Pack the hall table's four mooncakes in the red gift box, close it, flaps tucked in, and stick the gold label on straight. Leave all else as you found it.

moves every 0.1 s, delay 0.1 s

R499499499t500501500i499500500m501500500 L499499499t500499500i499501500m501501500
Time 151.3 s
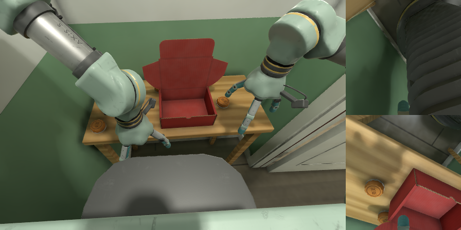C554 R554591321500600500400500496142t500418647i571541647m429541647e618550297 L471608299500600500600500504142t500582647i571459647m429459647e425496305 E497554

R497498499500499500500t500509500i492496500m508496500 L500497502500496500500t500491500i492505500m508505500e496503501
R495496499500497500500t500512500i490494500m510494500 L501494506500491500500t500488500i490506500m510506500e491505501
R491494499500495500500t500511500i491494500m509494500 L502490511500484500500t500489500i490506500m510505500e486506501
R487493499500493500500t500508499i491495499m509495499 L503487514500479500500t500492500i491505500m509505500e484506501
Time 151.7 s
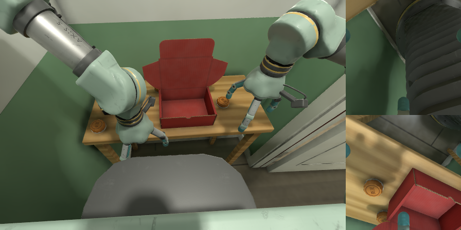C554 R554590321500600500400500494128t500428647i562536647m438536647e617550298 L471607300500600500600500510128t500572647i562464647m438464647e424497305 E497554

R484492499500491500500t500506500i491495500m509495500 L503485516500476500500t500494500i490505500m510505500e488503499
R483491499500490500500t500505500i491495500m509495500 L504485516500475500500t500495500i490505500m510506500e494497497
R483491499500490500500t500506500i490494500m510494500 L503485517500475500500t500495500i490505500m509506500e499492494
R483491499500490500500t500507500i490494500m510494500 L504484516501476500500t500493500i490506500m510506500
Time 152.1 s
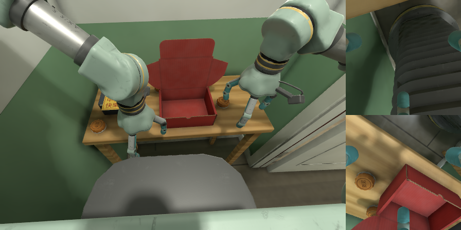C554 R549588321500600500401500485107t500436647i552530647m448530647e614548301 L473603305500600499594500534106t500564647i551470647m449470647e420498305 E497554

R482491499500490500500t500508500i490494500m510494500 L504484516501476500500t500492500i491506500m509505500
R482490499501489500500t500508500i496498500m504498500 L504484517501475500500t500492500i496503500m504502500
R482490499501489500500t500508500i496498500m504498500 L503485517500475500500t500492500i497502500m504502500e498498498
R482491499500489500500t500508500 L503485517500475500500t500492500e497500499
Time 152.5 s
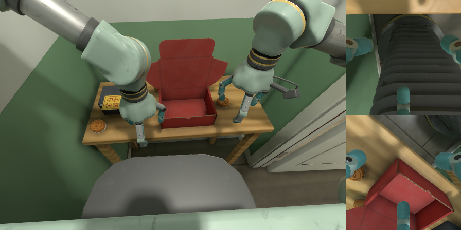C554 R544586321500600500404500474086t500445647i543525647m457525647e610546305 L474598311500600500581500558087t500555647i543475647m457475647e421493302 E497554

R482491499500490500500t500501500i493496499m507496499 L503485517500475499500t500499500i493504499m507504499e495502501
R481491499500490500500t500513498i479487495m521487495 L504484517500475500500t500486498i477513495m522513495e497502501
R482490499500490500500t500505499i495497499m505497499 L504484517500475500500t500496499i495503499m504503499e496504502
R482491499500490500500t500502500i506503501m494503501 L504484517500476500500t500498500i506497501m494497501e496506503
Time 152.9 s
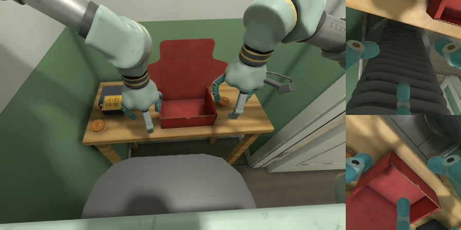C554 R538583321500600500407500463061t500455646i530517645m470517645e605544309 L476594316500600500562500578060t500545646i530483645m470483645e421493301 E497554

R483490500500490500500t500496501 L503485517500476500500e496506504
R482490500500490500500 L504484517500475500500e497506504
R482491499500489500500 L503485517500475500500i503498500m497498500e501503503
R482491499500489500500 L504485517500475500500e503502502
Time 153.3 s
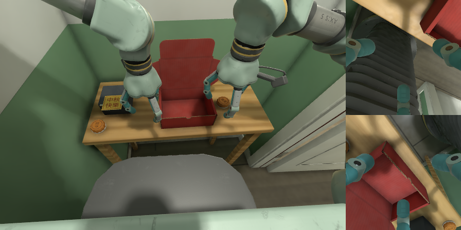C554 R533581321500600500412500453077t500453647i540523647m460523647e600541312 L477589322500600500539500592077t500547647i540477647m460477647e420494302 E497554

R482491499500489500500 L504485517501475500500e503502502
R482490499501490500500 L504484517501475500500e502503503
R482491499500490500500 L504484517501476500500e502505505
R483491499500490500500 L504484517500476500500e502506506
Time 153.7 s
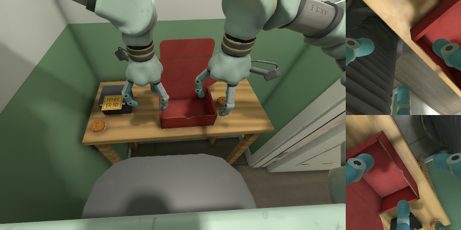C554 R527578321500600500418500442078t500453647i540523647m460523647e595539315 L479584328500600500512500599078t500547647i541477647m459477647e420494302 E497554

R483491499500490500500 L504485517500476500500e503507506
R483491499500490500500 L504485517500475500500e503507506
R482491499500490500500 L504485517500475500500e504507506
R482491500500489500500 L504484517500475500500e505506506
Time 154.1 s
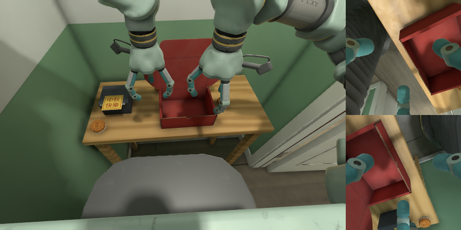C554 R522576321500600500425500434078t500453647i540523647m460523647e590536317 L480580334500600500485500599078t500547647i541477647m459477647e421496303 E497554

R483491499501490500500 L504484517500475500500e505506506
R484491500501490500500 L504484516500475500500e508504505
R486492499500492500500 L504485516500477500500e508503504
R489494499500493500500 L503487514500479500500e507504504
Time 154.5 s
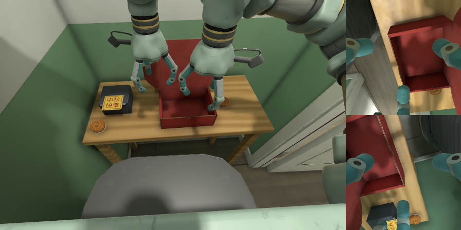C554 R517573322500600500433500426078t500453647i540523647m460523647e585533319 L482575339500600499459501591078t500547647i541477647m459477647e423497305 E497554

R492495499 L502490510501485500500e505505505
L501494505501491500500
R498498499500499500500
hold
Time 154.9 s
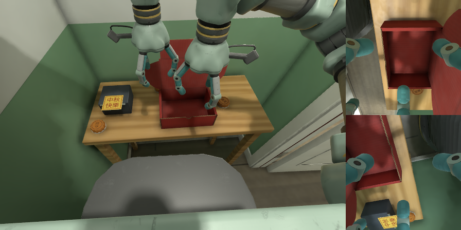C554 R515572322500600500437500423078t500453647i540523647m460523647e582532320 L482573343500600500444500583078t500547647i541477647m459477647e424497305 E497554

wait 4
R500498498 L499498498
hold
R499497497
R499498498
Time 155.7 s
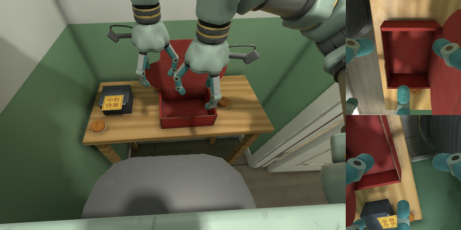C554 R515572322500600500437500422078t500453647i540523647m460523647e582532320 L482572343500600500444500583078t500547647i541477647m459477647e424497305 E497554

hold
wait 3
L499498498 B500499501
L498498498 B500498501
L497498498 B500496501
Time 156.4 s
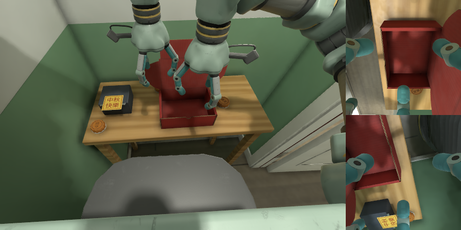C554 R515572322500600500437500422078t500453647i540523647m460523647e581532320 L482572343500600500444500583078t500547647i541477647m459477647e424497305 E497554

L497499498 B501495501
L496499498500501500500 B501495502
L496499498 B501494503
L494499498 B501493503
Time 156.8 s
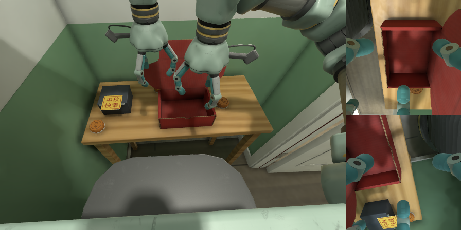C554 R514572322500600500437500422078t500453647i540523647m460523647e581532320 L481572343500600500444500583078t500547647i541477647m459477647e423497305 E497554

L493499497 B501492504
L494499497500501500500 B501492504
L493499497 B501491504
L492499497 B501490504
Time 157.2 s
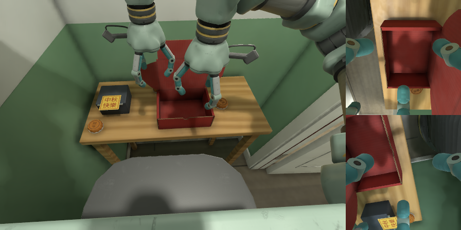C554 R515572321500600500437500422078t500453647i540523647m460523647e581532320 L479572342500600500445500583078t500547647i541477647m459477647e421497305 E497554

L491499498500501500500 B501489505
L491498498 B501488505
L490498497500502500500 B502487505
L490499497 B502487506
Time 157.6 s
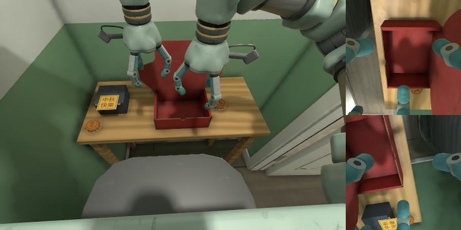C554 R515572322500600500437500422078t500453647i540523647m460523647e582532320 L477572342500600500446500584078t500547647i541477647m459477647e419498304 E497554

L489499497500502500500 B502486506
L488499498 B502486506
L488499497500502500500 B502485506
L488498497 B502484507
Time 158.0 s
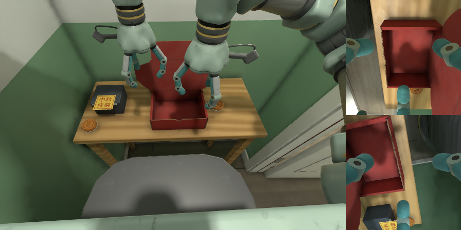C554 R515572322500600500437500422078t500453647i540523647m460523647e582532320 L473572341500600500448500585078t500547647i541477647m459477647e415498303 E497554

L487499497500502500500 B502483507
L487499497 B502483508
L487499497500502500500 B502483508
L486499497 B502483508
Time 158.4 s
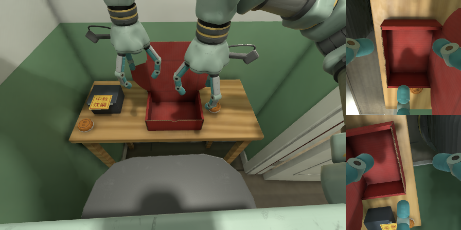C554 R515572322500600500437500422078t500453647i540523647m460523647e581532320 L470572341500600500449500586078t500547647i541477647m459477647e412499302 E497554

L485499496500502500500 B502482507
L485499497500502500500 B502482507
L485498497 B503482508
L486498498500502501500 B503482508
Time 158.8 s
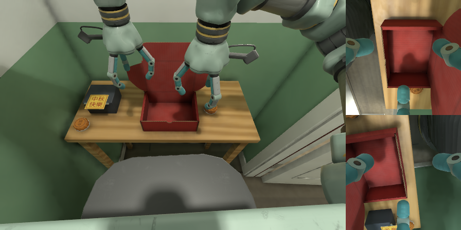C554 R515572322500600500437500422078t500453647i540523647m460523647e582532320 L465572340501600500451501587078t500547647i541477647m459477647e407500301 E497554

L485499498500502501500e491501496 B503481508
L485499498500502501500e491501496 B502481508
L485498497500502500500e489502495 B502481509
L485498497500502500500 B502481509
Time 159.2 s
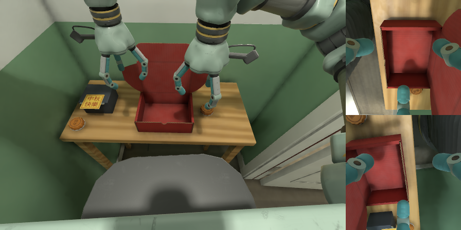C554 R515572322500600500437500422078t500453647i540523647m460523647e582532320 L460572340500600500453500588078t500547647i541477647m459477647e404500299 E497554

L484499497500502500500 B502481508
L485499498500502500500 B502481508
L485499498500502500500 B503481508
L485499498500502500500 B503481508
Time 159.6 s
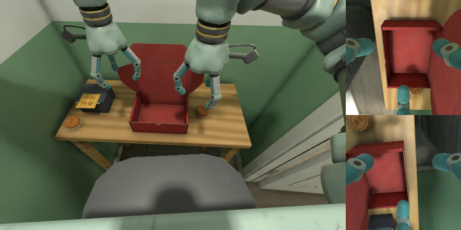C554 R515572322500600500437500422078t500453647i540523647m460523647e582532320 L455572339500600500455500589078t500547647i541477647m459477647e400501298 E497554

L486499498500502500500 B503481508
L485499498500502500500 B502481508
L486499497500502500500 B502482508
L486499498500502500500 B502483508
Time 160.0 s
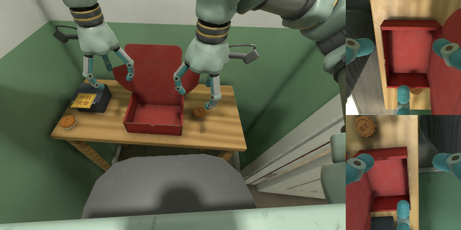C554 R515572322500600500437500422078t500453647i540523647m460523647e582532320 L451572339500600500457500590078t500547647i541477647m459477647e396502296 E497554

L486499498500502500500 B502483507
L486499499500502500500 B502483507
L487499499500502500500 B502483507
L488498499 B502484507
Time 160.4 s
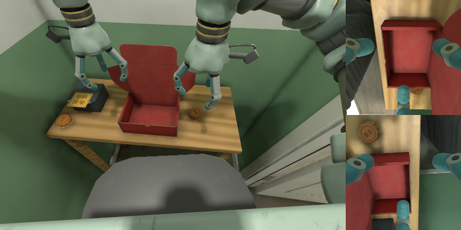C554 R515572322500600500437500422078t500453647i540523647m460523647e582532320 L446572339500600499459501591078t500547647i541477647m459477647e392503294 E497554

L488498499501502500500 B502485507
L488498499 B502485506
L488499498500502500500 B502486506
L489499499 B502486506
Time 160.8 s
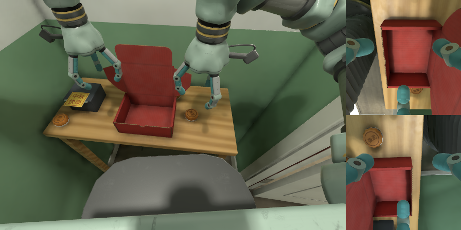C554 R515572322500600500437500422078t500453647i540523647m460523647e582532320 L442572339500600500461500592078t500547647i541477647m459477647e389504292 E497554

L490499499 B501487506
L490499499500501500500 B501488506
L491498498 B501489505
L491498498501502500500 B502490504
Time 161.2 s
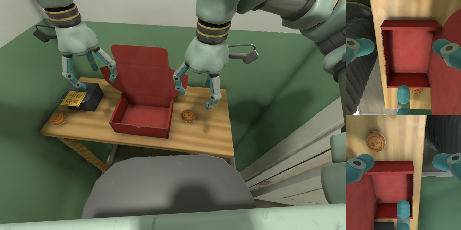C554 R515572322500600500437500422078t500453647i540523647m460523647e582531320 L439572339500600499462501592078t500547647i541477647m459477647e387506291 E497554

L492499499 B501490504
L493499500 B501491504
L494499499 B501491504
L494498499 B501493503
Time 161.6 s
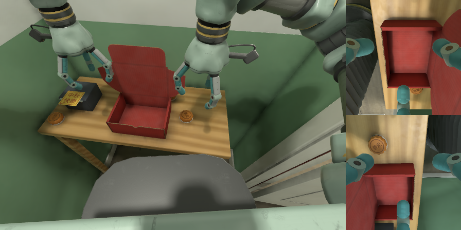C554 R515572322500600500437500422078t500453647i540523647m460523647e582531320 L436572339501600500463500593078t500547647i541477647m459477647e385506290 E497554

L495498499500501500500 B501494503
L495499499 B501495502
L496499499 B501495502
L498499499 B500496501
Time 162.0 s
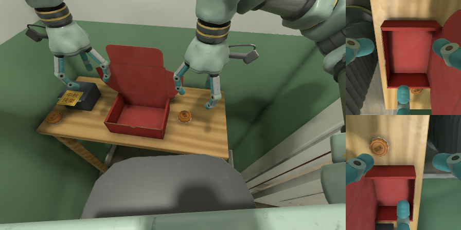C554 R515572322500600500437500422078t500453647i540523647m460523647e582532320 L434572339501600500464500593078t500547647i541477647m459477647e384507289 E497554

L499499499 B500497501
hold
hold
L499499499
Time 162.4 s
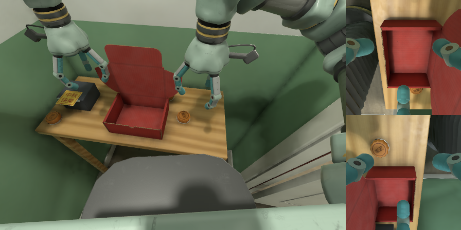C554 R515572322500600500437500422078t500453647i540523647m460523647e581532320 L433572339501600500464500593078t500547647i541477647m459477647e383507289 E497554

Le504497502
L500498499
hold
hold
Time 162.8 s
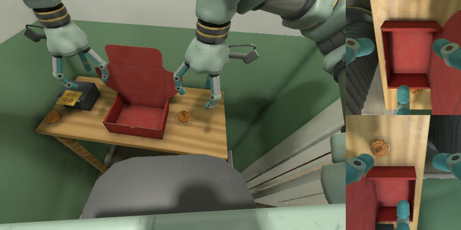C554 R515572322500600500437500422078t500453647i540523647m460523647e582532320 L433572339501600500464500593078t500547647i541477647m459477647e384507289 E497554

hold
hold
E505498
E525491
E552482
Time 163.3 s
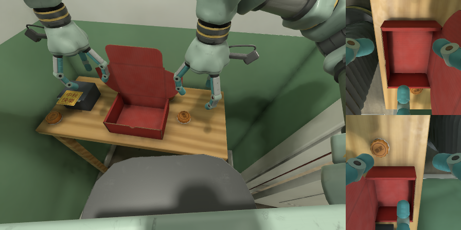C554 R515572321500600500436500423078t500453647i540523647m460523647e582532320 L434572339501600500465500594078t500547647i541477647m459477647e384506289 E498553

E574475
E575475
E555481
hold
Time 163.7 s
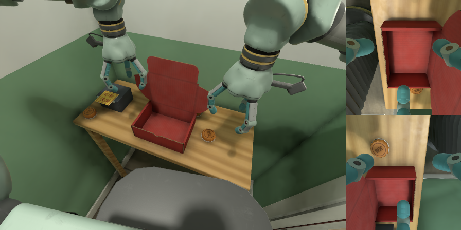C549 R538574312500600500419500442078t500453647i540523647m460523647e603533293 L464574350501600500490500600078t500547647i541477647m459477647e403508315 E513548

hold
hold
hold
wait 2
L495497512
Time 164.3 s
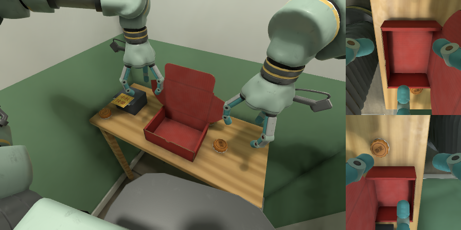C548 R544574308500600500415500448078t500453647i540523647m460523647e607534285 L473575352501600500497500600078t500547647i541477647m459477647e409509321 E517547

L489495527499500499500
L483494547498500498500
L480494560497500497500
L484500569497501497500
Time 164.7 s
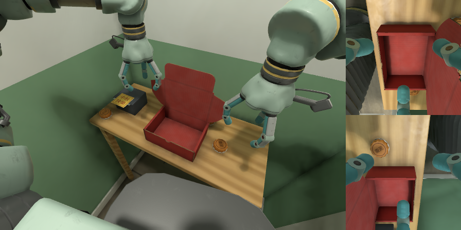C547 R544574308500600500415500448078t500453647i540523647m460523647e607534285 L471574359501600499497501600078t500547647i541477647m459477647e410511322 E517547

L493507571498501497500
L509519567498501497500
L524529559498501497500
L537540548498501497500e570553531
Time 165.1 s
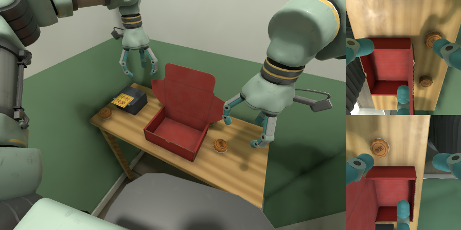C548 R544574308500600500415500448078t500453647i540523647m460523647e607534285 L468575381505600495498505600078t500547647i541477647m459477647e419518329 E517547

L543549536498501497500e570559526
L545557520498500497500
L543563506498500497500
L540565493498500497500
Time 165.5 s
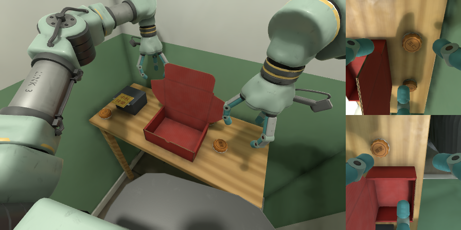C548 R544574308500600500415500448078t500453647i540523647m460523647e607534284 L479589394508599491500509600078t500547647i541477647m459477647e439534338 E517547

L537563485498500497500
L531555482
L525543483499500498500
L515527488
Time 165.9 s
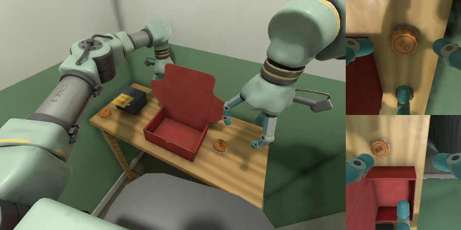C548 R544575308500600500415500448078t500453647i540523647m460523647e607534284 L491610392511599489500512599078t500547647i541477647m459477647e446547339 E517547

hold
L502503497500500499500
hold
hold
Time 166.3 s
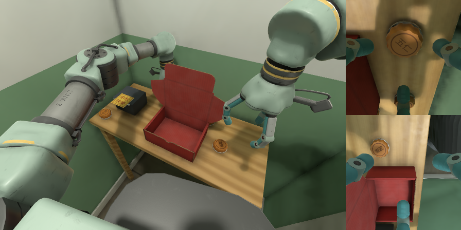C548 R544575308500600500415500448078t500453647i540523647m460523647e607534284 L495617389512599488500512599078t500547647i541477647m459477647e446551339 E517547

hold
L500506498t500498500i498501500m502501500
L500513498t500494499i493504499m507504499
L500519498t500498500i498501500m502501500
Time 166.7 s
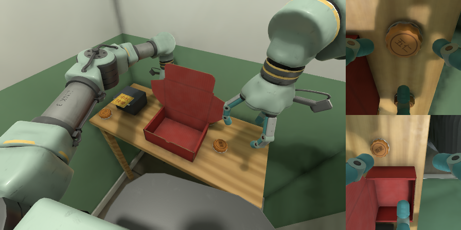C548 R544575308500600500415500448078t500453647i540523647m460523647e607534284 L495618389513598488500512599076t500546647i540477647m460477647e446552339 E517547

L500519498t500495499i494504499m506503499
L500518498t500501500i501499500m499499500
L500517498e509509499
L500516498e509510499
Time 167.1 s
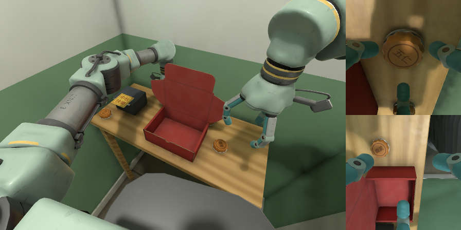C548 R544575308500600500415500448078t500453647i540523647m460523647e607534284 L496624389512598488500512599067t500542646i536479646m464479646e447555339 E517547

L500514498e509509499
L500510498
hold
hold
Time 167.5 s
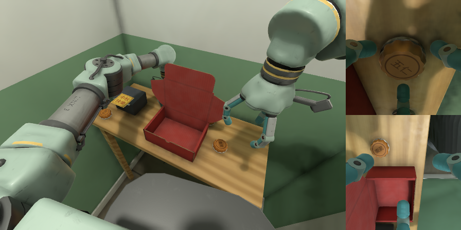C548 R544574308500600500415500448078t500453647i540523647m460523647e607534284 L496629389513598488500512599071t500543646i537478646m462478646e448558339 E517547

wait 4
L500498498
hold
hold
Lt500496500i496502500m504502500
hold
Lt500495500i496502500
Lt500496500i496502500m504502500
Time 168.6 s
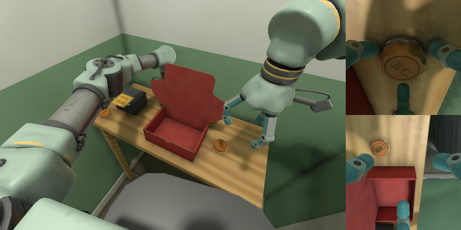C548 R544574308500600500415500448078t500453647i540523647m460523647e607534284 L496629389513598488500512599066t500541646i535479646m465479646e448558339 E517547

Lt500496500i496503500m504502500
Lt500496500m504502500
Lt500496500i496502500m504502500
Lt500496500i496502500m504502500
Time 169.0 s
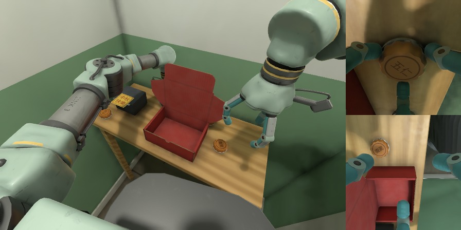C548 R544574308500600500415500448078t500453647i540523647m460523647e607534284 L496629389513598488500512599056t500536646i531482646m469482646e448558339 E517547

Lt500499500i499500500m501501500
Lt500497499i495503499m505503499
Lt500495499i493504498m507504498
Lt500494499i492505498m508505498
R500505502501498500500 L499491498
R500516507502494501500 L498479498m507504498
R500532515504488501500 L490466504500497500500
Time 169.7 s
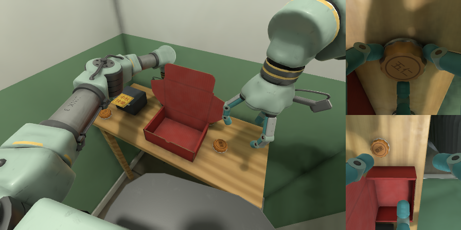C548 R544575308500600500415500447078t500453647i540523647m460523647e607534284 L496629389512598488500512599052t500534647i529483646m470483646e448558339 E517547

R500547521506483502500 L476459513500493500500
R500558526507480502500 L461456522500489500500
R501563529508478502500 L450458527500487500500
R500564530508477502500 L443459522500485500500
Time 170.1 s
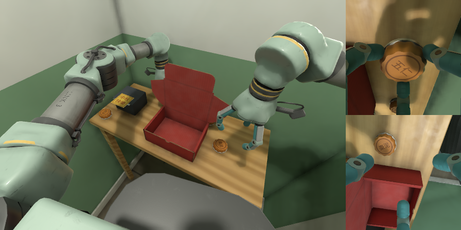C548 R544590316498600505426502433078t500453647i541523647m459523647e608542285 L488617394513598489493512599051t500534647i529484646m471483646e445552339 E517547

R501564530508477502500 L439463510500483500500e464479496
R500558526507479502500 L439468493500482500500
R500546521506484502500 L445476475500483500500
R500533515505488502500 L452483461500485500500
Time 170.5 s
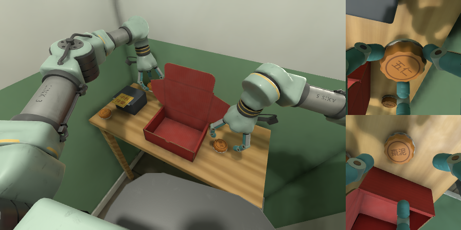C548 R544610325493599512444506417078t500453647i541523647m459523647e609555284 L470605398515598492475512596051t500534647i529484646m471483646e434545338 E517547

R501519509 L457488450500485500500
L463491441500485500500
R501502500501499500500 L479493435499483500500e437489468
L500496433499481500500e455487473
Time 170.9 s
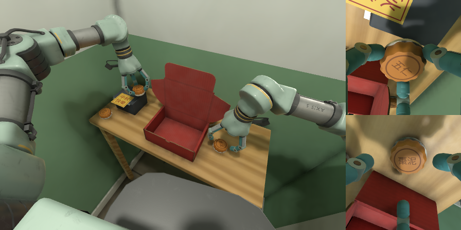C548 R544616329491599515451508413078t500453647i541523647m459523647e610562283 L456602383516599495459511591050t500533647i529484646m471483646e407540330 E517547

L527499440499481500500
L548502449499482500500
L561503457499484500500
R501499500 L567504462499484500500
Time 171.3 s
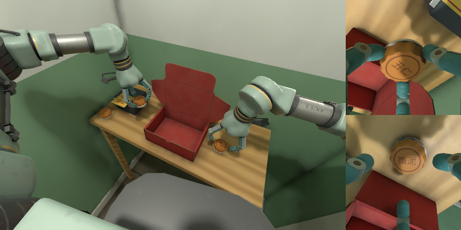C547 R544617329491598515451509413078t500453647i541523647m459523647e610562284 L464602366517598498442512580050t500533647i529484646m472483646e397536324 E517547

L568504463500484500500
L568504463500484500500
L567503463500485500500
L567503464500485500500e558485518
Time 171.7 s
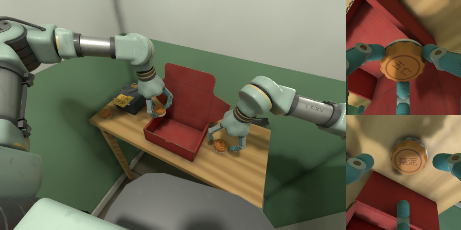C548 R544617329491598515451509413078t500453647i541523647m459523647e609562284 L485604354517599501429511569050t500533647i528484646m472483646e407532329 E517547

L567503464500485499500e562483515
L565504465500485499500t500495498i495504498m504504499e565484512
L557503469500487499500e558489509
L545502475500490500500
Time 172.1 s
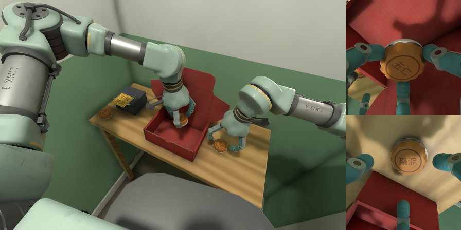C548 R544617329491598515451509413078t500453647i541523647m459523647e609562284 L505605343517599504418512557050t500533646i528484646m471483646e426527334 E517547

L528501484500493500500
hold
hold
hold
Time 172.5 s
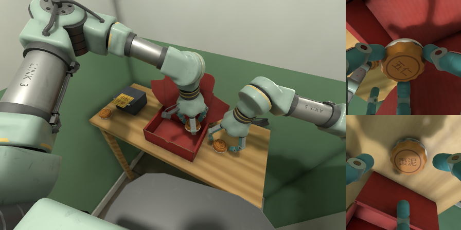C548 R544617329491598515451509413078t500453647i541523647m459523647e609562284 L515607338516599505414511550050t500533646i528484646m471484646e438525335 E517547

hold
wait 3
L499499500
hold
hold
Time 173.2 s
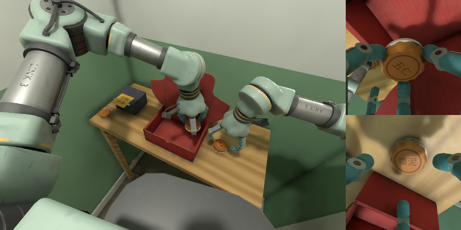C548 R544617329491598515451509413078t500453647i541523647m459523647e609562284 L515607338516599505414512550050t500533646i528484646m471484646e439525335 E517547

hold
L500498499
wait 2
R500506499t500502500i497499500m503499500 L500506500
R500513498t500506499i492496499m508496499 L500515500
R500519498t500502500i498499500m502499500 L499524500
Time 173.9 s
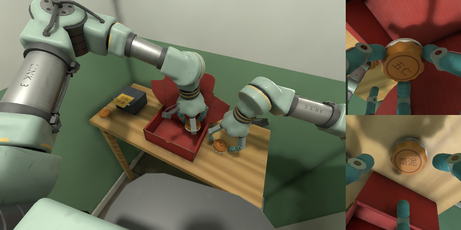C548 R544618329491598515451509413076t500454647i540523647m461523647e609562284 L515607338516599505414512550050t500533646i528484646m471484646e439525336 E517547

R500520498t500506499i494496499m506496499 L499528500i496503499m506503499
R500519499t500499500i502501500m498501500 L499530499
R499517499 L500530498
R499516499 L500527498
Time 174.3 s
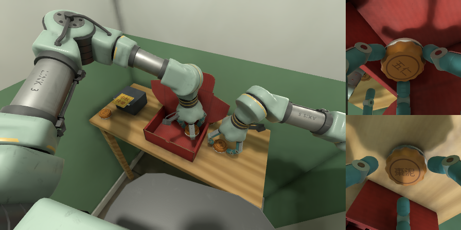C548 R544624329491598515451509413067t500458646i535520646m465520646e609566283 L515617339516599505414512550050t500533646i529484646m472484646e439531337 E517547

R499515498 L500524498
R500510499 L500519499
L499516499
R500501499 L499513499
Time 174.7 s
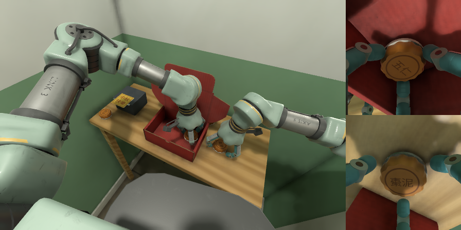C548 R544629329491598515451509413071t500456646i538522646m463522646e609570282 L515625338516599505414512550050t500533646i529484646m472483646e441537338 E517547

L499511499
L500507499
hold
hold
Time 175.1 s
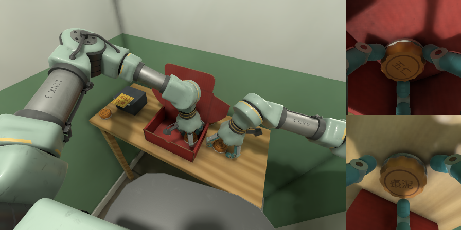C548 R544630329491598515451509413071t500456646i538522646m462522646e609570282 L515628339516599505414512550050t500533646i529484646m472483646e441540339 E517547

hold
Rt500504500i497498500m503498500 Lt500496499i496503499m503503499
Ri496498500m504498500 L499499499t500499500i499501500m501501500
Rt500504500 Lt500501500i501500500m499500500
Rt500504500i496498500m504498500 Lt500502500i502499500m498499500
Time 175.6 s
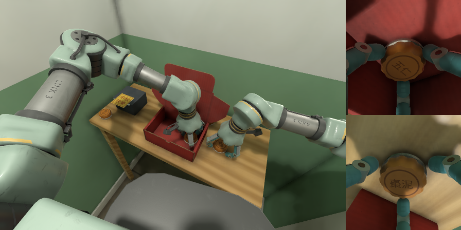C548 R544629329491598515451509413065t500460646i535520646m465520646e609570282 L515628339516599505414512550051t500534646i529484646m471483647e441541339 E517547

Rt500504500i496498500m504498500 Lt500503500i503498500m497498500
Rt500504500i496498500m504498500 Lt500503500
Rt500504500i496498500m504498500 Lt500502500i502499500
Rt500504500i496498500m504498500 Li502499500m498499500
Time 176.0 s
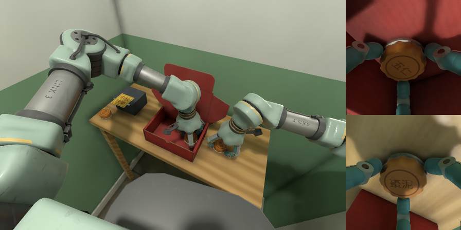C548 R544629329491598515451509413056t500464646i531518646m469518646e609570282 L515628339516599505414512550057t500537646i532482647m468481647e441541339 E517547

Rt500499500i499499500m499500500 Lt500501500i501499500
Rt500502499i496498499m504497499 Li501499500
R499497499t500505499i493496498m507495498 L500497499
R499486499i494496498 L500487499
R498473498500502500500t500506499 L500474499
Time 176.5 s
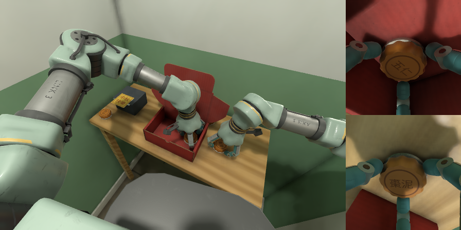C548 R544629329491598515451509413053t500465646i529517646m470517646e609570282 L515628339516599505414512550060t500538646i533481647m467481647e441541339 E517547

R494459493500507500500 L498460499
R488452488500514500500 L495453499500499500500
R479452486500520500500 L482453498499495501500
R470456488500523500500 L467458498499491502500
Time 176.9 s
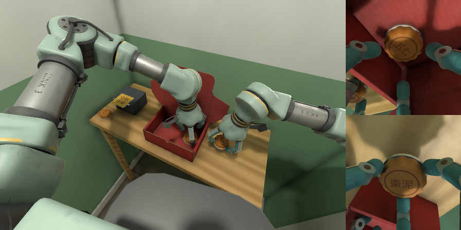C548 R542618327492598516444509418052t500465646i529517646m470517646e609564284 L514617339516599505414512550060t500538646i533481647m467481647e439534338 E517547

R461464493500524500500 L448470500499485504500
R455469498500525500500 L435482501499482505500
R452476505500525500500 L427492504498479506500
R453482512500525500500 L425496508498478506500
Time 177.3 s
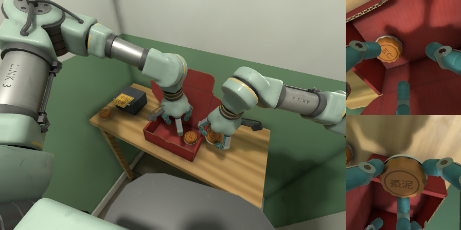C548 R531606325497598517424509436052t500466646i529517646m471517646e600558291 L498608339512599506407509536060t500538646i533481647m467481647e428524334 E517547

R456490522500525500500 L426497515498478506500
R460496530500525500500 L428497521498478506500
R463502536500525500500 L430498527498478506500e453509481
R465504540500525500500 L431498531498478506500e458513482
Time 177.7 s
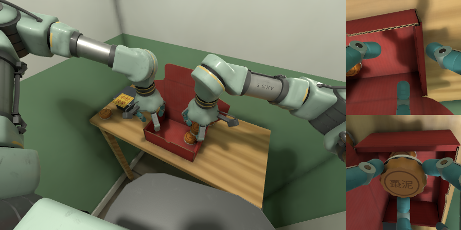C548 R517603332502599517409509459052t500466646i529517646m471517646e584555300 L475607344504600506401504512060t500538646i533481647m467481647e410523328 E517547

R465506542501525500500e447498515 L432499532499478506500e461518483
R466506542501524500500e445497512 L433499534499478506500e466518484
R469505538501522500500e449494509 L433499533499478506500e472516486
R474503531501519501500e455493506 L433498533499478506500e477516488
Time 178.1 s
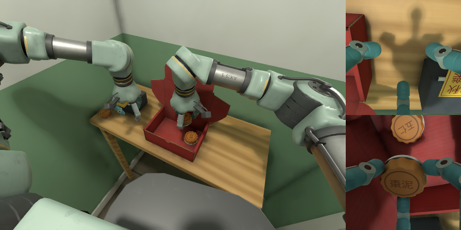C548 R506605346507599516402509485051t500466646i529517646m471517646e568554306 L453607355497600504401498488060t500538646i533481647m467481647e396527321 E517547

R483501521 L433498533499478507500e480518490
R492500510501507501500 L433500533499478506500e486517494
L436508532498478506500
L440517530498478506500
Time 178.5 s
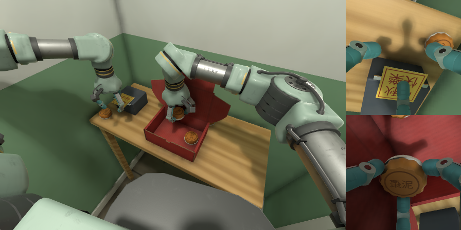C548 R501606353508599515400509499051t500466646i529517646m471516646e557552307 L432607366490600501407491464060t500538646i533481647m467481647e389532317 E517547

L452525524499481506500e503521507
L465527518500485505500e504523508
L480520510500491503500
hold
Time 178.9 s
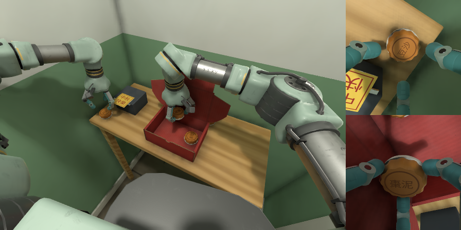C548 R501607353508599515400508499051t500466646i529517646m471516646e557552307 L417615374485599496417485446060t500538646i533481647m467481647e388538318 E517547

Ri495496499m505498499
hold
hold
hold
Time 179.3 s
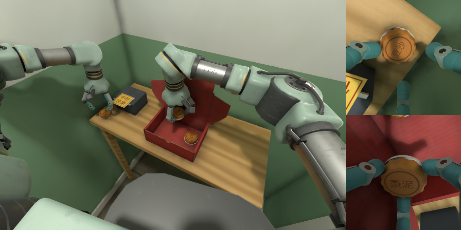C548 R501607353508598515400508499051t500466646i529516646m472517646e557552307 L415617375484599496418485444060t500538646i533481647m467481647e388540319 E517547

hold
hold
R501498499 L502498498
hold
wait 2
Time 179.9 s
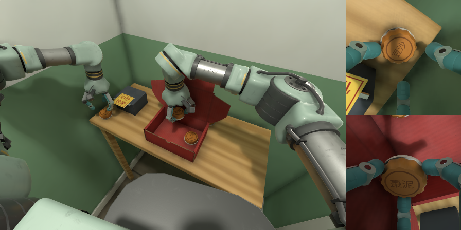C548 R501607353508599515400508499051t500466646i529516646m472517646e557552307 L415617375484599496418485444060t500538646i533481647m467481647e388540319 E517547

hold
R501506498m504496499 L501505498t500506500i505497500m495497500
R501514497 L501512498
R500524497 L500518499i504497500
R500528498 L500519499
R500530498 L500518499
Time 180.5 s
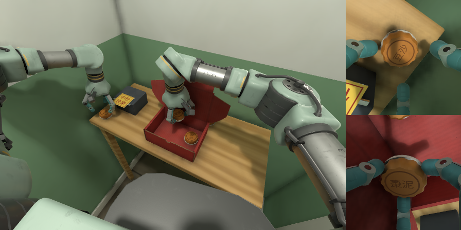C548 R501610353508599515400508499051t500466646i529516646m472517646e557555307 L415620375484599496418485444070t500543646i537479647m463478647e389542319 E517547

R500530498 L501517499
R501527498e497514499 L501516499
R501524499e497511499 L501514498
R501519499 L500509498
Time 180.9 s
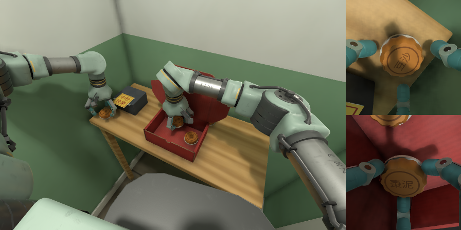C548 R501620352508599515400508499051t500466646i529516646m471517646e556561307 L415626375484599496418485444071t500544646i538478647m462478647e390545320 E517547

R501516499 L500504498
R500513498
R501511498
hold
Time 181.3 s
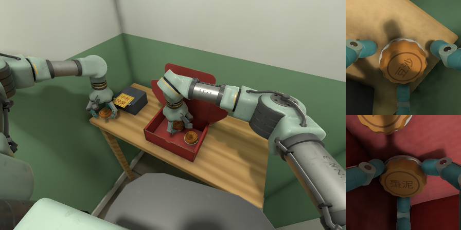C548 R501626353508599515400508499051t500466646i529516646m471517646e556564306 L415629375484599496418485444071t500544646i538478647m462478647e390546320 E517547

R501503499i495498499
hold
hold
hold
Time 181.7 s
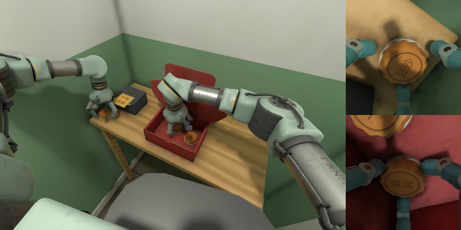C548 R501628353508598515400508499051t500466646i528516646m471517646e556565306 L415629375484599496418485444071t500544646i538478647m462478647e390546320 E517547

Rt500503499i496498499m503497499 Lt500496500i496502500m504502500
Rt500501500i499499500m501499500 Lt500495500m504503500
Rt500499500i501500500m499501500 Li496503500m504503500
Rt500498500i502501500m498501500 Lt500496500i496503500m505503500
Rt500497500i503502500m497502500 Lt500496500i496503500m505503500
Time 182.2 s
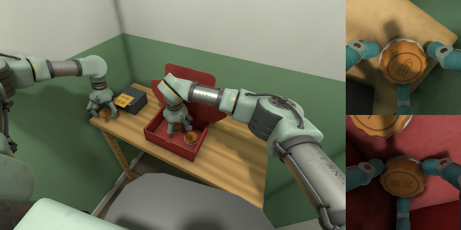C548 R501628353508599515400508499053t500465646i529517647m470517647e556565306 L415629375484599496418485444063t500539646i534480647m466480647e390546320 E517547

Rt500497500i503502500 Lt500496500i496502500m505503500
Rt500498500 Lt500496500i496502500m505503500
Ri502501500m499501500 Lt500501500i496502500m501500500
Lt500499500i497501499m503502499
Lt500495499i493504498m508504498
R500497498 L501497499t500493499
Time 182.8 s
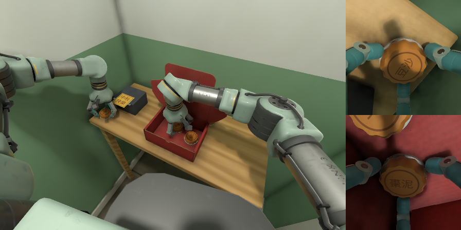C548 R501628353508599515400508499060t500462646i533519647m467519647e556565306 L415629375484599496418485444054t500536647i530483647m470483647e390546320 E517547

R500487498 L501486498m508504497
R501475498 L503474495
R501462498 L509463483501501500500i493504498m507505498
R503454496500499500500 L518458470500502500500
R507450489 L529458458500503500500
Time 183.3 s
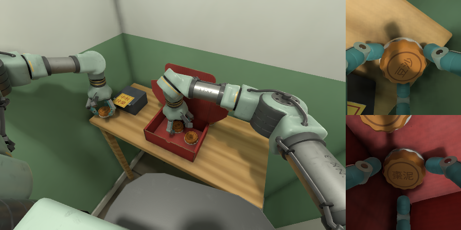C548 R501623352508598515400508499060t500462646i533519647m467519647e557561306 L416624374484599496418485445052t500535647i530483646m471483646e388543319 E517547

R512450481499497500500 L538462455500504501500
R521454468498496501500 L549469460500504501500e511475504
R528459457497494502500 L559477469500504501500e524477515
R534464448497493502500 L567484477499504500500e536477523
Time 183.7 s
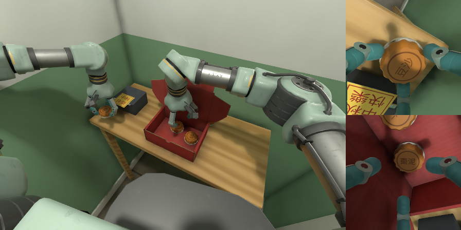C548 R504608348508599515400508497060t500462646i533519647m467519647e562551307 L426612361484599498416485448052t500535647i530483646m471483647e386536316 E517547

R536466444497493503500 L570488483499504500500e545482528
R537467442497492502500 L571490485499505500500
R537467442497492502500 L571491486500504500500
R539466444496492502500 L572491486500504499500
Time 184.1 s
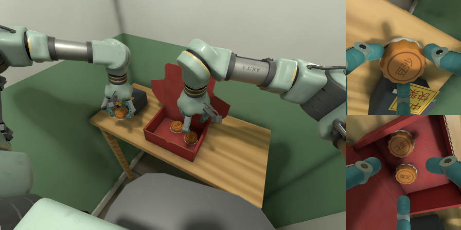C548 R514597332504599513401505489060t500462646i533519647m467519647e578545303 L447608355483599498414484452052t500535647i530483646m471483647e398529323 E517547

R542466451496491503500 L572491486500504499500
R548467472496491503500 L571493485500504499500
R553469497496490503500 L569496484500504500500
R553474524496490503500 L558500483500504500500
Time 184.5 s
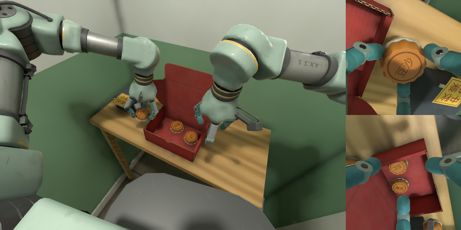C548 R526586316500600510402502479060t500462646i533519647m467519647e594539295 L469605351484599498412485456052t500535647i530483646m471483647e416525330 E517547

R550479542496491503500 L545503484
R546483552496492502500 L527503488
R544484556497492502500 L513501493
R543485558497492502500
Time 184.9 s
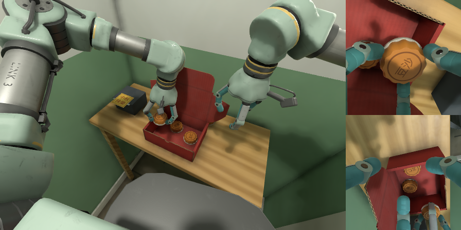C548 R542579326495600505405497469060t500462646i533519647m467519647e603534287 L485606346483599499410484459052t500535647i530483646m471483647e430523334 E517547

R540489558498491502500
R531503558498491502500
R519520555498490503500
R500539545497490503500
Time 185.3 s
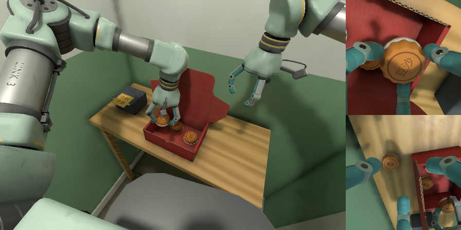C548 R555576344492600500408493461060t500462646i533519647m467519647e601530288 L487606345483599499410485459052t500535647i530483646m471483647e431523334 E517547

R484553533497490502500
R472561522498491502500
R467564517498492502500
R466563515498492502500
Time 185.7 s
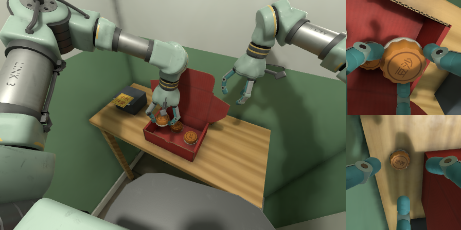C548 R553590357490599496413489452060t500462646i533519647m467519647e590537296 L486606345483599499410485459052t500535647i530483646m471483647e431523334 E517547

R467561515498492502500
R472553512498493502500
R478542509
R487525505500497501500
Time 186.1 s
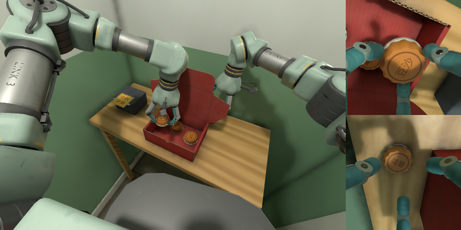C548 R543610362488599492418485445060t500462646i533519647m467519647e579550302 L486606345484599499410485459052t500535647i530483646m471483647e431523334 E517547

hold
hold
R500500498
hold
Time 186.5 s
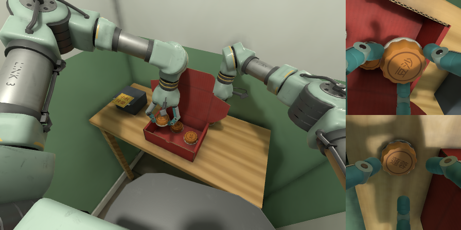C548 R540617364487599491420484443060t500462646i533519647m467519647e575554304 L486606345484599499410485459052t500535647i530483646m471483647e431523334 E517547

R500499498
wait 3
R500498497
hold
hold
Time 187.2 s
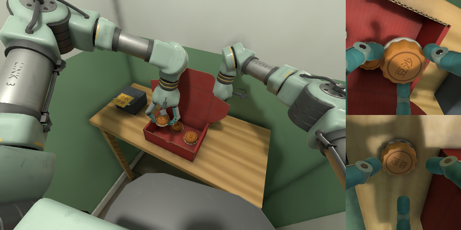C548 R540617364487599491420484443060t500462646i533519647m467519647e575554304 L486606345484599499410485459052t500535647i530483646m471483647e431523334 E517547

hold
R501506499t500496500i504502500m496502500 L500507499
R501513499t500494500i505503500m495503500 L500515499
R500519500 L500524499
R500520500 L500528499
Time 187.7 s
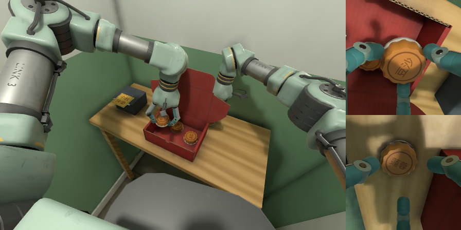C548 R540618364487599491420484443066t500459646i535520647m465520647e574555304 L486608345484599499410485459052t500535647i530483646m471483647e431524334 E517547

R500518499 L500529499
R500517498 L500529499t500494498i493503498m506505498
R500516498 L500527498
R500515498 L500524498
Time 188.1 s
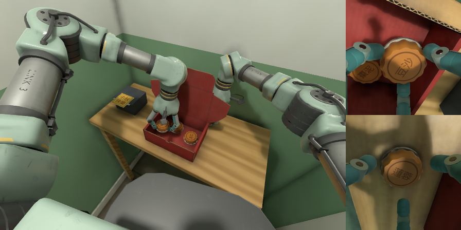C548 R540625364487599491420484443071t500456646i538522647m463522647e573559304 L486617345483599499410484459052t500535647i530483646m471483647e432531336 E517547

R500511498 L500520499
L500516499
L501513499
L500511499
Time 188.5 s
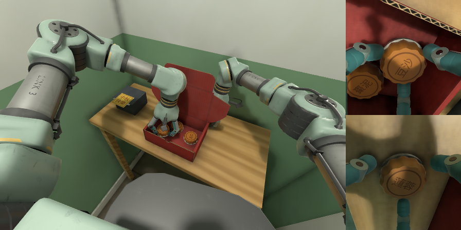C548 R539629364487599491420484443071t500456646i538522647m463522647e572562304 L486625345484599499410484459052t500534646i529483646m470484647e433536337 E517547

hold
L500503499
hold
hold
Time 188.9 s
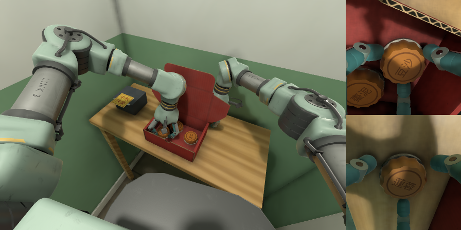C548 R539629364487599491420484443071t500456646i538522647m463522647e572562304 L486628345483599499410485459052t500534646i529483646m470484647e433538338 E517547

hold
Rt500504500i496498500m504498500 Lt500496499i495503499m506503499
Rt500505500m504497500 Lt500499500i498501500m502501500
Ri496497500m504497500 Lt500501500i501500500m499500500
Rt500505500i496497500m504497500 Lt500502500i502499500m498499500
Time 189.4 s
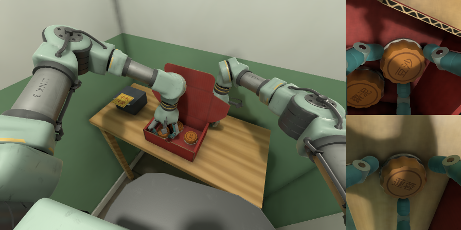C548 R539629364487599491420484443065t500460646i535520647m465520647e572562304 L486628345484599499410485459053t500535646i530483647m470483647e433538338 E517547

Rt500505500i496497500m505498500 Lt500503500i503498500m497499500
Rt500505500i496498500m505498500
Rt500505500i495498500m505498500 Lt500501500m498499500
Rt500499500i499500500m500499500
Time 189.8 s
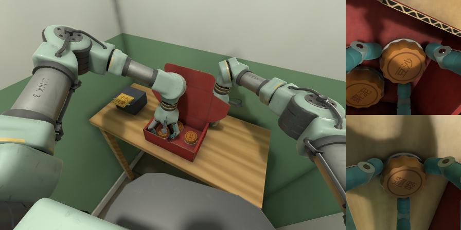C548 R539629364487599491420484443055t500465647i531518647m469518647e572562304 L486628345484599499410485459059t500538646i532481647m467482647e433538338 E517547

Rt500503499i495497498m504497498 Li501500500m499499500
Rt500505498i492495497m508495497
R501496498i493496498 L501497499
R501486498 L501488499
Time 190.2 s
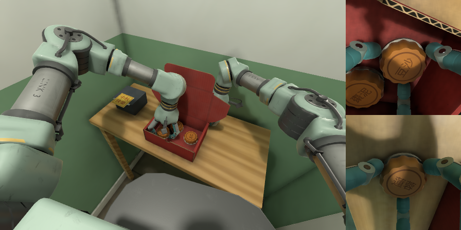C548 R539629364487599491420484443053t500465646i530517646m470517646e572562304 L486628345484599499410485459060t500538646i533481647m466481647e433538338 E517547

R503473496t500505499 L500476499m500499499
R510457490500499500500e516480497 L500463499
R518447483500497500500e528472493 L498456499
R526440477500496500500e537468488 L493452503500500499500e498481495
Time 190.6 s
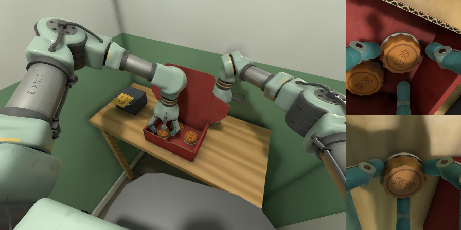C548 R541621363487599491420484442052t500466646i530517646m470517646e575558303 L486622345484599499410485459061t500538646i533481647m466481646e433535337 E517547

R531439473500495500500 L486452508500499498500e478474489
R533438471499495500500 L473454516500498497500e466480487
R533438471499495500500 L461458524501497495500
R531438470499495500500 L452463529501496495500
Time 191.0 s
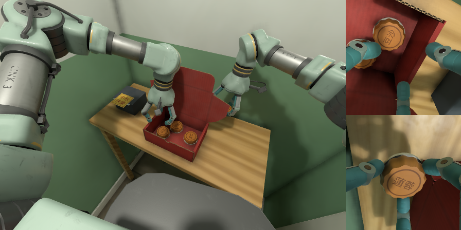C548 R550602356488599491423485438052t500466646i529516646m471517646e588547299 L481607349486599499410487458061t500538646i533481647m466481646e426526334 E517547

R527440467499495500500 L447466532501495494500
R516445459500494500500 L446467534501495494500
R503452451500493500500 L446467533501495494500
R484464444500493500500 L446467533501496494500
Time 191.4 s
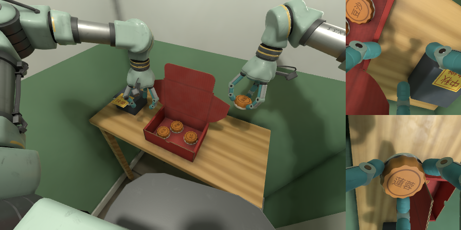C548 R558584345488599490427485434051t500466646i529516646m471517646e599535291 L465596359493600499412493453061t500538646i533481647m466481646e410524328 E517547

R470477442499494500500 L448468532501496495500
R456490445499494500500 L454473528501496496500
R448501453499494500500 L464479522501497497500
R442513469499494501500 L478487513
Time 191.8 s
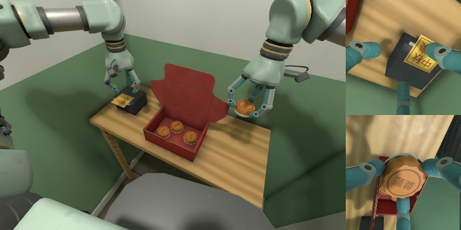C548 R549577328490599489431485429051t500466646i529516646m471516646e605530286 L450587370499600500414499449061t500538646i533481647m466481646e399524322 E517547

R439523484499494501500 L490492506500499499500
R439532500499494501500
R440537511500494500500
R442540518500495500500
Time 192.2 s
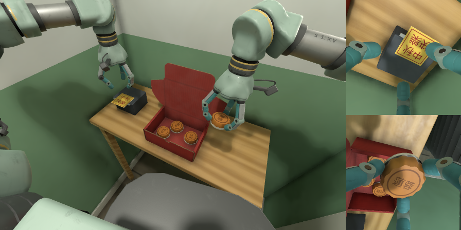C548 R530584323490599488436484425051t500467646i529516646m471516646e597535293 L446585373500600500415500448061t500538646i533481647m466481646e397524321 E517547

R443541520501495500500
R444540520501495501500
R446539519501495501500
R453533516501496501500
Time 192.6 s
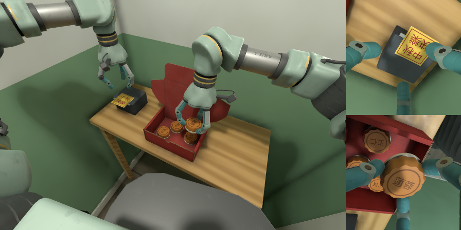C548 R511597330491599487441484421051t500467646i529516646m471516646e580543302 L446585373500600500415500448061t500538646i533481647m466481646e397524321 E517547

R463526513501497500500m506498499e459522511
R477515507e473516506
R489507503e485510503
Re494502501
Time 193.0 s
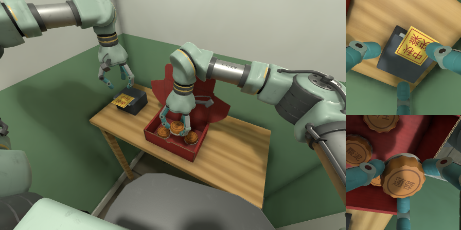C548 R500606334491599487444484419051t500467646i529516646m471517646e567550306 L446585372500600500415500448061t500538646i533481647m466481646e398524321 E517547

hold
hold
hold
hold
R500506499
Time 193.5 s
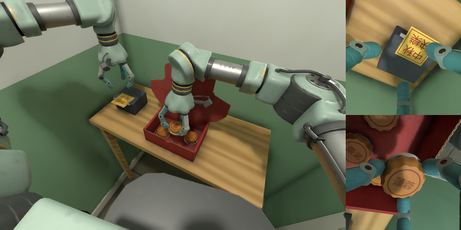C548 R499606335491599487443485419051t500467646i529516646m471517646e565550306 L446584372500600500415500448061t500538646i533481647m466481646e397524321 E517547

R500515499
R501524499
R501528498
R501530498
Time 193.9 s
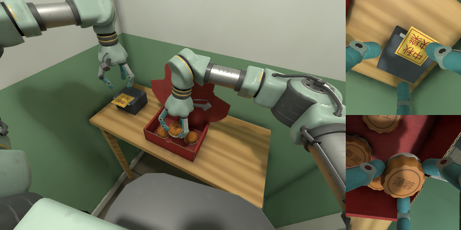C548 R499611335491599487443485419051t500467646i529516646m471517646e565553306 L446584373500600500415500448061t500538646i533481647m466481646e397524321 E517547

R501530498m506496499
R500527498
R500524499
R500519499
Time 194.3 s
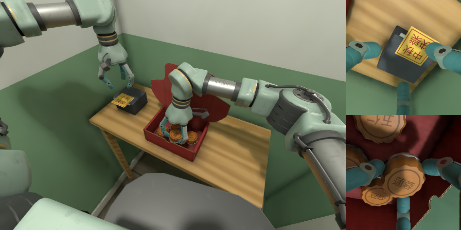C548 R499621335491599487443485419051t500467646i529516646m471517647e565559306 L446584372500600500415500448061t500538646i533481647m466481646e397524321 E517547

R501516499
R501513499
R501511499
R501508499
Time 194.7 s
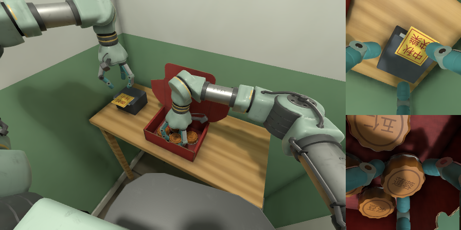C548 R499626335491599487444485419051t500467646i529516646m471516647e565563305 L446584372500600500415500448061t500538646i533481647m466481646e397524321 E517547

hold
hold
hold
hold
Rt500502499i497499499m503498499 L505497499501506499500t500492500i493504500m507504500
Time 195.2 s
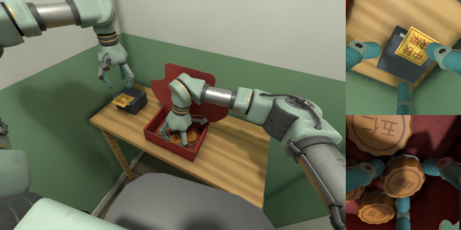C548 R499628335491599487443485419051t500467646i529516646m471516647e565564305 L446584372500600500415500448061t500538646i533481647m466481646e397524321 E517547

Rt500501500i500500501m500500501 L509495501501512499500t500499500i498501500m502501500
Rt500498500i501501500m499501500 L513493502501518498500t500495499i493504498m506504499
Rt500497500i502501500m498502500 L516492502501522498500t500495500i495502500m504502500
Rt500496500i503502499m497502499 L517492502501524497500t500496500i496502500
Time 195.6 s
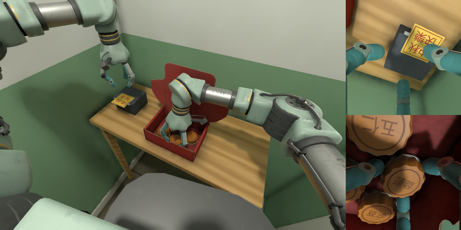C548 R499628335491599487443485419054t500465646i530517647m470517647e565564305 L448583373501600500409501459051t500534646i528484646m471483646e398524322 E517547

R501496498 L518492502501525497500t500496501i497501501m503502501
R500486498t500499500m497501500 L518493502501525497500t500500501i500501500m500500501
R500473498t500499500i501501500 L518493502501525497500t500496499i495503499m504503499
R501461499500499501500i500501501 L518493502501525497500t500499500i499501500m502501500
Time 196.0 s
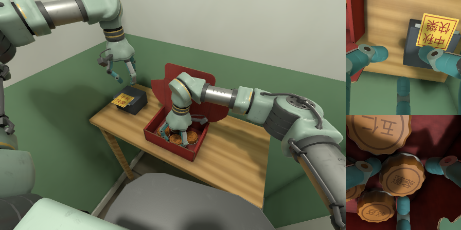C548 R499627335491599487443485419060t500462646i533518646m467519647e565564305 L454581374505600500401505485043t500530647i525486646m474485647e401525324 E517547

R503453498500498501500 L518493502501525497500t500496499i496502499m504502499
R510448495501494501500 L518492502501524497500t500500501i501499500m500500501
R519447492503490501500 L519493502501524497500t500501500
R529450489505484501500 L519493502501524497500i502499501
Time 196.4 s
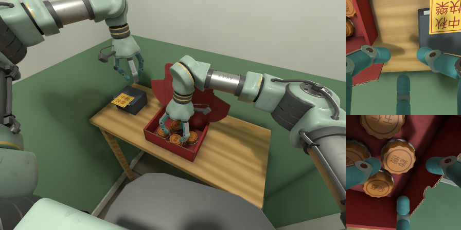C548 R501612334491599488446485417061t500462646i533519647m466519647e566555306 L460580375508600499401508512038t500527647i523487646m476486647e404527326 E517547

R537455486506480501500 L519493501501525497500t500501500
R541461485506477501500e541474486 L519493501501525497500
R543464484506476501500 L518493502502525497500
R543465484507475502500 L518493502502525497500
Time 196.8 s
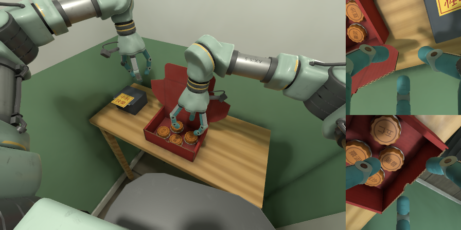C548 R512599331492599493465490407061t500462646i533519647m466519647e577544303 L465578376511599497408511539041t500528647i524486647m475486647e408528328 E517547

R543465484507475502500 L518494502501525497500
R543465484507475502500 L519493501501525497500
R543465485507475501500 L519493500501524497500
R542466489507475501500 L519493500501524497500
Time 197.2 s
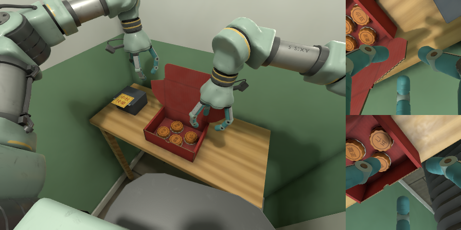C548 R525588326491600498492497400061t500462646i533519647m466519647e591537296 L471577377513599495423514562041t500528647i524486647m475486647e413530331 E517547

R539468495507475501500 L518494499501524497500
R533471506507476502500 L516495499501522497500
R527474518507476502500 L514495499501519498500
R520478532507476502500 L509496499501513499500
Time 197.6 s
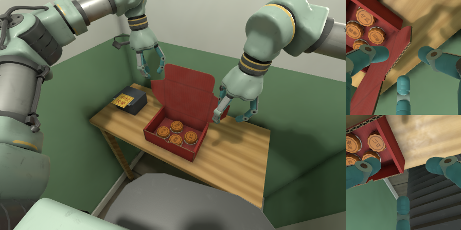C548 R537579326489599503519505402061t500462646i533519647m466519647e602530288 L476575377515599492442515580041t500528647i524486647m475486647e417531333 E517547

R515482541507475501500
R508491542506477501500
R504499537506481501500
R501503524504487501500
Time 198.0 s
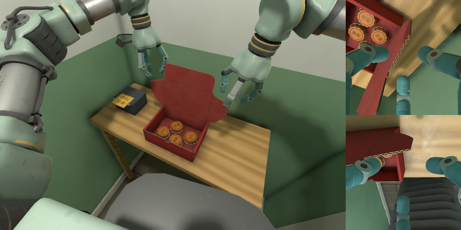C548 R541574338486599507544512411061t500462646i533519647m466519647e601526286 L478575377515599492449515585041t500528647i524486647m475486647e420532334 E517547

hold
L501498498
hold
hold
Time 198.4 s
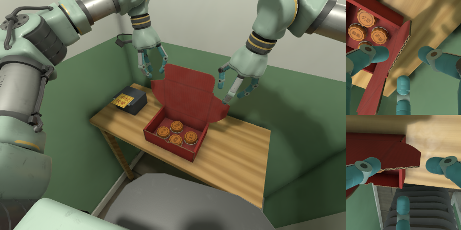C548 R541575343485598508551515415061t500462646i533519647m466519647e599527288 L478575377515599492449515585041t500528647i524486647m475486647e420532334 E517547

hold
R501506498t500507501i493495500m508496500 L501505499t500495500i495503500m505503500
R501512498t500511501i489494500m511494500 L501512499
R501519498t500512500i489494500m511494500 L501519499t500495500
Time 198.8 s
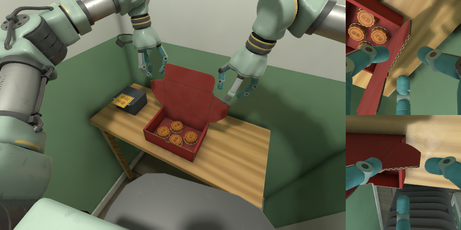C548 R541575343485598508551515415054t500465647i530517647m469517647e600527288 L478575377515599492449515585036t500526647i522487647m477487647e420532334 E517547

R500520498t500504499i498499499m502499499 L500521499t500497499i496502498m505503498e500511502
R500521498t500505498i494496498m507496498 L500521498t500499500i499500500m502501500e498512501
R500521498t500503500i497498500m504498500 L500521498t500499500
R500520498 L501520498m499499500
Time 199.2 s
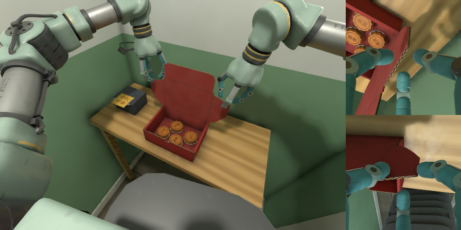C548 R541582342485598508551515415036t500474646i522513646m478513646e601531288 L478582377515599492449515585028t500522646i519489646m482490646e419535334 E517547

R500519499t500503501i498499501m502499501 L501518498
R500513499t500502500i497498499m503498499 L501513498
Rt500506498i492496497m508496497 L500506499i500501500
Rt500501500i499500500m501500500
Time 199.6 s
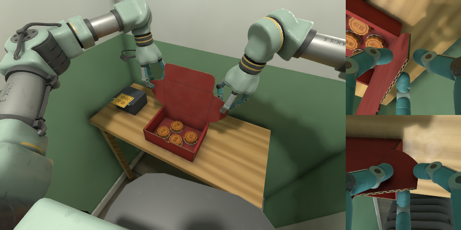C548 R541588343485598508551515415028t500478646i519511646m482511646e601535289 L478588377515599492449515585028t500522647i519488647m481489646e418539334 E517547

Ri502501501m498501501
R501499498t500498501
Ri502501501
Rt500504500i496498500m504498500 Lt500495500i495502500m504502500
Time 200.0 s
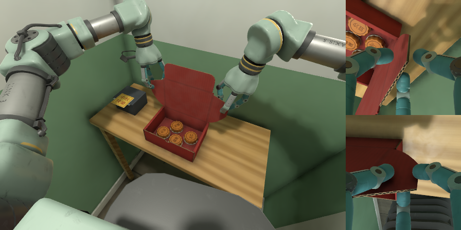C548 R541588343485598508551515415027t500479646i519511646m482511647e601535289 L478588377515599492449515585028t500522647i519489647m481489646e418539334 E517547

hold
Rt500505500i496497500 Lt500495500i495502500m504502500
Rt500505500i496497500m504497500 Lt500495500i495503500m504502500
Rt500504500i496497500m504497500 Lt500495500i495503500m504502500
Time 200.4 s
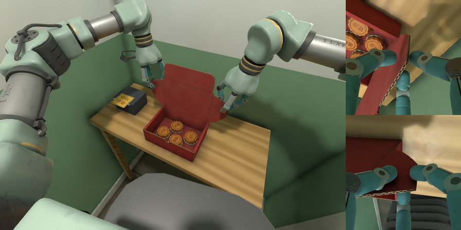C548 R541588342485598508551515415018t500483646i515509647m485509647e601535289 L478588377515599492449515585019t500517647i515491647m485491646e418539334 E517547

Rt500505500i496498500m504497500 Lt500495500i495503500m504503500
Rt500505500i495498500m505498500 Lt500495500i495503500m504503500
Rt500505500i495498500m505498500 Lt500495500i495503499m504503500
Rt500505500i495497500m505498500 Lt500495500i499501499m504502500
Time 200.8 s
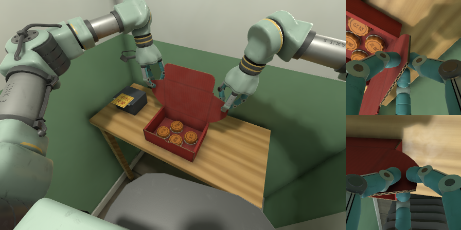C548 R541588343485598508551515415008t500489647i510506647m490506647e602535289 L478588377515599492449515585008t500511647i510494648m489494647e418539334 E517547

Rt500505500i499499500m500500499 Lt500494500m504502500
Rt500506499 Lm505503500
Rt500512493i484491490m517490489 Lm505503500
Rt500523483i470483475m532481475 Lt500492496i490506495m508505495
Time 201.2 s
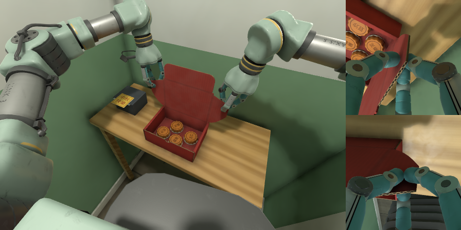C548 R541588343485598508551515415004t500493647i508505647m489506647e602535289 L478588377515599492449515585003t500507648i511493647m493495647e418539334 E517547

Rt500526479i467481468m536479467 Lt500480486i475515482m523513481
Rt500526480 Lt500470476i464521466m534520465
Rt500526480i468482468m535479467 Lt500468474i462522461m536521461
R499498497500504500500t500527480i467482468m536479466 L500498497500497499500i463522462m535521462
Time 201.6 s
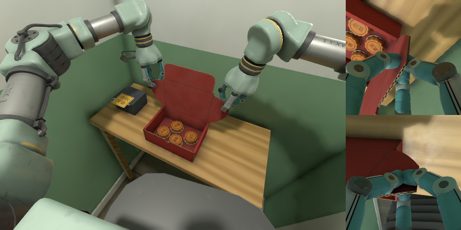C548 R541588342485598508551515415000t500494645i505503645m492505646e601535289 L478589377515599492449515585000t500504646i509494646m495496646e418539334 E517547

R498499495500509500500t500527479i467481467m536479465 L499498495500491499500
R497499493500516500500i466481466m537478464 L498498492500484500500
R495499491501521500500t500528478i466481465m537478463 L497498490500479500500
R494498491501524500500t500529477i465481463m537478462 L497497488500476500500
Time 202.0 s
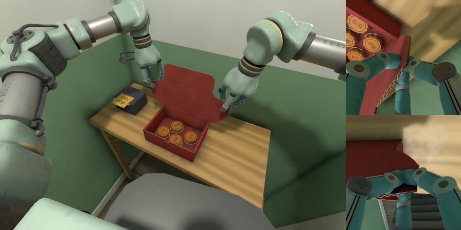C548 R541588341486599509542515410000t500494645i506502645m492505646e602535289 L478589376516598493441515579000t500504646i509495646m495496646e416539334 E517547

R493498490500525500500m537477462 L497497488500475500500
R492498491500525500500 L499497488500475500500
R492499491500525500500 L500498487500475500500
R491499492500525500500 L501498487500475500500
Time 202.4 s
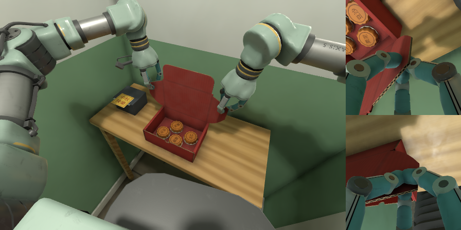C548 R539588339489599513516515402000t500494645i506502645m494506646e602536289 L476588374517599498422515561000t500504646i510496646m496496645e411537332 E517547

R490499493500526501500 L502498486500474499500
R489498494500526501500 L503498486500474499500
R488498495501526501500 L504498486500474499500
R488498495501525500500 L505497487499475500500
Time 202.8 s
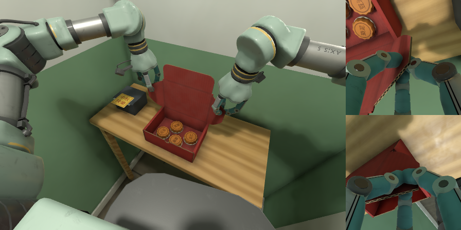C548 R537588337493599515488514402000t500494645i506502645m494506646e600536290 L476589370517599503408515537000t500505646i509496646m496496645e407535330 E517547

R488498496501525500500e486505510 L506497487499475500500m534521463
R488499497500525500500 L506498487499475500500i463521463
R488499498500525500500 L507498487500474499500
R487499498500525500500 L507498488500474499500
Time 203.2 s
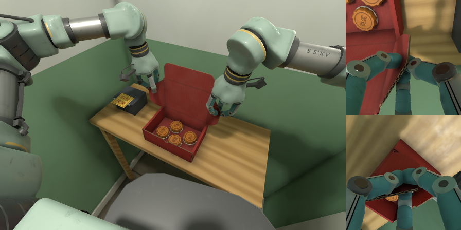C548 R534588336498599517462515409000t500494645i506502645m494506646e597537292 L477589367515599507402515510000t500505646i509495646m495497645e406533329 E517547

R487498498501525500500 L508497489500474499500
R488498499501525500500 L508497489500475500500
R488498500501525500500 L509497489500475500500
R489498501500525500500 L510498490500475500500
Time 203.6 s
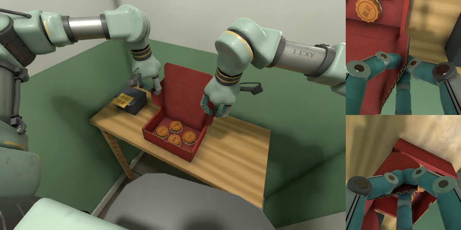C548 R530588336502598517438515423000t500494645i506502645m493506646e593537295 L479589364513598512403515482000t500504646i508495646m495497646e406529328 E517547

R489499502500525500500 L510498490500475500500
R489499503500526500500 L510498491500475500500
R489499503500526500500 L510498491500475500500
R490498504501526500500 L511497492500475500500
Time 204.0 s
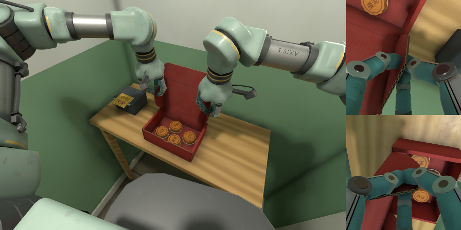C548 R527588336507599515419515443000t500494645i506501645m493506646e587537298 L481589362509598515411515456000t500504646i508494646m495497646e409525328 E517547

R490498505501525500500 L512498492500474500500
R491498505501524500500 L512497493500476500500
R492498505500522500500 L511498494500478500500
R494498503500517500500 L509498495500484499500
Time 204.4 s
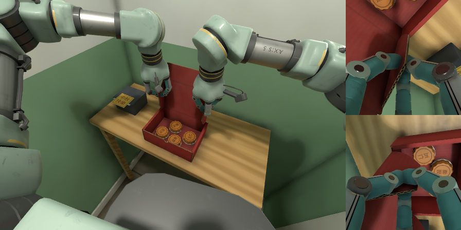C548 R524588338511598513407515467000t500494645i506501645m493506646e582537300 L484589360505598517427515434000t500504646i508494646m495497646e414520328 E517547

L506498496500490499500
hold
hold
hold
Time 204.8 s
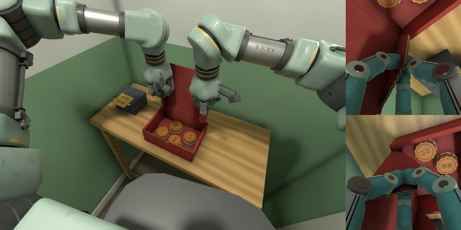C548 R523588339513599512403515478000t500494645i506501645m493505646e579537301 L485589360503598517435515425000t500504646i508494646m495497646e417518328 E517547

hold
R501498498500492500500 L498498499500506500500t500483489i479513485m521512484
R502498496500484500500 L495498501500512500500t500499500i499500500m501500500
R505498494500477500500 L490498502500519500500t500501500i501499500m499499500
R506498493500475500500 L487498503500522500500t500502500i502499500m498499500
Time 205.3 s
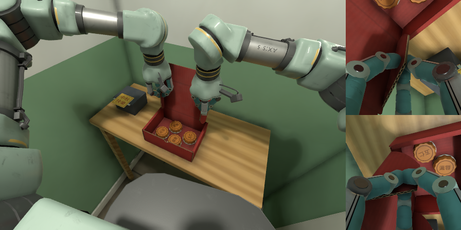C548 R523588338511599513406515470000t500494645i506501645m493505646e579537301 L484588360504598517431515430001t500506647i509493647m493496646e416519328 E517547

R508499494501474500500 L486498505500524500500t500503499i502499499m498498499
R509499494501475500500 L488498506500525500500t500509499i507497499m494496499
R510499495500475500500 L490498507500525500500t500516500i511495500m488492500
R511499495500475500500 L491499507500524500500t500516499i509496500m487492500
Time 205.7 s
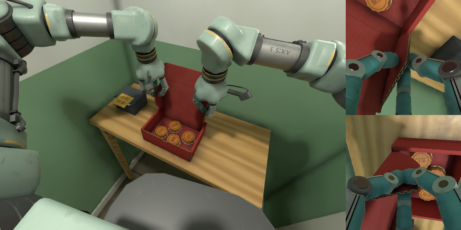C548 R525588337508598516417515446000t500494645i506501645m493506646e584537299 L480588362509598515415515450011t500512646i513491646m489494646e410523328 E517547

R511499496500475500500 L492499509501524500500t500513500i504499501m491495501
R511499496500475500500 L492499510501524500500t500508499m498499500
R511498498500476500500 L493497511501523500500t500500501m501501501
R511498498500476500500 L494493510500521500500t500495501
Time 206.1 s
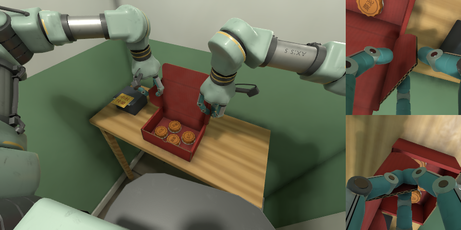C548 R528589336503598517435515425000t500494645i506501645m493506646e590536297 L477588365513598513405515474034t500528646i520489647m479488646e406528327 E517547

R511498499500476500500 L496484507500514500500
R511498499500475500500 L498475503t500496500
R511498500500475500500 L500469500500501501500
R511498500500477500500 L501468498e507480497
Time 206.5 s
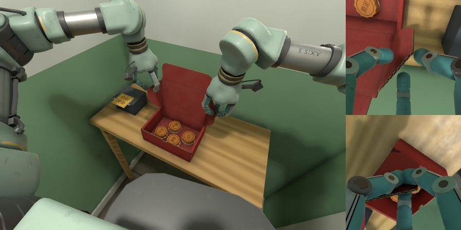C548 R532589336498599517457515411000t500494645i506501645m493506646e594536294 L476584368514598510402516489029t500523647i519489647m481489647e406529327 E517547

R508498500501483500500 L501476498500498500500
hold
L501495499500499500500
L500498499
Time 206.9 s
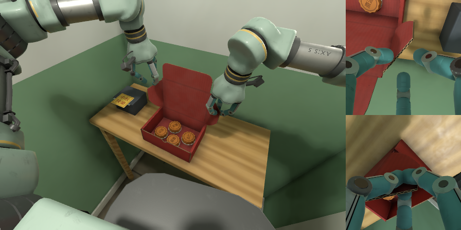C548 R534588337495598517474515405000t500494645i506501645m493506646e597536292 L476577368514598510402515488029t500522647i519489647m481489647e406524326 E517547

hold
hold
L502494496500494501500t500495500i495503500m505503500
L503489494498488501500
L505483492497482501500t500495500i495503500m505503500
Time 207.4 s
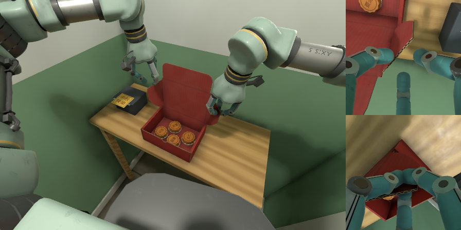C548 R534588337495598517474515405000t500494645i506501645m493506646e598536292 L476577368514599510402515487027t500521647i519489647m481489647e407523326 E517547

L505481491496479502500t500495500i495503500m505503500
L505479490496477502500t500495500i495503500m505503500
L505479490496476502500t500495500i495503500m505503500
L505479489496476502500t500495500i495503500m506503500
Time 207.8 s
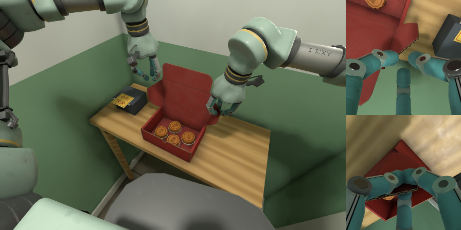C548 R534588337495598517474515405000t500494645i506501645m493506646e598536292 L477572365510599509407512466013t500514647i513493647m487493647e410517325 E517547

L506479490496476502500t500495500i495503500m506503500
L505480490496476502500t500495500i495503499m506503499
L505479490496476502500t500495500i495503499
L505479490496476502500t500496498i494503497m506504497
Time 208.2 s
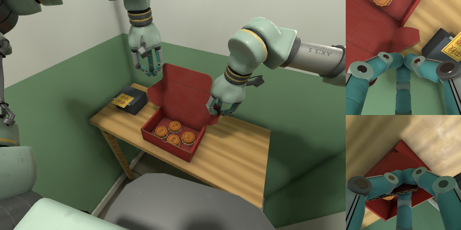C548 R534588337495598517474515405000t500494645i506501645m493506646e598536292 L479566362506600507419508442001t500509647i508496647m493496648e414509323 E517547

L507479490496476502500t500496498i493504497m507504497
L511479490496477502500t500496497m507504496
L519480491496478502500e530483498
L532483495497483502500e539490505
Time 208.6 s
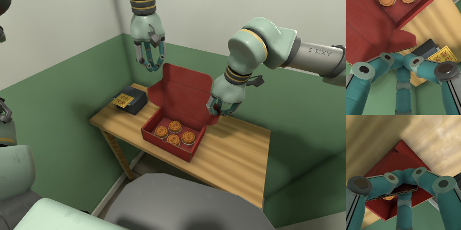C548 R534588337495598517474515405000t500494645i506501645m493506646e598536292 L480560360502600503437504423000t500508647i507497648m494497648e419502320 E517547

L545488499497488501500t500495498
L555492502
R501499499 L558494503e558505512
L553495503e553510511
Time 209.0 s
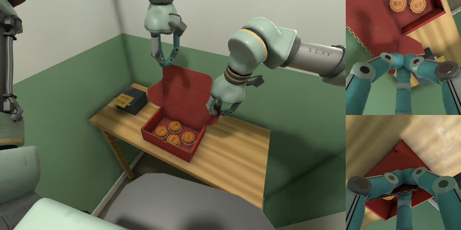C548 R534588337495598517474515405000t500494645i506501645m493506646e598536292 L492556359500600500450500413000t500508647i507497648m494497647e432498322 E517547

L544497502e544512510
L528502501t500496498
L514508500
L504510499501500500500
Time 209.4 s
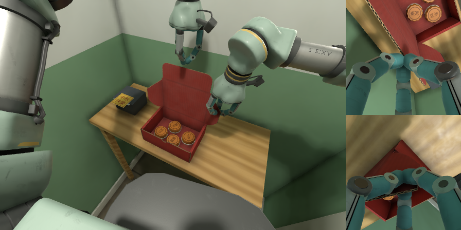C548 R534588337495598517474515405000t500494645i506501645m493506646e597536292 L507555360500600499450500413000t500508647i507497648m494497647e446500324 E517547

L500511499
L498507497m506504497
L497504495
L496501493i495503497
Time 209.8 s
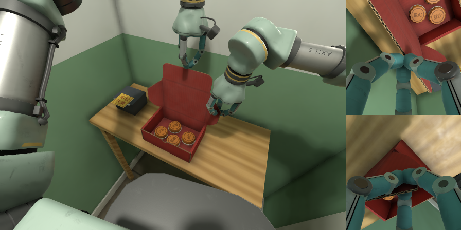C548 R534589336495598517474515405000t500494645i506501645m493506646e597536292 L508558360500600500450500413000t500508647i507497648m494497647e446502325 E517547

L495500491
L494501488i495503496
L492502485t500490495i488507492m513508492
L492504484t500478486i473515478m527516477
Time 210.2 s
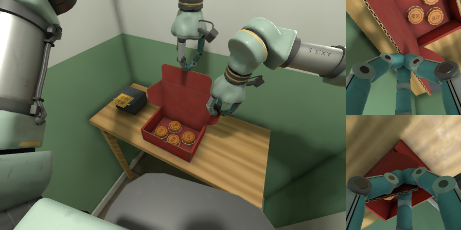C548 R534589336495598517474515405000t500494645i506501645m494506646e597536292 L507559358500600500450500413000t500508647i507497647m494497648e444502325 E517547

L492506484t500468476i463522461m538522460
L492509484t500468475i462522459m539523457
L491512484
L491517484t500470476m538523458
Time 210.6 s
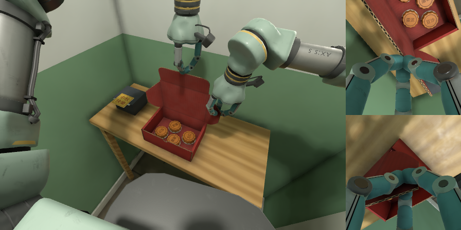C548 R534589337495598517474515405000t500494645i506501645m494506646e597536292 L504560354500600501450501413000t500505646i505496646m495497647e440501324 E517547

L491521485
L492525487
L493527490
L494527492
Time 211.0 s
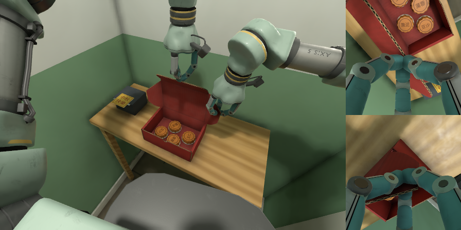C547 R534589337495598517474516405000t500494645i506501645m494506646e597536292 L502565349500600501450501413000t500506646i505497646m495497647e435502325 E517547

L495527493
L496526495t500471479i465520465m535521464
L498524497t500472479i465519466m535520465
L499522500t500471478i464520464m535521463
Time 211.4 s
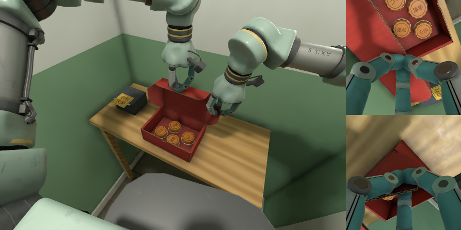C548 R534589337495598517474515405000t500494645i506501645m494506646e597536292 L501573347500600500450500413000t500506646i505498646m496497646e433505326 E517547

L501520501i465520465m536520464
L501517503t500471478i464520464m536521463
L501514503t500470477i463521462m537521461
L501510502i463521461m537522460
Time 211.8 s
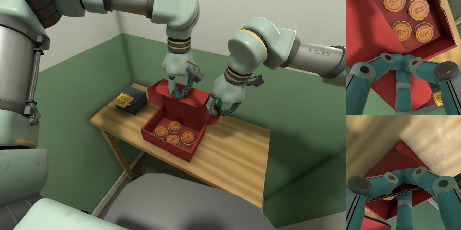C548 R534589337495598517474515405000t500494645i506501645m494506646e597536292 L501579347500600500450500413000t500506646i505497646m496497646e433509328 E517547

L500504500t500469476i462521460m538522459
L498493497
L496482493t500474481i467519468m533519467
L492474486t500480486i473516477m527515476
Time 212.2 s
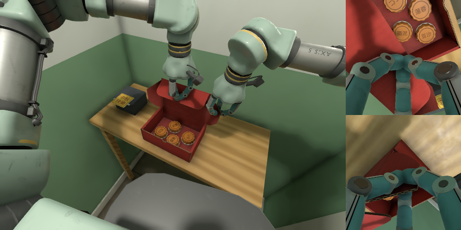C548 R534589337495598517474515405000t500494645i506501645m494506646e597536292 L501581347500600500450500413000t500506646i505497646m496497646e433510329 E517547

L489472480t500486490i481512484m521511484
L488474477t500492495i488508491m513507491
L488477478t500499498i497503497m504502497
L492484484t500499499i498502498m503502498
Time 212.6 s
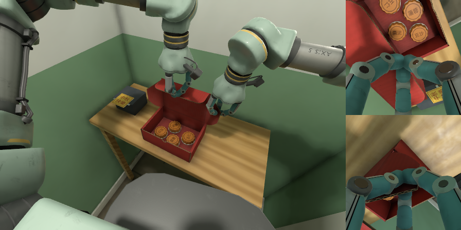C548 R534589337495598517474515405000t500494645i506501645m494506646e597536292 L498573342500600500450500413000t500507646i506498646m495497647e430504325 E517547

Lt500499499
hold
hold
hold
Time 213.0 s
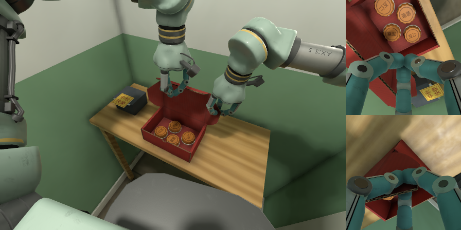C548 R534588337495598517474515405000t500494645i506501645m494506646e598536292 L496570339500600500450500413000t500509646i507497646m494497647e428501323 E517547

R496498497500503500500t500516490i479489484m521486484 L490499504500501499500t500501500i500500499m500499499
R493497495500506500500t500499500i499500500m501500500 L480500510500503498500t500518502i515492502m485490502
R492497494500507500500t500499500i501501500m499501500 L468500516500504496500t500533501i532482501m468481501
R493497495500507500500t500498500i502502500m498501500 L461501520500505495500t500534500i535480500m465479500
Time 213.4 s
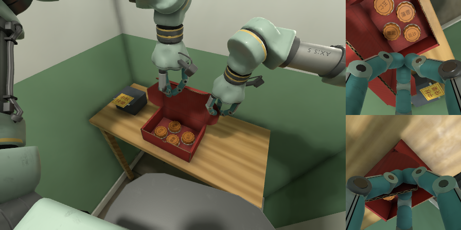C548 R533588336495598517472515405000t500493646i507501645m493506646e597536292 L494570340501600500450500414006t500513646i510496646m492495647e425502323 E517547

R495498496500506500500t500498499i502502499m498501499 L458502521501505495500t500525499i525485499m474485499
R497497497500505500500t500492500i506504500m494503499 L457502522501505495500t500512499i512492499m487493498
R499490496500504500500t500481500i514509501m485508499 L458502522501505496500
R500481494t500471499i520513501m479510500 L458501522501505496500i501499500
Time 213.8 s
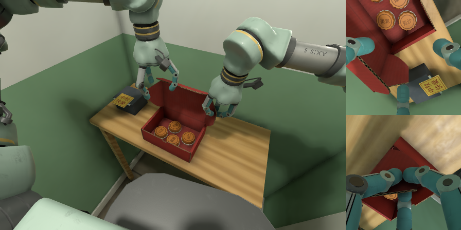C548 R531588335497598517465515407008t500489646i510504645m489508646e596536293 L482570347506600500445504417080t500548647i542477647m458476647e412509322 E517547

R501472493t500472500i524515501m476512501 L458501521501506495500m501500500
R502469492500501500500t500479500i522514500m480511500 L459502521501506495500t500499500i499500500m501500500
R505472495500505502500t500489501m487507500 L461502524500506494500
R508478498500511505500 L467504527500507494500m501501500
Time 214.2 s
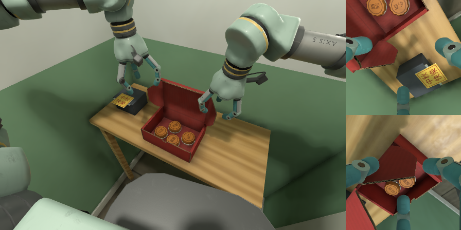C548 R531581334497598517463515408065t500457646i534519647m465520647e596531292 L469571354512599500440507420082t500549647i543476647m458475647e400516319 E517547

R511486503500517508500i503502500e509507496 L479506530501508493500i499500500
R512491506500520509500 L493508532501508493500
R513496507500522510500 L506509530501508493500
R512497507500522510500 L515509528501507493500
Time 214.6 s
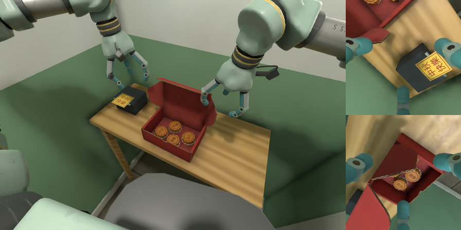C548 R534576334493598518449512415079t500452647i541524646m459524646e599531290 L461573364519598499435512425081t500548647i542476647m458476647e395523319 E517547

R512497507500523510500 L521509525501507493500
R512497507500523510500 L523508523501507494500
R512496507500523510500 L524508522501507494500
R512497507500522510500 L525508521501506494500
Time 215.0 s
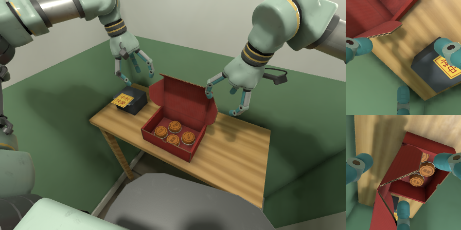C548 R537575337487597520429506430080t500452647i541524647m459524646e602535288 L466576373527596497430517431081t500548647i542476647m459476647e400527324 E517547

R512497507500522510500 L526509517501505494500
R511499507500522510500m499500500 L527511511501504496500
R505506508500520509500 L526511502501503497500
R499514510500516507500 L524510495
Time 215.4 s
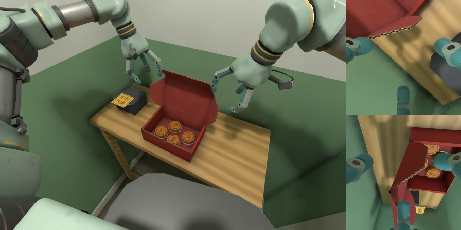C548 R541574340482595524414497449080t500452647i541524647m459524646e606539287 L474580379532595496427522435081t500548647i542476647m459476647e407530329 E517547

R491521510500510505500 L517507492
R486523510 L509503494
R488518506
hold
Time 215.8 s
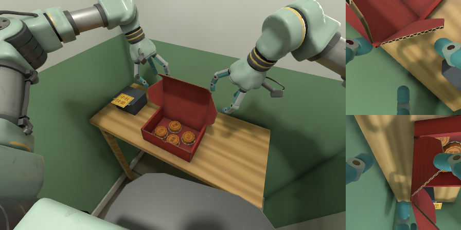C548 R539580343480594527408491462080t500452647i541524647m459524646e605546288 L480583378533594496426523437081t500548647i542476647m459476647e410532330 E517547

R498503500
hold
hold
hold
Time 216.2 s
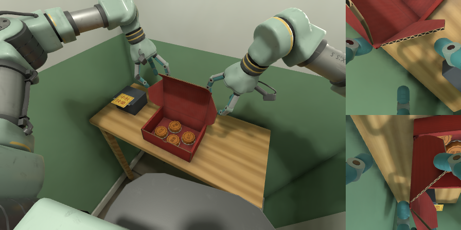C548 R537583344480594527408491462080t500452647i541524647m459524646e604547289 L480583378534594496426524437081t500548647i542476647m459476647e410532330 E517547

hold
R501499499
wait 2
R495499502 L506498495
R489499505 L512498492
R483499508 L517498489
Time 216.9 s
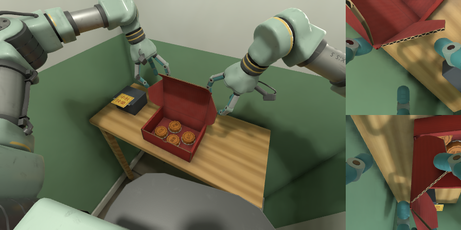C548 R537583345479594527408491462080t500452647i541524647m459524646e604547289 L480583377534594496426524437081t500548647i542476647m459476647e410532330 E517547

R482499509 L518499488
R481499509 L519499487
R481499507 L518499486
R481500500 L512500483
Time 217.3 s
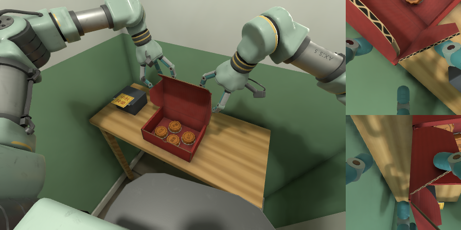C548 R531583348480594526408491462080t500452647i542523647m459524646e599547292 L486583374533594496426524437081t500549647i542476647m459476647e412531331 E517547

R483502492 L504502480t500499500
R484504484i498502500 L496504477e487499494
R486506479 L491505476
R486508477 L489507475
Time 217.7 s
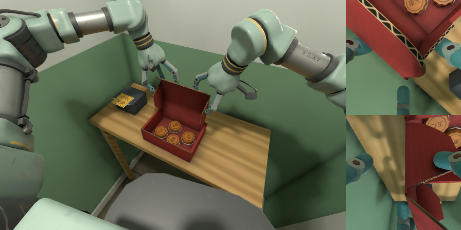C548 R526584346480594527408491462080t500452647i543523647m459524646e595547294 L487584368533594496426524437080t500548647i542476647m459476647e410531330 E517547

R488509477i498503500 L488509476
R488511478i498503500 L489511477
R490512480 L490512480
R493509486500500500500i498503500 L493509485
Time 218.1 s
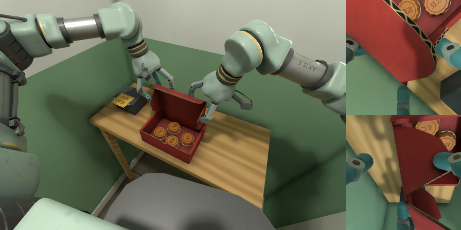C548 R522587339480594527408491462080t500452647i542523646m458524646e595550295 L483587361534594496426524437080t500548647i542476647m459476647e404532327 E517547

R496505492 L497505491
hold
hold
hold
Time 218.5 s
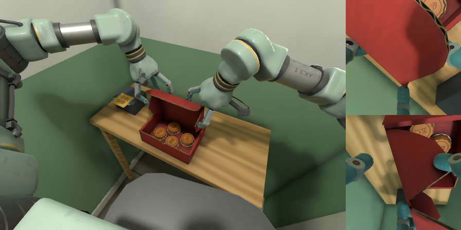C548 R520589337480594527408491462080t500452647i541524646m458524646e595551295 L482589359534594496426524437080t500548647i542475647m459476647e401533326 E517547

R497503492 L497503492
R493507486 L493507486i500502499
R489512480 L490513481
R488515479 L489516479
R489519481 L490519481
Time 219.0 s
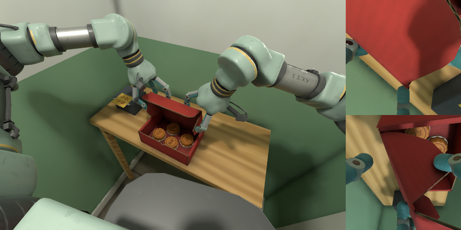C548 R518592333480594527408491462080t500452647i541524646m458524646e594553295 L480592355534594496426524437080t500548647i542476646m459476647e398534325 E517547

R491522483i500502500 L491521483
R493524486 L493524485
R494525487 L494525487i500502501
R494525488i499501501m502501501 L495526487i499503501
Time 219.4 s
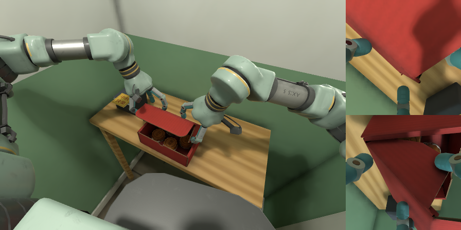C548 R515599328480594527408491462082t500452647i542525647m457524646e593558296 L477599350534594496426524437081t500548647i542475646m459476647e394538323 E517547

R494524487 L495525487
R496521489i498500500 L495521489
R498514492i497500500 L496514493
R503500498 L499499501
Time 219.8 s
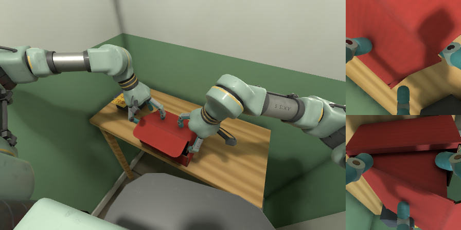C548 R513607325480594527408491462082t500452647i543525647m457525647e593563296 L475607347534594496426524437081t500548647i543475647m459476647e391542321 E517547

R508485503i496500500m503499500 L500485507i497503500
R511473505i496500499 L500473511
R512467504m502499499 L499467511
R511467501m500500499 L498466508i499500500
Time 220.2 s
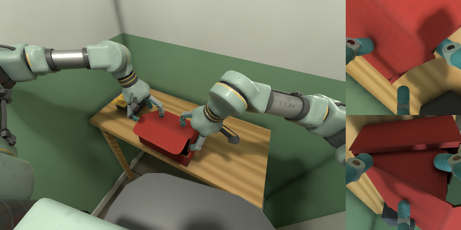C548 R515603326480594527408491462079t500452647i540525647m460524647e594562295 L475603349534594496426524437079t500548647i541478647m459476647e391542321 E517547

R509470498i501500500m499500500 L497469506i501499500
R506478497 L497477503i501498500
Ri502500500
hold
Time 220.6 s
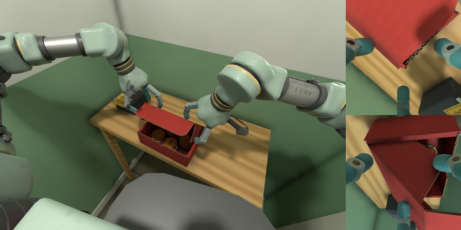C548 R518594326480594527408491462079t500452647i540524646m459524647e596556295 L474594351534594496426524437079t500548647i541477647m459476647e391537321 E517547

R501498499
hold
hold
R506504508500495499500 L503495500502506501500t500508500i507496500m493496500
R511509517500489499500 L506492502503511502500t500515500i513492500m487492500
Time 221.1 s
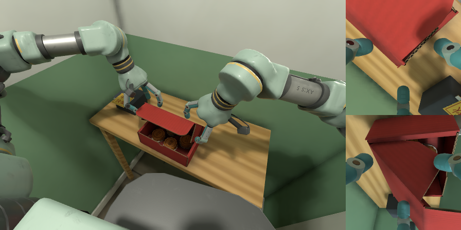C548 R518594326480594527408491462080t500452647i541524646m459524647e596555294 L473594351534594496426524437080t500548647i541476647m458476647e391537321 E517547

R517515528500482498500 L509487504505518503500i512493500m488493500
R519518533500478498500 L511485506505521503500
R519519537501476497500 L512484506506523503500
R518519539501475497500 L511484506506524504500
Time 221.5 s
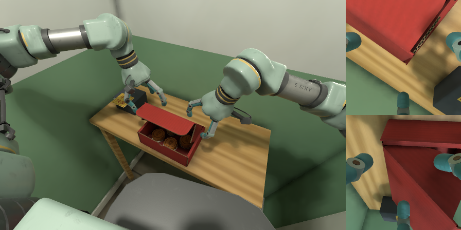C548 R523599334477595522416493446080t500452647i541524646m459524647e598557293 L476590353530595495415524452108t500562647i554469647m446469647e395535323 E517547

R517518540501475497500 L510484505507524504500
R515518540501475497500 L511484504507524504500e521489510
R513518539501475497500 L511485501506523504500
R507519536501475497500 L511486498506523504500
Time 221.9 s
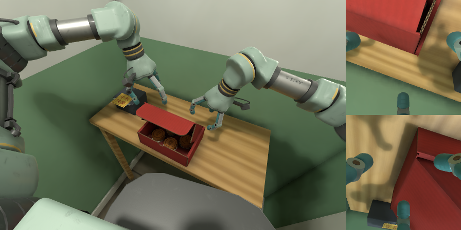C548 R528605347475595516434495425080t500452647i541524646m459524647e597558293 L479586355525597494405523478109t500563647i554469647m446469647e401533326 E517547

R495520528501475497500 L510488494506523504500
R484522519501476498500 L510489492506524503500
R480524510501481498500 L510490488506524504500
R483526504501487499500 L510490485506524504500
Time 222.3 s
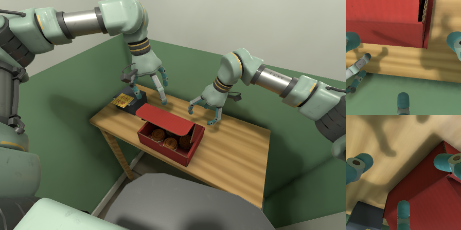C548 R526612356474596509456497410080t500452647i541524646m459524647e590558297 L482583354519598495402520504109t500563647i554469647m446469647e405530328 E517547

R491525501501493499500 L510491483506524504500
R497522499 L511491483506524504500
R500515499 L511491483506524503500
L510492483506524503500
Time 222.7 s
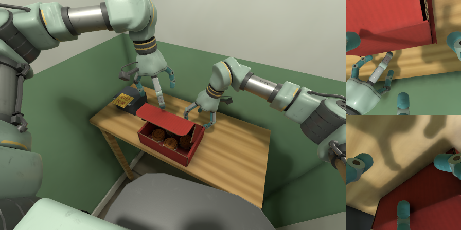C548 R523620357474596507464498407080t500452647i541524646m459524647e585562299 L485580349514599497406514531109t500563647i554469647m446469647e409528329 E517547

L510492482506523503500
L510492482506523504500
L511492483507523504500
L512493483506524504500
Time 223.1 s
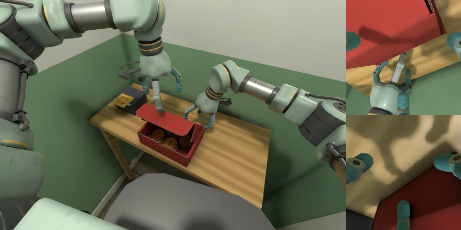C548 R523622357474596508464498407080t500452647i541524646m459524647e585564299 L487578344510599500417508555109t500563647i554469647m446469647e412526330 E517547

L512494483506524504500
L513494484506524504500
L513495484506523504500
L512496485506522503500
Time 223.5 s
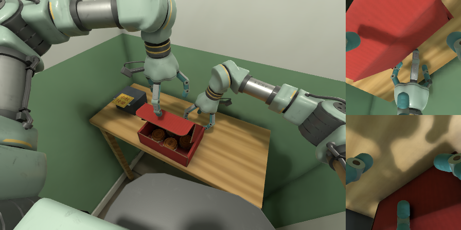C548 R523622357474596508464498407080t500452647i541524646m459524647e584564299 L491577339507600505434501575109t500563647i554469647m446469647e417525331 E517547

L510502487505517502500
L506507491503512501500
L503509495
hold
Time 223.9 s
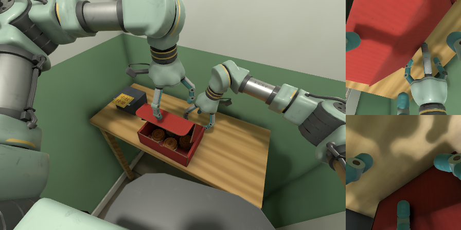C548 R523622357474596508464498407080t500452647i541524646m459524647e584564299 L494578336506599509449495586109t500563647i554469647m446469647e420524332 E517547

hold
L501499498
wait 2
L500506498
L499513497501500500500
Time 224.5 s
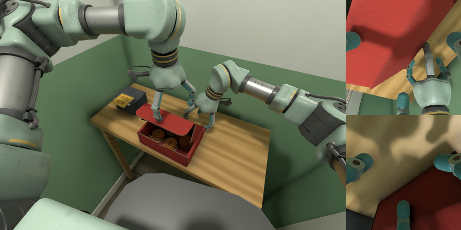C548 R523622357474596508464498407080t500452647i541524646m459524647e584564299 L494579336506599509450495587109t500563647i554469647m446469647e421526332 E517547

L499520496
L499522496
L499523496501500500500
L499523496
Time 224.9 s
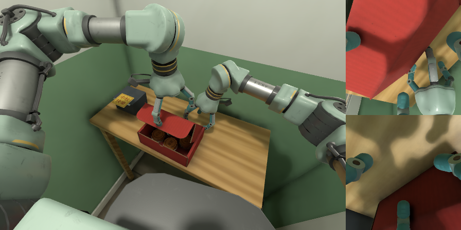C548 R523622357474596508464498407080t500452647i541524646m459524647e584564299 L494585335506599510450495587109t500563647i554469647m446469647e420529333 E517547

L499523497502500499500
L500523498i501500500
L500523499502500499500
L501522500
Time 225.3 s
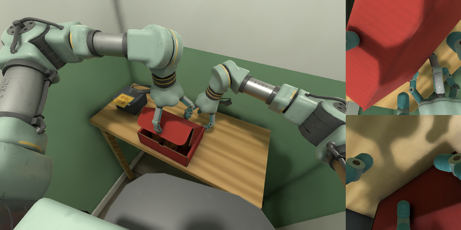C548 R523622357474596508464498407080t500452647i541524646m459524647e584564299 L493592335506599511450494587110t500563647i555468647m446469647e420534334 E517547

L502520501i499501500
L502518502
L503516503i498502500
L503514503i497502500
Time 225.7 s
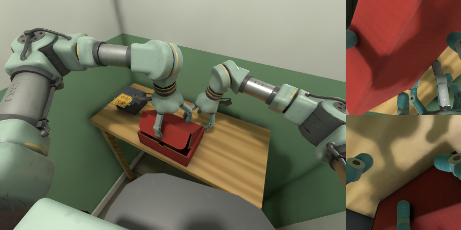C548 R523622357474596508464498407080t500452647i541524646m459524647e584564300 L494599335506599511450493586111t500563647i557467646m446469647e420540335 E517547

L503513503
L503512503i496503501
L502510502502500499500i495503501
L502509501
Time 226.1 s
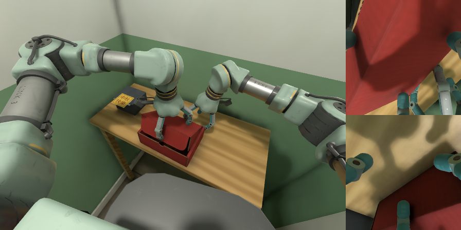C548 R523622357474596508464498407080t500452647i541524646m459524647e584564300 L494603336506599511450493587111t500563647i557467646m446469647e421543336 E517547

L500508499503500498500i494504502
L499507497504500498500
L498507496i493504502
Rm499501499 L499507496503500498500
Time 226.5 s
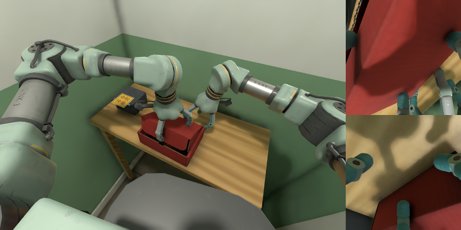C548 R523622357474596508464498407080t500452647i541524646m459524647e584564300 L494606336508599514450492586111t500563647i556468647m446469647e420546336 E517547

L499509497501500499500
L500509497500500500500
L500507498i494503500
hold
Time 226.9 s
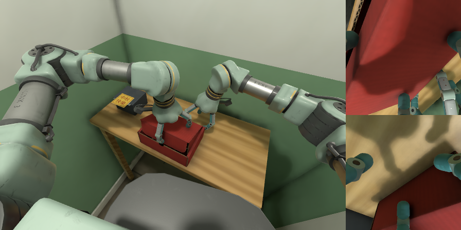C547 R523622357474596508464498407080t500452647i541524646m459524646e585564300 L494608336510598516450491586112t500564646i555468647m444469646e419548336 E517547

hold
Lm503499500
Rm499501501
hold
L500503498t500508501i502499501m495494501
L499503497t500511500i505497501m493492501
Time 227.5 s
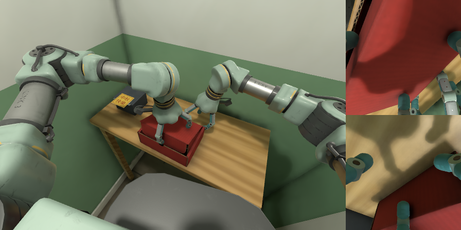C547 R523622357474596508464498407080t500452647i541524646m458524647e584564300 L494609336510598516450491586112t500564646i555468647m444469646e419548336 E517547

L498503495t500512500i506497501m492492501
L498501495t500508499i504498500m495495500
Rm501500500 L498501493
L497501493499501501500t500501499i502499499m501498500
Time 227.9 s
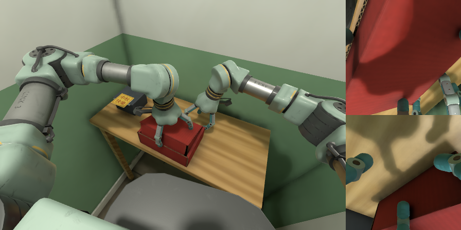C548 R523622357474596507464498407081t500452647i541524646m458524647e584564299 L493610335509598516450491586134t500577646i562465647m434461647e419549335 E517547

L498503494496500503500t500499499m502499500
L499505496491500505500t500495501i499500500m502499501
L500507498488500507500t500489503i492504502m509505503
L501508499488500507500t500483504i485509503m517510505
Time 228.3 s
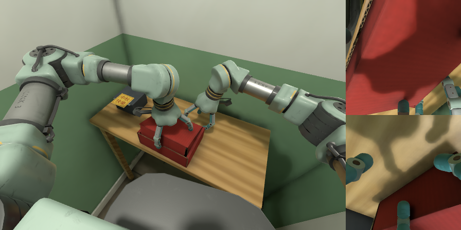C548 R523622357474596508464498407080t500452647i541524646m458524647e585564300 L493610334507599511450494586137t500578645i563464647m432461646e419549336 E517547

L501508499489501506500t500477503i478513502m525515504
L501507499491500506500t500481502i481511501m522513503
L500506499493500505500t500488501i486508501m517509502
Lt500501500i499501500m507503500
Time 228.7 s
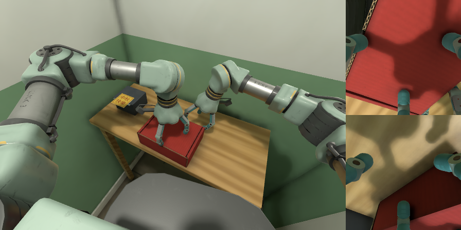C548 R523622357474596508464498407080t500452647i541524646m458524647e584564300 L493612334501600500451500587094t500556649i544475649m449471650e422549337 E517547

L499502499t500518498i522487497m485491496
L499499499t500520497m483489495
L499494499499500502500t500513497m481488494
L501487499t500504499m486491495e505495501
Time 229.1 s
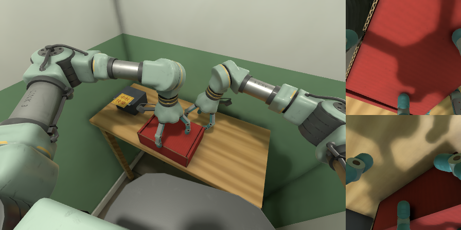C548 R523622357474596508464498407080t500452647i541524646m458524647e585564299 L493613334499600498450502587126t500572647i560466648m438464647e423549337 E517547

L501482499m499499500
L501483498m504503502
L500488498m506504503
L500493499
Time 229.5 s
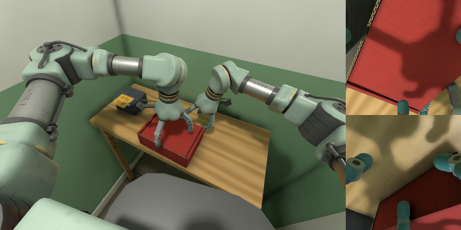C548 R523622357474596508464498407080t500452647i541524646m458524647e584564299 L493609334498600497450502587133t500573647i563463647m434462646e423547337 E517547

hold
hold
hold
R500488498t500504500i497497500m503498500 L501490504501503500500t500497500i496502500m503502500
R500477498t500512500i490494500m510494500e499492502 L501483512503506500500t500489500i489506500m510506500
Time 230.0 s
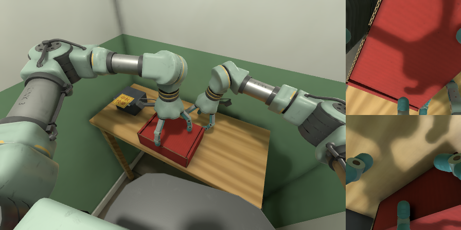C548 R523622357474596508464498407080t500452647i541524646m458524647e584564299 L493608334498600497451502587131t500573647i563463647m436463647e424546337 E517547

R501465499t500512500i490494500m510494500 L502481525507511499500
R503460498t500512500i490494500m511494500 L503486536510515498500t500491500i490506500m509505500
R511459496499503498500t500512500i490494500m511493500 L503491544512518498500t500495500i490506500m510506500
R521460494498506497500t500512500i490494500m511493499 L503493547513519498500t500495500i489506500m510506500
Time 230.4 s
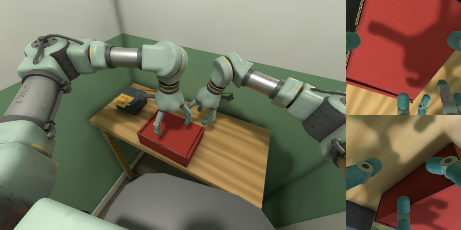C548 R523614357474596508464498407057t500465647i532519646m468519647e585559300 L493603340499600503459497591108t500563647i553469647m446469647e423543337 E517547

R535469490497511494500t500505500i491495500m505497499 L503493548513520498500t500495500i490506500m510506500
R548479487496514493500t500504500i496498500m505497500 L503493548514520498500t500493500i490506500m510506500
R556487485496516491500t500503499i498499499m503498499 L503494548514520498500t500492500i490506500m510506500
R560491484496517491500t500510497i491495496m511494496 L503494548514520498500t500491500i490506500m510506500
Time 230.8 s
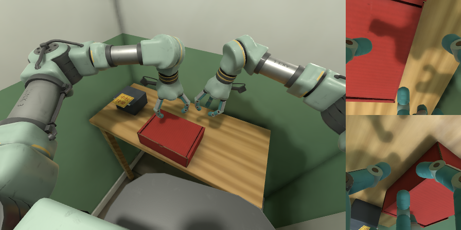C548 R532603355480598507456498410036t500474647i522513647m477513646e590551297 L494601356504599516479485597086t500556647i541476647m457476647e423548337 E517547

R560493484496518490500t500503499i497498499m503498499 L503494548513520497500t500491500i490506500m511506500
R560494484496518490500t500506498i490494497m509495497 L502494548513521497500t500489500i490506500m511506500
R559495484495518490500t500495502i503502502m496502502 L502494549513521497500t500488500i490506500m511506500
R557494485495517491500i504502502 L502494548514520498500t500488500i494503500m510505500
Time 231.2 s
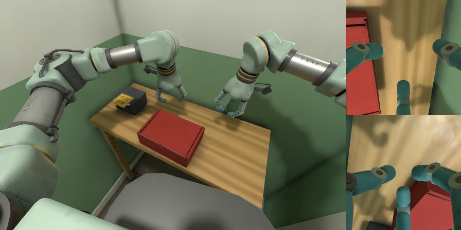C548 R551601350491599506439499421022t500481645i516510644m484509645e600546291 L496599372512595528500472596060t500545647i529483647m470483647e422554336 E517547

R549495487496514492500t500495502 L502494544513518498500t500488500i495503500m505503500
R539495489497512494500 L502495537511515498500t500487500i497502500m504502500
R525497493498507496500 L501496524508511499500t500496499i493504498m507504498
Lt500487495i480511491m519511491
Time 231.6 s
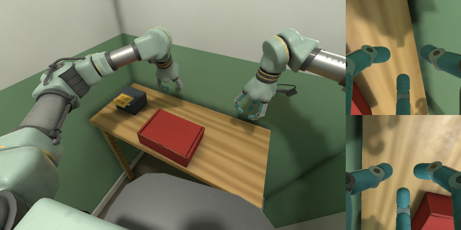C548 R567600346501600502427502432030t500477647i520511646m480511646e607542286 L496598387520591537518459590038t500530647i522487647m478487647e422560336 E517547

R504498498 Lt500496499i497502499m504502498
Lt500488497i491505496m509506495
Lt500503503i510494505m489494505
L500498499m491495504
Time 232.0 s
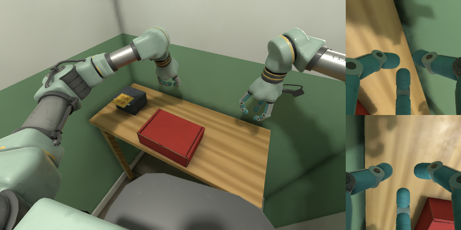C548 R571599345502600501425502434031t500477647i520512646m480511646e608541285 L497598390523589539523456587016t500520645i512493643m489493643e422562336 E517547

hold
hold
R499499499 Li502499500
hold
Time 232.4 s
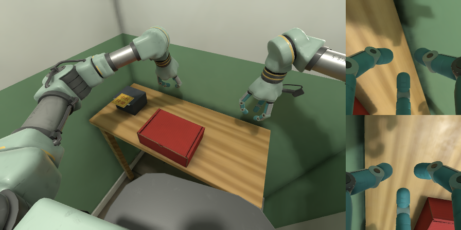C548 R571599345503600501425502434031t500477647i520512646m480511646e608541285 L497597390523589539523456587031t500524647i520488647m480488647e422562336 E517547

hold
B498501504
B492504517
B483507535
B474510553
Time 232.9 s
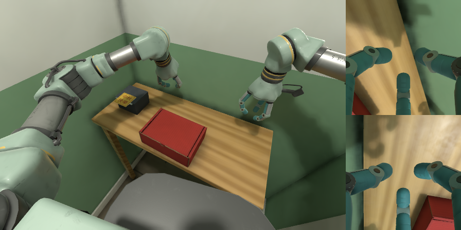C548 R570600345502600500425502434031t500477647i520512646m480511646e608541283 L496598390522589539523456587032t500524647i521488647m480488647e423561337 E517547

B468513565
B465514570
B466514569
B469512561
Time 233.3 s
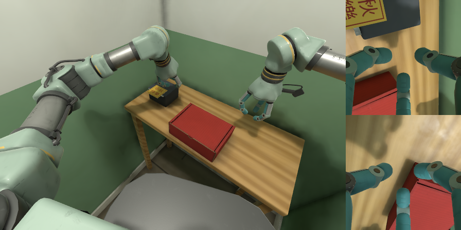C548 R571599345503600501425503434031t500477647i520512646m480511646e611541283 L497597390523589539523456587032t500524647i521488647m480488647e426561339 E517547

B476509548
B485506530
hold
hold
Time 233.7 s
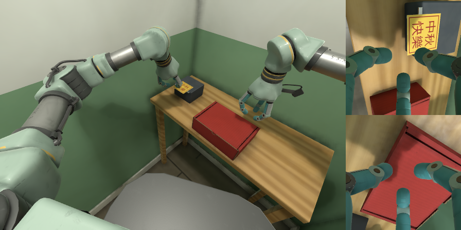C547 R571599346503600501425503434031t500477647i520512646m480511646e609542286 L498597391523589540523455587032t500524647i521488647m480488647e425562338 E517547

R501500501500500500500
hold
hold
hold
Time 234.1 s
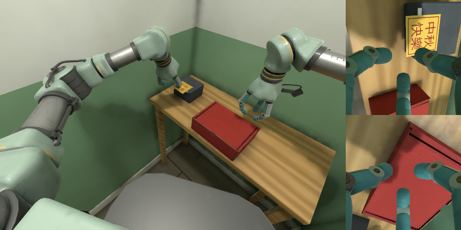C548 R570600345503600501425502434031t500477647i520512646m480511646e607541285 L497598390523589539523456587032t500524647i521488647m480488647e422562335 E517547

hold
hold
hold
hold
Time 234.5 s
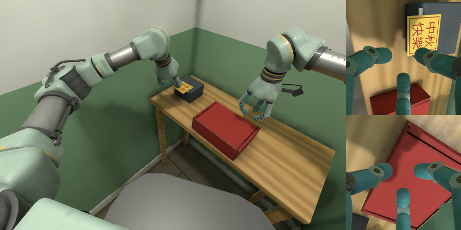C548 R570599345503600501425503434031t500477647i520512646m480511646e607541285 L497597391523589539523456587032t500524647i521488647m480488647e422562336 E517547

hold
hold
E494499
E473495
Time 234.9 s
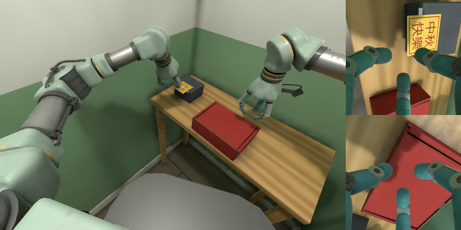C548 R570599345503600501425503434031t500477647i520512646m480511646e607541285 L497597390523589539523456587032t500524647i521488647m480488647e422562336 E517547

E443490
E416485
E407483
E422485
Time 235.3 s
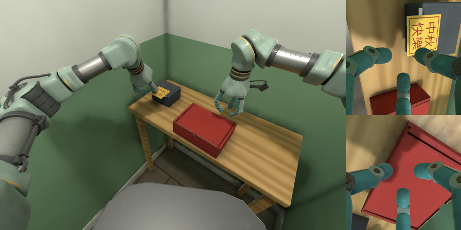C545 R544600358503600501440503420031t500477647i520512646m480511646e593542307 L462598386514589543504456590032t500524647i521488647m480488647e401562317 E504545

hold
hold
hold
hold
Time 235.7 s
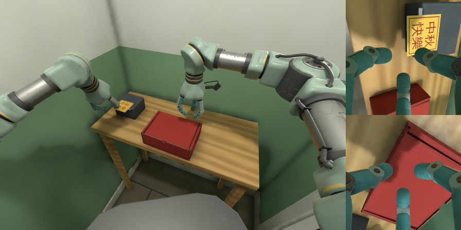C543 R515601365502600502459503409031t500477647i520512646m480511646e573543326 L429599375504589545485456588032t500524647i521488647m480488647e384563294 E492542

hold
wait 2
R510499495 L498504500504504500500
R519499491 L495510502509508501500
R527500488 L492517503513513501500
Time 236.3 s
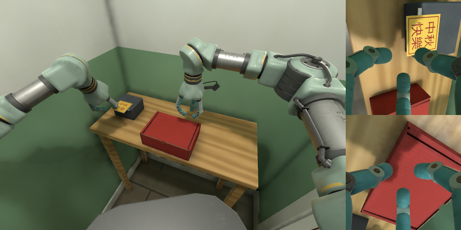C543 R515601364502600502460503409031t500477647i520512646m480511646e573543326 L428600375505588547486454588032t500524647i521488647m480488647e384564294 E492542

R527499487 L491520504516515502500
R520499491 L489521504517516502500
R512499494 L489522504518517502500
L489523504518517501500
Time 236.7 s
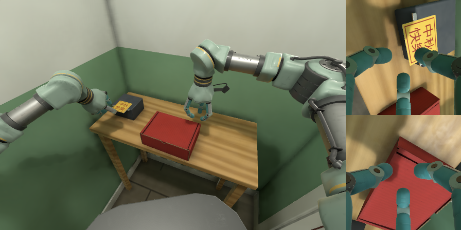C543 R523601361502600502459503409031t500477647i520512646m480511646e582543324 L425606377512580559500440580032t500524647i521488647m480488647e378573287 E492542

L488523505518517501500
R500499499 L489522505518517501500
L490521506518516502500
L494517511515513502500
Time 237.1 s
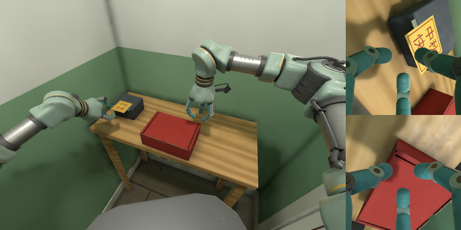C543 R524602361502600502460503409031t500477647i520512646m480511646e583543323 L422613379523567570514426566032t500524647i521488647m480488647e374583278 E492542

L499512516511510501500
L504506519
L507502519503503500500
L508498518
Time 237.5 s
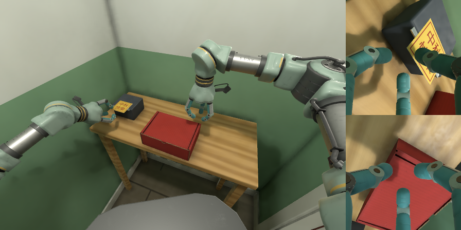C543 R524602361502600502460503409031t500477647i520512646m480511646e583543323 L422618385531559574522420555032t500524647i521488647m480488647e374588276 E492542

L508496516
L506495511
hold
hold
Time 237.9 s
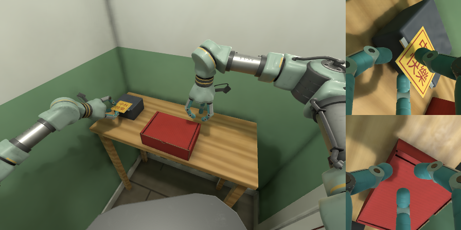C543 R523602361502600502460503409031t500477647i520512646m480511646e583543323 L424617390531559575522419554032t500524647i521488647m480488647e378588280 E492542

hold
hold
hold
hold
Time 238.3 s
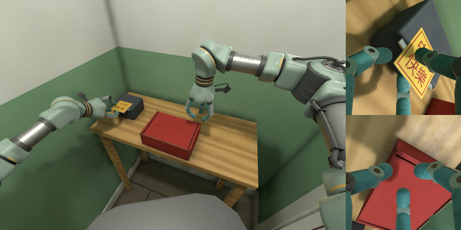C543 R523602361502600502460503409031t500477647i520512646m480511646e583543323 L424617390531559575522419554032t500524647i521488647m480488647e378587281 E492542

L500499499
hold
hold
hold
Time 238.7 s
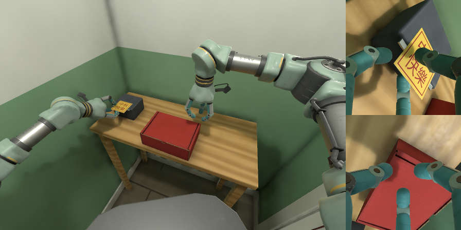C543 R523602361502600502460503409031t500477647i520512646m480511646e583543323 L424617390531559575522419554032t500524647i521488647m480488647e378587281 E492542

L500498498t500495500i496502500m504502500
Lt500494500i496503500
Lt500494500i496503500m505503500
Lt500494500i495503500m505503500
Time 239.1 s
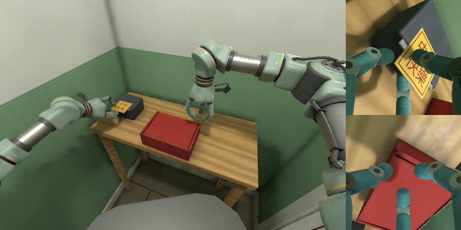C543 R523602361502600502460503409031t500477647i520512646m480511646e583543323 L423617390531559575522419554024t500519647i518490647m483490647e378587280 E492542

Lt500494500i495502500m505503500
Lt500494500i495502500m505503500
Lt500494500i495503500m505503500
Lt500494500i495503500m505503500
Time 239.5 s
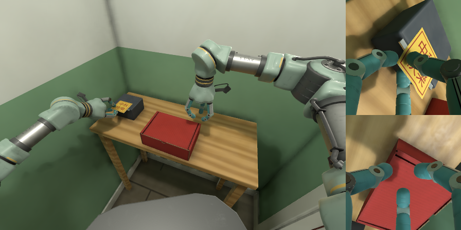C543 R523602361502600502460503409031t500477647i520512646m480511646e583543323 L423617390531559575522419554012t500512647i513492647m488493647e378587280 E492542

Lt500494500i495503500m505503500
Lt500499499i495503499m506503499
Li495504499m506504499
Lt500495498i498502498m503503498
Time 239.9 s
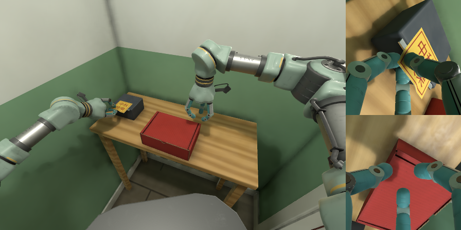C543 R523602361502600502460503409031t500477647i520512646m480511646e583543323 L423617390531559575522419554003t500510648i508495647m493495648e378587280 E492542

Lt500489495i491505494m509506494
Lt500483492i484509489m516510488
Lt500480489i480512486m520512485
hold
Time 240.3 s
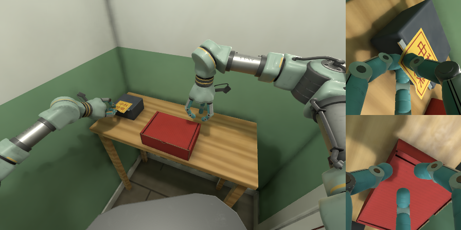C543 R523602361502600502460503409031t500477647i520512646m480511646e583543323 L423617390531559575522419554000t500508647i506496646m495496646e378587280 E492542

hold
L500497499
L501493499
L501491500
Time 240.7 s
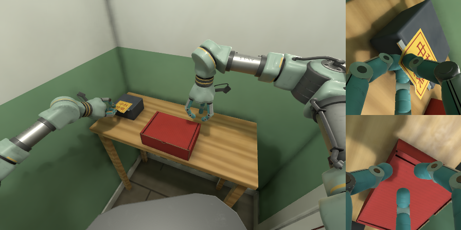C543 R523602361502600502460503409031t500477647i520512646m480511646e583543323 L423616390531558575522419554000t500508647i506496646m495496646e378587280 E492542

L501490500
L500493498
L500496498
L500495498
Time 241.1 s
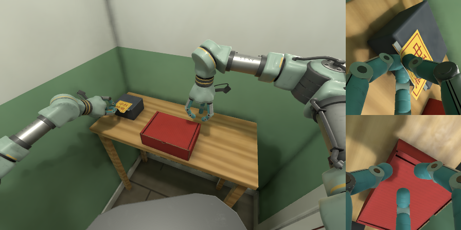C543 R523602361502600502460503409031t500477647i520512646m480511646e583543323 L424615390531559575522419555000t500507647i506496646m495496646e378586281 E492542

L500493498
hold
L500495499
hold
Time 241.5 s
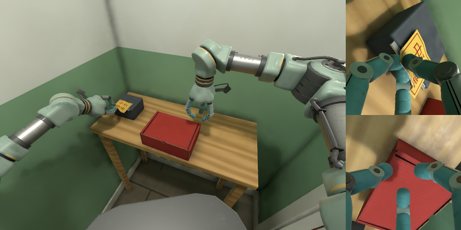C543 R523601361502600502460503409031t500477647i520512646m480511646e583543323 L424614390531559575522419554000t500507647i506496646m495496646e378586281 E492542

hold
hold
hold
hold
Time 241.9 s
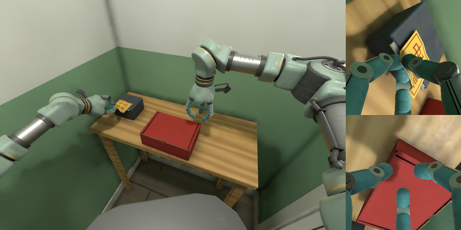C543 R523602361502600502460503409031t500477647i520512646m480511646e583543323 L424613391531559575522419555000t500507647i506496646m495496646e378586281 E492542

L501496499
L501494500
L502492500
L502492501
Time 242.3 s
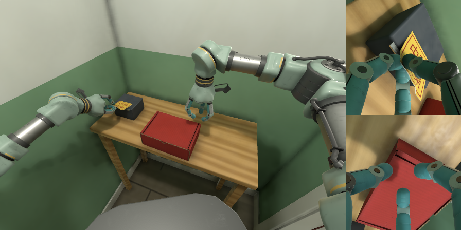C543 R523602361502600502460503409031t500477647i520512646m480511646e583543323 L424612391531559575522419554000t500507647i506496646m495496646e378585282 E492542

L502492501
L501492501
L501492500
L501492500
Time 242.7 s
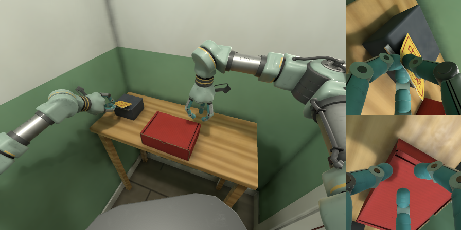C543 R523602361502600502460503409031t500477647i520512646m480511646e583543323 L424610391531559575522419555000t500507647i506496646m495496646e378584282 E492542

L502492500
L501493500
L501495500
hold
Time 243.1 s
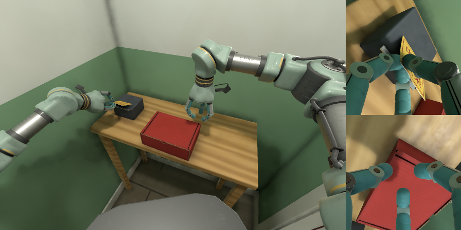C543 R523602361502600502460503409031t500477647i520512646m480511646e583543323 L424609392531559575522419554000t500507647i506496646m495496646e379583283 E492542

hold
hold
L501487498
L504476497
L515470491
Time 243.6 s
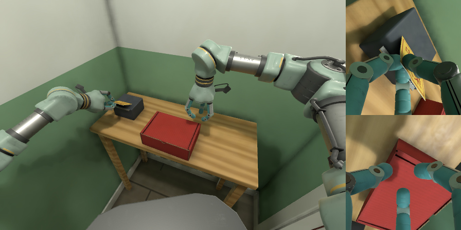C543 R523602361502600502460503409031t500477647i520512646m480511646e583543323 L424608392531559575522419555000t500507647i506496646m495496646e379583283 E492542

L529474483
L543483475500501500500
L552491470
L556496468
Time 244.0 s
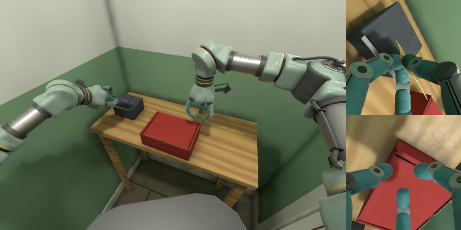C543 R523602361502600502460503409031t500477647i520512646m480511646e583543323 L431600388531559575522419554000t500507647i506496646m495496646e378580284 E492542

L558499467500501500500e516513510
L558499468
L558499467500502500500
L558498468
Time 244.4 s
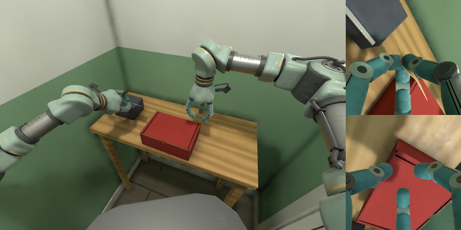C543 R523602361502600502460503409031t500477647i520512646m480511646e583543323 L449600378532559574523419554000t500507647i506496646m495496646e381583286 E492542

L558499467500502500500
L558499467
L558499467e535512520
L557499468500501500500
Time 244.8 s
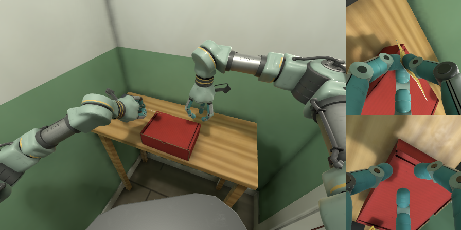C543 R523602361502600502460503409031t500477647i520512646m480511646e582543323 L467600368533559574524419554000t500507647i506496646m495496646e389586291 E492542

L553501469
L541507475499501501500
L527514482497501501500
L513518490496501502500
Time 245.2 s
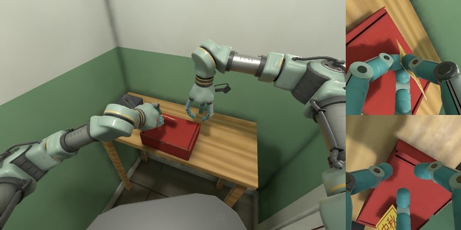C543 R523602361502600502460503409031t500477647i520512646m480511646e582543323 L484600358533559574524419554000t500507647i506496646m495496646e400589297 E492542

L505519494494500502500
L501517497492500504500
L500514497488500505500
L499511498484500507500
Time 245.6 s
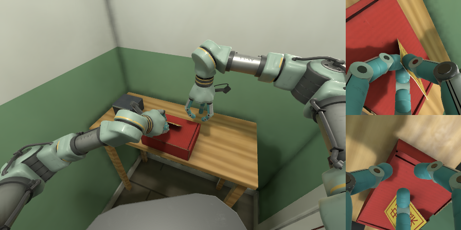C543 R523602361502600502460503409031t500477647i520512646m480511646e582543323 L487607356532564570526423558000t500507647i506496646m495496646e404591298 E492542

L499508498481500509500
L499506498480500509500
L500504498482500508500
L499502498488500505500
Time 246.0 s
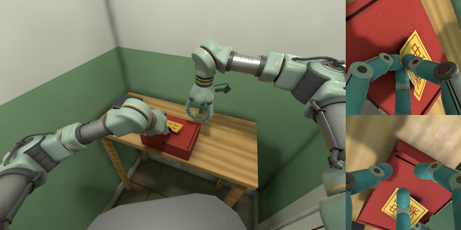C543 R523602361502600502460503409031t500477647i520512646m480511646e582543323 L487611355526578557533437571000t500507647i506496646m495496646e407584303 E492542

hold
hold
hold
hold
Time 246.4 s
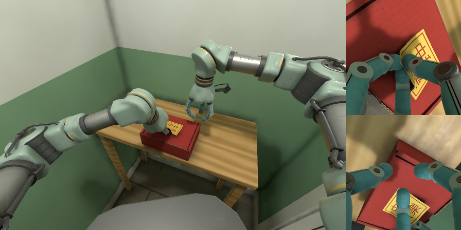C543 R523602361502600502460503409031t500477647i520512646m480511646e582543323 L487612355522585548535447577000t500507647i506496646m495496646e409579305 E492542

hold
hold
hold
L499499499
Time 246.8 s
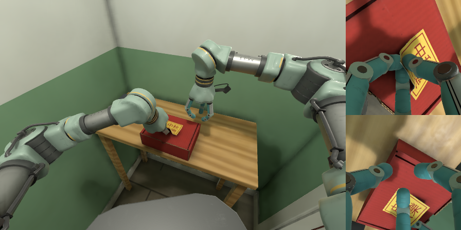C543 R523602361502600502460503409031t500477647i520512646m480511646e582543323 L487612355522585548535447577000t500507647i506496646m495496646e409579305 E492542

hold
hold
R492503499
R484508498 L499500498500499500500
R475514498 L499503498
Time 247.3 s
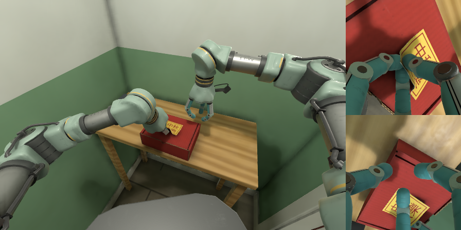C543 R523602361502600502460503409031t500477647i520512646m480511646e582543323 L486612355522585548535447577000t500507647i506496646m495496646e409580305 E492542

R471516498 L499505499
R471517498 L500506499e503510498
R474517498 L500505499
R481516498 L500504498
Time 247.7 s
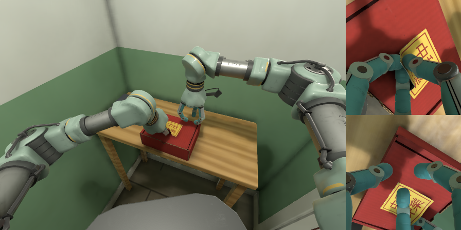C543 R515607361502600502460503409031t500477647i520512646m480511646e576547326 L486614355522585549535447577000t500507647i506496646m495496646e409581305 E492542

R489514499 L500503498
R495513499
R498512500 L500503499
R499512499
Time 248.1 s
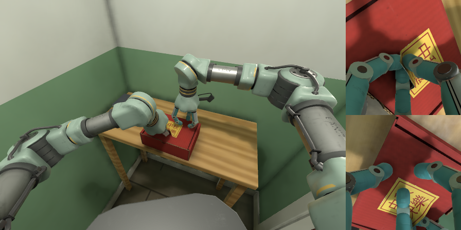C543 R510612361502600502460503409031t500477647i520512646m480511646e572550327 L486614355522584549535446577000t500507647i506496646m495496646e409582304 E492542

R500511499
hold
hold
hold
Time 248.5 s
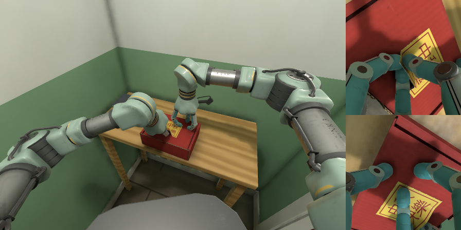C543 R510614361502600502459503409031t500477646i520512646m480511646e571552328 L486615355522584549535446577000t500507647i506496646m495496646e409583305 E492542

Rm499501501 L500501500t500483490i482511487m518511486
L500500500t500489493i489507491m511508491
L500499500t500502497i501500497m499500497
Rm499501502 L500498499t500511500i510495501m490495501
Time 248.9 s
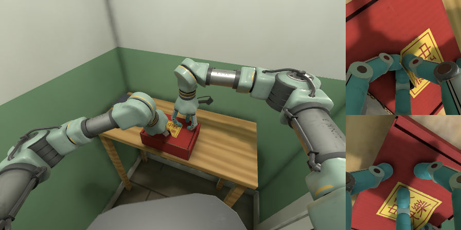C543 R510614362502600503459503409031t500477646i520512646m480512646e571552328 L486615355522584549535446577000t500508647i506496645m495496646e409583305 E492542

Lt500512500i510495502m489494501
R501505499 Lt500510501m487493502
Rm498501502 Lt500504500i507496502m487495502
Ri500500501 L502498498i507496502m487495503
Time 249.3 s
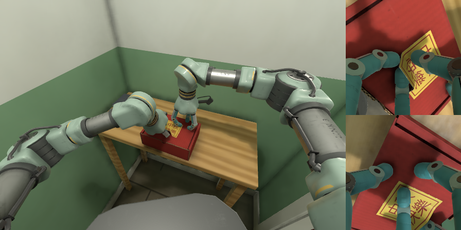C543 R510614361502600502459503409030t500477646i521512646m481512646e572552328 L486614355522585549534447577016t500520646i513493645m489492644e409582305 E492542

Rm497501503 Lt500499500i507495502m488496503
Rt500499501 Lm488497503
Rm496501503 L500499497t500505500i511492502m482494503
Rt500499500i500501500 L497498494i511492502m481493503
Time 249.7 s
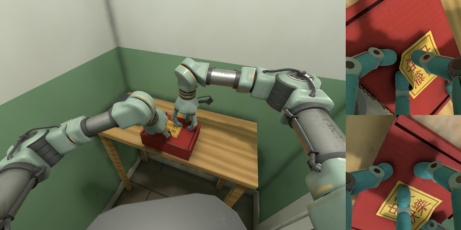C543 R510614361501600502459503409030t500477647i521511647m482511646e572552328 L486614355522585549535447577021t500519646i517491646m486490645e409582305 E492542

Rm495502502 L494497492i511492502m481493503
L493497489i509493502m484493502
Rm494501502 L491495487i507493502
L489493486502500499500m495495501
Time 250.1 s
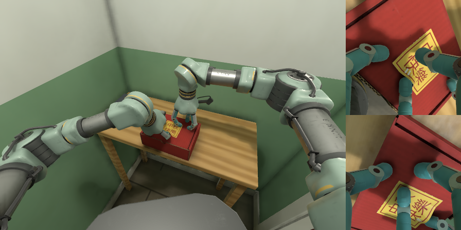C543 R510614361501600502460503409030t500476647i520512647m481512646e572552328 L484613353522584549535446577043t500525646i526486647m469486647e407581304 E492542

Rm494501502 L485488483506500497500i501497501m500497501
L480483481512500495500i498501500m507501500
R501502499m493501503 L471477484514500494500i494504499m511504499
R501495499 L462472493514500494500i494505499m510505499
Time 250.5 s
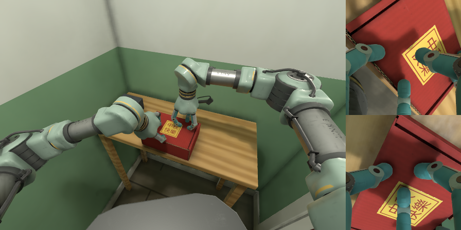C543 R510614361501600502460503409030t500476646i520512646m481512646e572552328 L479610348525580555533440573045t500525646i527483648m470483648e401581301 E492542

R494491501 L454469502513500494500e455503467
R482489505 L451468509511500495500
R470491509m498501500 L453469510510500496500
R464497511m503500498 L459473508509500497500
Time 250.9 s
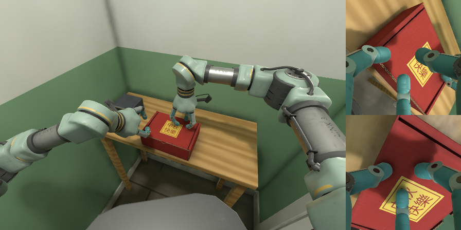C543 R507612362502600502460502409035t500476647i520512647m475512649e570551328 L465600349529570565528429564035t500525646i522487647m478487647e387582291 E492542

R469505509t500501500m505499498 L470480505507500497500
R480513506 L483488503
R492515502
R499511501
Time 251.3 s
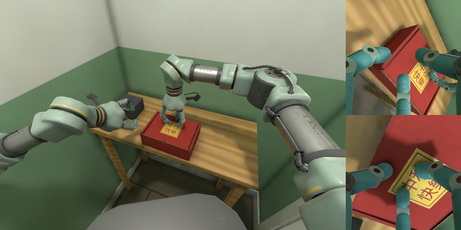C543 R498614365502600502460502409031t500477647i520512647m480512647e559551330 L456594351532564570526423559034t500525646i522487647m478488647e378581284 E492542

R502504500
R502496500
R499493493t500499500m499501501
R494494481m498501501
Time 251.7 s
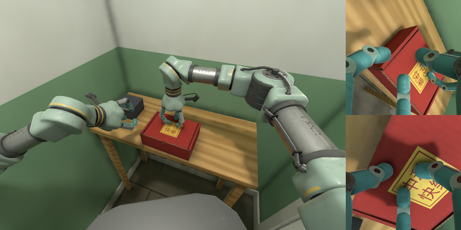C543 R498614366502600502460502409031t500477647i521512647m481512646e558552330 L456594352532564570526423559034t500525646i522487647m478488647e378581284 E492542

R491498475m499500500
R493507479
R497511489
R500510497
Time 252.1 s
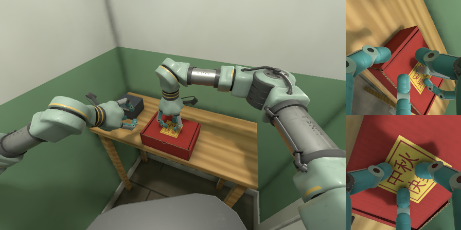C543 R495614359502600502460503409032t500476647i521512647m480511646e559552330 L456594352532564570526423559034t500525646i522487647m478488647e378580284 E492542

R501504499t500501500
R501497499i499500500m500501501
R499493493t500502499i497499499m503499499
R494494482t500506498i492496497m507497497
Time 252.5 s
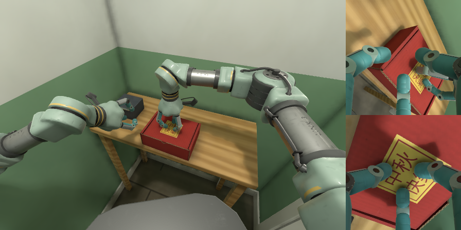C543 R495615359502600502459503409031t500476646i521512646m480511646e558552330 L456594352532564570526423559034t500525646i522487647m478488647e378581284 E492542

R492498478t500500501i500500501m500501500 L501498498
R494507482t500498501i502501501
R498511490t500497501
R500510497m498501501
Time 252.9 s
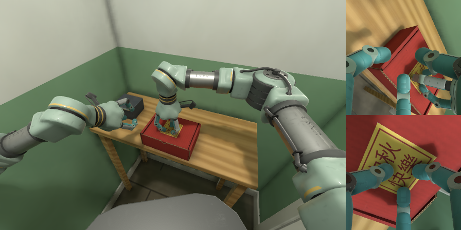C543 R493615354502600502460503409029t500477646i519511646m481511646e558552330 L456594352532564570526423559034t500525646i522487647m478488647e378580284 E492542

R501504498
R501496498i502501501m498501501
R498493492i502502501
R492493480t500500501
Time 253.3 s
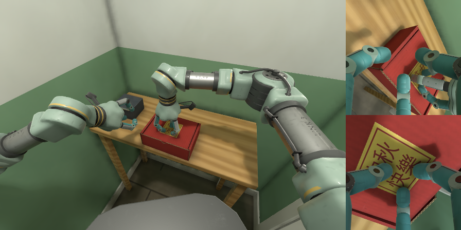C543 R493615354502600502460503409030t500477646i520511646m481511646e558553330 L456594352532564570526423559034t500525646i522487647m478488647e378581284 E492542

R490498475
R492507479
R497512489i500499500
R500511496
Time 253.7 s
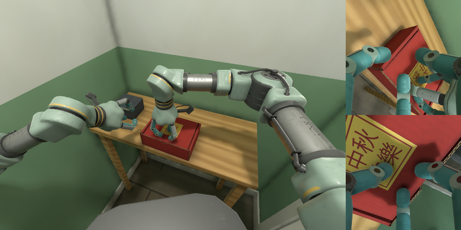C543 R490615348502600502460503409032t500477647i521512647m479512647e557552330 L456594352532564570526423559034t500525646i522487647m478488647e378580284 E492542

hold
hold
Rm501500500
Ri499500500
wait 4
L501499500
L502499500
hold
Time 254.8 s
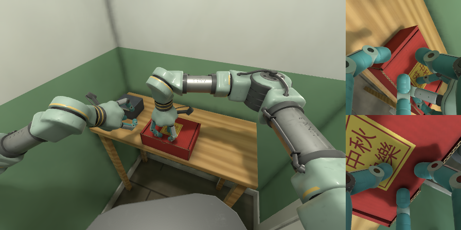C543 R490615348502600503459504409032t500476647i521512647m479512646e557553331 L456594352532564570526423559034t500525646i522487647m478488647e378581284 E492542

hold
Rm501500501
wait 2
R501498498t500491500i507505500m493505501
R502486498t500482499i514510499m485510500
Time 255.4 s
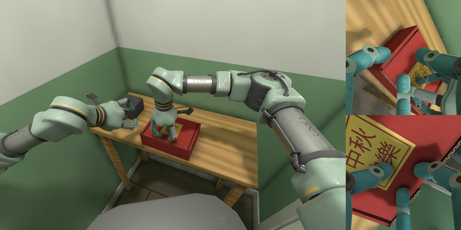C543 R490615348502600503459504409031t500476647i520511647m480511647e557553331 L456594352532564570526423559034t500525646i522487647m478488647e378581284 E492542

R507473498t500480499i516511499m483512500
R514461499t500489500i509505500m487508500
R530460500t500499501i503500501m497501500
R544463501t500504501i499498501m502498500
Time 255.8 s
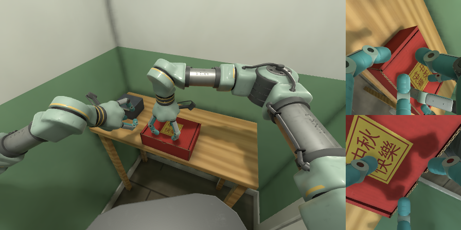C543 R492608347502600502460503409067t500458646i534521646m464522647e559549329 L456594352532564570526423559034t500525646i522487647m478488647e378580283 E492542

R555468502
R560470503
R560471503
R558472502
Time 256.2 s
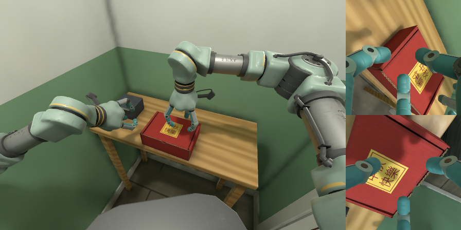C543 R508598348502600502460503409061t500462647i533519647m467520647e572542326 L456594352532564570526423559034t500525646i522487647m478488647e378581284 E492542

R550475501
R540480501
R525487500
hold
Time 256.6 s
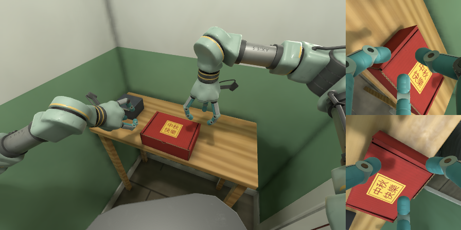C543 R524590349502600502460503409061t500462647i533519647m467520647e586536321 L456594352532564570526423559034t500525646i522487647m478488647e378581284 E492542

hold
hold
hold
hold
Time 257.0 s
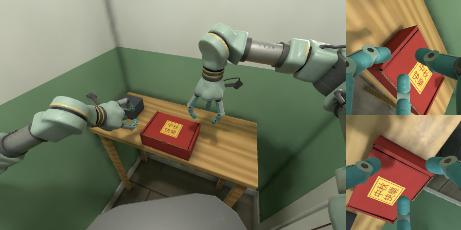C543 R526589349502600502460503409061t500462647i533519647m467520647e589535319 L456594352532564570526423559034t500525646i522487647m478488647e378581284 E492542

hold
hold
hold
hold
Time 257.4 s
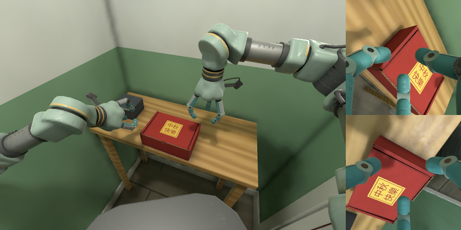C543 R526589349502600502460503409061t500462647i533519647m467520647e589535319 L456594352532564570526423559034t500525646i522487647m478488647e378581284 E492542

hold
hold
hold
hold
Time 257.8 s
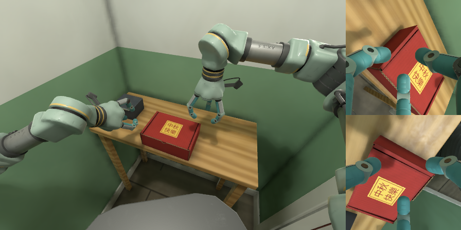C543 R526589349502600502460503409061t500462647i533519647m467520647e589535319 L456594352532564570526423559034t500525646i522487647m478488647e378581284 E492542

done
